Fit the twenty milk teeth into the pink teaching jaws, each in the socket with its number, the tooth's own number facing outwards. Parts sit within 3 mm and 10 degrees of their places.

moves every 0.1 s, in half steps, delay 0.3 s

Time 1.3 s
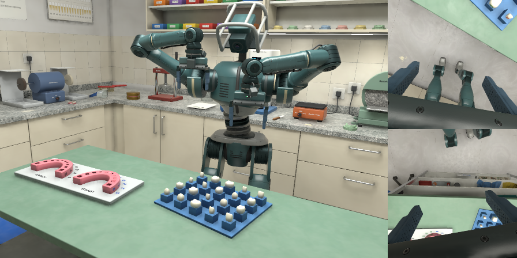C515 R500545586500600499596500473110e441504629 L553574537500600500403500526110e625509553

hold
B500500503
B501498511
B503496521
B504495532
B505494543
B506492552
B507490560
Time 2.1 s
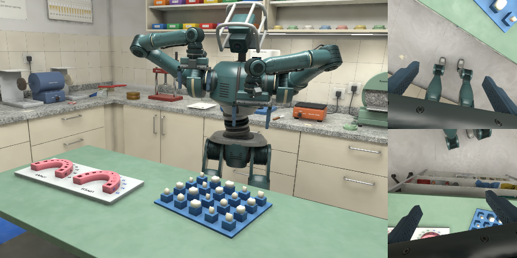C515 R502545583500600499597500477110e440504625 L556574536500600500402500521110e628509555

B508489567
B509489573
B509488577
B509488579
B510488580
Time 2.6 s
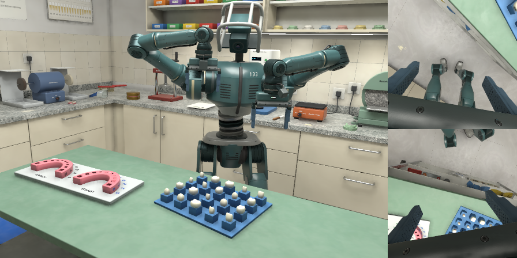C515 R512545569500600499600500499110e443504599 L575574535500600500400500500110e640509567

B510488580
B510488579
B509488575
B508489570
B507490563
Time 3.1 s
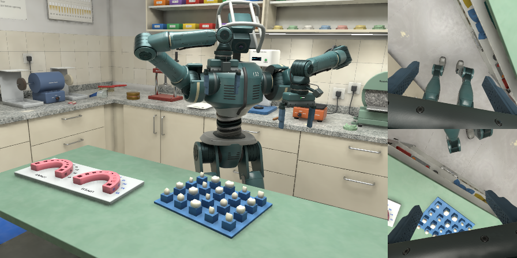C515 R530545554500600500596500528110e455504562 L601574540499600500404500471110e653509590

B507492556
B506493548
B505494538
B503495528
B502497517
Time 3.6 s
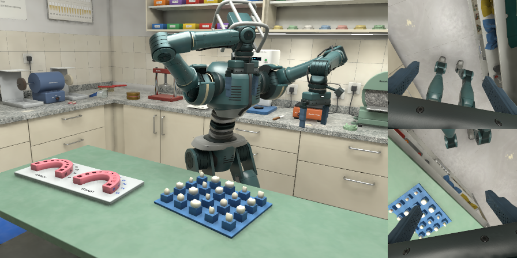C515 R548545546500600500587500550110e474504535 L620574549499600500414500449110e659509611

hold
hold
hold
hold
hold
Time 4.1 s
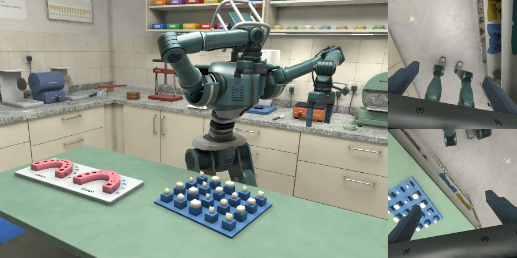C515 R554545545501600500583500556110e482504527 L625574553499600500418500443110e659509619

R500502497500502500500
R496514483499508499500
R493532466497516500500
R488552445493528499500
R486566427487538496500
R484576412480544498500
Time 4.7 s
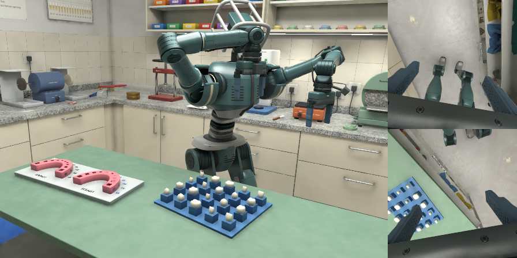C515 R553546543501600499584500554110e481504527 L625574553500600500418500443110e659509619

R480584403473548500500e481530494
R480588397469550501500e491526492
R479588396463552504500e507522487
R474586395459552509500e525518482
R475584398457552512500e544512478
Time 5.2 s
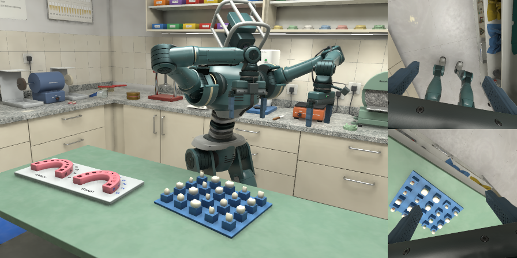C515 R549564523499599485598504522110e475513524 L625574553500600500418500443110e659509619

R476576408460548514500e558514475
R478564420464544516500
R482548440471534514500
R487532458479522511500
R493516478489512506500
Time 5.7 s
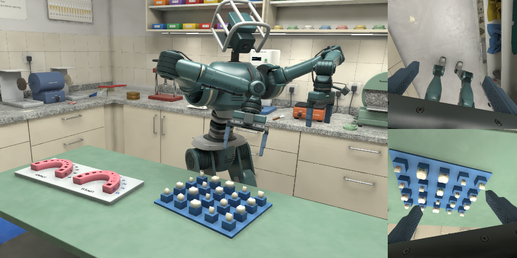C515 R542587497477588458595511472110e483518519 L625574553500600500418500443110e659509619

R498504493
hold
hold
hold
R496502504503510497460
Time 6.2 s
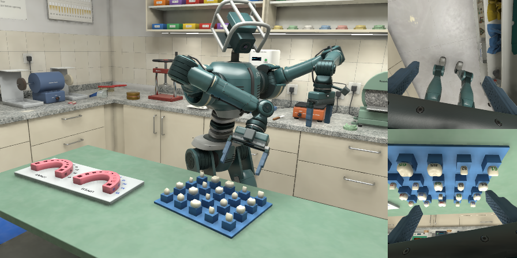C515 R539594487461578451587513452110e492521516 L625574553500600500418500443110e659509619

R489506509507524495460
R484510515511538491460
R480514519512548487460
R475516521513558482460
R473516524513564480463
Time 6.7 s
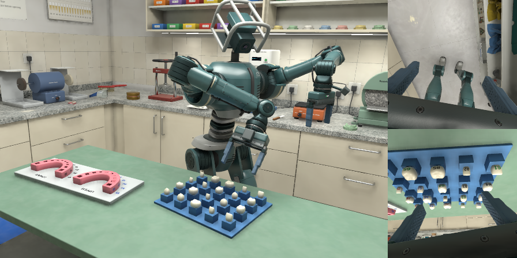C515 R538595488458580458581513443093e492522516 L625574553500600500418500443110e659509619

R477516525510566477500e465512506
R477516525508566477500
R480514522503566476500
R480512522500566476500
R481508521498566476500
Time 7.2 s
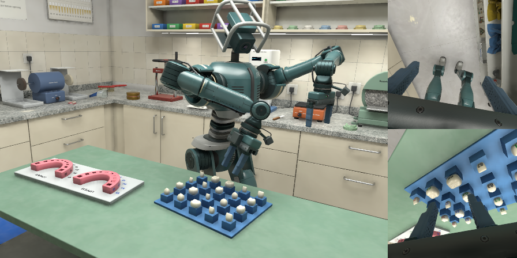C515 R532599494460591491541509409048e486526516 L625574553500600500418500443110e659509619

R481502518495568476500
R481500515492568476500
R482502513488566478500e431516537
R484510512488560481500e445516533
R486518509487554485500
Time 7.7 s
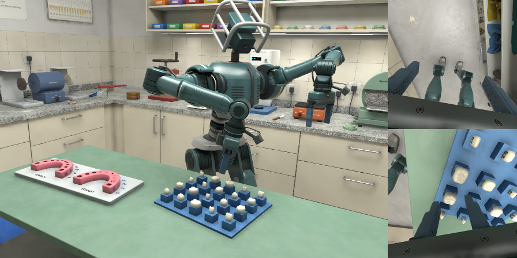C515 R527601500482598508482504402042e470531521 L625574553500600500418500443110e659509619

R489524506490542491500
R492522503493528493500
R496514502496514496500
hold
hold
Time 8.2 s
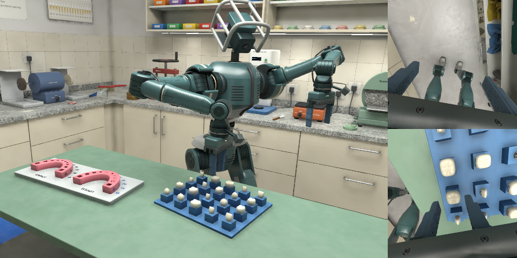C515 R523605502499600501439500421042e456536530 L625574553500600500418500443110e659509619

hold
R500520500
R497538500
R497536500
R500520500500500500460
R501508501500500500460
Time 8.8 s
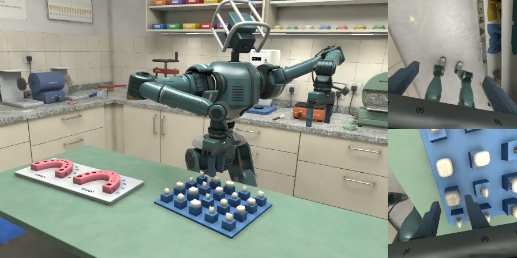C515 R523608502500600500436500423042e455537531 L625574553500600500418500443110e659509619

R500502500500500500462
hold
hold
hold
R500498500
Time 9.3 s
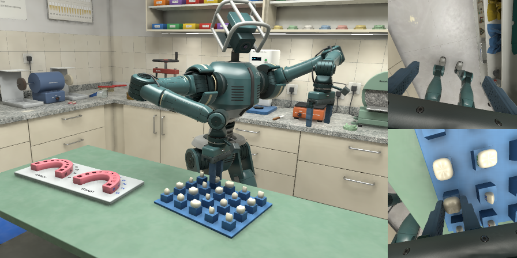C515 R522613502500600500436500423026e456538530 L625574553500600500418500443110e659509619

R500488500
R500474500
R500460500
R497450500500498500500
R484450499501492501500
R467454500501484501500
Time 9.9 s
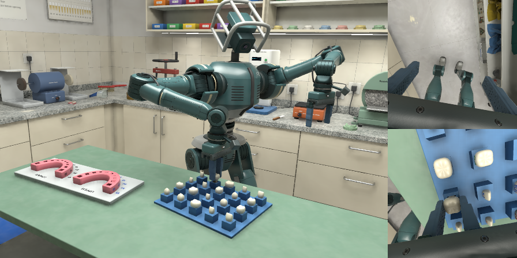C515 R522610502500600500436500423026e455538530 L625574553500600500418500443110e659509619

R441464500500474500500
R418472498500466500500
R397484500500460500500
R384494499500458500500
R378500499500456503500
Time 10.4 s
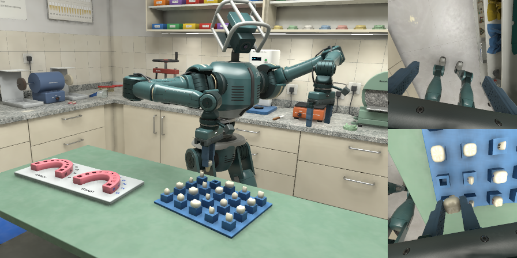C515 R513598503500600500448500415026e449540536 L625574553499600500418500443110e659509619

R378500499500456503500
R378500499500456503500e472538572
R378500499501456501500e477536569
R378500499501456501500e481512559
R378500499500456503500e481488556
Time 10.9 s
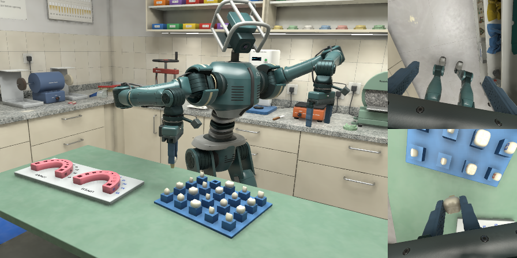C515 R482597503500600500484500401026e435551557 L625574553499600500418500443110e659509619

R380500498499454501500e486484544
R380498498499454501500
R378498497501456501500
R377498498501456501500
R378500499499456501500e497494506
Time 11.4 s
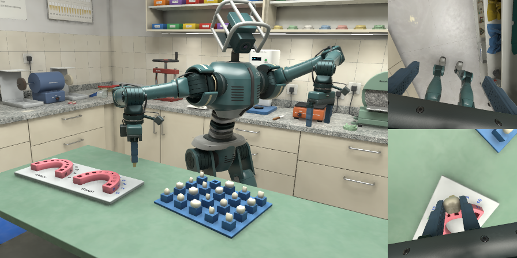C515 R450597503501600500525500403026e430554573 L625574553500600500418500443110e659509619

R381500499499456501500e500498500
R394500500500454503500e501496490
R412500498501454501500
R438506497501460501500
R460512496500466503500
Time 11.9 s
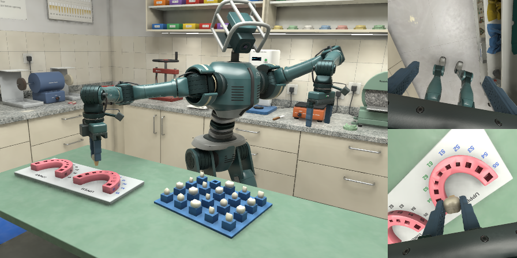C515 R417597504501600500561499420026e429552577 L625574553500600500418500443110e659509619

R480520498500476503500
R493520499500484500500
R501512499
hold
hold
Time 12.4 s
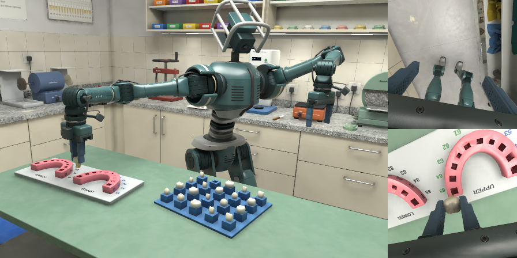C515 R405600504500600500582501442026e429550574 L625574553500600500418500443110e659509619

R500500500
R500502500
R500506500
R501508499
R501510499
R503512500
R503512500
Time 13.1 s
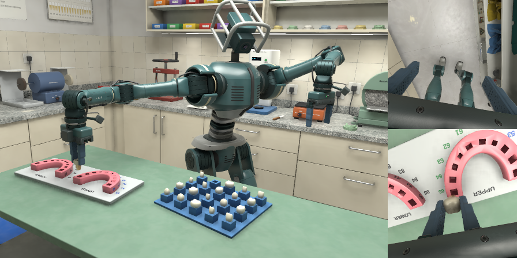C515 R405601504500600500583500444026e429550574 L625574553500600500418500443110e659509619

R501510499
R501510499e501508501
R503512497499498501500e502510504
R501512499
R500512500500500500500
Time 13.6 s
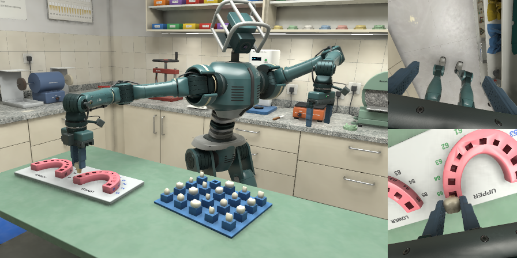C515 R406604503500600500583500444026e429551574 L625574553500600500418500443110e659509619

R500512500
R500510500
R500510500
R500512500
R500512500
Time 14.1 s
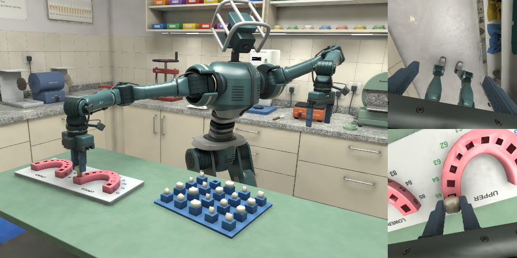C515 R406607503500600500583500444026e429552574 L625574553500600500418500443110e659509619

R500512500
R500512500
R500510500
R500506500
hold
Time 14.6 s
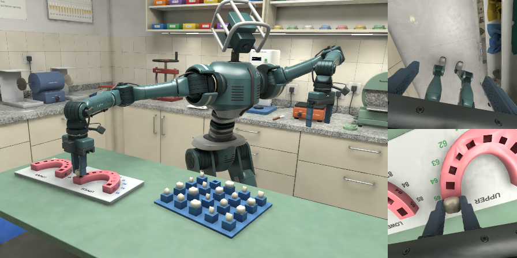C515 R406611503500600500583500444026e429553574 L625574553500600500418500443110e659509619

hold
R500500500500500500510
R500500500500500500508
hold
hold
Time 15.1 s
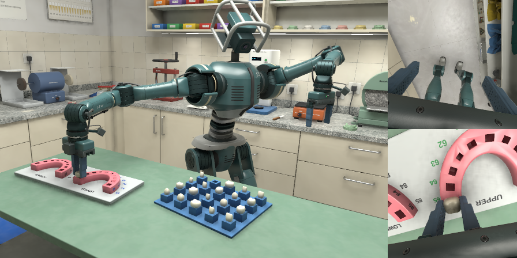C515 R406612503500600500583500444026e429553574 L625574553500600500418500443110e659509619

hold
R500480500
R500452500e499494501
R513446498500506500500e499494501
R528462496500516500506e499496501
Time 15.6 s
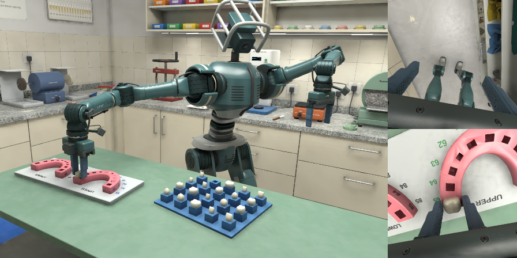C515 R406612503500600500583500444034e429553574 L625574553500600500418500443110e659509619

R552480491500526500500e500502503
R577492487500534500500
R600498483499542499500
R615502481499546499500
R622502479499548499500e506504473
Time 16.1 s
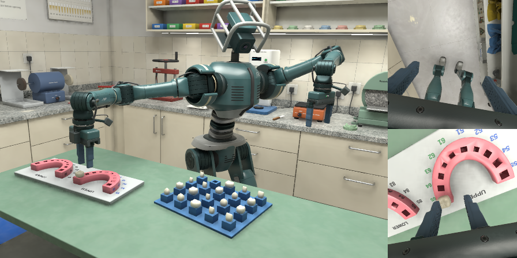C515 R414602502499600500574500433040e429552575 L625574553500600500418500443110e659509619

R622502479500548497500e509504467
R621500478500548497500e511498458
R622500479499548499500e515490448
R625502479500548500500e519486441
R624502478499548499500
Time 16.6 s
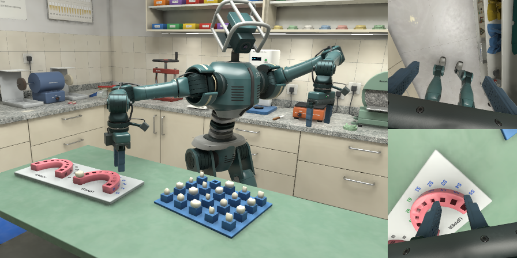C515 R445602496500600500541500409040e430552571 L625574553500600500418500443110e659509619

R621500478499550499500
R621500481500550497500
R621502481500548497500
R622502479499548499500
R622502479500548500500
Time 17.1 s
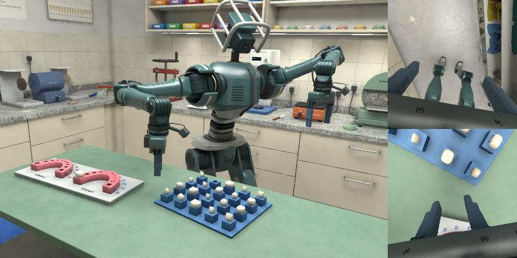C515 R477602490499600500497500400040e436548555 L625574553500600500418500443110e659509619

R622504479501548499500
R610510481499546499500e571476435
R596516485499542499500e566482446
R572520487499534499500e556488459
R548524492499524499500
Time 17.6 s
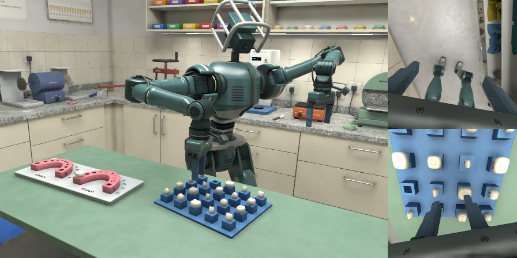C515 R510603484499600501455500410040e451541534 L625574553500600500418500443110e659509619

R524516495499514499500
hold
hold
R500500500
hold
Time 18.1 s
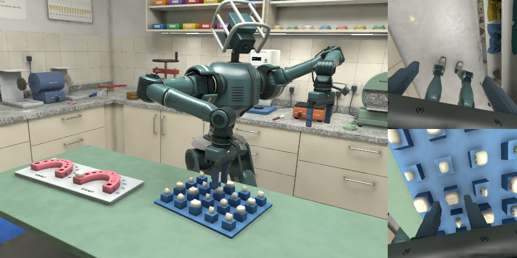C515 R524607482500600500436500423040e464538524 L625574553500600500418500443110e659510619

R500506500
R500522500
R500532500
R500528500
R500516500500498500460
hold
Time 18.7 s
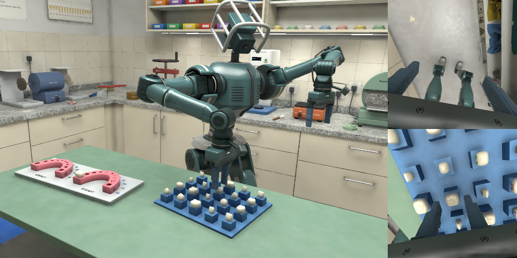C515 R524609482500600500436500423040e464539524 L625574553500600500418500443110e659510619

hold
hold
hold
hold
R500496500
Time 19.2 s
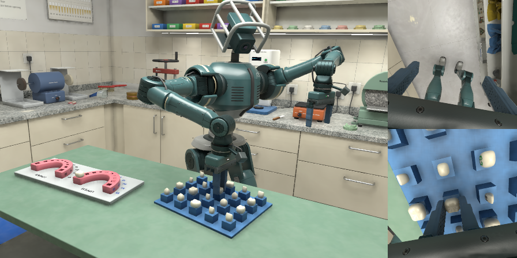C515 R524613482500600500437500423023e465540523 L625574553500600500418500443110e659510619

R500486500
R500472500
R500458500
R496450502500498500500
R483450504500488500500
R462458509500478500500
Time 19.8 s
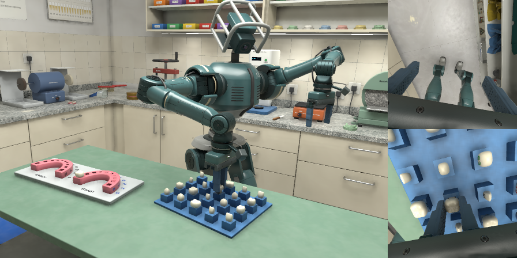C515 R524610482500600500437500423023e464539524 L625574553500600500418500443110e659510619

R437470513501472501500
R416482518501468501500
R398494523500466500500
R385498525500466500500
R382498525501466501500
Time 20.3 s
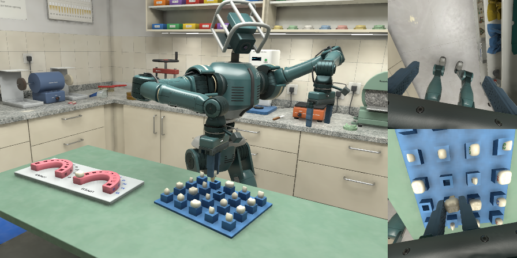C515 R516599483500600500448500415023e457538529 L625574553500600500418500443110e659510619

R384500526501466501500
R384500526501466501500
R382500528501466501500
R382498525500466500500e469530572
R382500525500466500500e475532572
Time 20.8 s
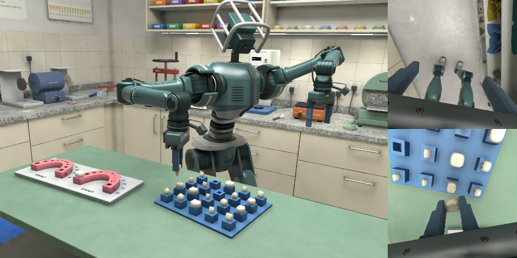C515 R487598490500600500477500403023e439546548 L625574553499600500418500443110e659510619

R382500525500466503500e480524566
R384500526500466503500e485516557
R384498526501466501500e489510547
R382498525501464501500e492506541
R382500525501464501500e493500537
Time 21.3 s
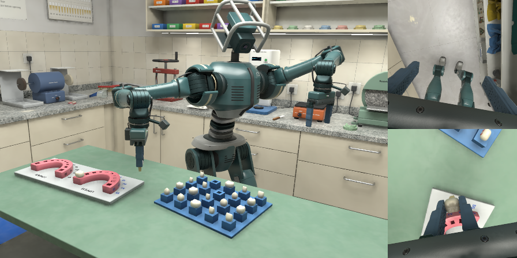C515 R455598498500600500508500400023e431553568 L625574553500600500418500443110e659509619

R386500526500466500500e496500528
R400498523499466501500
R419500518500466503500
R442508512500464503500
R465518506501466501500
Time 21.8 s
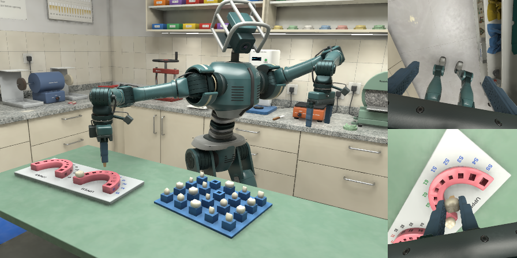C515 R424598505501600500538500408023e429555579 L625574553500600500418500443110e659509619

R485534502501474501500e501510501
R497540500500482500500
R500526500
hold
hold
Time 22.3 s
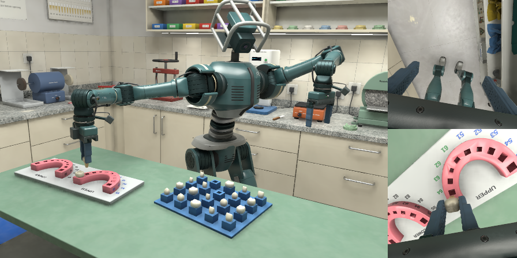C515 R411602508500600500563500423023e429554580 L625574553500600500418500443110e659509619

hold
R500502500
R501504501
R501508501
R500510500
R500512500
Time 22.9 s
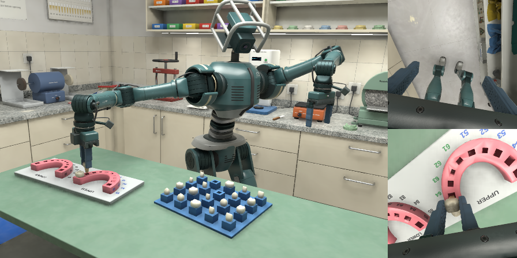C515 R411606508500600500566500425023e429555581 L625574553500600500418500443110e659509619

R500512500
R500512500
R500510500
R500512500
R500512500
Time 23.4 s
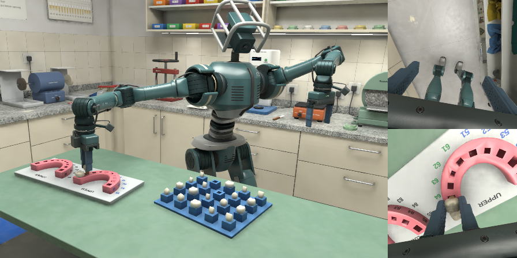C515 R411608508500600500566500425023e429555581 L625574553500600500418500443110e659509619

R500512500
R500510500
R500508500
hold
hold
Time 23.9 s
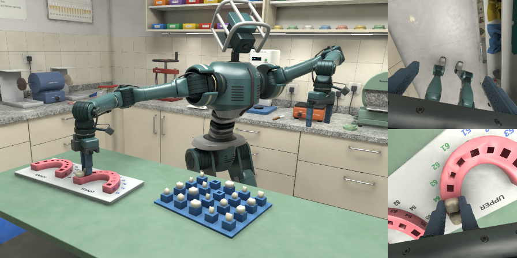C515 R411611508500600500566500425023e429556581 L625574553500600500418500443110e659509619

R500500500500500500510
R500500500500500500507
R500498500
R500478500
R501452499e500496500
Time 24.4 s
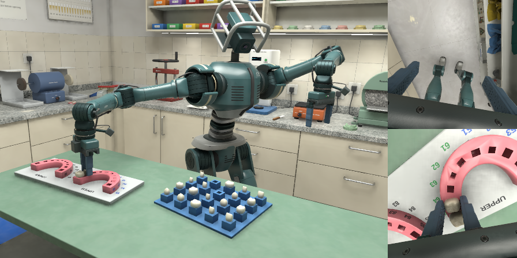C515 R411612508500600500566500425032e429556581 L625574553500600500418500443110e659509619

R513446495500508500500
R529460489500520500504
R552478479500528500500
R575492469499534499500
R596498461499536499500e506502467
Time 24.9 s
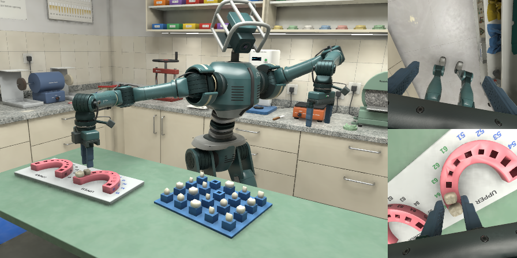C515 R412603508500600500563500422030e429555581 L625574553500600500418500443110e659509619

R611500456500536500500e509504454
R620500453500538500500
R621502451500538500500
R620502453499538499500
R620502453499538499500
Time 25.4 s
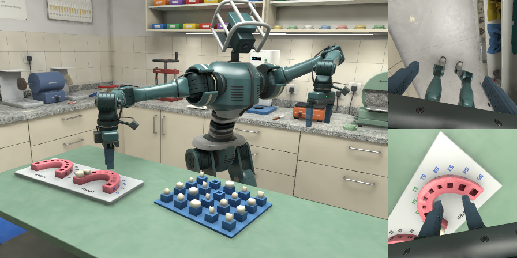C515 R436601498500600500536500407034e430555574 L625574553500600500418500443110e659509619

R620502453500538497500
R621500451500536497500
R620500453499536499500
R620500453500538500500
R618502451500538500500
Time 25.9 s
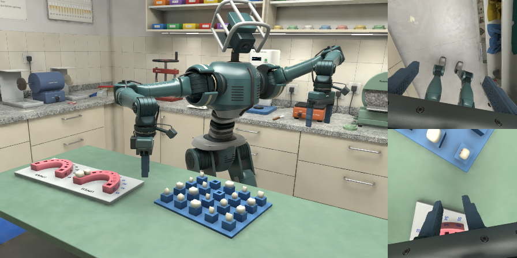C515 R468601485500600500502500400034e436548555 L625574553500600500418500443110e659509619

R618502451499538499500e577466422 Le500500500
R620502453499538499500
R618500451497536500500
R609512459500536500500
R595518462499536499500
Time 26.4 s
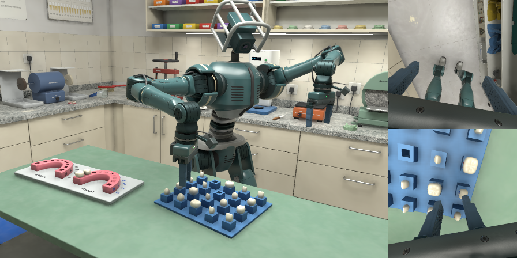C515 R500602471500600500468500405034e453540532 L625574553500600500418500443110e659509619

R570522472499532499500
R547522481499526499500
R524516489499516499500
hold
R500500500500502500500
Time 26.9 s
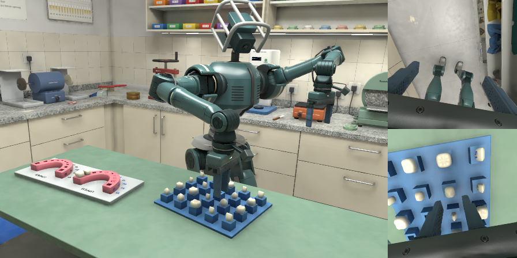C515 R524605461500600500440500420034e476537518 L625574553500600500418500443110e659509619

hold
R500500500
R500514500
R499532501
R499534501
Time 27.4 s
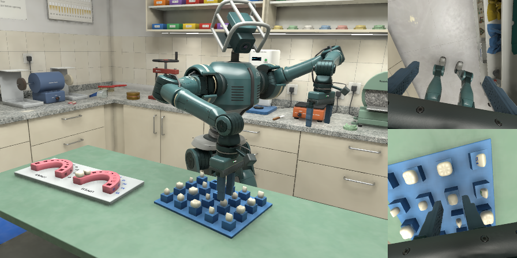C515 R526607461500600500436500423034e479537517 L625574553500600500418500443110e659509619

R500522500500500500466
R500510500
hold
hold
hold
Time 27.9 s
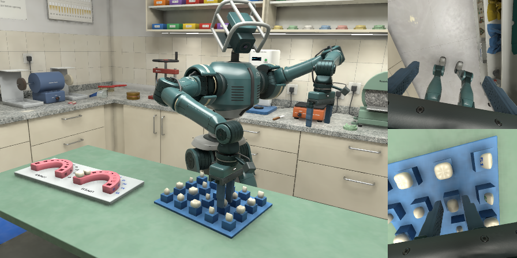C515 R526613461500600500436500423029e480540516 L625574553500600500418500443110e659509619

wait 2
R500492500
R500480500
R500464500
R500452500
R490448505500494500500
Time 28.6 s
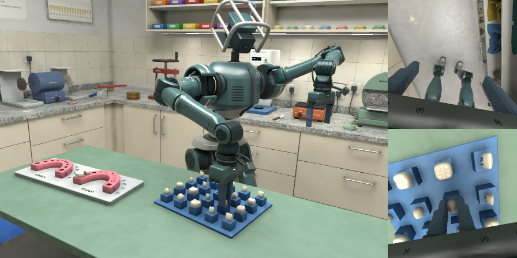C515 R526612461500600500436500423017e480540516 L625574553500600500418500443110e659509619

R474452511500486500500e472476512
R450464522500478500500e449484523
R429480533500474500500
R407492542500474500500
R393496548500474500500
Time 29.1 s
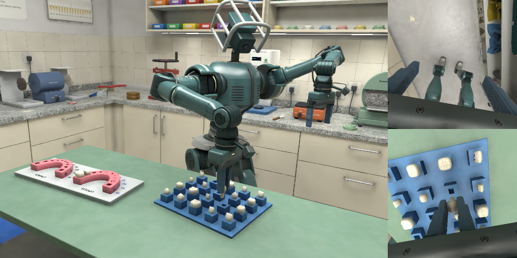C515 R524601462500600500440500420017e476535518 L625574553500600500418500443110e659509619

R387498551501472501500
R387500551501472501500
R387500551501474501500
R386498553501474501500
R385498551501472501500
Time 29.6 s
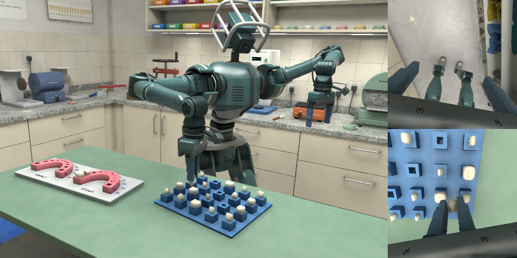C515 R499598473500600499461499408017e453539532 L625574553500600500418500443110e659509619

R386498550501472501500e454542583
R386500550501474501500e462544582
R387500551500474500500e471540579
R386500553501472501500e478532575
R386500553501472501500e480516574
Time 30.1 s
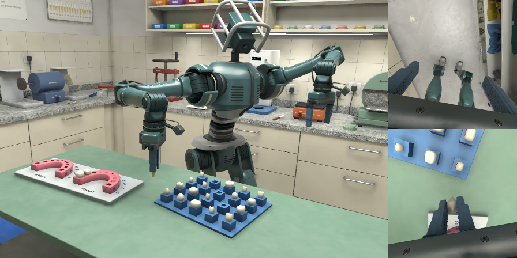C515 R469598487500600500485500401017e436549555 L625574553499600500418500443110e659509619

R386500550501472501500e483498569
R386498550501472501500e486488563
R397498547501472501500e491492551
R411500540500472500500e495498541
R433504528500472500500e498504526
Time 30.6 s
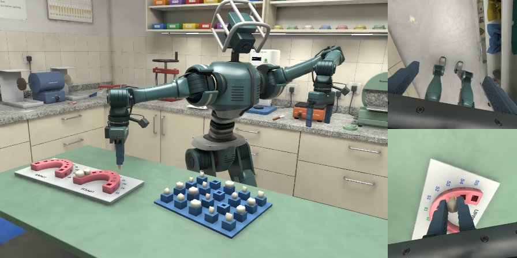C515 R438598502500600500510500401017e430556575 L625574553500600500418500443110e659509619

R454512520500472503500
R476526511500476503500
R490540505500482500500
R500534500500490500500
R501516499
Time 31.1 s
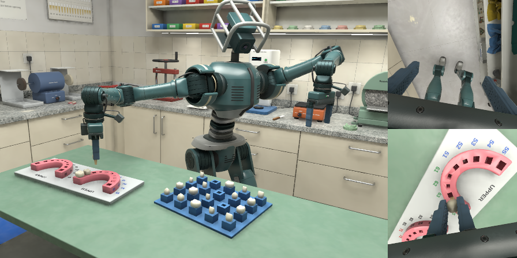C515 R417599511500600500535500406017e428555585 L625574553500600500418500443110e659509619

hold
hold
hold
R500502500
R501504501
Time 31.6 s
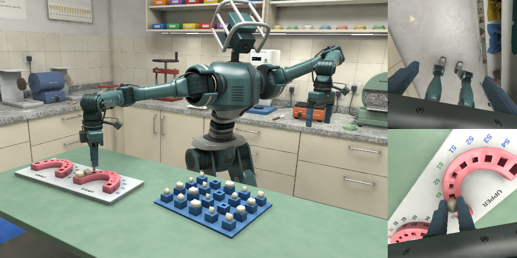C515 R416605512500600500543500410017e428556586 L625574553500600500418500443110e659509619

R501508501501500499500
R500510500
R499512499
R500512500
R500512500
R499512501
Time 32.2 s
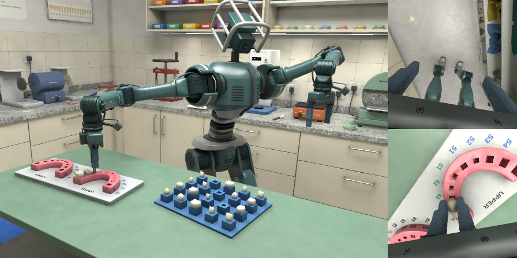C515 R416607512500600500543500410017e428556586 L625574553500600500418500443110e659509619

R500512500e501508501
R500512500e501508501
R500510500e501508501
R499510501
R499508501
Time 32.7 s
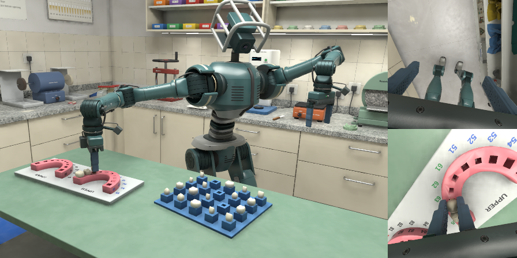C515 R416610512500600500543500410017e429556586 L625574553500600500418500443110e659509619

R500504500
hold
hold
R500502500500500500510
R500502500500500500508
hold
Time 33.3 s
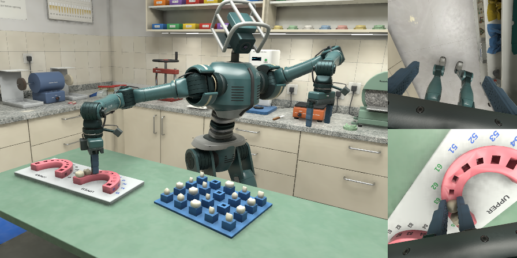C515 R416612512500600500543500410017e429558586 L625574553500600500418500443110e659509619

hold
R500490500
R500464500
R506446497500502500500
R518452489500510500500
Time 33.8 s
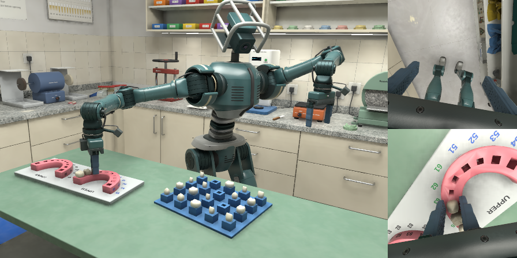C515 R416612512500600500543500410025e429558586 L625574553500600500418500443110e659509619

R533468479500520500504e502500480
R555484464500526500500e504504469
R576494453500528500500e505500459
R593500444500530500500e508494444
R601500438499530499500e511490434
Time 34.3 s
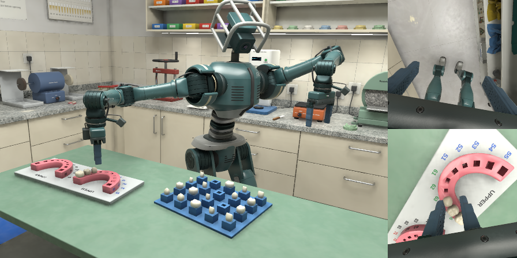C515 R421602509500600500534500406029e428555584 L625574553500600500418500443110e659509619

R605500436499530499500e515482427
R605502436500530500500e521480424
R605502436500530500500e526474421
R605500436499530499500e535470415
R604502438499530499500
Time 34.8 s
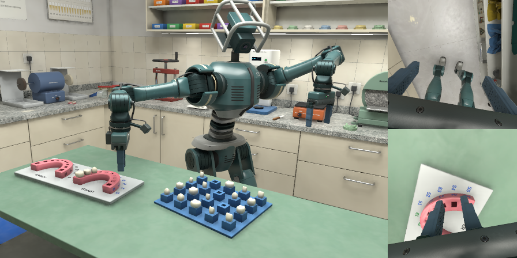C515 R446601493500600500507500400029e431553568 L625574553500600500418500443110e659509619

R603500435499530499500
R603500435499530499500
R604500438500530500500
R604502438500530500500
R605502436499530499500e586470427
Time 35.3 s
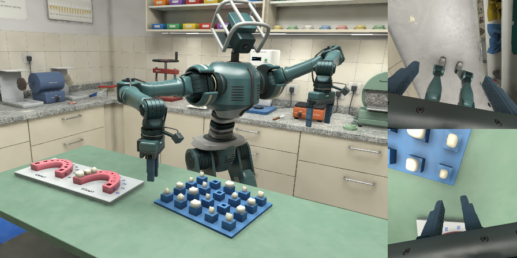C515 R474601476500600500480500402029e441545546 L625574553500600500418500443110e659509619

R603502435499528499500
R599504436497528500500
R590514447500530500500
R573520456499528499500
R550524470499524499500
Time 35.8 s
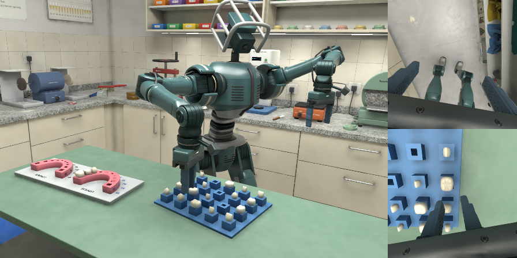C515 R502601458500600501454501411029e463537525 L625574553500600500418500443110e659509619

R530520482499518501500
R514510491
R503504497
hold
hold
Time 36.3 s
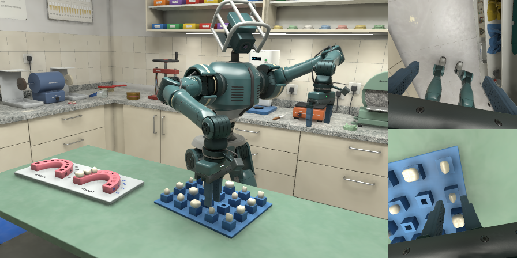C515 R517606449500600500436500423029e483539515 L625574553500600500418500443110e659509619

hold
R500518500
R500536500500500497500
R500534500
R500518500500500500471
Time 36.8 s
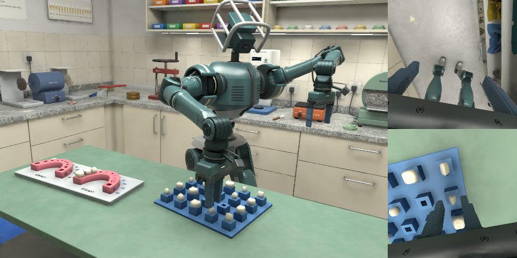C515 R516607449500600500436500423029e484539515 L625574553500600500418500443110e659509619

hold
R500502500
hold
R500502500
hold
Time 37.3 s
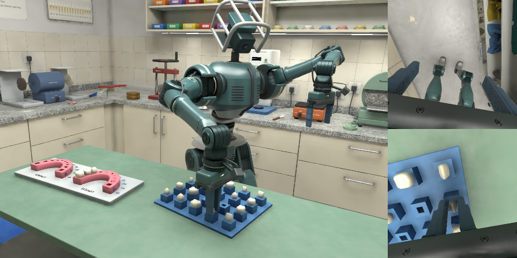C515 R517612449500600500436500423014e484542515 L625574553500600500418500443110e659509619

R500500500
R500490500
R500476500
R500460500
R499448501
R488448508500494500500
R472454518500488500500
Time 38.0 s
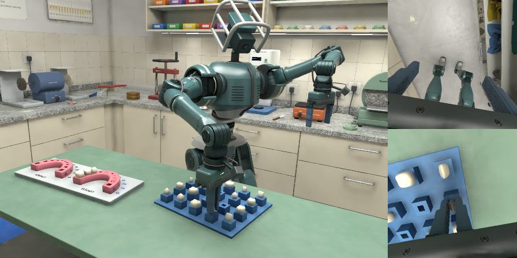C515 R517610449500600500436500423011e484541515 L625574553500600500418500443110e659509619

R449470532500482500500
R432484544500480500500
R416494556501480499500
R405498562503480500500
R401500566501480501500
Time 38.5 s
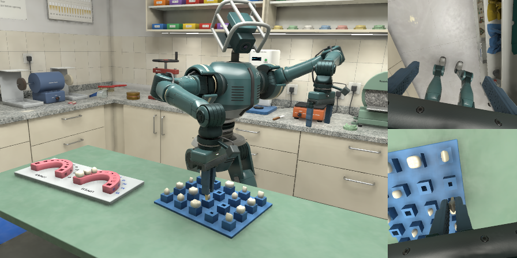C515 R511598453500600499442500418011e475536518 L625574553500600500418500443110e659509619

R401500566500480500500
R401498566500482500500
R401498564501482501500
R402500565501480501500e445538580
R402500565501480501500e451544583
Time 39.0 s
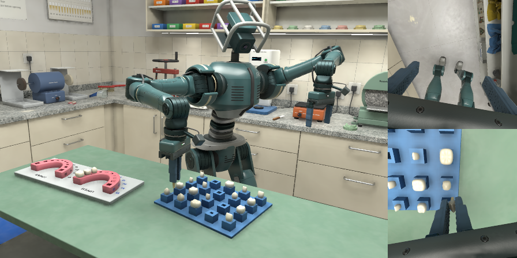C515 R486598470501600499459500409011e450541535 L625574553499600500418500443110e659509619

R402500565501480501500
R399500565501480501500
R399500565501480501500
R401500566500480500500
R402500565500480500500
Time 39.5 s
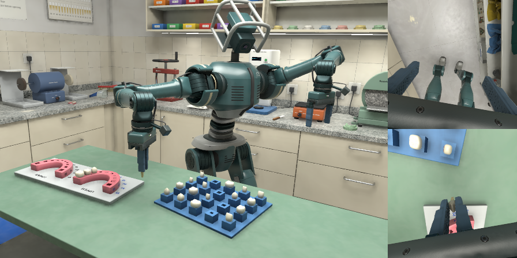C515 R460598487501600499476500403011e435551558 L625574553500600500418500443110e659509619

R404500563501480501500
R415500557501480501500
R428502548501480501500e492482550
R448508533501480501500e494480536
R467514521500482500500e497486524
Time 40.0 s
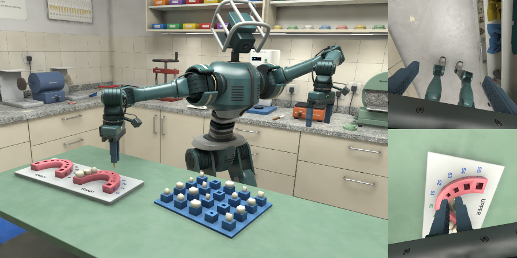C515 R434598505501600500494500400012e429555579 L625574553500600500418500443110e659509619

R483530509500486500500e499500513
R493540505500488500500e500506506
R500530500e501510501
hold
hold
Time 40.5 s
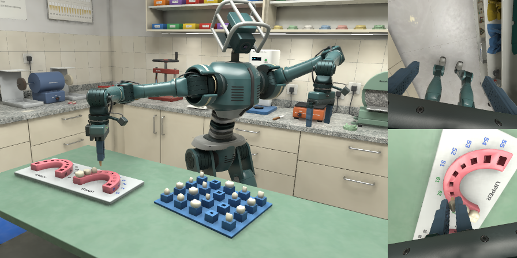C515 R421602514500600500511500401011e428553588 L625574553500600500418500443110e659509619

hold
hold
R500502500
R500504500
R500508500
R500510500
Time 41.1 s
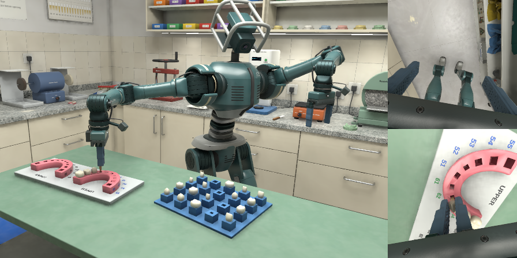C515 R421606514500600500514500401012e428554588 L625574553500600500418500443110e659509619

R500512500
R500512500
R500512500
R500510500
R500510500
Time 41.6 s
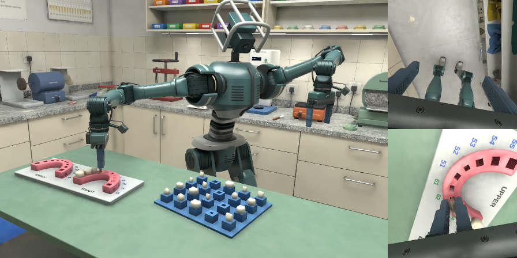C515 R421608514500600500514500401012e428554588 L625574553500600500418500443110e659509619

R500512500
R500512500
R500510500
R500506500
hold
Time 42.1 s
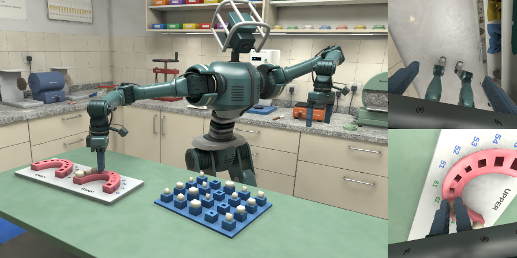C515 R421611514500600500514500401012e428554588 L625574553500600500418500443110e659509619

hold
R500502500
hold
hold
hold
R500500500
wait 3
R500500500500500500510
R500500500500500500508
hold
hold
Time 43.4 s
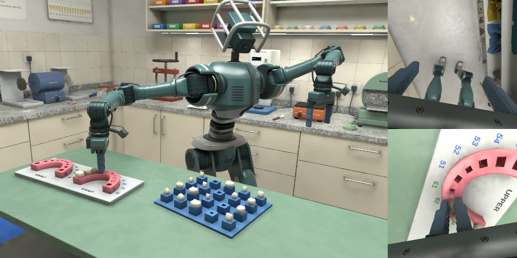C515 R422612514500600500514500401011e428554588 L625574553500600500418500443110e659509619

R500494500
R500472500
R504452498501502501500
R518454495501506501500
R539468490500512500511e501502487
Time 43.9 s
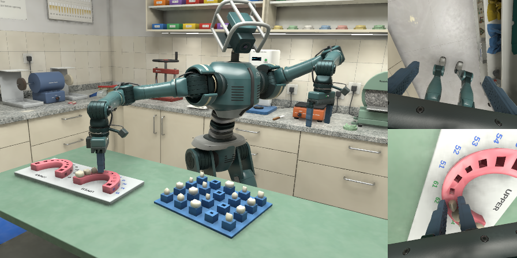C515 R421611514501600500514500401019e428554588 L625574553500600500418500443110e659509619

R566484482500516500500
R588494475500518500500
R608500469500520500500
R620500467499520499500e506498446
R627502465500520497500e511496432
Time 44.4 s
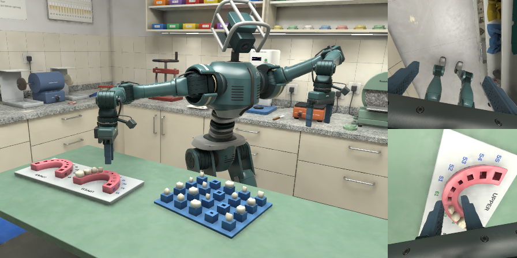C515 R432602511500600500504500400030e428553586 L625574553500600500418500443110e659509619

R627500465501520499500e515492424
R626500464500520500500e521486418
R625502465499520499500
R626502466499520499500
R626500466500520500500
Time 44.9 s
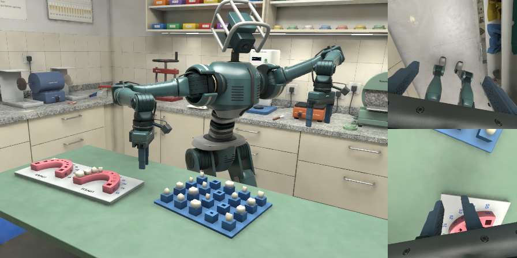C515 R464601501500600500486500401030e430551570 L625574553500600500418500443110e659509619

R627500465501520499500
R626500464500520497500
R625502465499520499500
R625500465499520499500e586474419
R625500465500520500500e595472424
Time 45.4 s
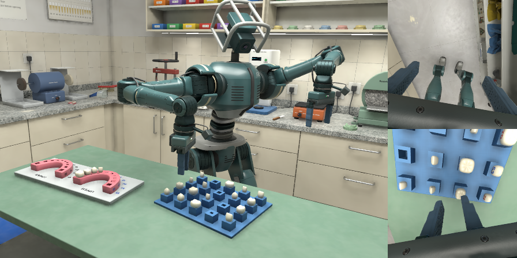C515 R498601491500600501468501405030e442544545 L625574553500600500418500443110e659509619

R626500464499520499500
R627504465499520499500
R623506467499520499500
R609512470500520500500
R589518474500518500500
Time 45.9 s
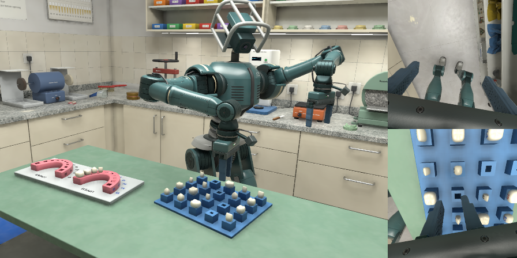C515 R531602482500600500451500413030e466538523 L625574553500600500418500443110e659509619

R563524482499516499500
R538522489499512499500
R517512494499506499500
hold
R500500500
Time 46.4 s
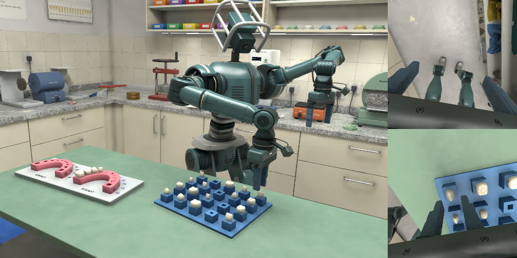C515 R555606475500600501437500422030e491538513 L625574553500600500418500443110e659509619

hold
R500504500
R499520501
R499532501
R499528501
R500518500500500500469
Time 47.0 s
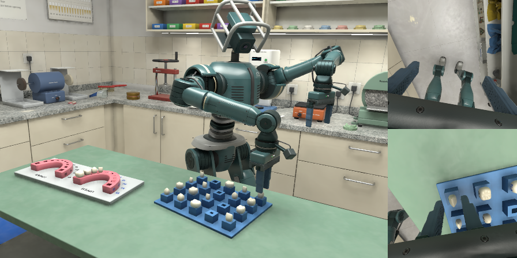C515 R556607474500600500436500423030e494539513 L625574553500600500418500443110e659509619

hold
hold
hold
hold
hold
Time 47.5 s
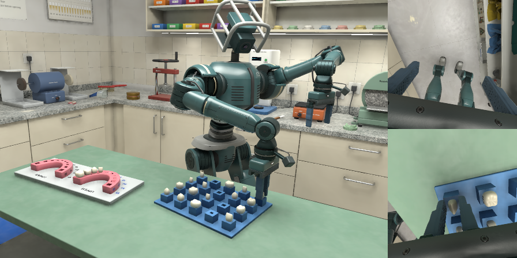C515 R556613474500600500436500423018e494542513 L625574553500600500418500443110e659509619

R500498500
R500488500
R500474500
R500458500
R497448500e492472503
R483448504500496500500
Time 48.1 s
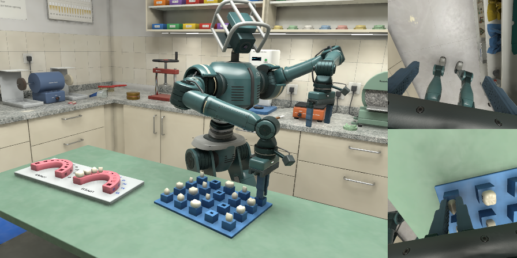C515 R556611474500600500436500423013e494541513 L625574553500600500418500443110e659509619

R464456510500494500500
R437474518501492501500
R415486525501490501500
R395494531500490500500
R384498532500490500500
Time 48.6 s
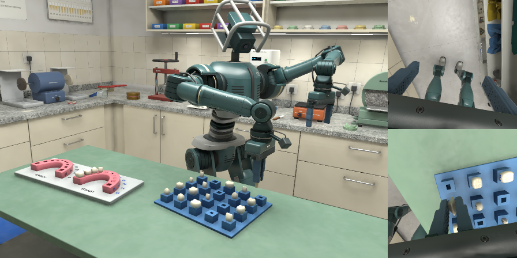C515 R551599476500600500438500421013e489536514 L625574553500600500418500443110e659509619

R380500533501490501500
R378500535501490501500
R380498536501492501500
R378498535501492501500
R380498533500490500500
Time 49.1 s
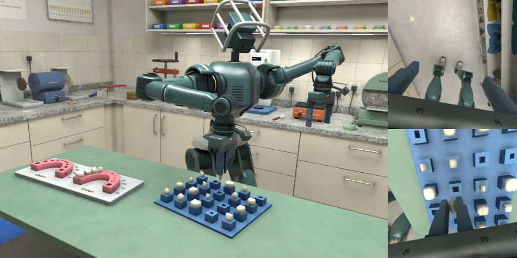C515 R522598485500600500446500416013e463538525 L625574553499600500418500443110e659509619

R380500533500490500500
R381500535501490501500e443536592
R380500533501490501500e450538593
R381500535501490501500
R378500535500490503500
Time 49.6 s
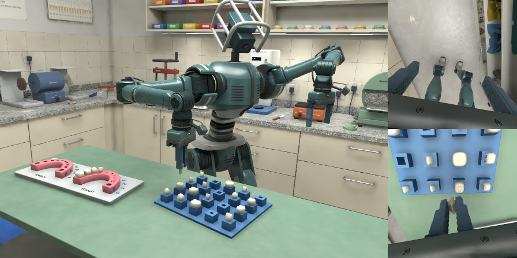C515 R489598494500600500454500411013e440544547 L625574553499600500418500443110e659509619

R378498535500490503500
R378498535500490500500e483522577
R380498533500490500500e489518568
R382500533501490501500e493510558
R395500531501490501500e493488546
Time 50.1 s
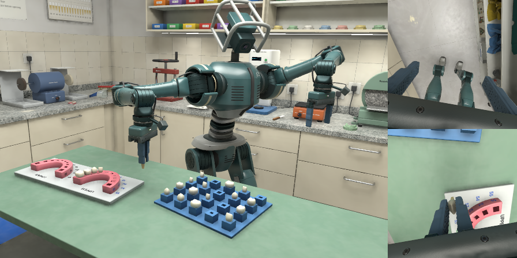C515 R457598504500600500462500407013e430552571 L625574553499600500418500443110e659509619

R415502525500490503500e494480536
R440508515500490503500e497486524
R462516509500492500500
R482532505500492500500
R494540503
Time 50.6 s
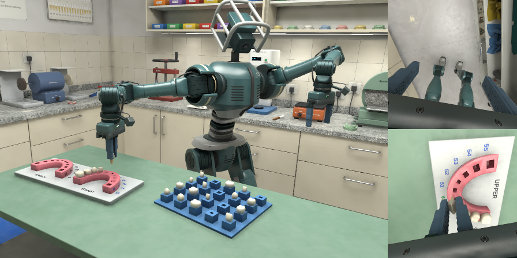C515 R430598512500600500471500404013e428552586 L625574553500600500418500443110e659509619

R500528500
hold
hold
hold
hold
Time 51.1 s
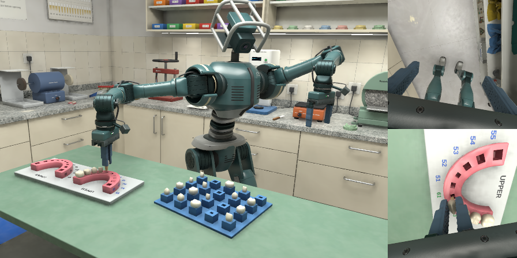C515 R427605513500600500475500403013e428552588 L625574553500600500418500443110e659509619

R500500500500498500500
R500502500
R500506500
R500508500
R500510500
R500512500
R500512500
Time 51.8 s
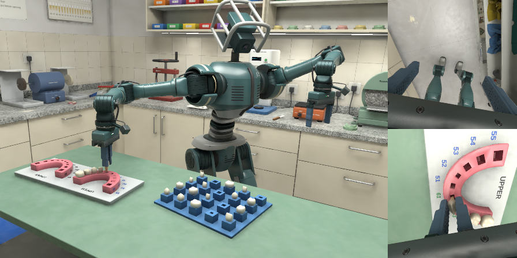C515 R427606513500600500476500403013e428552588 L625574553500600500418500443110e659509619

R500512500
R500512500
R500512500
R500510500e501510501
R500510500
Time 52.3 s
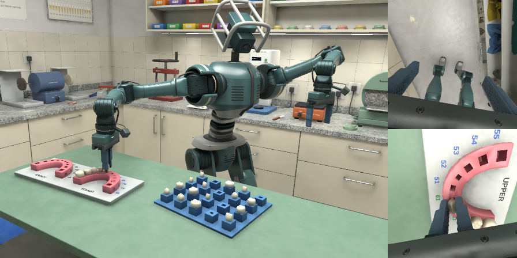C515 R427609513500600500476500403013e428552588 L625574553500600500418500443110e659509619

R500510500
hold
R500502500
hold
hold
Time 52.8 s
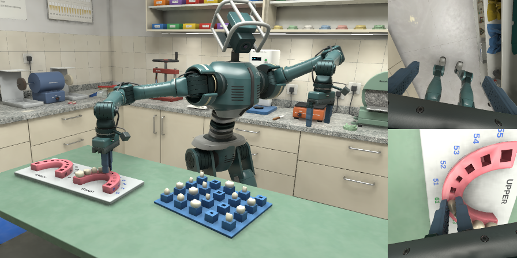C515 R427612513500600500476500403013e428554588 L625574553500600500418500443110e659509619

R500502500500500500510
R500502500500500500508
hold
hold
R500492500
R500468500
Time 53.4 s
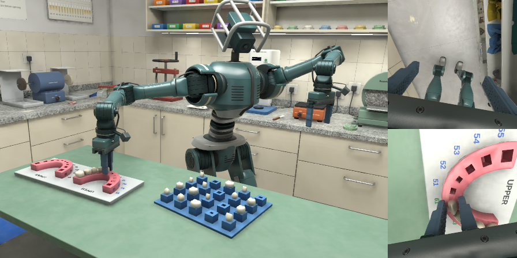C515 R427612513500600500476500403021e428554588 L625574553500600500418500443110e659509619

R504448498
R516450488500504500500
R533464476500508500510e500496476
R554482462500510500500e504502455
R573494447500512500500e506496440
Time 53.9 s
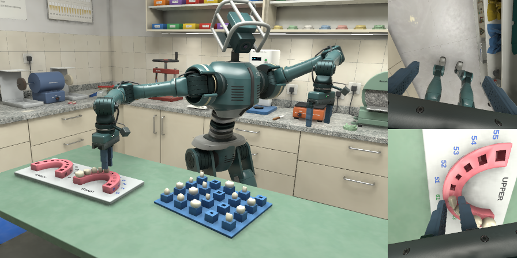C515 R427606513500600500476500403021e428552588 L625574553500600500418500443110e659509619

R592500435500512500500e511490423
R602502431500512500500e518488413
R606500426499510499500e525484408
R604502425499510499500e533480405
R604502425499512499500e541478402
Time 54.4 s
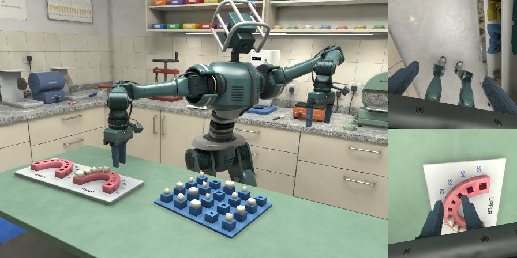C515 R443601502500600500467500406031e429551575 L625574553500600500418500443110e659509619

R606500426500512500500
R606500426500512500500
R606500426499512499500
R604502425499512499500
R606502426499510499500e591478416
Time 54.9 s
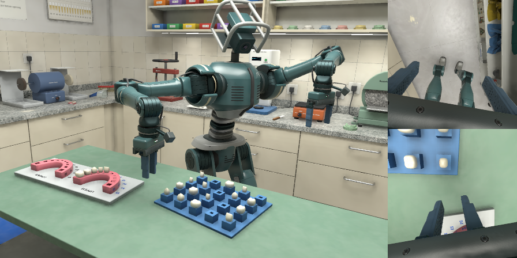C515 R471601481500600500457500410031e439545549 L625574553500600500418500443110e659509619

R606500426500510500500e599478425
R604498425499512499500
R603504426500512500500
R602508428499510501500
R592514435497510500500
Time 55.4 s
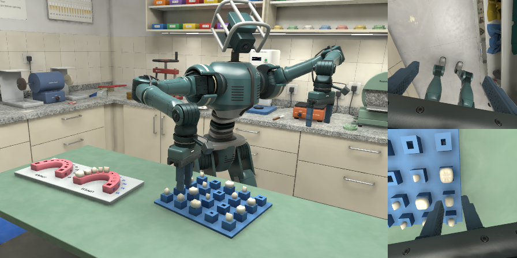C515 R499601461500600501448501415031e462539525 L625574553500600500418500443110e659509619

R576518447497510500500
R551522463499510501500
R532522475500508500500
R512514487
hold
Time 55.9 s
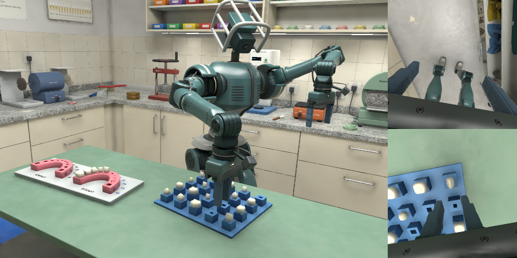C515 R524603443500600500439500421031e496542513 L625574553500600500418500443110e659509619

R499500499
hold
hold
R497520500
R497538500
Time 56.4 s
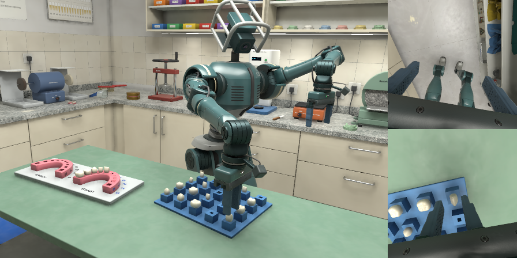C515 R528606440500600500436500423031e508546512 L625574553500600500418500443110e659509619

R500534500
R501518499500500500469
R500506500
R500502500
hold
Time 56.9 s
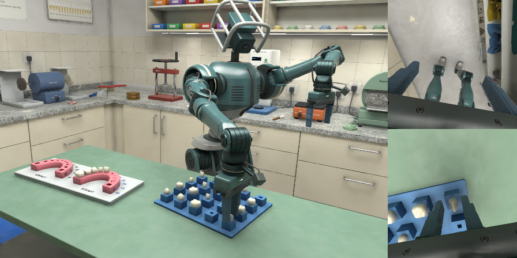C515 R528612440500600500436500423031e510549512 L625574553500600500418500443110e659509619

hold
hold
R500498500
R500488500
R500476500
R500460500
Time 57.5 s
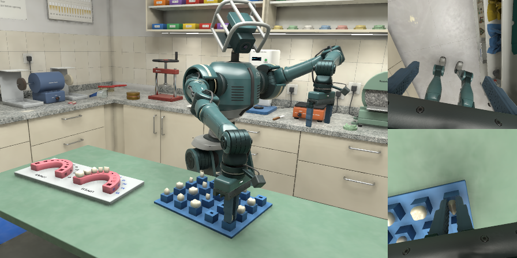C515 R528613440500600500436500423013e511550513 L625574553500600500418500443110e659509619

R499450501
R486448509
R471456520
R449470535
R433484549
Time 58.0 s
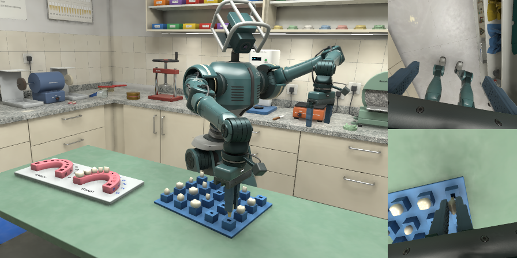C515 R528603440500600500436500423013e508545512 L625574553500600500418500443110e659509619

R413494562
R405498570500500500500e369492548
R401498572e379498557
R401500572e392508564
R401502572501502499500e401516572
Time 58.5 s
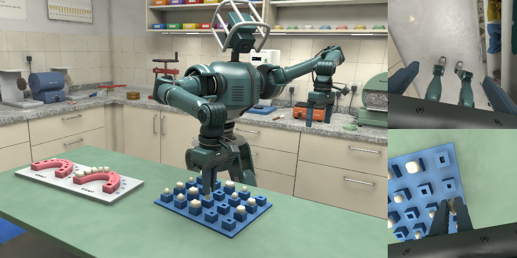C515 R510598452500600500436500423013e479539517 L625574553499600500418500443110e659509619

R400500571
R398498572
R400498571
R400498571501500501500
R400500571e450536587
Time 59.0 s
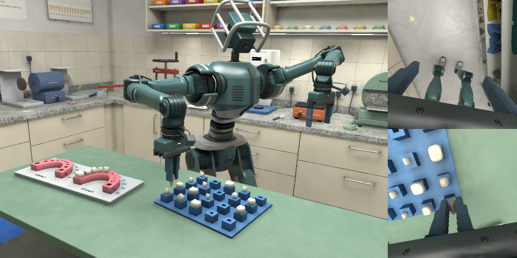C515 R484598472501600499435500424013e450541535 L625574553499600500418500443110e659509619

R400500571
R401500572
R400498571501502501500
R401498569e479520584
R413500562e486518574
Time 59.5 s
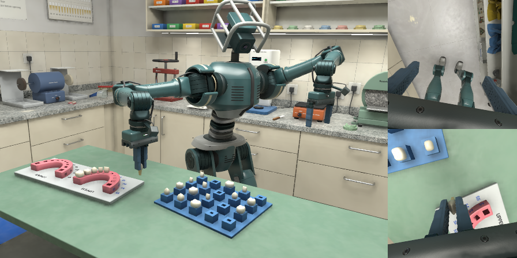C515 R457598491501600499435500424013e434549559 L625574553500600500418500443110e659509619

R427502553e493516558
R448506536e496508540
R466514523
R484530512
R494542503
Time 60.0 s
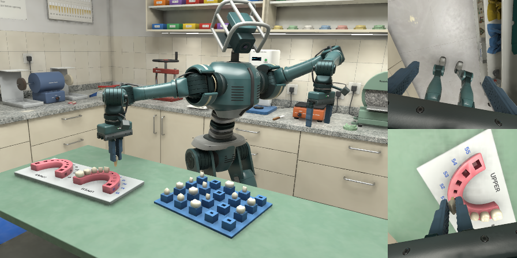C515 R435598508500600500434500424013e429554581 L625574553500600500418500443110e659509619

R500530500
hold
hold
hold
hold
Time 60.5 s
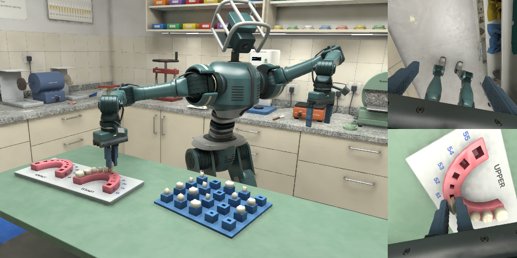C515 R432605510500600500434500425013e428555585 L625574553500600500418500443110e659509619

hold
R500502500500502500500
R500506500
R500510500
R500512500
R500512500
R500512500
R500510500e501510501
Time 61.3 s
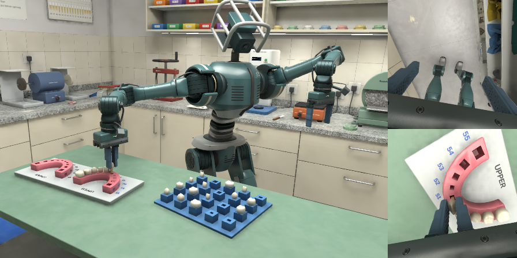C515 R432606510500600500434500425013e428555585 L625574553500600500418500443110e659509619

R500510500
R499512501
R500512500
R500512500
R500510500
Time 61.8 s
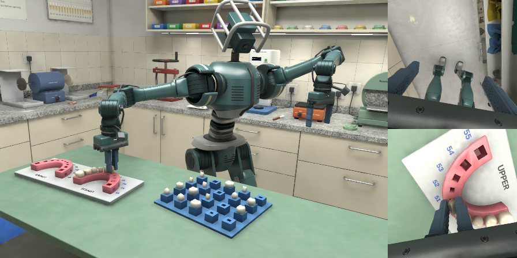C515 R432609510500600500434500425013e429556585 L625574553500600500418500443110e659509619

R500506500
hold
hold
R500504500500500500510
R500504500500500500508
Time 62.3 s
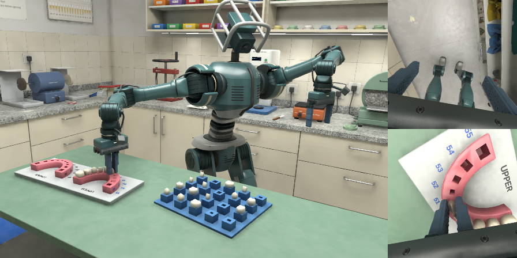C515 R432612510500600500434500425013e429556585 L625574553500600500418500443110e659509619

hold
hold
R500484500
R500456500
R510446498
R525456493e501498487
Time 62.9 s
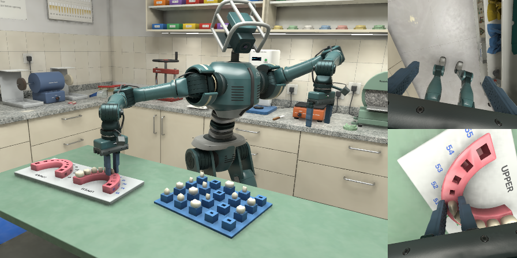C515 R432612510500600500434500425021e429556585 L625574553500600500418500443110e659509619

R550474487500500500508
R574490481
R598498479500498500500
R615500475e509494443
R623502472e513492433
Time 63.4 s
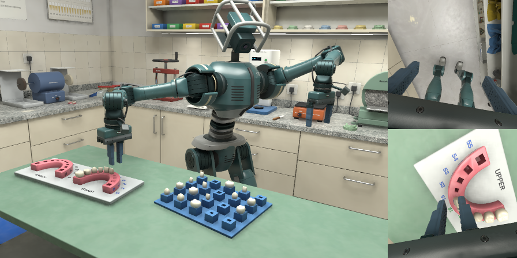C515 R437602509500600500434500425024e429555583 L625574553500600500418500443110e659509619

R626502469e519482420
R628500471500498497500e525476417
R626500472e533472411
R626502472e543468406
R626506472
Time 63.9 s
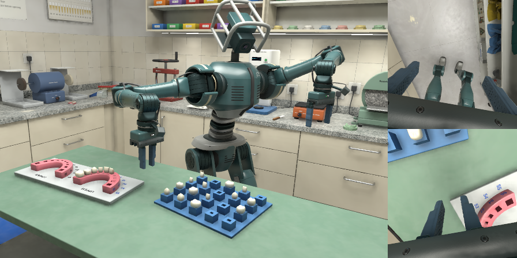C515 R467602501499600500434499425029e431552567 L625574553500600500418500443110e659509619

R618508472
R601516476500498500500
R580520481
R555522488
R531518493
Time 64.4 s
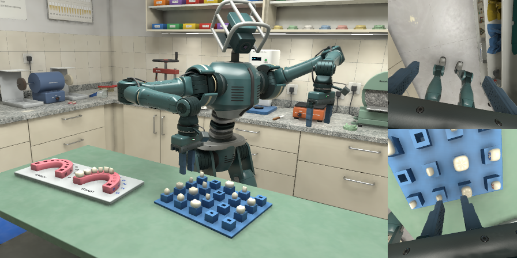C515 R500602493500600500435500424029e444544542 L625574553500600500418500443110e659509619

hold
hold
hold
hold
R500520500501498499500e501496501
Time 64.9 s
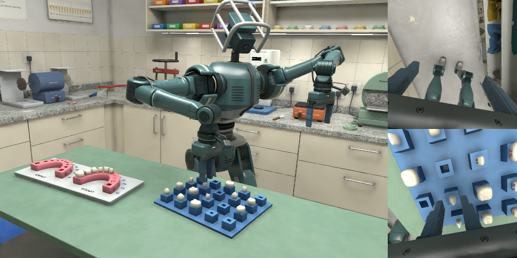C515 R513607490499600500436499424029e453541532 L625574553500600500418500443110e659509619

R500536500e503498497
R500532500e503500497
R499520501500500500471
hold
R500502500
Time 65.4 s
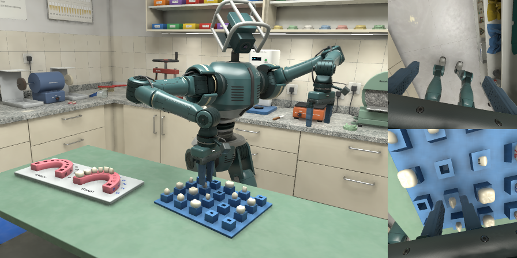C515 R513611490500600500436500423029e453541532 L625574553500600500418500443110e659509619

hold
hold
hold
R500498500
R500488500
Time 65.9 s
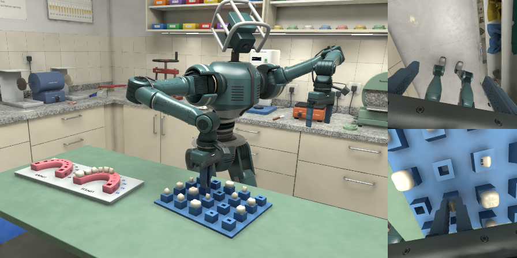C515 R513613490500600500436500423012e453541532 L625574553500600500418500443110e659509619

R500476500
R500460500
R497450500500502500500
R483450504500504500500
R465456506500508500500
R440468510500512500500
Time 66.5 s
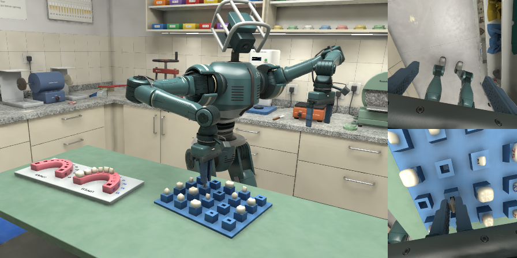C515 R513607490500600500436500423011e452541532 L625574553500600500418500443110e659509619

R417480513500514500500
R397490517500514500500
R386496520501512501500
R379500522500512503500e455538581
R378502523500514503500
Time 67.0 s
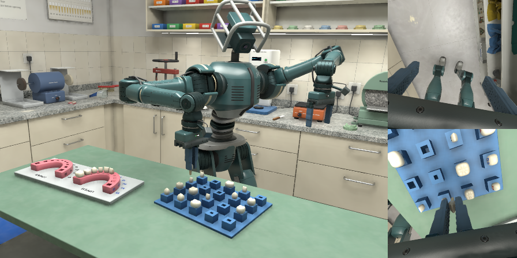C515 R498598493501600500429500429011e444543542 L625574553500600500418500443110e659509619

R379500522500514500500
R378500521501514501500
R378500521500514503500e483522566
R381500521500514503500e488520557
R393500519500512500500e492512544
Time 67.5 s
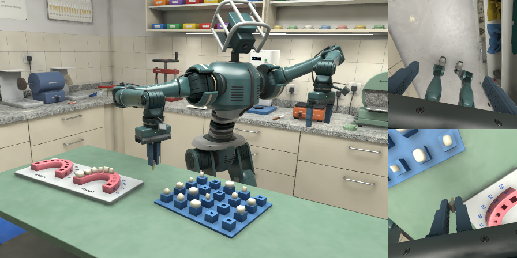C515 R466598499501600500421501439011e432552564 L625574553500600500418500443110e659509619

R412502516500512500500e493496534
R438506511500514503500e494484521
R459514506500514503500e496488513
R480530504500510500500
R493542502500508500500
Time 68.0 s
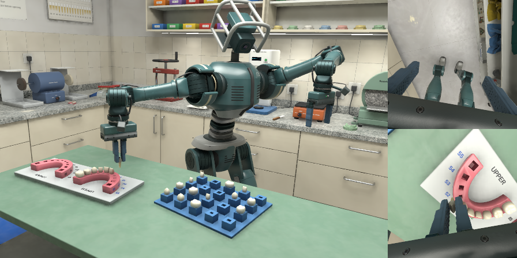C515 R438599505501600500414501449011e429555578 L625574553500600500418500443110e659509619

R500530500
hold
hold
hold
R500500500
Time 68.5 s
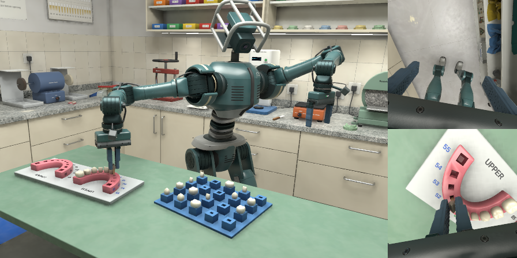C515 R435605505500600500410500455011e429554580 L625574553500600500418500443110e659509619

R501502501
R501504501
R500508500
R500510500
R500512500
R500512500
R500512500
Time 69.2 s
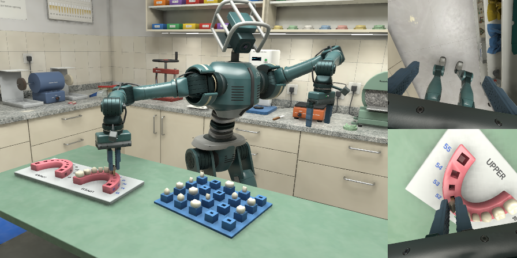C515 R435607506500600500411500455011e429554580 L625574553500600500418500443110e659509619

R500512500
R500512500
R500510500
R500510500
R500510500
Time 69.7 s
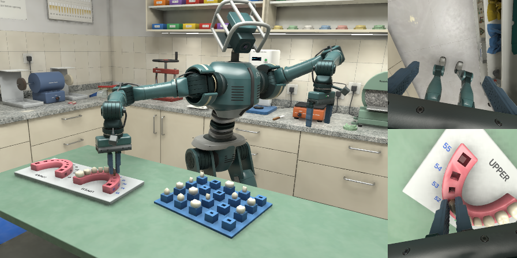C515 R435610505500600500411500455011e429554580 L625574553500600500418500443110e659509619

R500508500
hold
hold
hold
R500500500
hold
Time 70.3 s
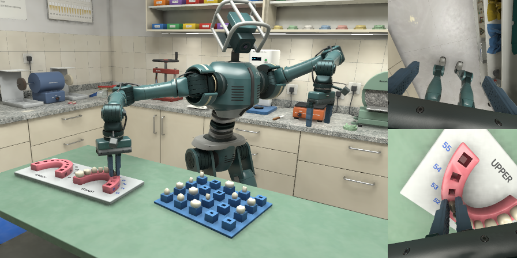C515 R435612506500600500411500455011e429554580 L625574553500600500418500443110e659509619

hold
hold
R500500500500500500510
R500500500500500500508
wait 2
R500490500
R500464500
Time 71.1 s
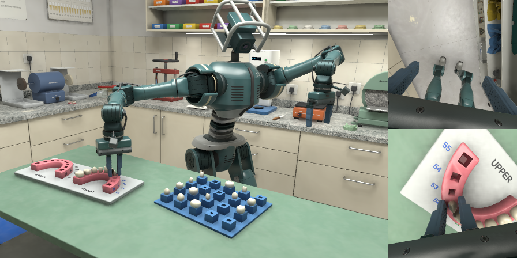C515 R435612506500600500411500455019e429554580 L625574553500600500418500443110e659509619

R506448497499498499500
R519456488500492500500
R539472476500488500514e504496469
R562486459500484500500e509496449
R583496448500484500500e514492434
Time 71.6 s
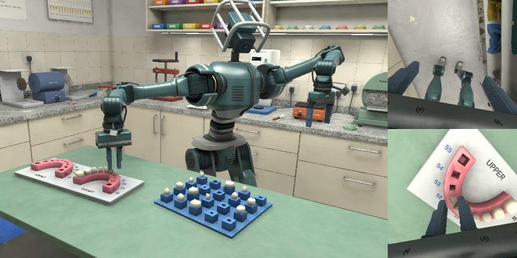C515 R436604505500600500411500454019e428553580 L625574553500600500418500443110e659509619

R599500439500482500500e521486421
R608500433500482500500
R610500430500482500500
R612502432500484500500
R612504432499484499500
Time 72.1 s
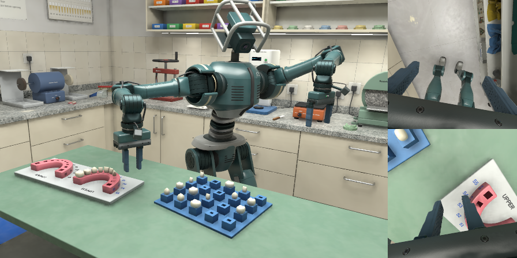C515 R456601492500600500419500441033e431550566 L625574553500600500418500443110e659509619

R605508436499482499500
R593514444500482500500
R575520454500484500500
R552522467499486499500
R529520480499490499500
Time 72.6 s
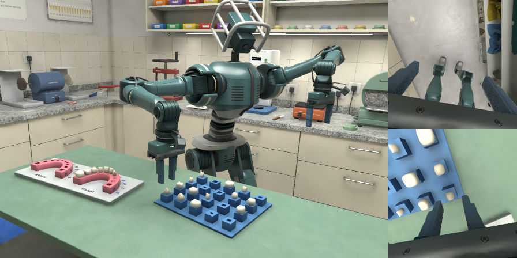C515 R484602474500600500429500429033e445543540 L625574553500600500418500443110e659509619

R511510491
hold
R500500500
hold
R499508501
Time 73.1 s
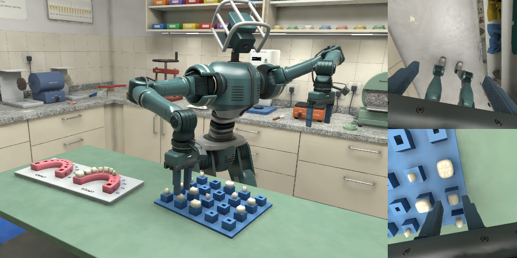C515 R494607468500600500436500423033e455542530 L625574553500600500418500443110e659509619

R497526500e504498498
R497536500e508498497
R500528500
R500516500501500499466
hold
hold
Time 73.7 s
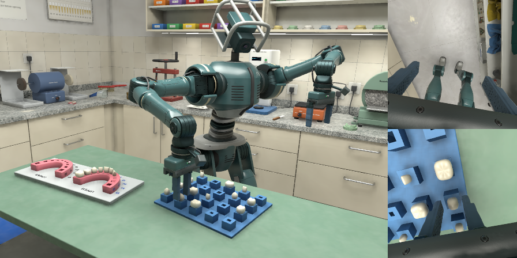C515 R494612468500600500436500423033e455541530 L625574553500600500418500443110e659509619

hold
hold
hold
R500496500
R500484500
R500470500
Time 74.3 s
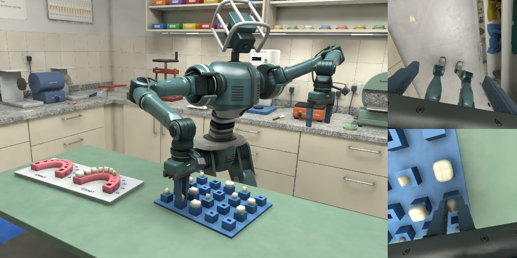C515 R494613468501600500436501423017e456542530 L625574553500600500418500443110e659509619

R500456500
R496450502499502501500
R482450508499510501500
R463458520500518500500
R440472532501524499500
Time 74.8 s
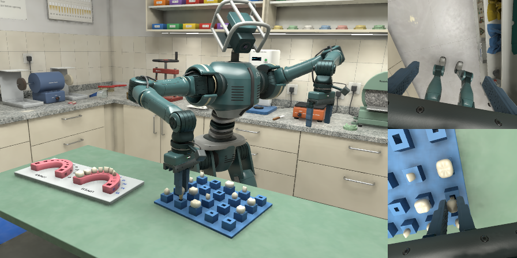C515 R494606468501600500436500423017e455541530 L625574553500600500418500443110e659509619

R421484544500526500500
R403492552500526500500
R395498558501526501500
R391500560501528501500
R393500560501528501500e458532584
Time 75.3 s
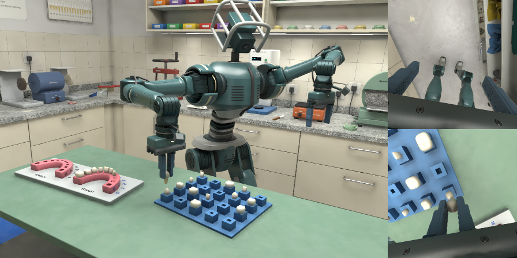C515 R479598476500600499423500437017e445542540 L625574553500600500418500443110e659509619

R393500560500526500500
R398500555500526500500
R407500551501526501500
R427502541501526501500e488516549
R450508528500526500500
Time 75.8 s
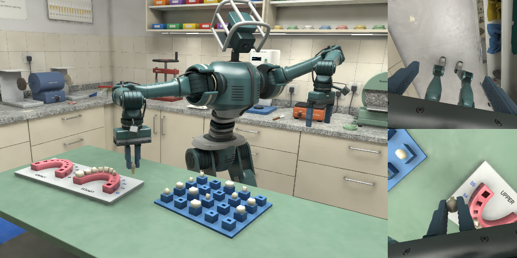C515 R451598492501600499409500458017e433550562 L625574553500600500418500443110e659509619

R469520515500524500500
R486534506501520501500
R497540503501514501500
R501524499
hold
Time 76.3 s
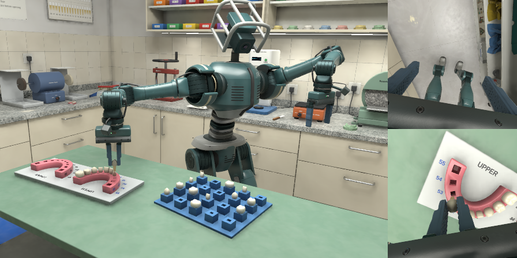C515 R436601500501600500402501480017e430553574 L625574553500600500418500443110e659509619

hold
hold
R500502500
R501504501497500500500
R501506501
R500508500
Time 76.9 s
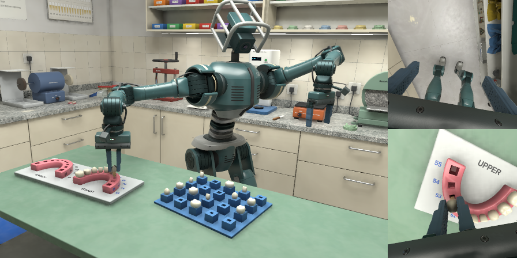C515 R436605500500600500401500484017e429553574 L625574553500600500418500443110e659509619

R500512500
R500512500
R499512501
R499512501e501508499
R500512500
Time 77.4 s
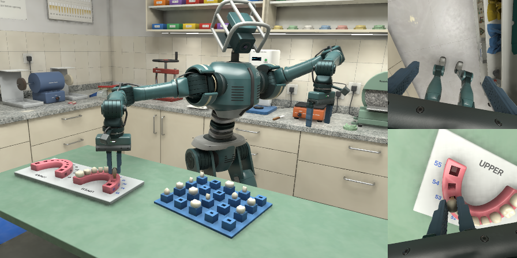C515 R436608500500600499401500484017e429554575 L625574553500600500418500443110e659509619

R501510499
R500510500
R500512500
R500508500
hold
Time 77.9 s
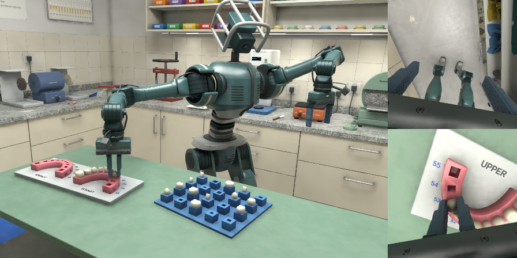C515 R436611500500600499401500484017e429555575 L625574553500600500418500443110e659509619

hold
R500500500500500500510
R500500500500500500508
hold
hold
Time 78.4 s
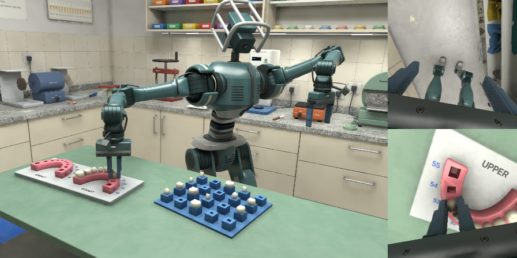C515 R436612500500600499401500484018e429555575 L625574553500600500418500443110e659509619

R500490500
R500462500
R507446498500498500500
R522454491500492500500e503498481
R540472480500486500515
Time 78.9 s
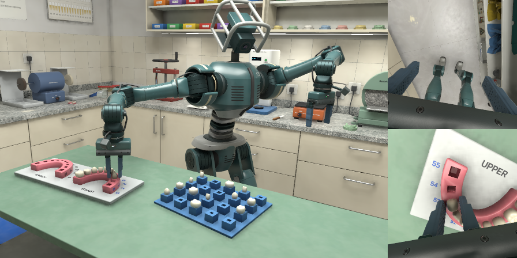C515 R436610500500600499401500484025e429554575 L625574553500600500418500443110e659509619

R564486469500482500500
R586496460503480500500
R604500452501480499500
R615500446500480500500
R618500446500480500500
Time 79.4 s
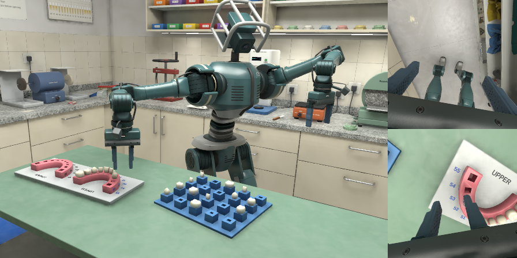C515 R447601495500600499404500473040e430552570 L625574553500600500418500443110e659509619

R617502444500478500500
R617502444499478499500
R618500446499480499500
R618500446500480500500e577472416
R617500444500480500500e586470421
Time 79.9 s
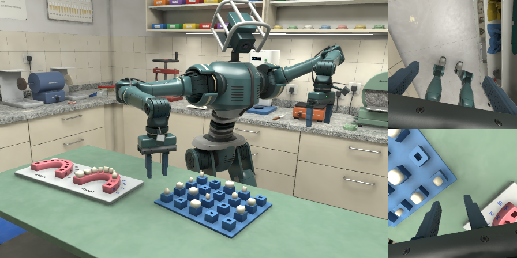C515 R477601481500600500411500455040e439545548 L625574553500600500418500443110e659509619

R617500444499480499500e592476427
R617500444499480499500e602480434
R618504446500478500500e612486440
R611506447500478500500
R599514455499480499500
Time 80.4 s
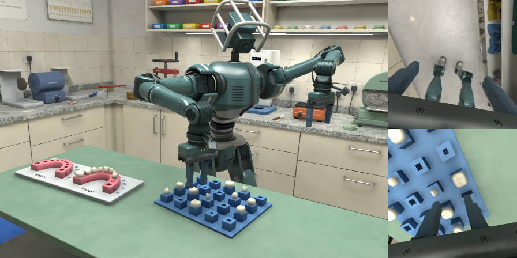C515 R508601466500600500420500440040e460538526 L625574553500600500418500443110e659509619

R578520463499482499500
R554524474499484499500
R531520485500488500500
R512510492
R504502498
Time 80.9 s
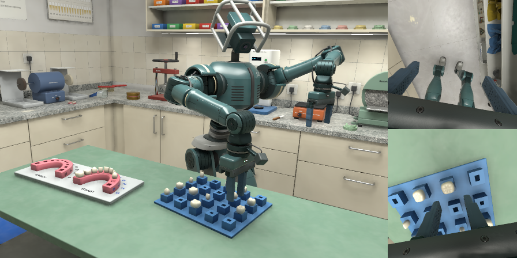C515 R534604453500600500433500426040e489538514 L625574553500600500418500443110e659509619

R500500500
hold
R499508499
R499526499500498500500
R500536500
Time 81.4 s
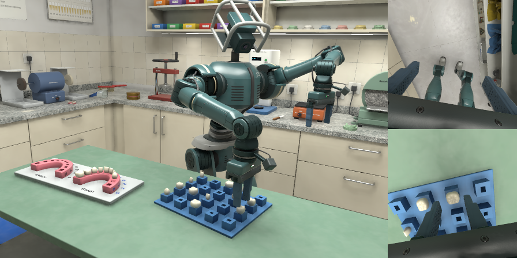C515 R537606452500600500436500423040e495540513 L625574553500600500418500443110e659509619

R500530500
R500514500499500499460
hold
R500500500
hold
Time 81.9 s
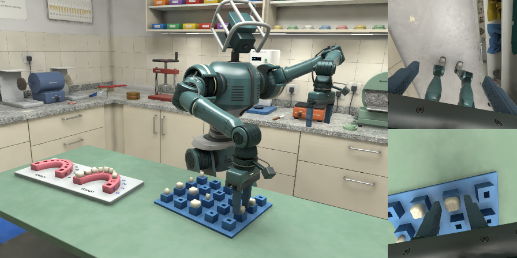C515 R537612452500600500436500423039e496543513 L625574553500600500418500443110e659509619

hold
hold
R500496500
R500486500
R500472500
R500456500
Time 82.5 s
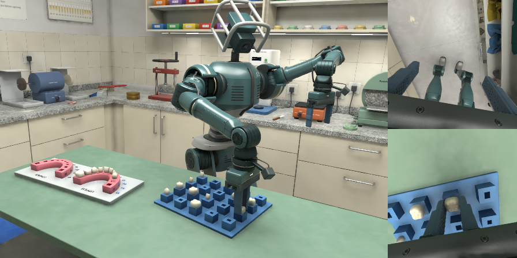C515 R537612452501600500436500423023e495543513 L625574553500600500418500443110e659509619

R494448503499504501500
R479450508501510501500
R458458516501518501500
R435472527500524500500
R412486536500526500500
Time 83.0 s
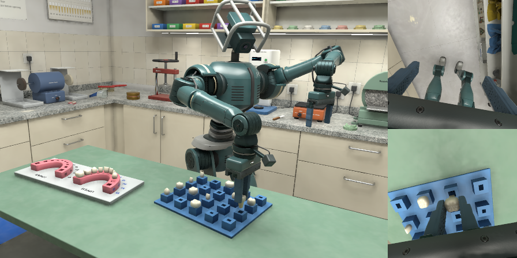C515 R536603452500600499435499424023e493539513 L625574553500600500418500443110e659509619

R396494543500526500500
R386498547501526499500
R382500549501526499500
R382500549501526501500
R385498549501526501500
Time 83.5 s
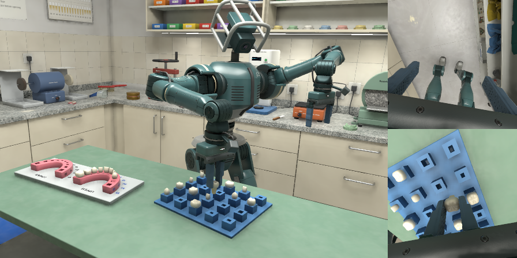C515 R515597461500600499420499440023e472536519 L625574553499600500418500443110e659509619

R385498549500526500500
R383500547500526500500
R383500547501526501500
R383500547501526501500e451532577
R383500547501526501500e458538575
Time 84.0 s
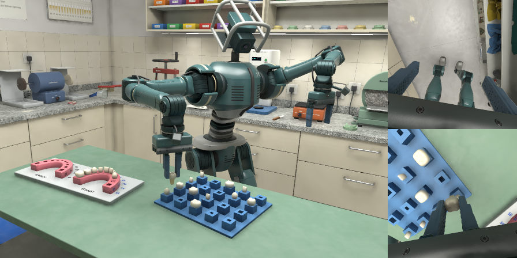C515 R483598475501600499408500462023e447541538 L625574553499600500418500443110e659509619

R383500547500524500500
R387498546500526500500
R400498541501526501500
R421502533500526503500
R447510522500526503500e493514529
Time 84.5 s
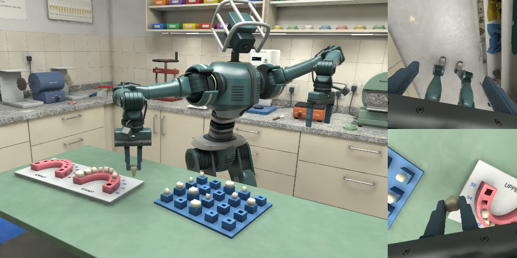C515 R452598488501600499401501484023e434550558 L625574553499600500418500443110e659509619

R468520511500524500500
R485534505500518500500
R496538502500512500500
R501524501500506500500
hold
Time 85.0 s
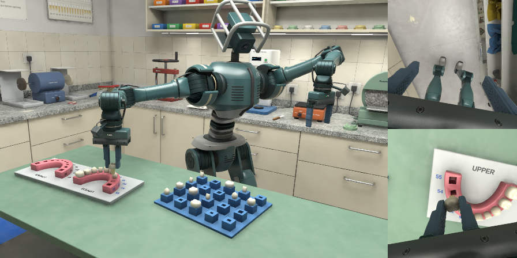C515 R436601494500600500400501508023e431554569 L625574553500600500418500443110e659509619

R500500500
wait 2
R503502500
R503506500
R501510501
R500510500
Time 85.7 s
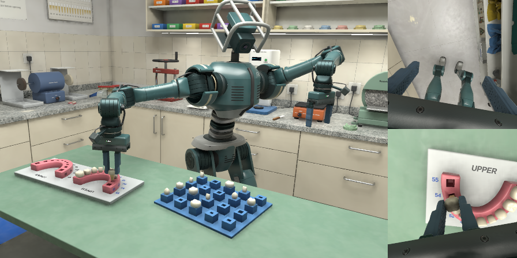C515 R436605495500600500401500512023e431554569 L625574553500600500418500443110e659509619

R500512500
R500512500
R499512501
R499512501
R500512500
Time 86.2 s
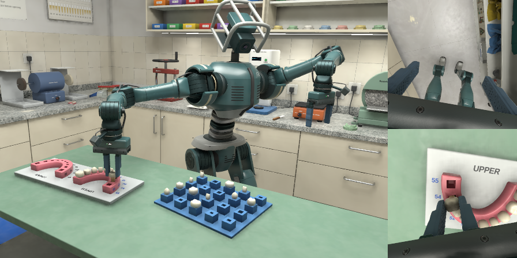C515 R436608495500600500401500512023e431554569 L625574553500600500418500443110e659509619

R500512500e501506499
R500510500e501506499
R500508500e501506499
R500506500
hold
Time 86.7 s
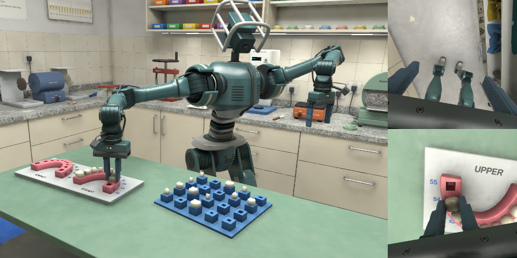C515 R436611495500600500401500512023e431555569 L625574553500600500418500443110e659509619

hold
R500502500500500500510
R500502500500500500507
hold
hold
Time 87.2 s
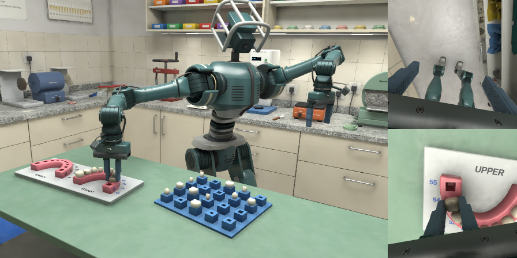C515 R436612495500600500401500512024e431555570 L625574553500600500418500443110e659509619

R500488500
R501462499
R507446498500498500500
R521456495500488500500
R542474490501478501513
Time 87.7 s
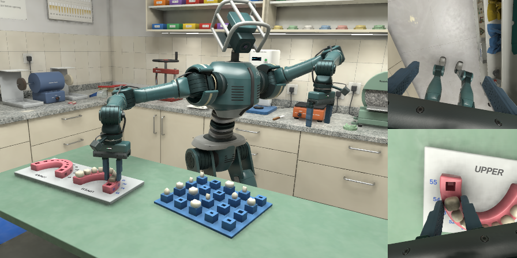C515 R436610495500600500401500512030e431555570 L625574553500600500418500443110e659509619

R569488484500468500500
R593496479500460500500e511494464
R609500476500454500500
R621500472500452500500
R625502474501452499500
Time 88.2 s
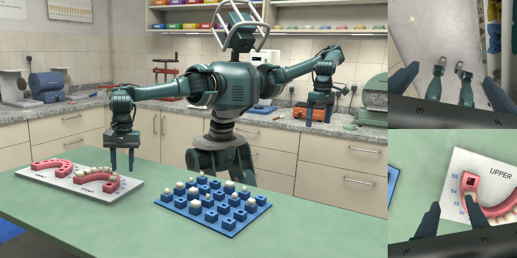C515 R447602492500600500400500493043e432553566 L625574553500600500418500443110e659509619

R625502474501450499500
R624504475501450499500
R618508475500452500500
R604514476499458499500
R583520481500464497500
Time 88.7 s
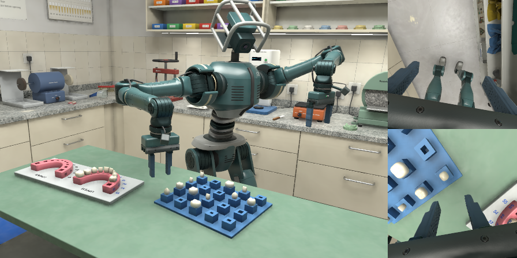C515 R480602485500600500413500450043e438546550 L625574553500600500418500443110e659509619

R558522488501472499500
R534520493500482500500
R515512498
hold
hold
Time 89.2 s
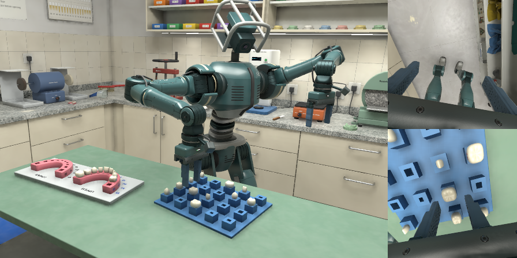C515 R502606479500600500435500424043e451541534 L625574553500600500418500443110e659509619

R499498499
R499506499
R500524500
R499534501
R500528500
R500514500500500500460
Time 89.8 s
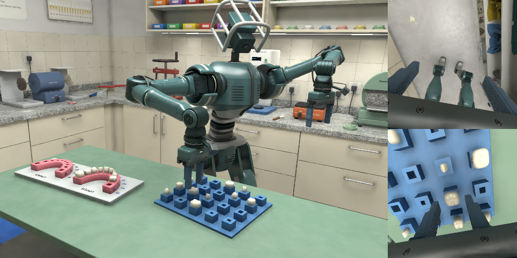C515 R503607479500600500436500423043e452541533 L625574553500600500418500443110e659509619

R500506500500500500460
R499502501500500500463
Re500494503
R500500500
hold
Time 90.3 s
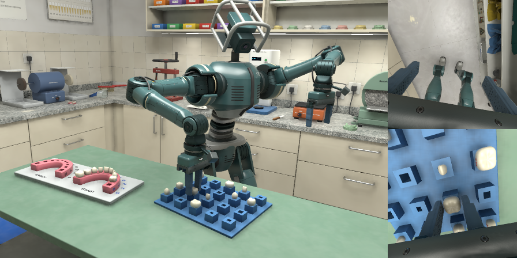C515 R503613479500600500436500423028e453541532 L625574553500600500418500443110e659509619

R500496500
R500486500
R500470500
R500456500
R494448500500504500500
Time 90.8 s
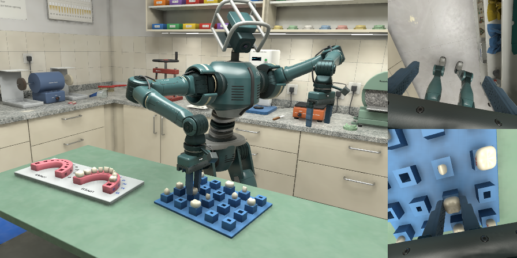C515 R503613479500600500436500423026e453541532 L625574553500600500418500443110e659509619

R479450502500512500500
R456458503500524500500
R429470506500536500500
R407482510500544500500
R387492513500548500500
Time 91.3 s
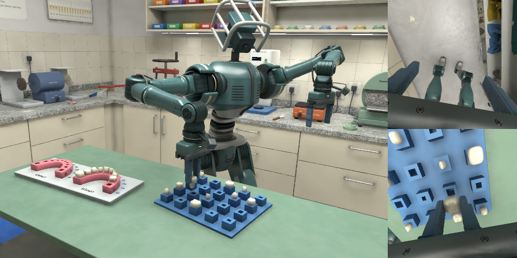C515 R501602480500600500433500426026e450540534 L625574553500600500418500443110e659509619

R376498514500552500500e457534564
R370500514499554501500e464538560
R373500514500554503500
R373500514501552501500
R377500515500552500500
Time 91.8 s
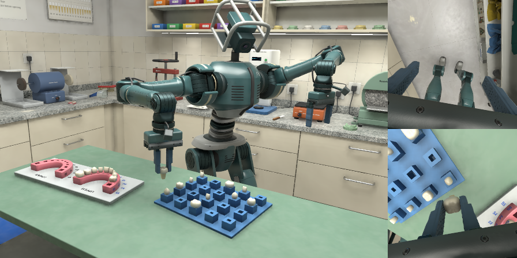C515 R476597483501600500409501458026e439546548 L625574553500600500418500443110e659509619

R393500513499554501500
R415502509500552503500e494510519
R441508505500546503500e498512511
R465518503500536500500
R485534502500526500500
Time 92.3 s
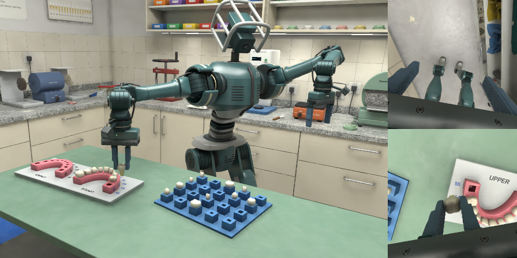C515 R443598487501600500400501507026e433551561 L625574553500600500418500443110e659509619

R496540502500516500500
R500524500
hold
hold
hold
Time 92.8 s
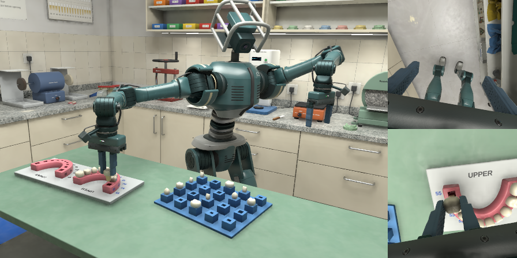C515 R434604488500600500407500537026e433553563 L625574553500600500418500443110e659509619

hold
R501504499
R503506500
R503508500
R500510500
R500512500
R500512500
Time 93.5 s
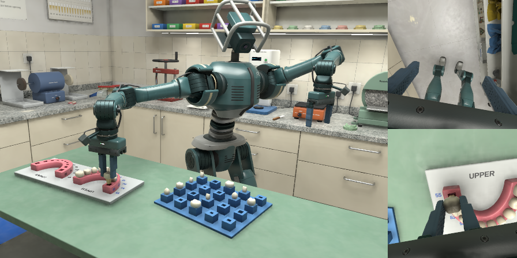C515 R435606488500600500407500537026e433553563 L625574553500600500418500443110e659509619

R500512500
R500512500
R499512501
R499512501
R500512500
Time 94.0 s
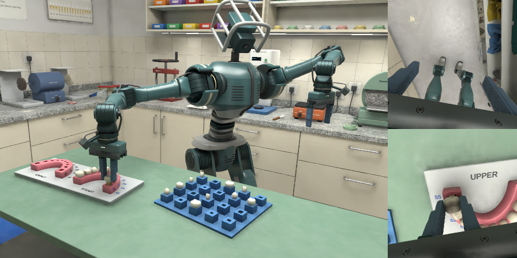C515 R435609488500600500407500537026e433553563 L625574553500600500418500443110e659509619

R500510500
R500506500
hold
hold
R500502500500500500510
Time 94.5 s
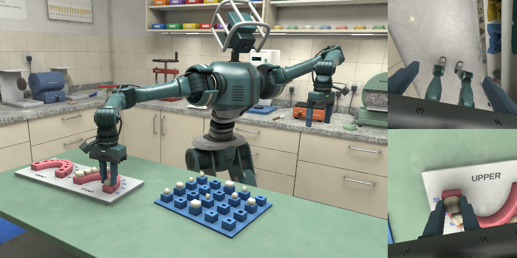C515 R435612488500600500407500537026e433553563 L625574553500600500418500443110e659509619

R500502500500500500508
R500502500
hold
R500490500
R500462500e500506503
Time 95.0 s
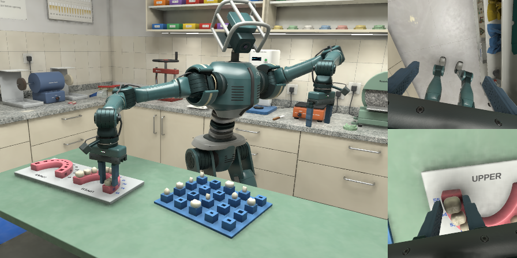C515 R435612488500600500407500537034e433553563 L625574553500600500418500443110e659509619

R506446500500494500500
R520454496500482500500
R539472490501466501497
R563488485501450501500
R583496481500438500500
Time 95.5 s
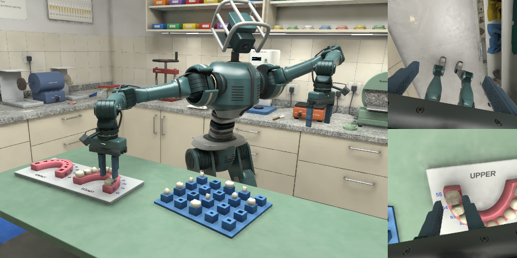C515 R436604488500600500406501534034e433554563 L625574553500600500418500443110e659509619

R600500477500430500500
R611502477501426499500
R612504476501424499500
R607508479500426500500
R594514481500432500500
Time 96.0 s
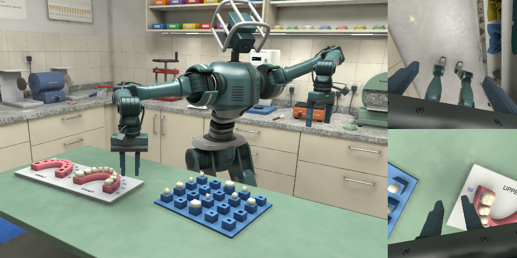C515 R456602483499600500402499482031e435550556 L625574553500600500418500443110e659509619

R574520484501444499500
R552524488501458499500
R531520493499474499500
R513510498499488499500
R503502500
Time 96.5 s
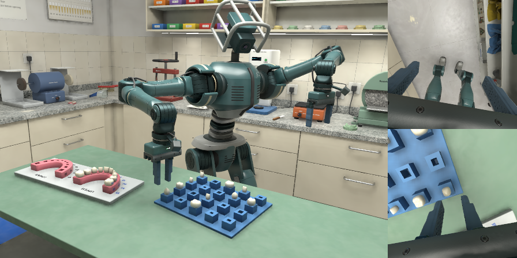C515 R480605477499600500430500429031e443544543 L625574553500600500418500443110e659509619

hold
hold
R500520500
R500538500
R499534499
R499518499500500500469
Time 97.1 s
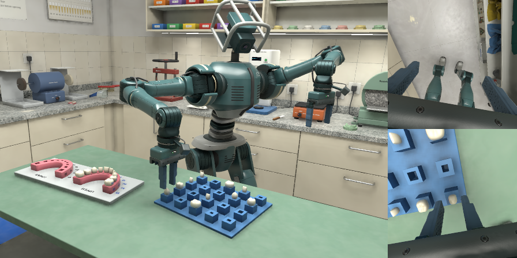C515 R483607477500600499436500423031e445543541 L625574553500600500418500443110e659509619

hold
hold
hold
hold
hold
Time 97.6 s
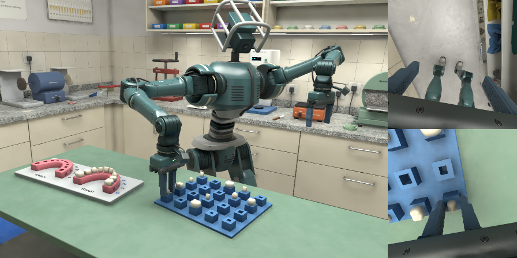C515 R483613477500600500436500423022e445543540 L625574553500600500418500443110e659509619

hold
R500490500
R500476500
R500460500
R499450501
R486448506501494501500
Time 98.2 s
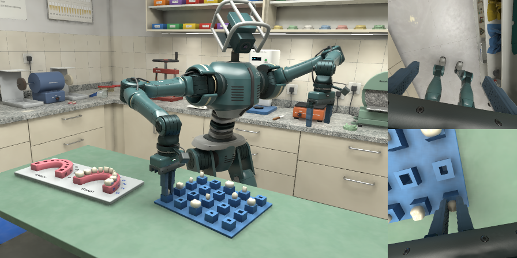C515 R483612477500600500436500423014e445543540 L625574553500600500418500443110e659509619

R469454515501486501500
R447466528500480500500
R427478538500478500500e463532558 Le501500501
R409490549501478499500e462544568
R399498554501478499500e464544578
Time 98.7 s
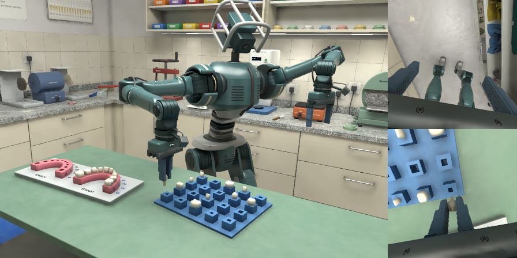C515 R480600478500600500440500420014e443544543 L625574553500600500418500443110e659509619

R392500558501478501500e468538582
R392500558500478503500e475532577
R392500558501478501500e478512575
R392500558501478501500e480494572
R392500558501476501500e483482571
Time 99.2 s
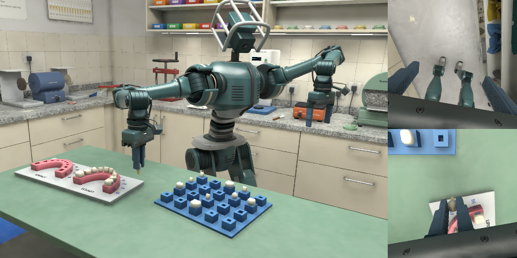C515 R456598491501600500457500410014e433554562 L625574553500600500418500443110e659509619

R392498555501476501500
R392498555501478501500
R392500555500478500500e496498548
R393500557500476500500e499502543
R393500557501476501500e500498533
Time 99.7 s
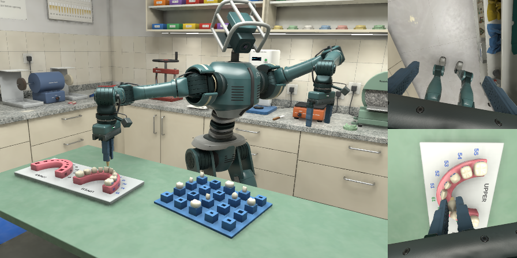C515 R427598507500600500477500403014e428553581 L625574553500600500418500443110e659509619

R392498558500478503500e498490523
R392498558501478501500e499490513
R392500558501476501500
R395500555501476501500
R406498549500476503500
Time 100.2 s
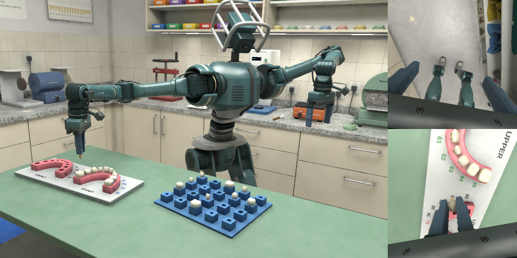C515 R399598523501600500498500400014e428552591 L625574553500600500418500443110e659509619

R422500540500476503500
R443506529501478501500
R462514517500478500500
R480528506500482500500
R494536500501486501500
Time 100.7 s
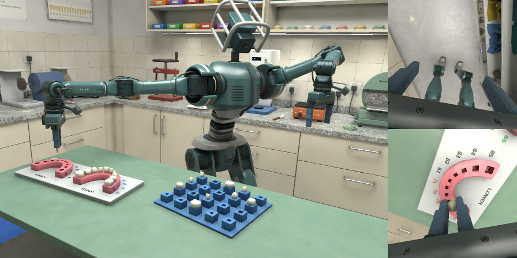C515 R373598537500600500519500402014e427548589 L625574553500600500418500443110e659509619

R501526499
R501510499500498500500
hold
hold
hold
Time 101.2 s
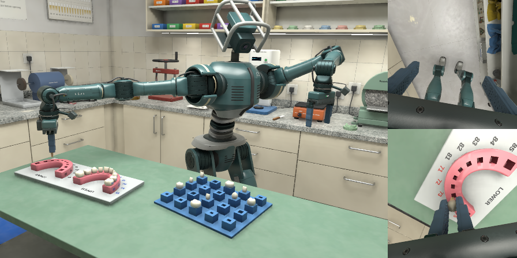C515 R368604540500600501532501405014e428549585 L625574553500600500418500443110e659509619

R501504499
R501508499
R500512497
R499512499
R499512499e504514498
R500510500
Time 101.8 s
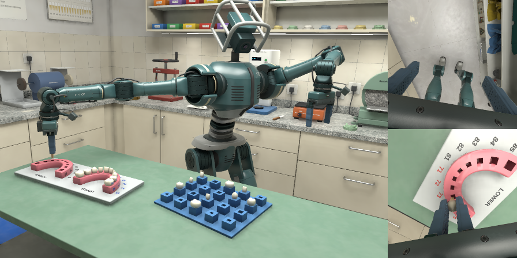C515 R368605539500600500532500405014e428549585 L625574553500600500418500443110e659509619

R500510500500498500500
R500512500
R500512500
R500512500
R500512500
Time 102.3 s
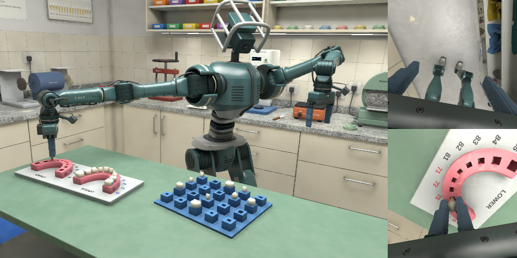C515 R368608539500600500533500406014e428552584 L625574553500600500418500443110e659509619

R500512500
R500510500
R500508500
hold
hold
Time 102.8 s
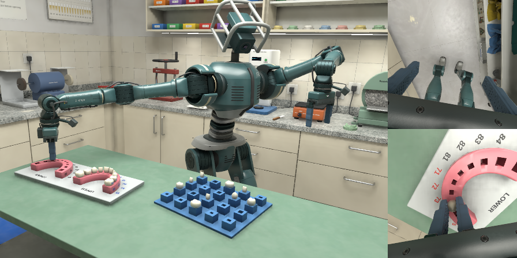C515 R368612539500600500533500406014e428553584 L625574553500600500418500443110e659509619

R500500500500500500510
R500500500500500500509
hold
hold
R500494500
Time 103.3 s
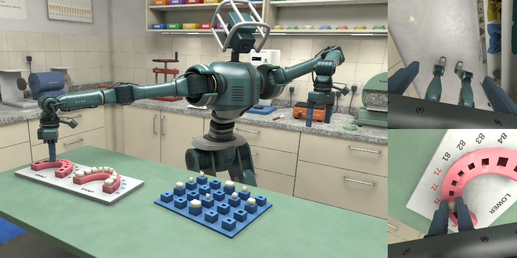C515 R368613539500600500533500406019e428554584 L625574553500600500418500443110e659509619

R500470500
R504448498500502500500
R520450496500508500500
R538466494500514500506
R562484489499520499500
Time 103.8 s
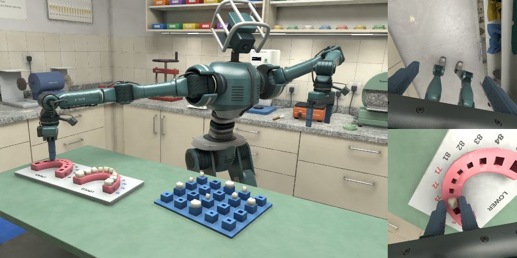C515 R368608539500600500533500406023e428552584 L625574553500600500418500443110e659509619

R586494484499522499500e504520555
R605500480499522499500e508526556
R618500478500522500500e508522545
R624502478500522500500e507520534
R625502476499522499500
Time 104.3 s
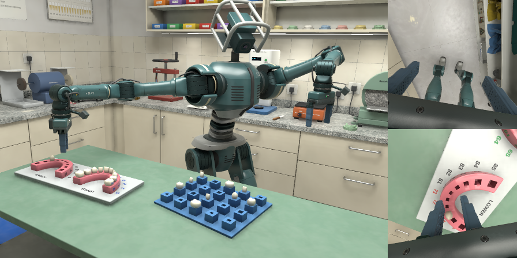C515 R383602536500600500518500402029e428551595 L625574553500600500418500443110e659509619

R625502476500524497500e500492511
R625502476500524497500e499488501
R624502478500522497500
R625502476498522496500
R625502476500522497500e496504466
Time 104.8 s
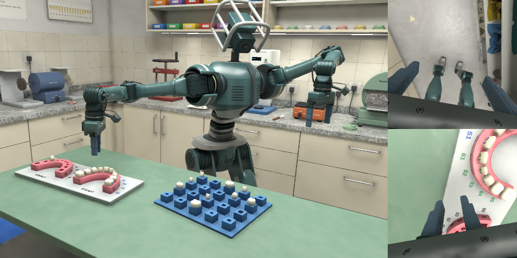C515 R416602530499600500497500400029e429554603 L625574553500600500418500443110e659509619

R624502475499522499500e497508453
R624502475499522499500e496506445
R624500478500524497500e499498431
R624500478500524497500e500496424
R622500477500522497500e506494411
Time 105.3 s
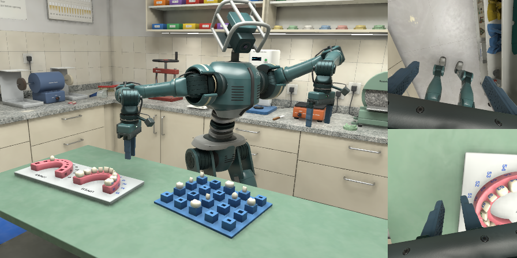C515 R448602524499600500477499403029e428554597 L625574553500600500418500443110e659509619

R622502477499522499500e513488400
R622502479500524500500e520482393
R622502479501524499500
R618506478500522497500
R604514482499522499500
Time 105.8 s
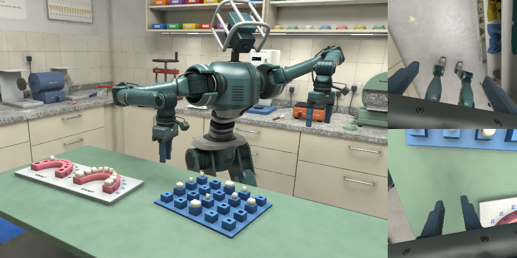C515 R481602517499600500457499410029e429553575 L625574553500600500418500443110e659509619

R587520485500522500500
R562522489501520499500
R539520493500516497500
R517512496
hold
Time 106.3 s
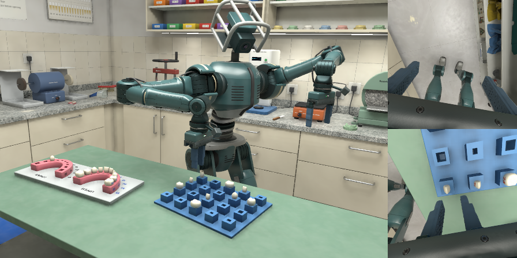C515 R508605512499600500440499420029e440545546 L625574553500600500418500443110e659509619

hold
R500504500500500500500
R499520499
R497536497
R499532499
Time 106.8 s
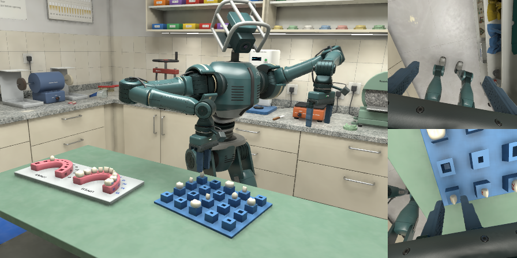C515 R512607512500600500436500423029e444543542 L625574553500600500418500443110e659509619

R500518500500500500471
hold
hold
R499500499
hold
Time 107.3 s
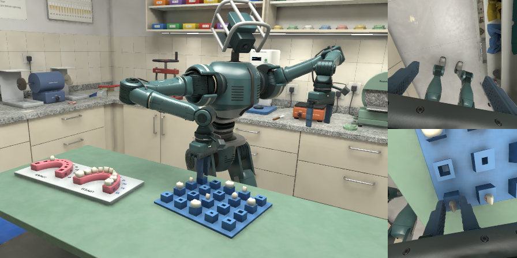C515 R512613511500600500436500423020e444544541 L625574553500600500418500443110e659509619

hold
R500498500
R500488500
R500476500
R500462500
R497450500
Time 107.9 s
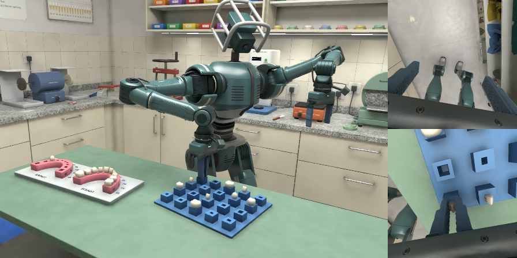C515 R511613511500600500436500423011e444544541 L625574553500600500418500443110e659509619

R483448504500496500500
R463456507500490500500
R437470513500486500500
R412482516501484501500e455532581
R390492522501484501500e453542604
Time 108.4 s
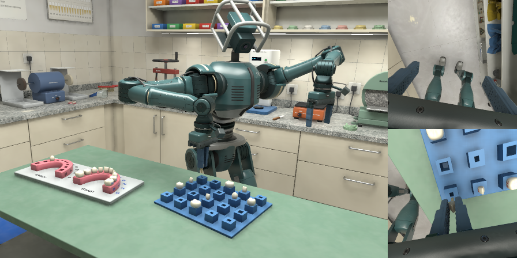C515 R510603511500600500437500422011e442544544 L625574553500600500418500443110e659509619

R378498523500484500500
R371500525499484501500
R371500525500484503500
R371500525500484503500e487496600
R369500524501484501500e491486592
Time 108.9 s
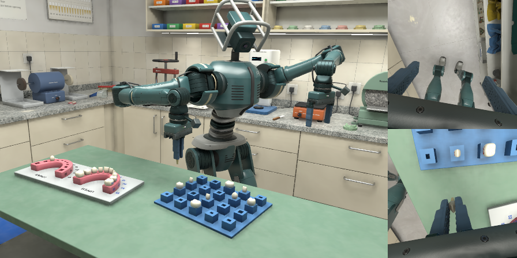C515 R486598516501600500448501414011e431552568 L625574553499600500418500443110e659509619

R369500524501484501500e496474581
R369498524499484501500e501474569
R369498524500484503500e504484555
R371500525500484503500e505492542
R371500525501484501500e504496528
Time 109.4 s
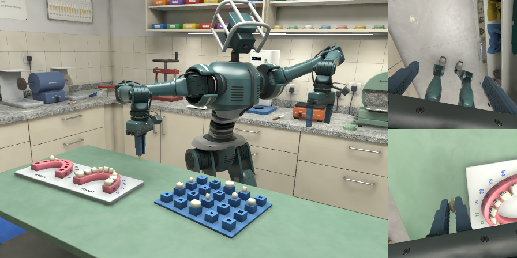C515 R451598524501600500461501408011e428552594 L625574553500600500418500443110e659509619

R371500525500484500500e502496513
R369498524499482501500e500494503
R369500524500482503500e498492493
R371500525500484503500e495488479
R374500522501484501500e496492466
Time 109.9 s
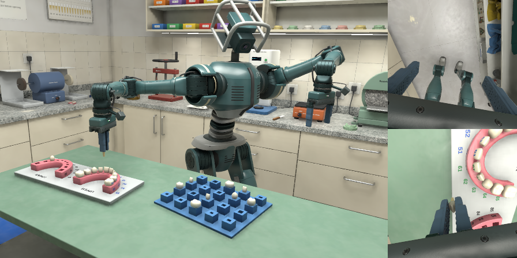C515 R417598531501600500475500403011e429549604 L625574553500600500418500443110e659509619

R386500520501484501500
R404502515500482503500
R433506511500482503500
R458514505500484503500
R479532499501488501500
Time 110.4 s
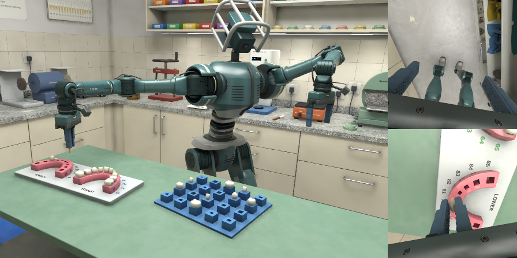C515 R383598538501600500489500401011e428547598 L625574553500600500418500443110e659509619

R494542497500490500500
R500530497500494500500
hold
hold
hold
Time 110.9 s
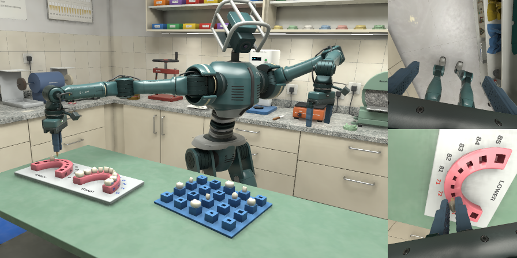C515 R373604540500600500502500400011e427548591 L625574553500600500418500443110e659509619

hold
R501502499
R501506499
R501510499
R500510500
R500510500
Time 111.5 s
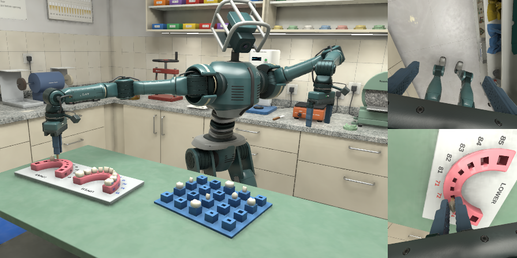C515 R373606540500600500503500400011e427548591 L625574553500600500418500443110e659509619

R500512500
R500512500
R500512500
R500512500
R500510500
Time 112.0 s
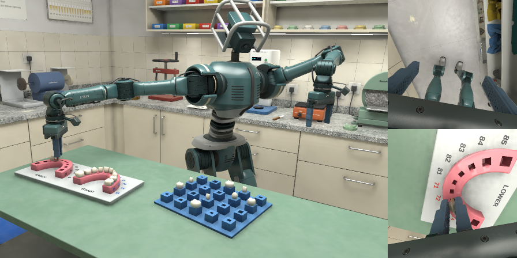C515 R373609540500600500503500400011e428549591 L625574553500600500418500443110e659509619

R500510500
R500510500
R500508500
hold
hold
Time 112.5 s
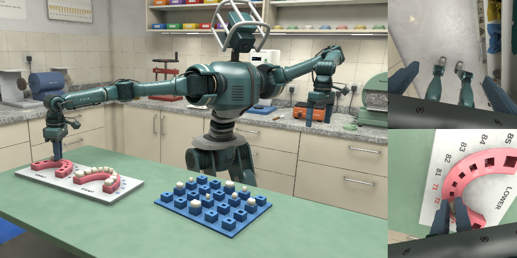C515 R373612540500600500503500400011e428551591 L625574553500600500418500443110e659509619

R500502500500500500510
R500502500500500500508
hold
hold
R500484500e500498503
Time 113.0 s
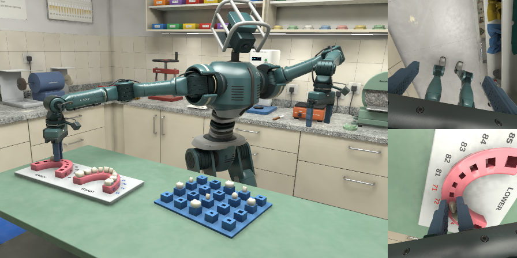C515 R373613540500600500503500400019e428551591 L625574553500600500418500443110e659509619

R500456500e499488504
R510444498500504500500
R525454493500508500500
R546474485500512500509
R571490479500516500500
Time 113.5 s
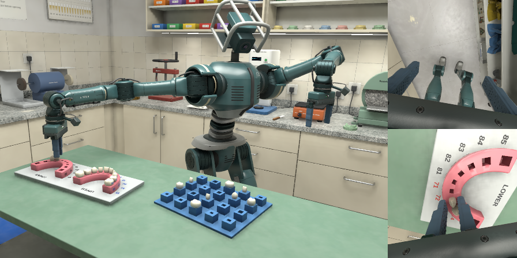C515 R373607540500600500503500400019e428550591 L625574553500600500418500443110e659509619

R594498472500516500500
R609500467499516499500e504514528
R620500464499518499500e504516520
R622502462500518497500e502510507
R623502464500518497500e500506494
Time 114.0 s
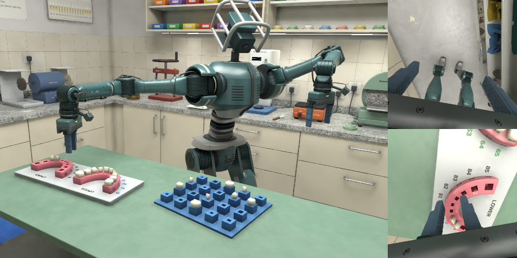C515 R391602535499600500490500400028e428547599 L625574553500600500418500443110e659509619

R622502462500518497500e498504485
R622502462499516499500e497504473
R623502464500516500500e497506465
R623500464500518497500e498506452
R622502462500518497500e499504439
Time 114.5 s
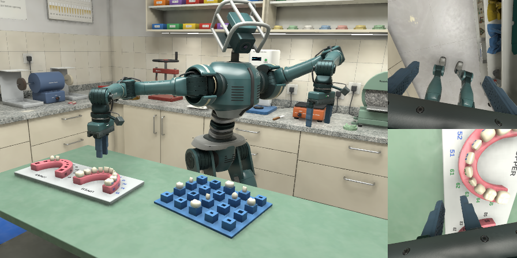C515 R422602525500600500474500403028e428550600 L625574553500600500418500443110e659509619

R622502462499518499500e501498431
R620502464500518500500e505496421
R620500464501518499500e509492413
R620500464500518497500e516492409
R622502465499518499500
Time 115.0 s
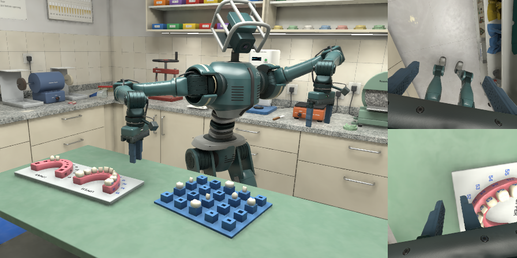C515 R455602514499600500459499409028e428550586 L625574553500600500418500443110e659509619

R620504464499518499500
R612510467501518499500
R598516470501518499500
R575520477499516499500
R552522485499512499500
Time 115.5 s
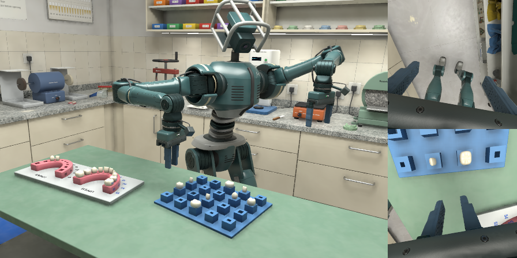C515 R487602504500600500445500416028e433547560 L625574553500600500418500443110e659509619

R528518493499508499500
R511508497
hold
hold
R500500500
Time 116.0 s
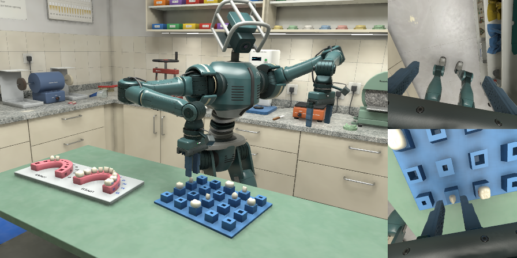C515 R502607500500600500436500423028e442544544 L625574553500600500418500443110e659509619

R500512500
R499530501
R499536501
R499524499
R499512499500500500472
R500504500
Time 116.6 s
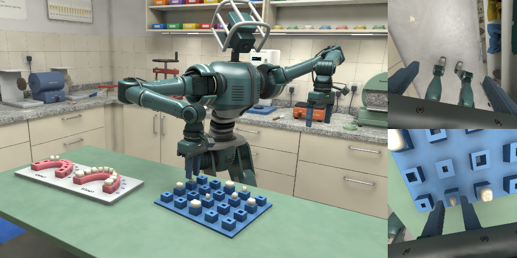C515 R502610500500600500436500423028e442544544 L625574553500600500418500443110e659509619

hold
hold
hold
hold
R500494500
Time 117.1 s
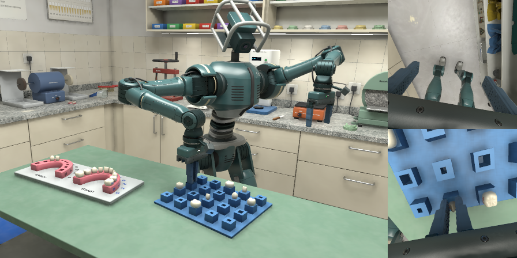C515 R502613500500600500436500423011e443544543 L625574553500600500418500443110e659509619

R500482500
R500468500
R500454500
R492448500501498501500
R478452507501496501500
R455462513500494500500
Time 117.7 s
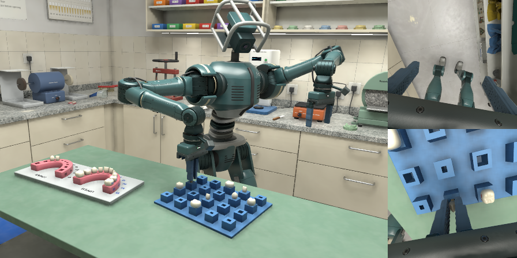C515 R502610500500600500436500423011e442544544 L625574553500600500418500443110e659509619

R432476521500492500500e464518562
R411488526500492500500e458524578
R395496531500492500500e459526595
R384500535501492501500e466522596
R384500535501492501500e472520599
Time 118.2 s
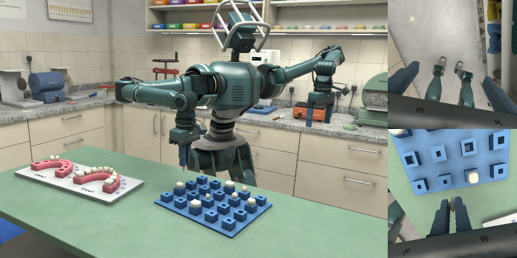C515 R493599502500600500439500420011e437545552 L625574553500600500418500443110e659509619

R383500536500492503500e481514591
R384498535499492501500e488508587
R383500536501492501500e493508578
R384498535501490501500e499510567
R384500535501490501500
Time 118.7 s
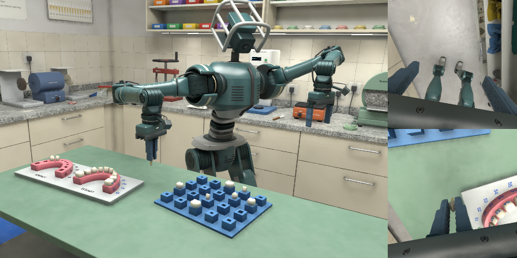C515 R463598512500600500445500416011e429551578 L625574553500600500418500443110e659509619

R384500535499492501500
R384500535499492501500e503498544
R384498535501492501500e503498530
R384500535501490501500e502496521
R383498536501490501500e500492511
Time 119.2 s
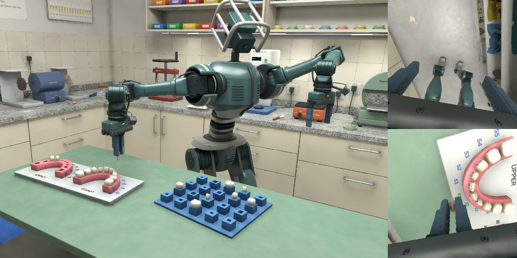C515 R432598522500600500452500412011e428552596 L625574553500600500418500443110e659509619

R383498536500492503500e499490501
R384500535500492503500e497486492
R392500531499490501500e495486482
R405498527500490500500e498490476
R426502521501492501500
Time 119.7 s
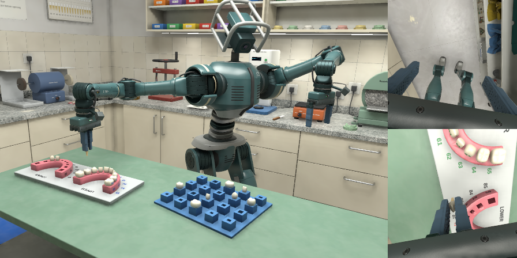C515 R401598532501600500459501409011e428551601 L625574553500600500418500443110e659509619

R450510513500492503500
R471522505500492503500
R489538500500494500500
R499536499500496500500
R501520499
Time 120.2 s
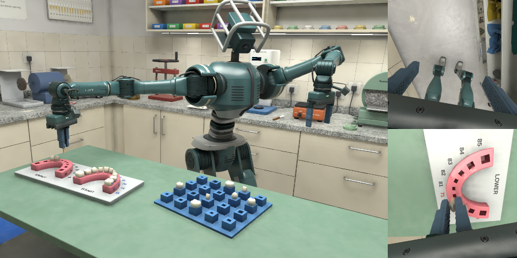C515 R379599539500600500466500406011e428548595 L625574553500600500418500443110e659509619

hold
hold
hold
hold
R500504500
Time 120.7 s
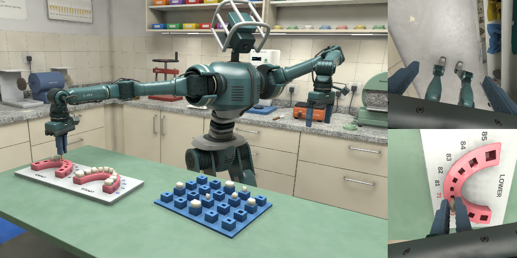C515 R377606539500600500469500405011e428551595 L625574553500600500418500443110e659509619

R500508500
R500510500
R500510500
R500512500
R500512500
R500512500
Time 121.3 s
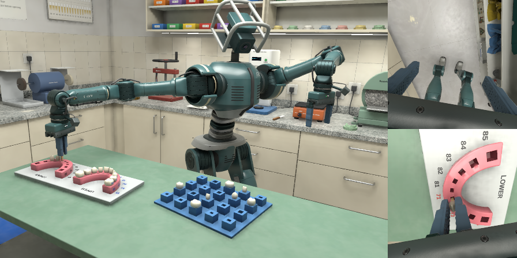C515 R377607539500600500469500405011e428551595 L625574553500600500418500443110e659509619

R500510500
R500510500
R499512501
R499512501
R500510500
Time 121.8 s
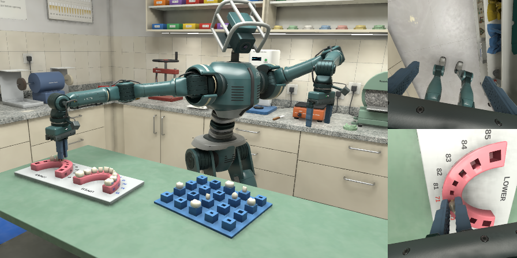C515 R377610539500600500469500405011e428552594 L625574553500600500418500443110e659509619

hold
hold
hold
R500500500500498500510
R500500500500498500508
R500500500500500500500
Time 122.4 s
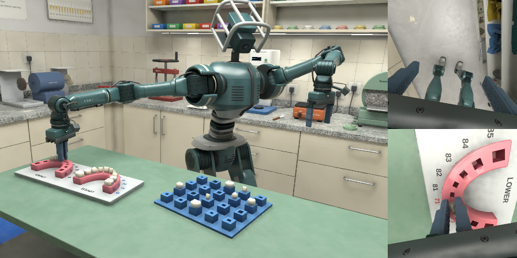C515 R377612539500600500469500405011e428553594 L625574553500600500418500443110e659509619

hold
R500486500e500500500
R500458500e499488501
R510444495500502500500e499480507
R524452489500504500500e499482510
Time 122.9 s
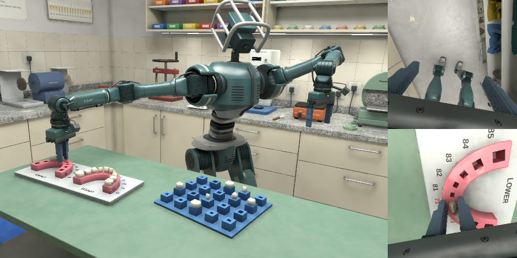C515 R377612539500600500470500405019e428553594 L625574553500600500418500443110e659509619

R546472477500506500509e500496511
R568488465500508500500
R590498455500508500500
R607500449501508499500
R617500444500508497500e499510486
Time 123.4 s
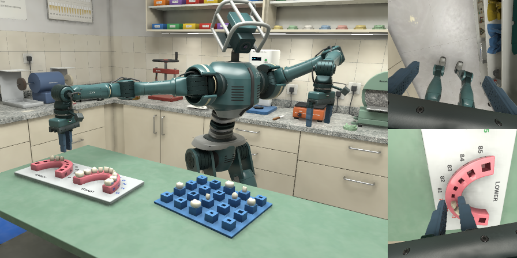C515 R384601536500600500467500406025e428550596 L625574553500600500418500443110e659509619

R619502441499508499500e499512477
R619502441499508499500e499508469
R618502443499510499500e500508459
R618500443499510499500e501502449
R616502441501508499500e503498435
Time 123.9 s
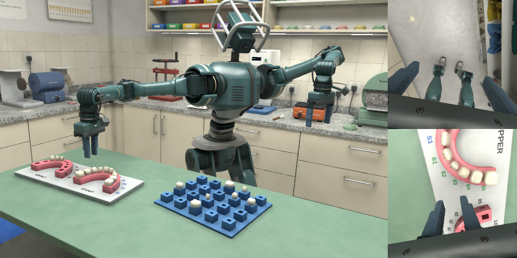C515 R413601521499600500460500408028e428552595 L625574553500600500418500443110e659509619

R618502443501508499500e506496429
R618500443499508499500e510494425
R617500444499508499500e515490419
R618500443499510499500e522486411
R616502441499510499500
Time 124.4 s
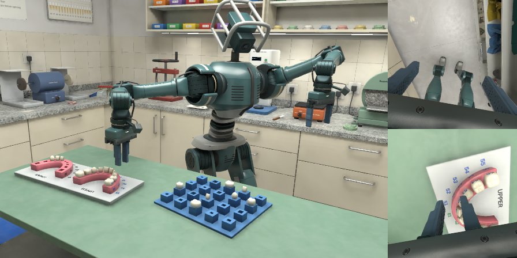C515 R444601506499600501452500412028e428552580 L625574553500600500418500443110e659509619

R615502443500508500500
R617502444501508499500
R618500443500508497500
R617502444499508499500
R617504444499508499500
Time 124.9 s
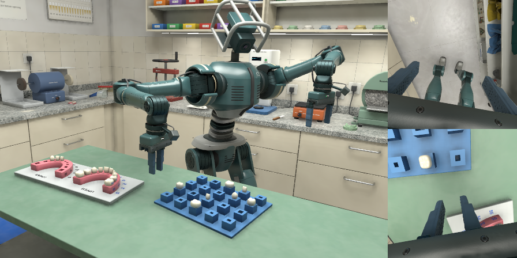C515 R475601490499600501446500416028e435547556 L625574553500600500418500443110e659509619

R610508446500508500500
R596516452500508500500e579480434
R574522464499508499500e563486452
R547520475497508500500e544494470
R528518488e526502483
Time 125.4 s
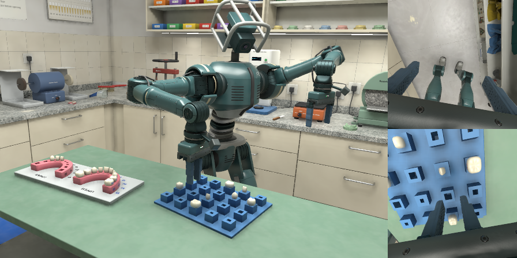C515 R506603475500600501439501420028e454541531 L625574553500600500418500443110e659509619

hold
R501502499
hold
hold
hold
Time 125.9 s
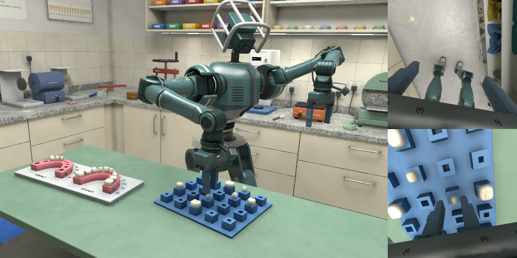C515 R515607470499600500436500423028e465539523 L625574553500600500418500443110e659510619

R499520499
R499538499
R499536499
R500518500500500497472
R500506500
R500502500500500500500
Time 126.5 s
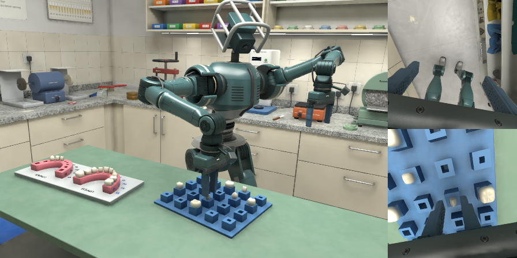C515 R515611470500600500436500423028e465541523 L625574553500600500418500443110e659510619

hold
hold
hold
R500498500
R500488500
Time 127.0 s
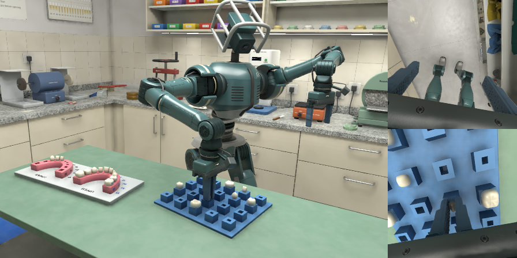C515 R515613470500600500436500423011e465541523 L625574553500600500418500443110e659510619

R500476500
R500460500
R497450500
R485448508
R467456516
R443470526
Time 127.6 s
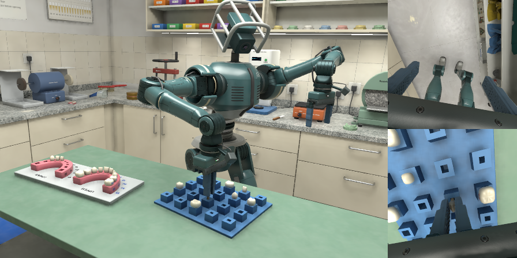C515 R515608470500600500436500423011e464540524 L625574553500600500418500443110e659510619

R422484537
R404494548
R392498553500498500500
R386500556
R386500556
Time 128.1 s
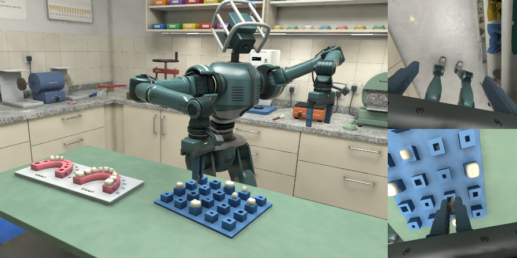C515 R503598475500600500436500423011e454540531 L625574553500600500418500443110e659510619

R386500556
R386500556501500501500
R386500556e466530591
R386500556e474530587
R388500554e481524583
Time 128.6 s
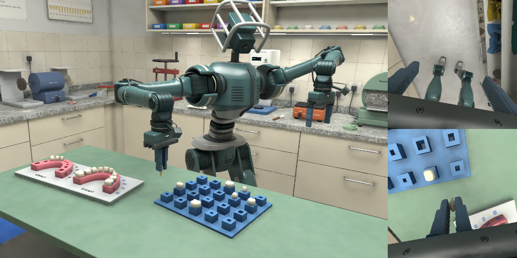C515 R474598490501600500437500423011e436547555 L625574553499600500418500443110e659510619

R388500554e485514581
R386498556e490510573
R385498554500498503500e494506565
R385500554e497500560
R386500556e499500551
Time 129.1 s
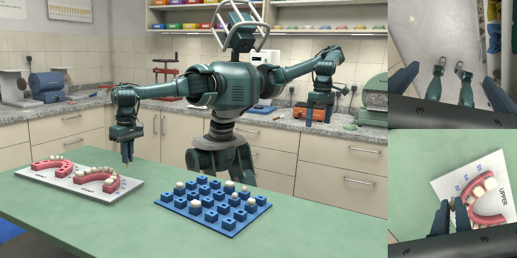C515 R444599506501600500437501422011e429553578 L625574553500600500418500443110e659509619

R386500556e500498541
R388498554e500494530
R388500554e499490521
R388500554501498501500e499488510
R399500548e500490503
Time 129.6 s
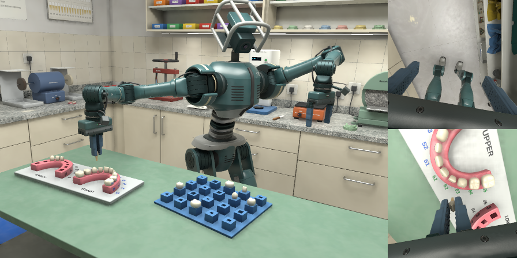C515 R413599521501600500437500422011e428554594 L625574553500600500418500443110e659509619

R417500540e500492497
R442506528
R462514517
R482530508
R493540502
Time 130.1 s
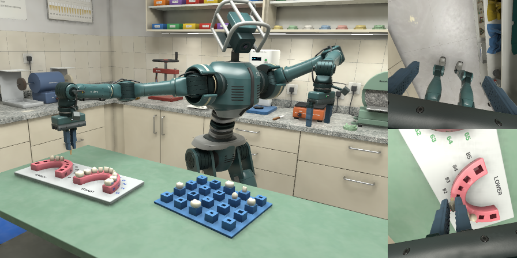C515 R386599535501600500438500421011e428552596 L625574553500600500418500443110e659509619

R500530500
hold
hold
hold
R499502499
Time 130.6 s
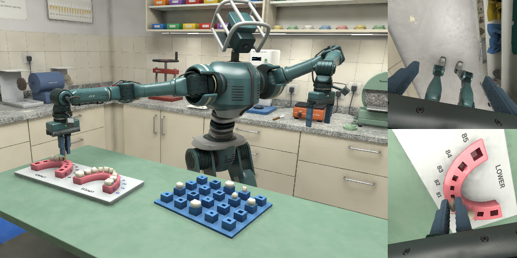C515 R381606537500600500438500421011e428553595 L625574553500600500418500443110e659509619

hold
R499506499
R500508500
R500512500
R500512500
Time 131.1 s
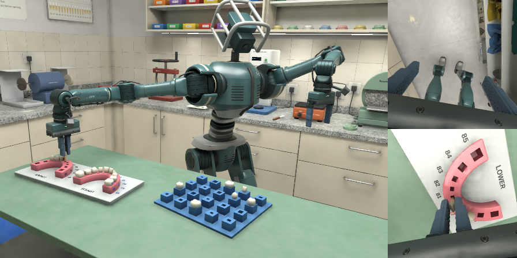C515 R381606537500600500438500421011e428553595 L625574553500600500418500443110e659509619

R500512500
R500510500
R500510500
R500512500
R500512500
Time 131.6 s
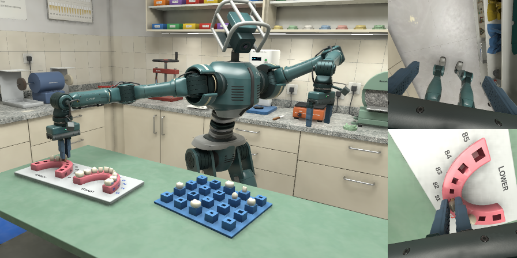C515 R381609537500600500438500421011e428554595 L625574553500600500418500443110e659509619

R500512500
R500508500
R500504500
hold
hold
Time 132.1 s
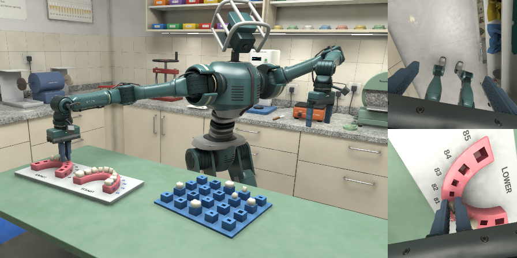C515 R381612537500600500438500421011e428555595 L625574553500600500418500443110e659509619

R500502500500498500510
R500502500500498500508
hold
hold
R500484500e500502500
R500456500
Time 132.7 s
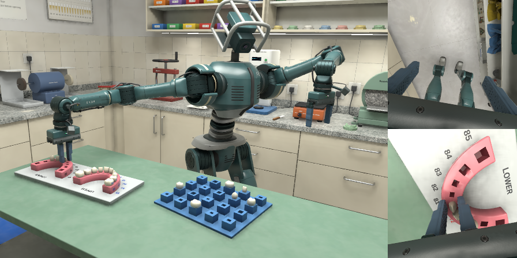C515 R381613537500600500439500421019e428555595 L625574553500600500418500443110e659509619

R510444498
R525452493
R546470485500502500510
R570488477e504508520
R591498472e504516517
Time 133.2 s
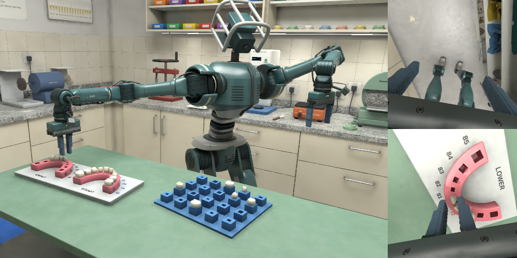C515 R382604537500600500439500421019e428553595 L625574553500600500418500443110e659509619

R608500466e503514511
R616500463e503512506
R619500463e500500494
R619502463499502499500e497484486
R620504464
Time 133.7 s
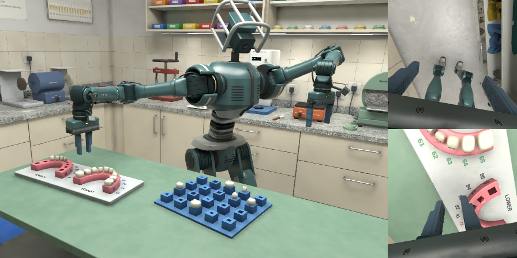C515 R404601529499600500438500421029e429554599 L625574553500600500418500443110e659509619

R622502462
R620502461500500497500e497500453
R619502463e500504438
R617500464e501498433
R617500464e507494422
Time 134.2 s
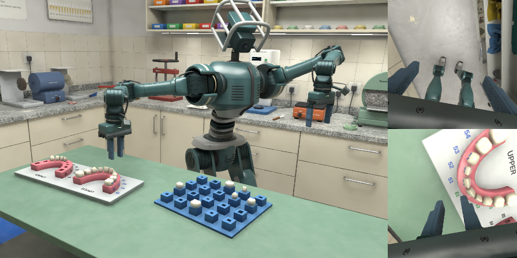C515 R436601519499600500438499422029e428552595 L625574553500600500418500443110e659509619

R617502464
R619500463
R619500463501502499500
R617502464
R617502464
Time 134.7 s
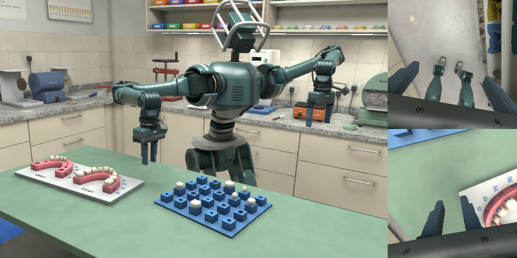C515 R467601509499600500438499422029e429551576 L625574553500600500418500443110e659509619

R617500464
R617500464
R617502464
R619500463
R619502463499502499500e589476421
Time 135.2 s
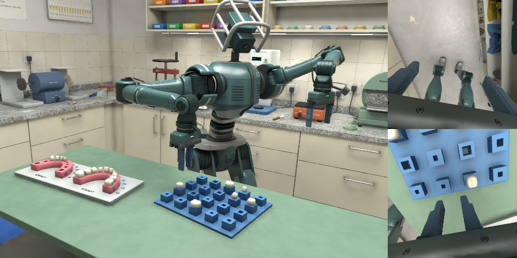C515 R499601499499600501437500422029e439544548 L625574553500600500418500443110e659509619

R617504464e596476428
R609508464e597482439
R595516471
R573520477
R550522484
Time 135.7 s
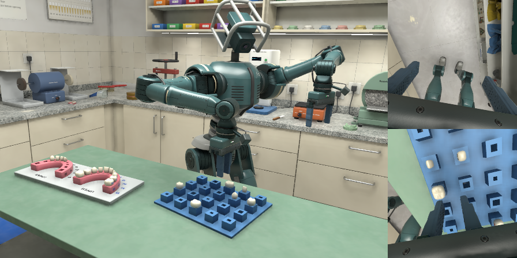C515 R530602489499600500436500423029e462539525 L625574553500600500418500443110e659509619

R528518490
R511508497
hold
hold
hold
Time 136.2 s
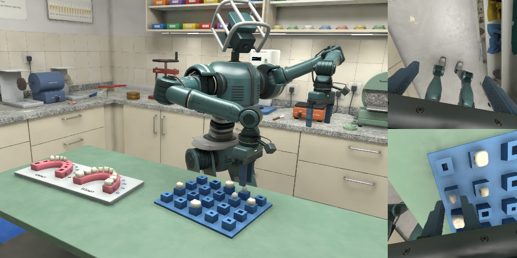C515 R545607484499600500436500423029e479539517 L625574553500600500418500443110e659509619

R499520499
R499538499
R499534499
R500518500499500499471
R500506500
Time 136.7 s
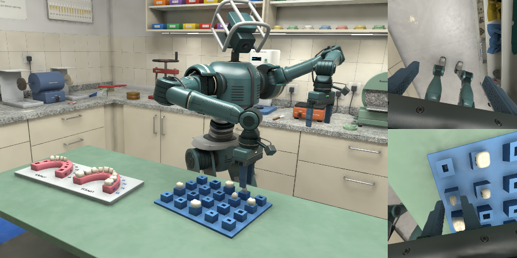C515 R545609484500600500436500423029e479539516 L625574553500600500418500443110e659509619

hold
hold
hold
hold
hold
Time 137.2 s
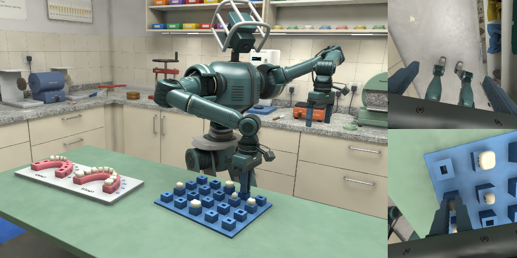C515 R545613484500600499436500423011e480541516 L625574553500600500418500443110e659509619

R500490500
R500476500
R500460500
R497450500
R485448505501502501500
R466454510501504501500
R437472518500506500500
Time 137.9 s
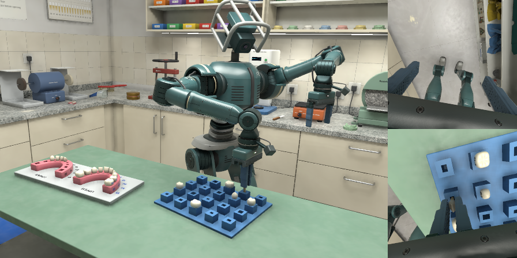C515 R545607484500600499436500423011e479540517 L625574553500600500418500443110e659509619

R413486526500506500500
R392496531500506500500
R381498535501506501500
R376500538501506501500
R376500538501504501500
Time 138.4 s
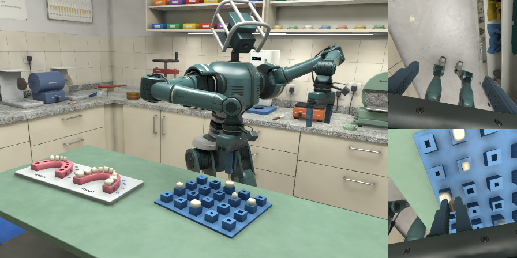C515 R530598488500600499433500426011e466538523 L625574553500600500418500443110e659509619

R376500538500504500500
R374500536500506500500e431534605
R374498536501506501500
R376500538501506501500
R374500536500506503500
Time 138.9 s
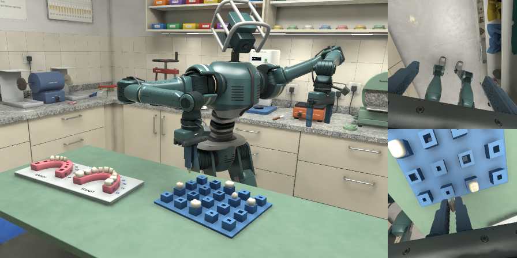C515 R497599499501600499429500429011e442544545 L625574553499600500418500443110e659509619

R374500536501506501500
R374498536501506501500e482522590
R374500536500506500500e489522585
R374500536499506501500e495516577
R374500536500506503500e494490571
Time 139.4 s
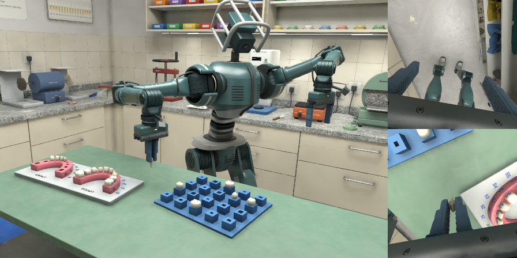C515 R463599509501600500426501433011e430551573 L625574553499600500418500443110e659509619

R376500538501506501500e497476557
R374498536501506501500
R374500536499506501500
R374500536499506501500e501494525
R374500536501506501500e500496508
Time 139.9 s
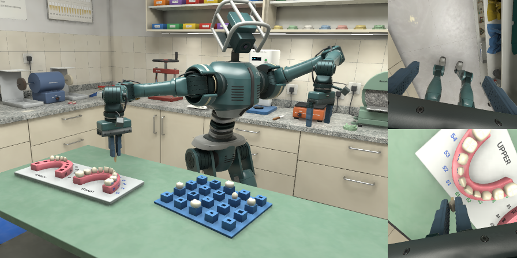C515 R430599519501600500422501437011e428552592 L625574553500600500418500443110e659509619

R377500536501506501500e500494500
R391500533500506503500e497490489
R408500526500504503500e498494485
R434506518500504503500
R459516509500506500500
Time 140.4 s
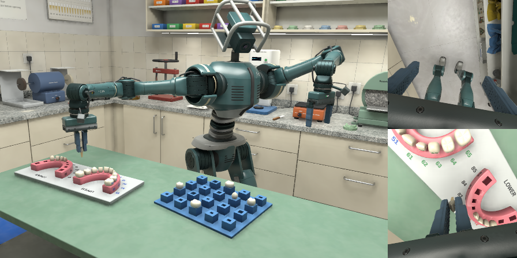C515 R397599530501600500418501442011e428550597 L625574553500600500418500443110e659509619

R480530504
R494540500500502500500
R500530497
R501510499
hold
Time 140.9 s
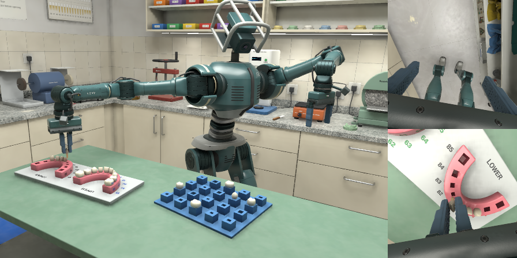C515 R384604534501600500416501445011e428550594 L625574553500600500418500443110e659509619

hold
R500500500500502500500
R500502500
R500504500
R500508500499500501500
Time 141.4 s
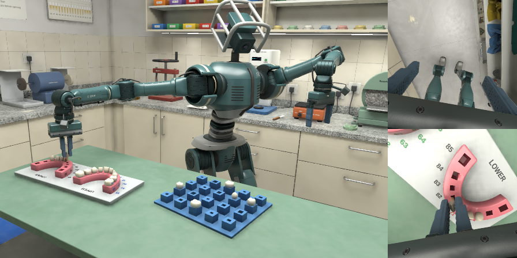C515 R384606534501600500416500446011e428551594 L625574553500600500418500443110e659509619

R499510501
R499512501
R500512500
R500512500
R500510500
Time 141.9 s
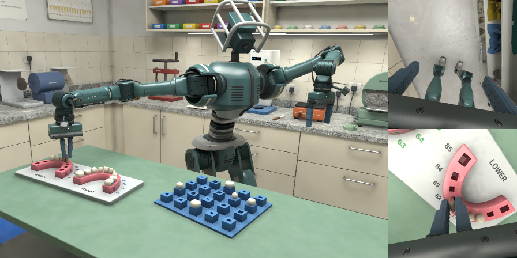C515 R384608534500600499416500446011e428551595 L625574553500600500418500443110e659509619

R500512500
R500512500
R500512500
R500510500
hold
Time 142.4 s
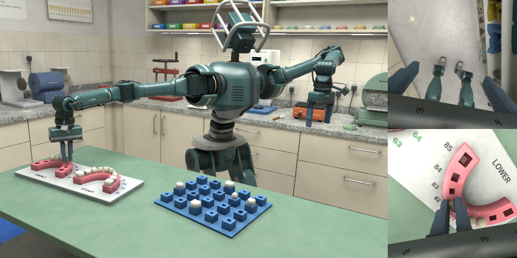C515 R384611534500600499416500446011e428552594 L625574553500600500418500443110e659509619

hold
R500502500
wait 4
R500500500
hold
hold
hold
R500500500500500500510
R500500500500500500508
hold
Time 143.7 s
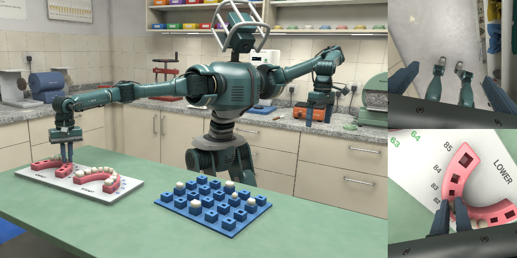C515 R384612534500600499416500446011e428553594 L625574553500600500418500443110e659509619

hold
R500490500
R500466500
R507448498
R521454492500498500500
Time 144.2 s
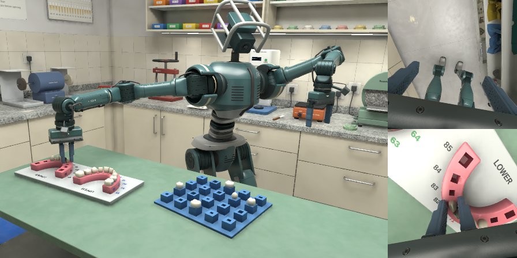C515 R384612534500600499416500446019e428553594 L625574553500600500418500443110e659509619

R542470484500496500513
R565486473501494499500e502500510
R586496465501494499500e502510504
R604500457500494500500e500508497
R616502454500494500500e500504492
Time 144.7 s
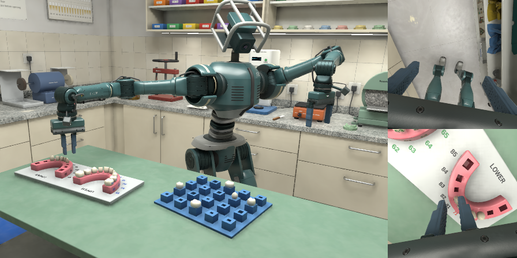C515 R388602532500600499416499445025e428548596 L625574553500600500418500443110e659509619

R620502453500494500500e499504480
R618502451499494499500e499502469
R617502453500494497500e500504459
R618502454501494499500e501502446
R620500453500492500500e502498442
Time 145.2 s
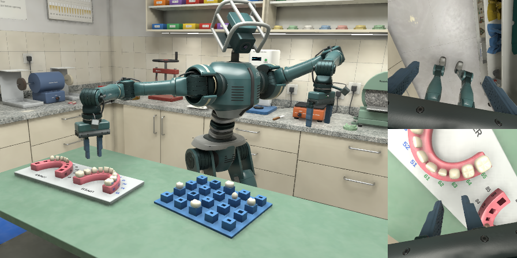C515 R416602521499600500420499440032e428550594 L625574553500600500418500443110e659509619

R618502454500492497500e506494432
R617500453500494497500e511494423
R617502453500494500500e518492413
R620500453500494500500
R618502454500494497500
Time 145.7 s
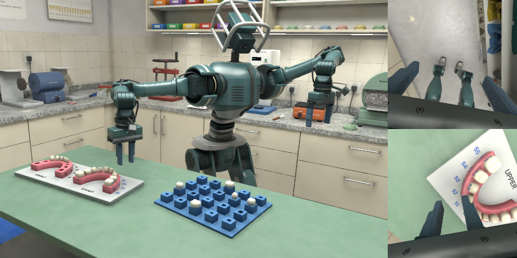C515 R447602508499600500424500435032e428550580 L625574553500600500418500443110e659509619

R618500454499494499500
R617500453499494499500
R617502453500494500500
R617502453501494499500
R618500454499494499500
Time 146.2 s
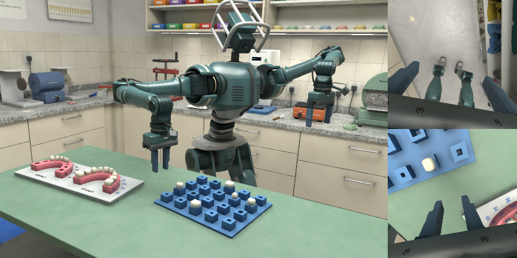C515 R478602495499600500427500431032e435546556 L625574553500600500418500443110e659509619

R618500454499494499500e584484420
R618504454499494499500e592484424
R613508454500494500500e598486432
R599514461500494500500
R579518467499494499500
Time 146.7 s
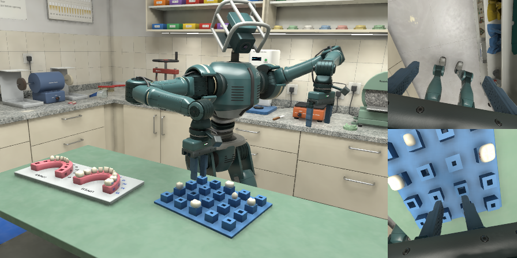C515 R510602482500600500431500428032e454542531 L625574553500600500418500443110e659509619

R554522479499494499500
R531520487
R514512494499498499500
hold
hold
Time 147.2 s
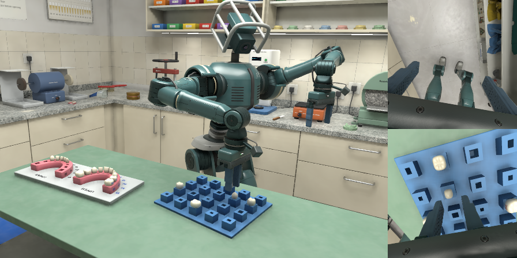C515 R534606472499600500435500424032e476540518 L625574553500600500418500443110e659510619

hold
R499516501
R500532503
R500530503
R499518501500500500468
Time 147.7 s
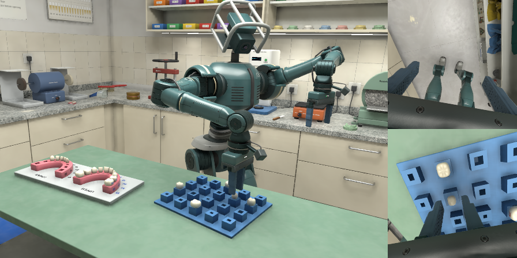C515 R535607472500600500436500423032e477541517 L625574553500600500418500443110e659510619

hold
hold
R500500500
hold
hold
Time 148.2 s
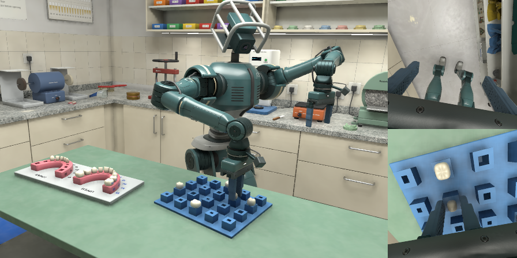C515 R535613472500600500436500423022e477543517 L625574553500600500418500443110e659510619

hold
R500490500
R500476500
R501458499
R497448500
R485448505501502501500
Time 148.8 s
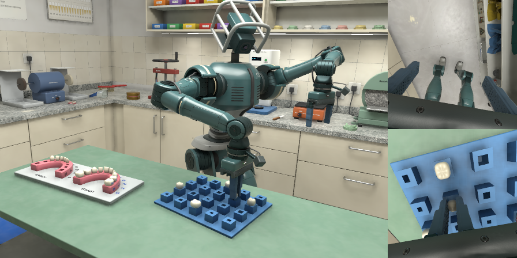C515 R535611472500600500436500423014e477543517 L625574553500600500418500443110e659510619

R468456511501506501500
R443472521500510500500
R421484530500512500500
R401492537500512500500
R390498540500512500500
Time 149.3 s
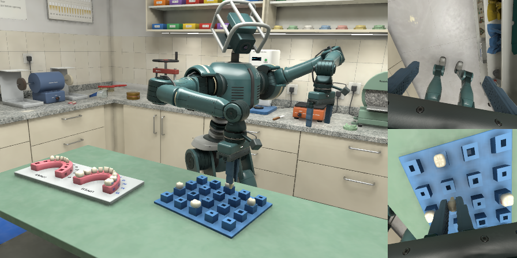C515 R531599474500600500434500425014e473539519 L625574553500600500418500443110e659510619

R383500542501512501500
R381500543501512501500
R384498543501510501500
R384498543500510500500
R383500542500512500500
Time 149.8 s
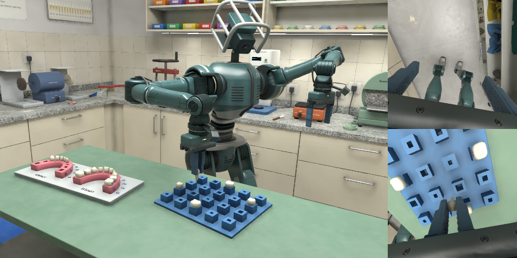C515 R503598484500600500426500433014e451542534 L625574553499600500418500443110e659510619

R383500542501512501500e454520588
R384498543501512501500e461522589
R384500543500512500500e470520586
R383500542500512500500e478520580
R383498542501510501500e483518577
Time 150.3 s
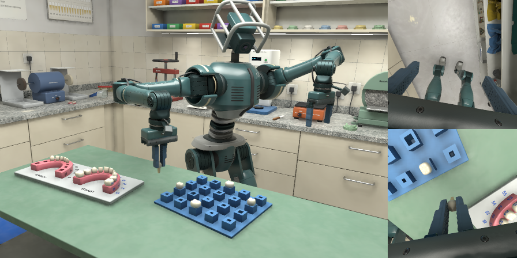C515 R472598496500600500419500441014e434547558 L625574553500600500418500443110e659510619

R383498542500510503500
R384500543500512503500
R384500543500512500500e495504555
R383500542500512500500e498504547
R383498542501512501500e499500537
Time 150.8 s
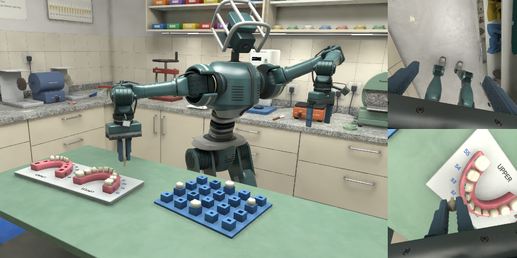C515 R440598508500600500413500450014e428551579 L625574553500600500418500443110e659509619

R383498542500512503500e500496530
R384498543500512503500e499496518
R386498542500512500500e500496508
R397500538501510501500
R415500530500510503500
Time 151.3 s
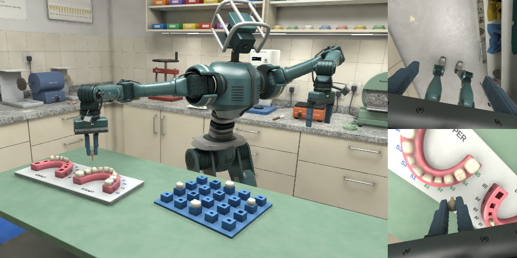C515 R409598520500600500408500460014e428552591 L625574553500600500418500443110e659509619

R440506521500512503500
R461514513499512501500
R480532504500508500500
R494542500500506500500
R501528499
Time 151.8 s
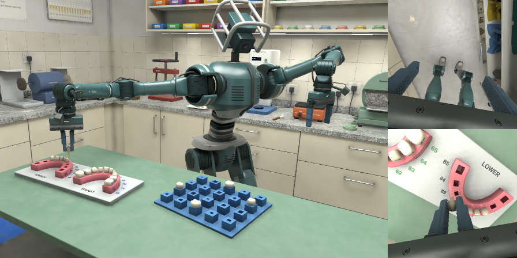C515 R387599528500600500405500470014e428550591 L625574553500600500418500443110e659509619

R500510500
hold
hold
hold
R501502501
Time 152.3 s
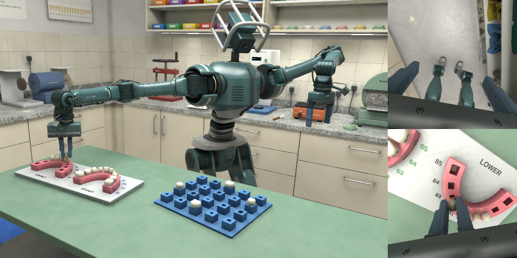C515 R385605529500600500404500474014e428552591 L625574553500600500418500443110e659509619

R501506501
R501510501
R500512500e501512499
R500512500
R500512500
R500510500
R500510500
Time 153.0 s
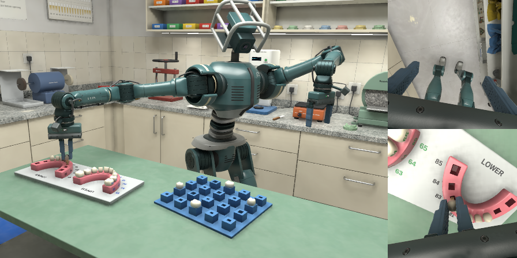C515 R386607529500600500404500474014e428553591 L625574553500600500418500443110e659509619

R500512500
R500512500
R500512500
R500510500
R500506500
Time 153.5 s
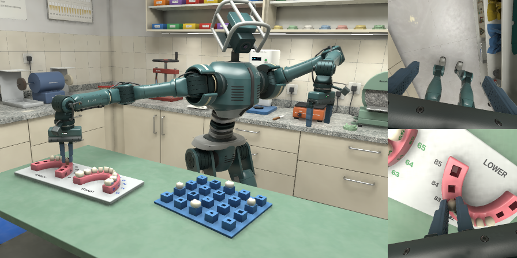C515 R386610529500600500404500474014e428554591 L625574553500600500418500443110e659509619

hold
hold
R500502500500500500510
R500502500500500500509
hold
hold
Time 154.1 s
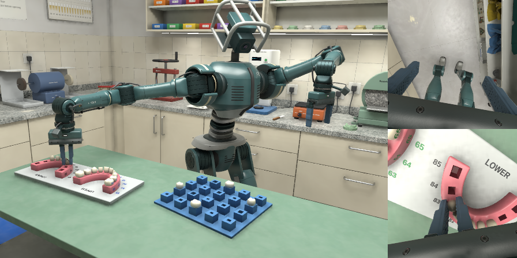C515 R386612529500600500404500474014e428555591 L625574553500600500418500443110e659509619

R500484500
R500456500
R508444497500498500500
R524454489500494500500e499488504
R545472481500492500514e500502506
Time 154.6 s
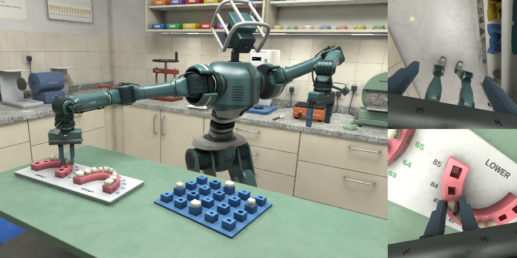C515 R386611529500600500404500474023e428554591 L625574553500600500418500443110e659509619

R568488473500490500500
R589496465500490500500
R606500459501488499500
R613502454501488499500e501508484
R616502454500490500500e500508476
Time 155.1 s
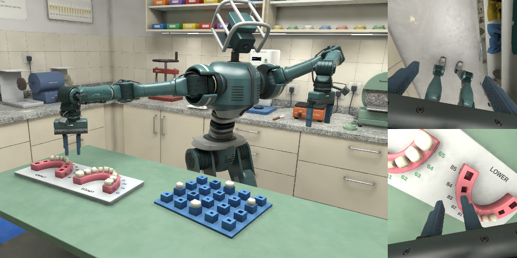C515 R395601525500600500405500468033e428552592 L625574553500600500418500443110e659509619

R617502453499490499500e501506466
R618502454500488497500e502502456
R616500454500488497500e504498449
R616500454501488499500e506494440
R616500454500488500500e509488435
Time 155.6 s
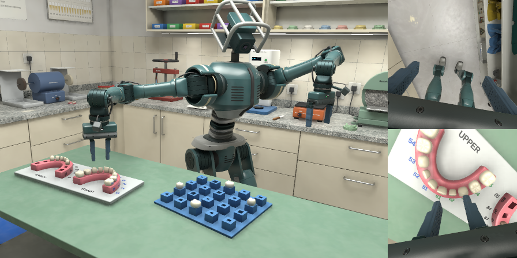C515 R424601513499600500409499459037e428553588 L625574553500600500418500443110e659509619

R616502454499488499500e515488424
R616502454500488497500e519486423
R614500453500490497500e528482414
R616502454500490500500
R616502454500488500500
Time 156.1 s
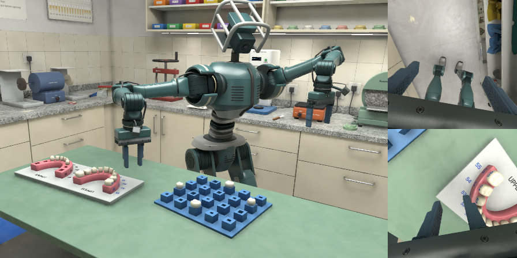C515 R455601501499600500414499449037e430551571 L625574553500600500418500443110e659509619

R616500454500488500500
R614500456499488499500
R614502456499488499500
R616500454499488499500
R616500454501488499500e586476424
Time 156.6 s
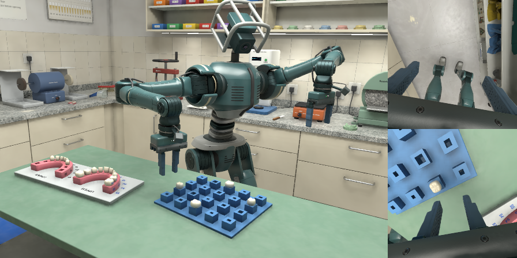C515 R486601488499600500420500440037e440545547 L625574553500600500418500443110e659509619

R616500454500490500500e592478430
R614502453499490499500e598484438
R614506456499488499500e607492443
R607508457499488499500e604496455
R595514462500488500500
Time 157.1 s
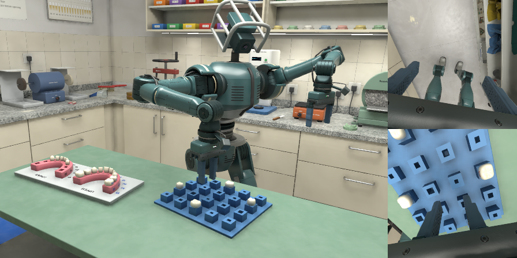C515 R516601475499600500426500432037e462539525 L625574553500600500418500443110e659509619

R571522470500490500500
R550524481499492499500
R526518489499494499500
R510508495
R501502499
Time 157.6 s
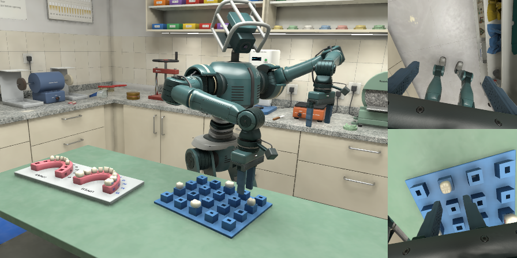C515 R543604465499600501434500425037e488539514 L625574553500600500418500443110e659509619

hold
hold
R499518501
R499534501
R499534501
R500518500500500500463
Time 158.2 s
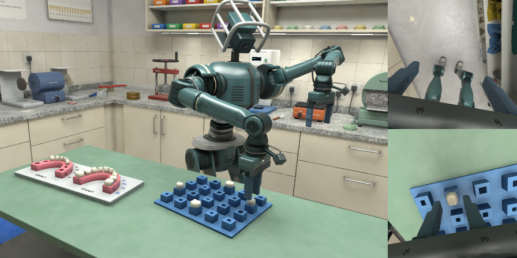C515 R546607463500600500436500423037e492540513 L625574553500600500418500443110e659509619

R500508500
R500502500
hold
hold
hold
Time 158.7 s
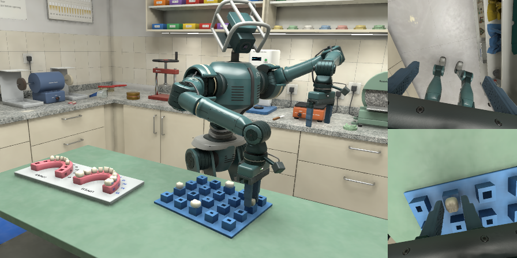C515 R546613463500600500436500423026e493543513 L625574553500600500418500443110e659509619

R500498500
R500488500
R500476500
R500460500
R497450500
R485448505500506500500
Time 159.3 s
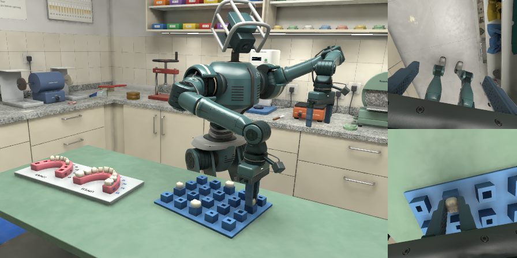C515 R546612463500600500436500423019e492542513 L625574553500600500418500443110e659509619

R467456513500510500500
R439470522500514500500
R414484532500516500500
R394496538500518500500
R381498543501516501500
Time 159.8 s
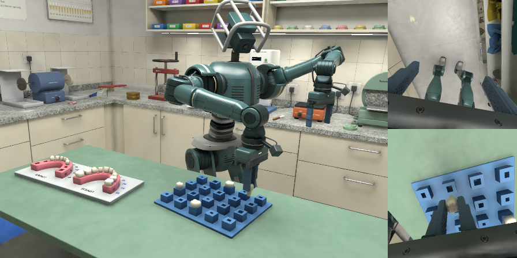C515 R543600465500600500433500426019e487538514 L625574553500600500418500443110e659509619

R374500545501516501500
R374498545500518500500
R374500545500518500500
R376498546501516501500
R377498545501516501500
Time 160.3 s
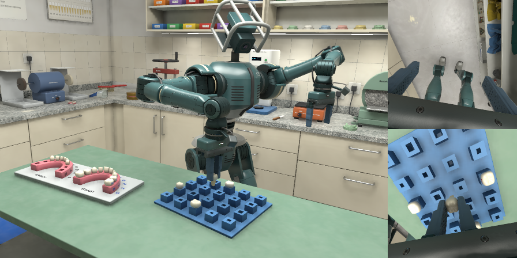C515 R515598475500600499423500437019e460539526 L625574553499600500418500443110e659509619

R377498545501516501500e439530590
R374500545501518501500e447536590
R374500545500518500500
R374500545500516500500
R374500545501516501500
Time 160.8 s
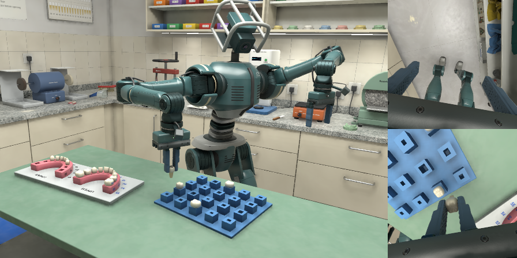C515 R481598488500600500414500450019e439545549 L625574553499600500418500443110e659509619

R374498545500518503500e480518574
R377498545500518503500e486520571
R376500546501516501500e491516560
R376500543500516500500e494508551
R374498545500518500500e495500544
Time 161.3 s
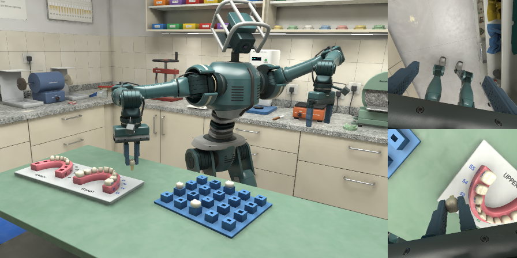C515 R448598500500600500407500464019e430552572 L625574553500600500418500443110e659509619

R374498545500518503500e497500533
R374498545500516503500e498496523
R379500543500516503500e498490511
R391500538500516500500e499488501
R408500532499516501500e498492493
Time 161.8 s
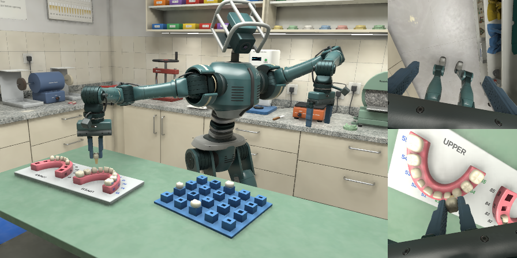C515 R415598513501600500402501480019e428554585 L625574553500600500418500443110e659509619

R434506521500518503500
R458514513500516503500
R479530505501514501500
R494540500500510500500
R500530497
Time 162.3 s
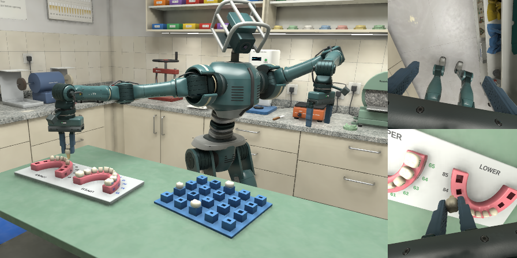C515 R389599523501600500400500495019e428552586 L625574553500600500418500443110e659509619

hold
hold
hold
hold
hold
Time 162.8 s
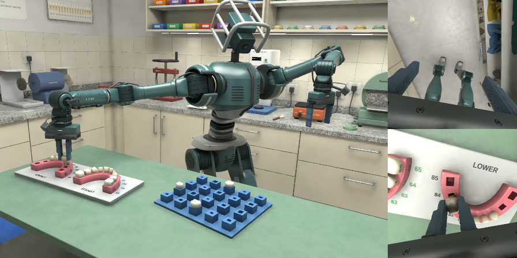C515 R386606523500600500400500502019e428554585 L625574553500600500418500443110e659509619

R501502501
R503504500
R503508500
R500512500
R499512501
R500512500
R500512500
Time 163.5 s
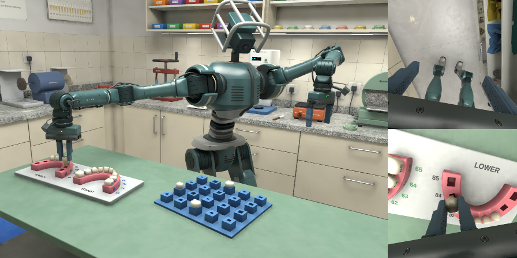C515 R386607523500600500400500502019e428554585 L625574553500600500418500443110e659509619

R500512500
R500510500
R500510500
R500512500e503512500
R500512500
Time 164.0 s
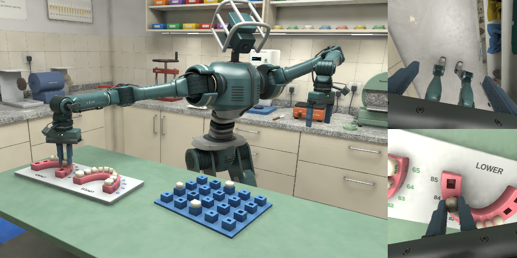C515 R386610524500600500400500502019e428555585 L625574553500600500418500443110e659509619

hold
hold
hold
R500500500500500500510
R500500500500500500508
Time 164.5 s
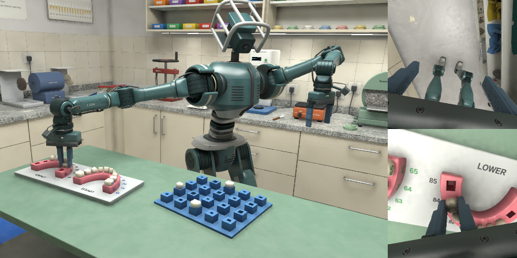C515 R386613524500600500400500502019e429557585 L625574553500600500418500443110e659509619

hold
hold
R500484500
R500456500
R510446498500498500500
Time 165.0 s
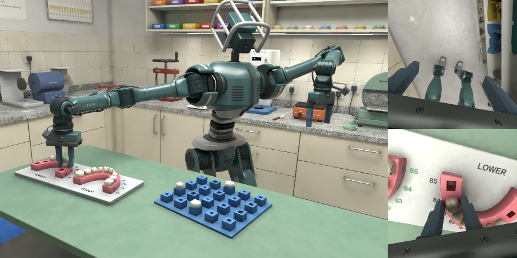C515 R386613523500600500400500502028e429557585 L625574553500600500418500443110e659509619

R527456495500492500500
R549476491500486500514
R573490486500482500500e501512520
R596498482500480500500
R614500477500480500500
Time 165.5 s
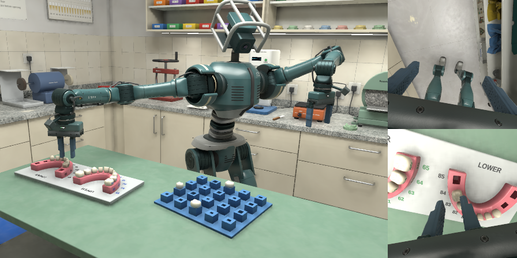C515 R390602523500600500400500498027e428554587 L625574553500600500418500443110e659509619

R624502475501480499500e501510501
R626502475501482499500e501508493
R626502475500482497500e502508480
R626502475500480497500e502502472
R628502473500480497500e501498460
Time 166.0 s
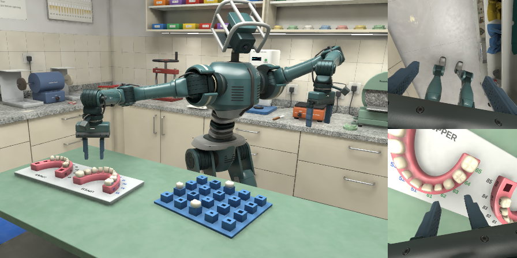C515 R418602517499600500402499480041e428556591 L625574553500600500418500443110e659509619

R626502475501480499500e502496450
R626500475501480499500e505492442
R626500475500480497500e510486430
R625502476499480499500e515480422
R625502476500480500500e519480417
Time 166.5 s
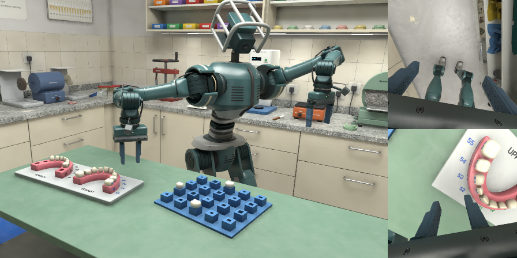C515 R451602510499600500407499463041e429556582 L625574553500600500418500443110e659510619

R625500476501480499500
R624500475500482497500
R624502475500482497500
R625502476501480499500
R625502476500480500500
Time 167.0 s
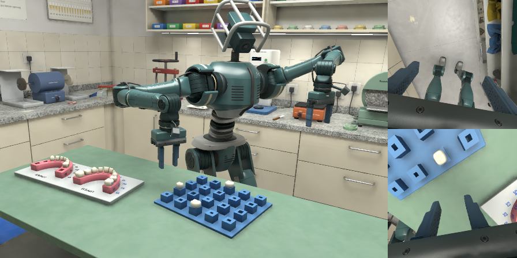C515 R485602503499600500415499447041e433551561 L625574553500600500418500443110e659509619

R625504476500480500500
R617510477500480497500
R601516479500480497500
R577520484499482499500
R553522489499486499500
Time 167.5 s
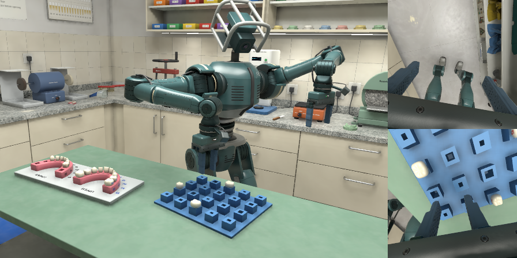C515 R518602496499600500426500432041e451540534 L625574553500600500418500443110e659509619

R529518495499490499500e529496483
R511508497e515494492
hold
hold
hold
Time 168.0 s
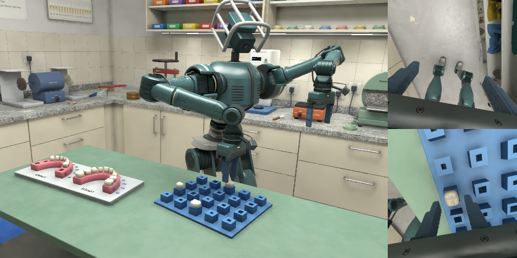C515 R533607493499600500436500423041e466538523 L625574553500600500418500443110e659509619

hold
R499518501
R499534501501500499500
R499532501
R500518500500500500460
hold
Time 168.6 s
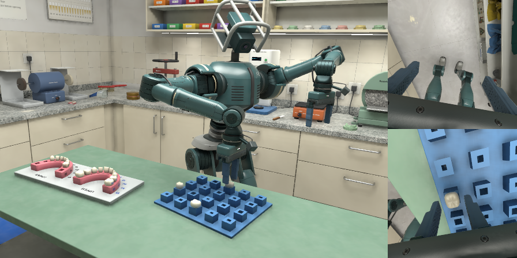C515 R533610493500600500436500423041e467537522 L625574553500600500418500443110e659509619

hold
hold
hold
hold
hold
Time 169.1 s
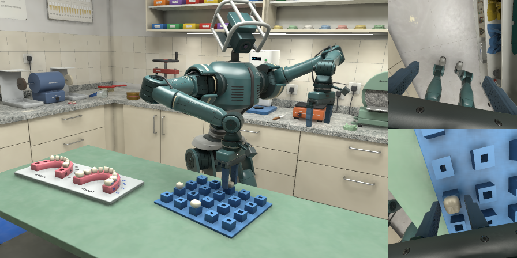C515 R533613493500600500436500423041e467539522 L625574553500600500418500443110e659509619

hold
R500498500
R500488500
R500476500
R501460499
R497452500
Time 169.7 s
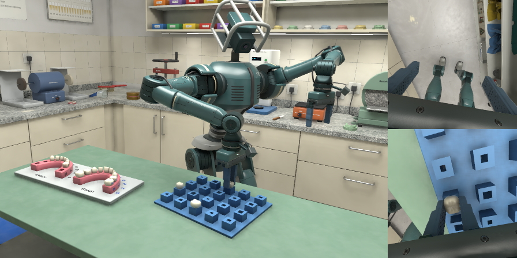C515 R533613493500600500436500423024e467539522 L625574553500600500418500443110e659509619

R485450502501508501500
R465456506501516501500
R438468508500520500500
R413482512500522500500
R392492514500524500500
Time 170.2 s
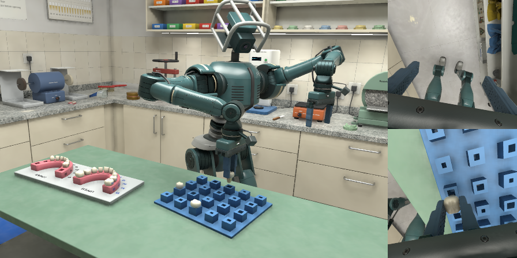C515 R532603493500600500434500425024e465537524 L625574553500600500418500443110e659509619

R380498515499524501500
R375500518500524503500
R375500518501524501500e437546592
R375500518501524501500e446546591
R375500518500524500500
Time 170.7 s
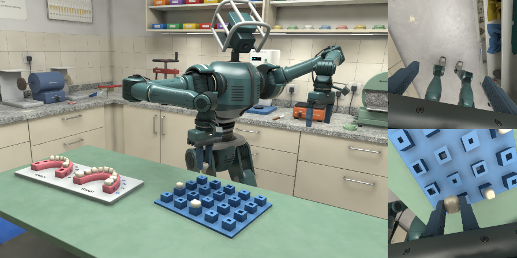C515 R508598497501600500420500440024e446542539 L625574553499600500418500443110e659509619

R373500517500524503500
R375500518500524503500
R375498518500524503500
R375500518500524500500
R373500517500524500500
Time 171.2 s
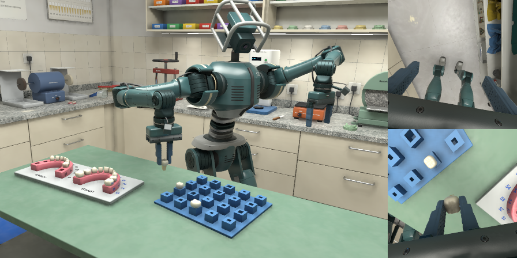C515 R475598502501600500409501459024e432553563 L625574553500600500418500443110e659509619

R373498517500524503500
R373498517500524503500
R373498517499524501500
R375498518499524501500e498498517
R375500518500524503500e499498504
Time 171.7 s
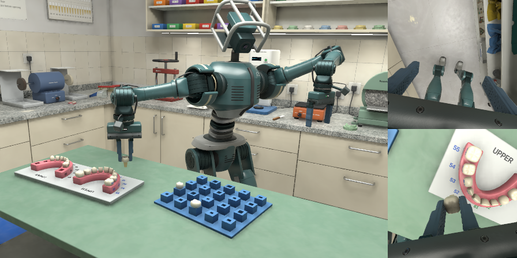C515 R441598507501600501402501480024e429555580 L625574553500600500418500443110e659509619

R373500517500524503500e500494494
R377498515500524503500e499486480
R390498513499524501500e500486473
R408500511499524501500e502488469
R434506507500524503500
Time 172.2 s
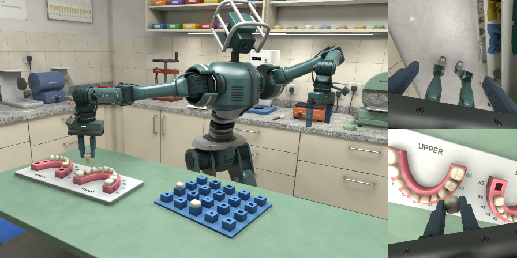C515 R407598513501600500400501503024e428554584 L625574553500600500418500443110e659509619

R458514502500522503500
R480530498500518503500
R493540499500514500500
R500530500
hold
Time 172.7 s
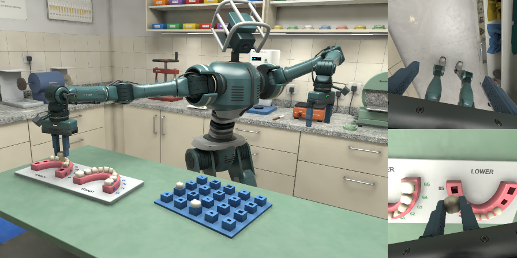C515 R386600516500600500403500525024e429551577 L625574553500600500418500443110e659509619

R501500499499500501500
hold
hold
hold
R500502500
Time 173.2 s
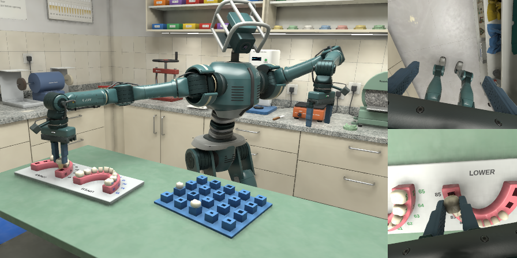C515 R385606516500600500405500531024e429553577 L625574553500600500418500443110e659509619

R501504499
R501508499
R500510500
R499512501
R500512500
R500512500
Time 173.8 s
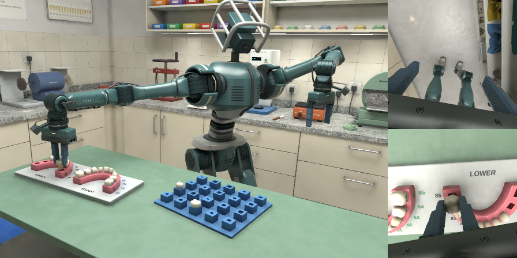C515 R385607516500600500405500531024e429553577 L625574553500600500418500443110e659509619

R500512500
R500512500
R500510500
R500510500
R500510500
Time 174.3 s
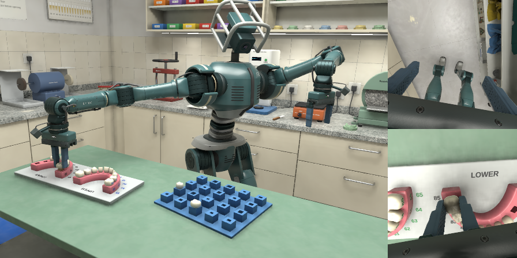C515 R385610516500600500405500531024e429554577 L625574553500600500418500443110e659509619

R500508500
hold
R500500500
hold
R500500500500500500510
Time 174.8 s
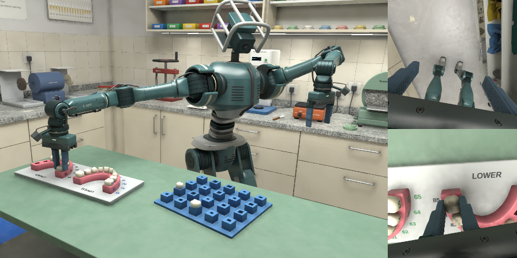C515 R385612516500600500405500531024e429555576 L625574553500600500418500443110e659509619

R500500500500500500507
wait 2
R500496500
R500474500e499498499
R500450500e497490497
R500450500
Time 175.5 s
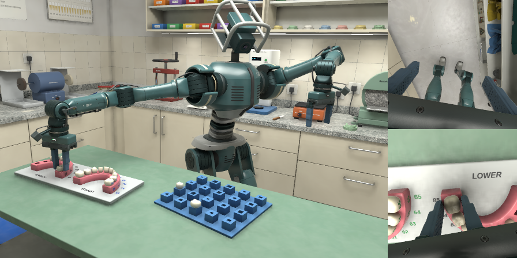C515 R385612516500600500405500531031e429555577 L625574553500600500418500443110e659509619

R500462500
R500482500
R501494499
hold
hold
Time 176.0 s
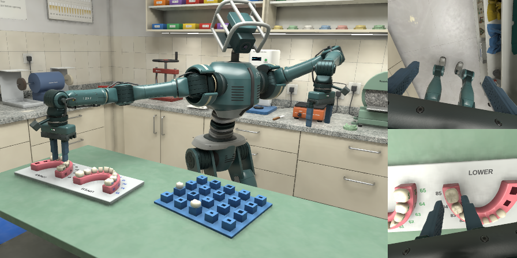C515 R385603516500600500405500531031e429552577 L625574553500600500418500443110e659509619

B499499500
B491496500
B478489501
B467483502
B463481502
B470485501
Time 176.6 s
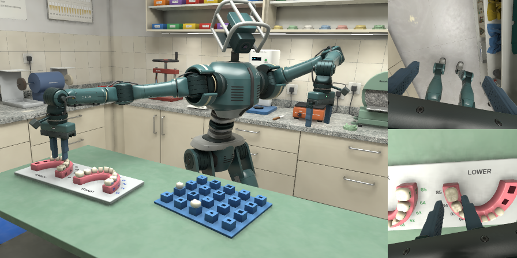C515 R384602516500600500405500531031e428552577 L624574553499600500418500443110e658509619

B484492501
R506496497500500500500
hold
R501500499
hold
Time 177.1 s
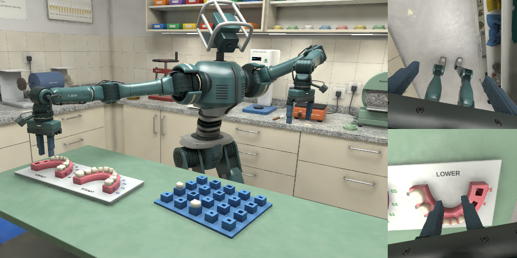C515 R369602524500600500405500530031e413552585 L608574563500600500418500442110e643509628

hold
hold
R515498492500508500510
R533498484500518500500
R558498472500528500500
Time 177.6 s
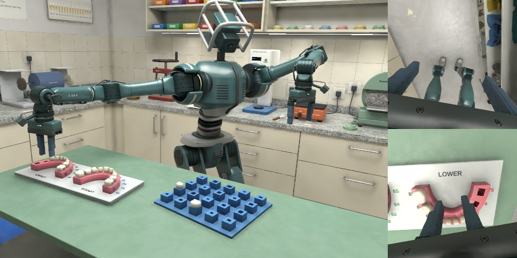C515 R370602524500600500405500530031e414552584 L610574562500600500418500442110e644509628

R579498464500536500500
R599500455500542500500e504516496
R610502449499546499500e505516486
R614500444499546499500e506506476
R615500446499546499500e507500466
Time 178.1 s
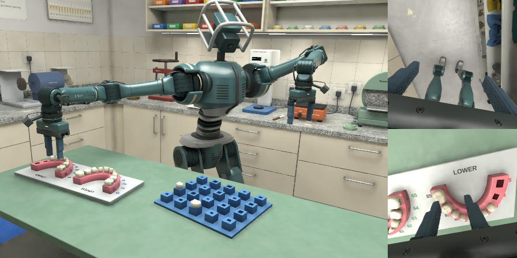C515 R381601518500600500412500548041e413553585 L610574562500600500418500442110e644509628

R615500446499546499500e511500458
R614502447499548499500e513494450
R615502446500548500500e516486447
R615502446500548500500e520480440
R615500446499546499500e526476434
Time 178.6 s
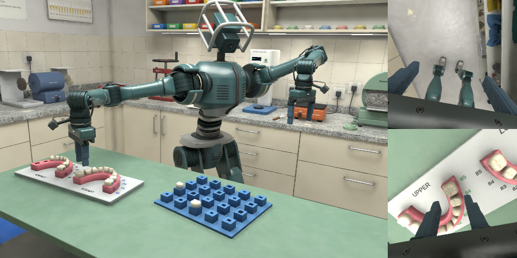C515 R411601504500600500439500579041e415555578 L610574562500600500418500442110e644509628

R614500447499546499500
R614500447500548497500
R614502447500548497500
R614502447499546499500
R614500447500546500500
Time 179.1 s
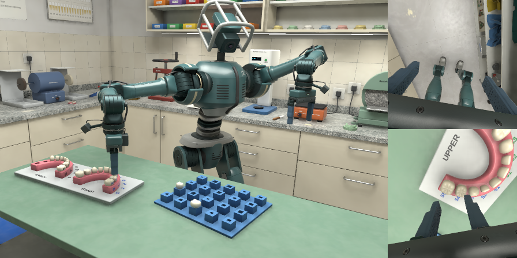C515 R442602489499600500477500597041e421549561 L610574562500600500418500442110e644509628

R615500446500546500500
R615502446499546499500e586472427
R615504446499546499500e595476432
R611504447497546500500e600480442
R600512453497544500500
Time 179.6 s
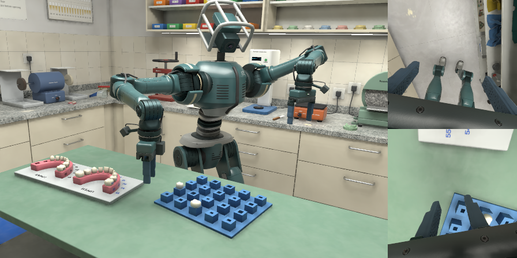C515 R472601474500600501520499598041e438539540 L610574562500600500418500442110e644509628

R583518463499538499500
R560522473500528500500
R538522483500518500500
R518514489499510499500
hold
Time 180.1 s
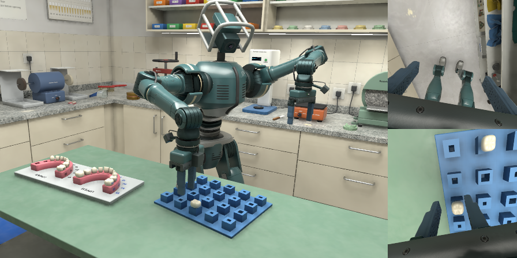C515 R500604461500600500557500582041e463536525 L610574562500600500418500442110e644509628

hold
hold
R500518500
R500534503
R500532503
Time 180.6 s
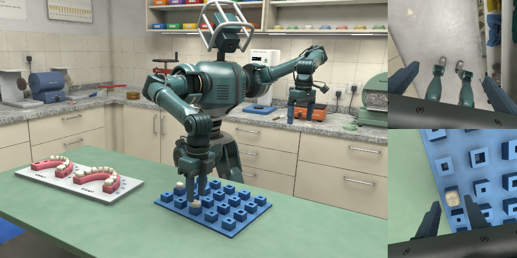C515 R505607459500600500564500577041e470538523 L610574562500600500418500442110e644509628

R500518500500500500460
hold
hold
R500500500
R500498500
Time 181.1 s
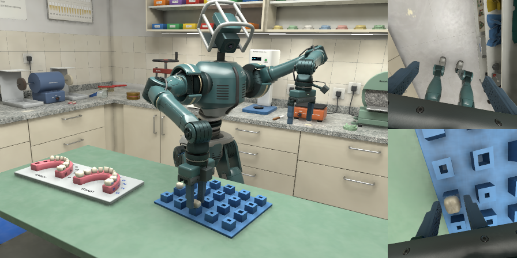C515 R505612459500600500564500577035e470540523 L610574562500600500418500442110e644509628

R500488500
R500476500
R500460500
R497450500500498500500
R483448506501490501500
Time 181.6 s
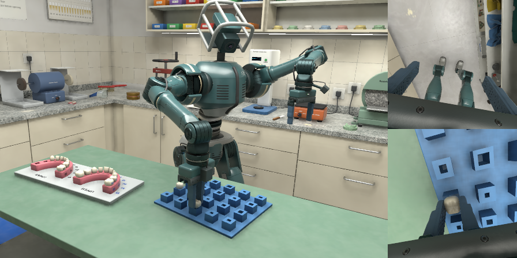C515 R505612459500600500564500577024e470540523 L610574562500600500418500442110e644509628

R467454516501482501500
R443470526500474500500
R422486537500470500500
R401494545501470499500
R390496551501470499500
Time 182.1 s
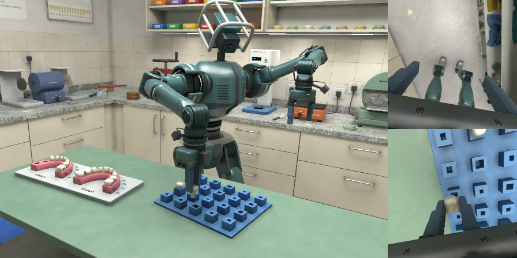C515 R501600460500600500559500581024e465535525 L610574562500600500418500442110e644509628

R385498554501470501500
R383500556501470501500
R385500554501470501500
R385498554500470500500
R385498554501470501500
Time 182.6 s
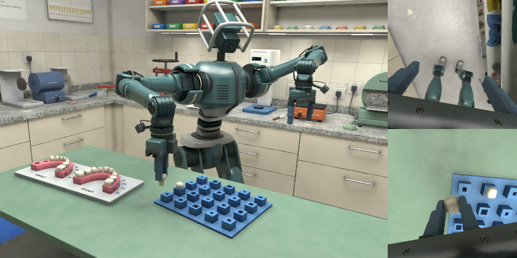C515 R475598473500600500534500594024e440538538 L610574562500600500418500442110e644509628

R385498554501470501500e454542574
R385498554501470501500e461544575
R385500554500470500500e468540574
R383500553501470501500e476532565
R385498554501470501500
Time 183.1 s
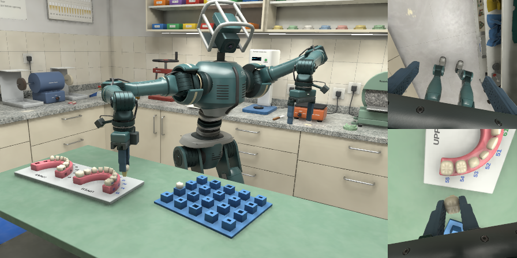C515 R445598488500600500507500600024e422548559 L610574562499600500418500442110e644509628

R385498554501470501500
R383500556501470501500
R385500554501468501500
R383498553500468503500
R383498553499468501500
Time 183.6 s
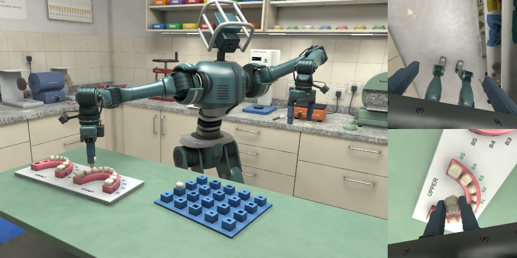C515 R414598503501600500479500598024e416556576 L610574562499600500418500442110e644509628

R385498554500470500500
R385500554501470501500
R387500551501468501500
R399500545501468501500
R415500539500470503500
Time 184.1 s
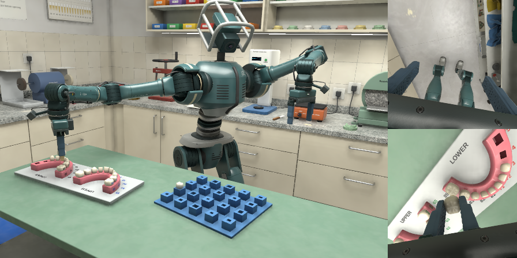C515 R383598518501600500453500588024e414553585 L610574562500600500418500442110e644509628

R440506527500470503500
R461514516501470501500
R480530506501474501500
R494540500500482500500e505522494
R499530499500490500500
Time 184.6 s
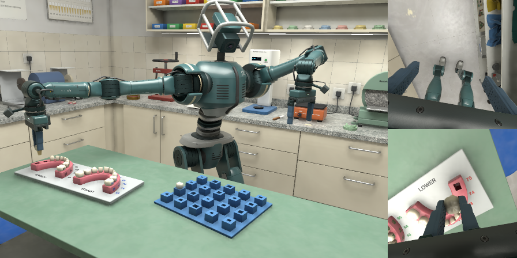C515 R359598530500600500430500572024e414548581 L610574562500600500418500442110e644509628

hold
hold
hold
hold
R500504500
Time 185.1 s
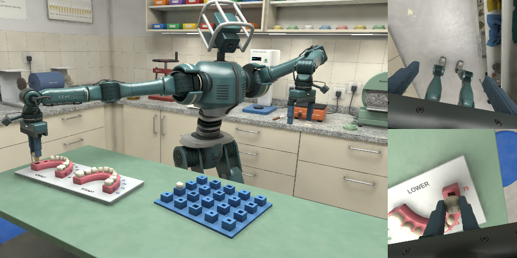C515 R356605531500600501421500561024e415550577 L610574562500600500418500442110e644509628

R501508499497500500500
R500510500
R500510500
R500512500
R500512500
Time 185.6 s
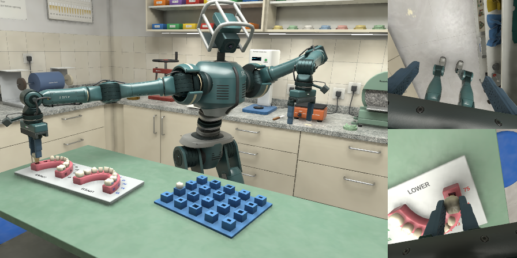C515 R357606530500600500421500561024e415551578 L610574562500600500418500442110e644509628

R500512500
R500510500
R500510500
R500512500
R500512500
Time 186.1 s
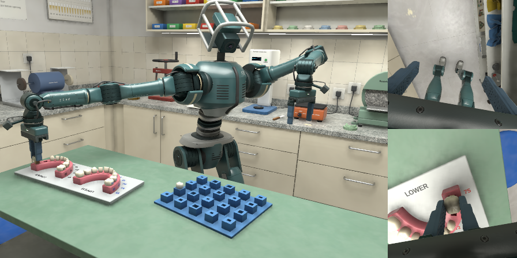C515 R357609531500600499421500561024e415552578 L610574562500600500418500442110e644509628

R500510500
hold
R500502500
hold
hold
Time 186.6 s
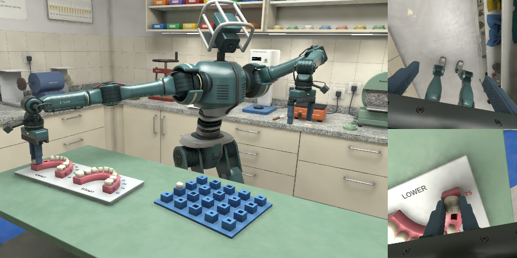C515 R357612531500600499421500561024e415553578 L610574562500600500418500442110e644509628

R500500500500500500510
R500500500500500500507
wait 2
R500494500
R500472500
R504448498
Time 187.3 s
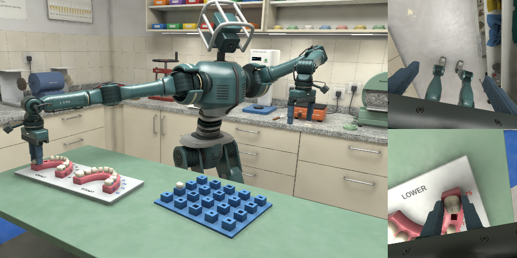C515 R357612531500600499421500561031e415554578 L610574562500600500418500442110e644509628

R518448495500490500500
R536462490500478500506
R561482480501470499500e495512541
R587494474501466499500e496522543
R609500467500464500500
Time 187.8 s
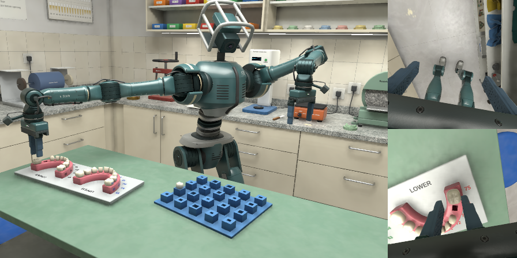C515 R358604530500600499419500559031e414550580 L610574562500600500418500442110e644509628

R622502465500462500500
R627502462501462499500
R629502461501464499500e501508499
R630502459500464497500e504514484
R629502461500464497500
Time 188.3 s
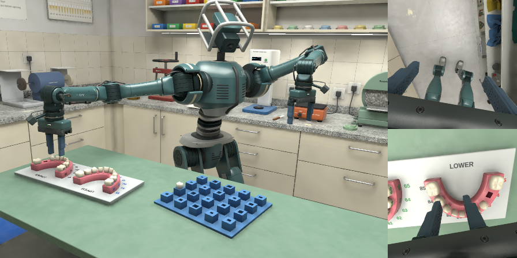C515 R382601523499600499405499531037e413554591 L610574562500600500418500442110e644509628

R630502462501464499500
R630502462501462499500e507494454
R629502461500462497500e510496444
R629502461500464497500e513488439
R627502462501464499500e517480431
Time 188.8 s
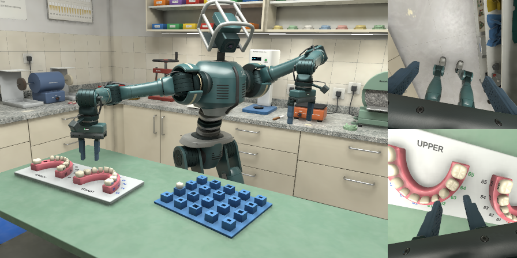C515 R415601513499600500400499498037e413554587 L610574562500600500418500442110e644509628

R627500462501464499500e524478424
R627500462500464497500
R626500461499464499500
R626504464500464500500
R623506464500464500500
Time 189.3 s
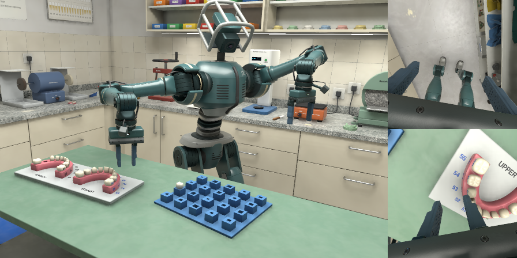C515 R449601502499600500406500465037e418551569 L610574562500600500418500442110e644509628

R609512467501464499500
R592518474500464497500
R566522482499470499500
R542522487500478500500
R520514494500488500500
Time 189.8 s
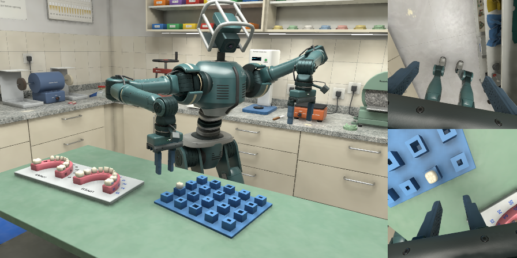C515 R482602492499600500423500436037e431542546 L610574562500600500418500442110e644509628

hold
R500500500499498499500
hold
hold
R499520499
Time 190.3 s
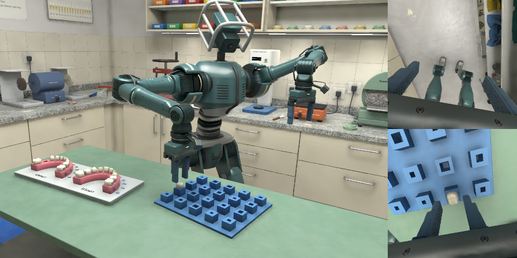C515 R492607489499600500436500423037e439541539 L610574562500600500418500442110e644509628

R499538499
R499536499
R500518500501500499463
R500506500
R500502500
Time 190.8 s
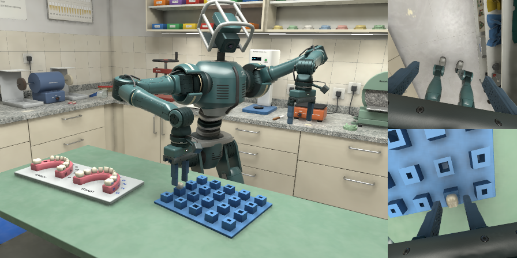C515 R492611488500600500436500423037e439541539 L610574562500600500418500442110e644509628

hold
hold
hold
R500498500
R500490500
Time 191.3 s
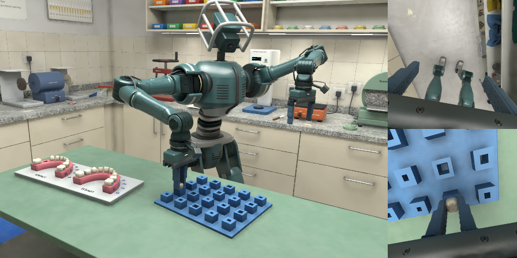C515 R492613488500600500436500423019e439542539 L610574562500600500418500442110e644509628

R500476500
R500460500
R497450500
R485448505499492501500
R467454513500482500500
R440470521500476500500
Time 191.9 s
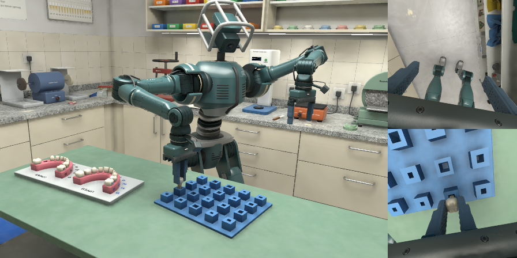C515 R492607488500600500436500423019e438541540 L610574562500600500418500442110e644509628

R416484529501474501500
R397492535501472501500
R384496540500470500500e443534586
R379500543500470500500e448540588
R380500545501472501500e458538587
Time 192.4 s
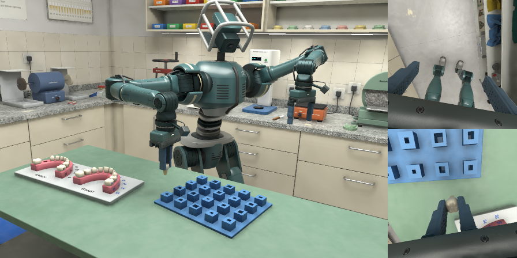C515 R477598494500600500451500413019e430543548 L610574562500600500418500442110e644509628

R379500543501472501500e467534586
R377500542501470501500e475530580
R377500542501470501500
R379500543500470503500
R379500543499470501500
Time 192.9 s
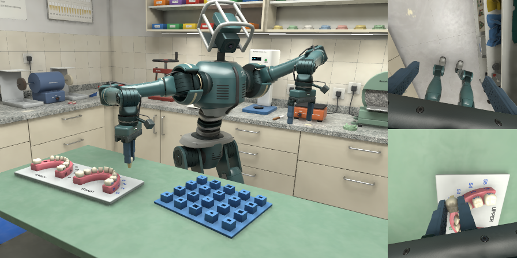C515 R445598506501600500476500403019e417552572 L610574562499600500418500442110e644509628

R380498542500470500500e490484558
R380498542501472501500e493484546
R379498543501472501500e496490537
R379500543501470501500e498496528
R377500542500470503500e498490517
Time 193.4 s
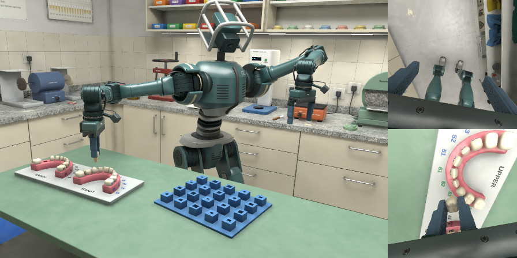C515 R413598518501600500503500400019e413554591 L610574562500600500418500442110e644509628

R377500542500470503500e499490507
R381498540501470501500
R395500537501470501500
R412500531500470503500
R437506521500470503500
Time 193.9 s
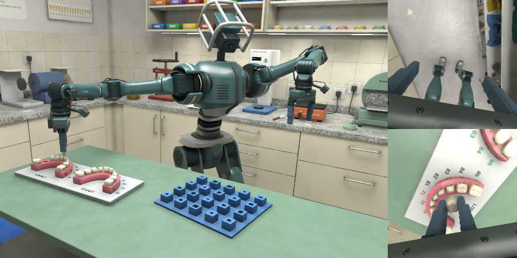C515 R380598530501600500529500404019e412551597 L610574562500600500418500442110e644509628

R459514512500470500500
R480532504500476500500
R494542500500484500500
R500528497501490501500e503518497
R501510499
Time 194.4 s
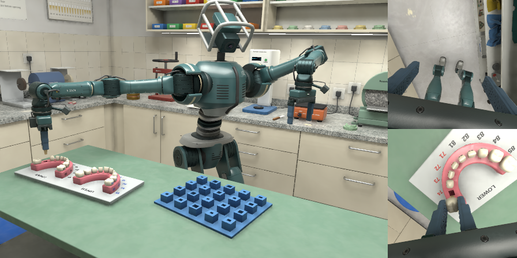C515 R362601536501600500553500415019e412548592 L610574562500600500418500442110e644509628

R501500499500500500500
hold
R500500500
R500502500
R500506500
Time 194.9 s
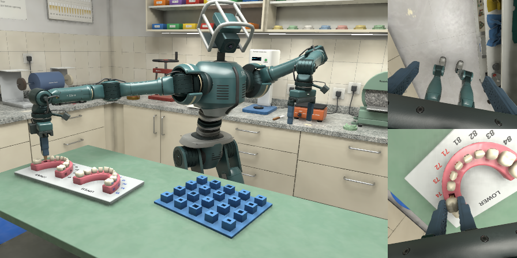C515 R362606536500600500558500419019e412551592 L610574562500600500418500442110e644509628

R499510501
R499512501
R500512500
R500510500
R500510500
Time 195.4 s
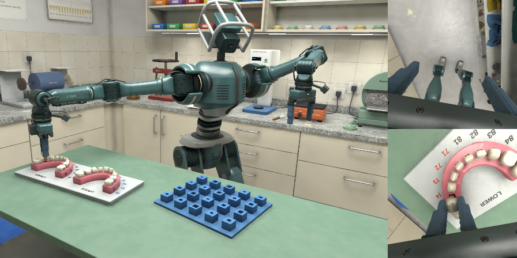C515 R362607536500600500558500419019e412551592 L610574562500600500418500442110e644509628

R500512500
R500512500
R500510500
R501510499
R500510500
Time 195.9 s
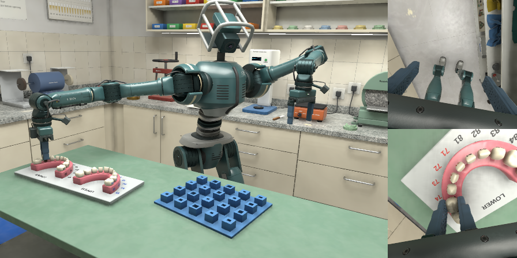C515 R362610536500600500558500419019e413553591 L610574562500600500418500442110e644509628

R500508500
hold
hold
R500500500
hold
hold
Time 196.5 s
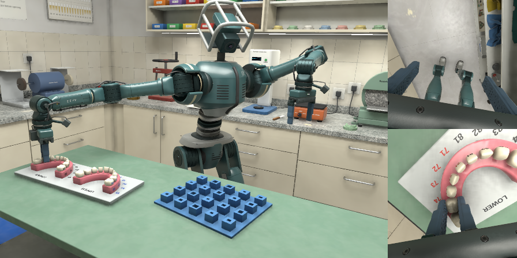C515 R362612536500600500558500419019e413553591 L610574562500600500418500442110e644509628

hold
R500500500500500500510
R500500500500500500508
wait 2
R500490500
R500464500
R504442501
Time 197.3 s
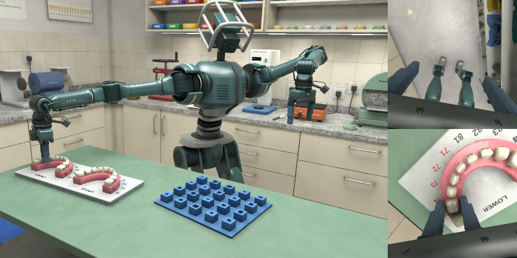C515 R362612536500600500558500419027e413553591 L610574562500600500418500442110e644509628

R514432505
R530434514500500500533
R551438525e500488562
R567446534499500499500e502498572
R580458541e506506576
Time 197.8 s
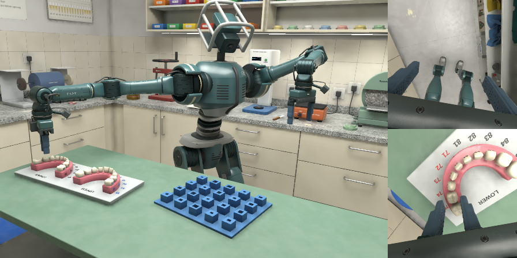C515 R363602537500600500558500419027e412549593 L610574562500600500418500442110e644509628

R588468543
R589478542
R581484539
R566492531e512510541
R545494522e509534522
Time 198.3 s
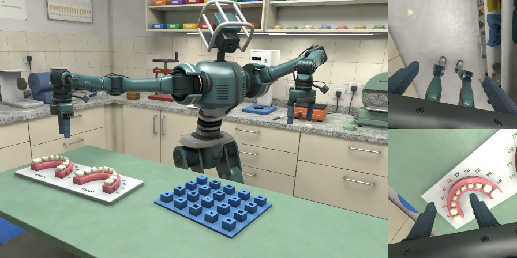C515 R381588545499600499558500419060e413548612 L610574562500600500418500442110e644509628

R522498509e504534504
hold
hold
hold
hold
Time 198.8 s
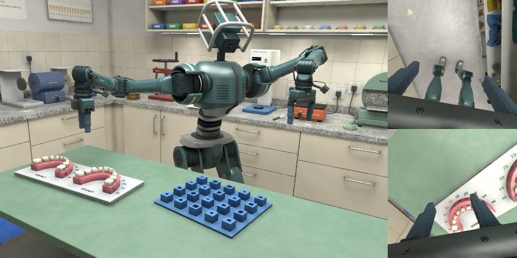C515 R396585553500600499558500419060e416552621 L610574562500600500418500442110e644509628

hold
hold
hold
hold
hold
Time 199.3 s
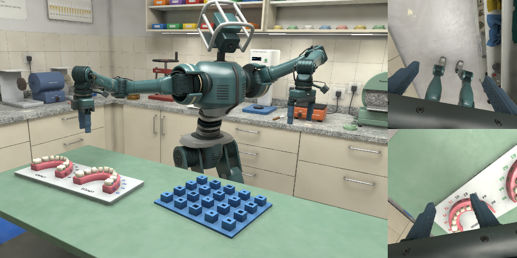C515 R396586552500600500558500419060e416552621 L610574562500600500418500442110e644509628

hold
hold
hold
hold
hold
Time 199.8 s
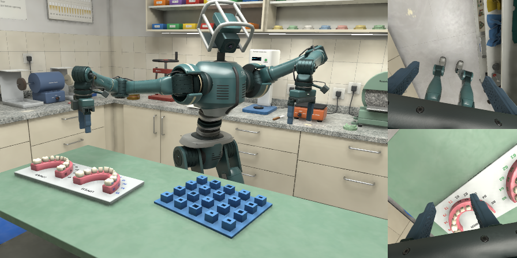C515 R396586552500600500558500419060e416552621 L610574562500600500418500442110e644509628

done
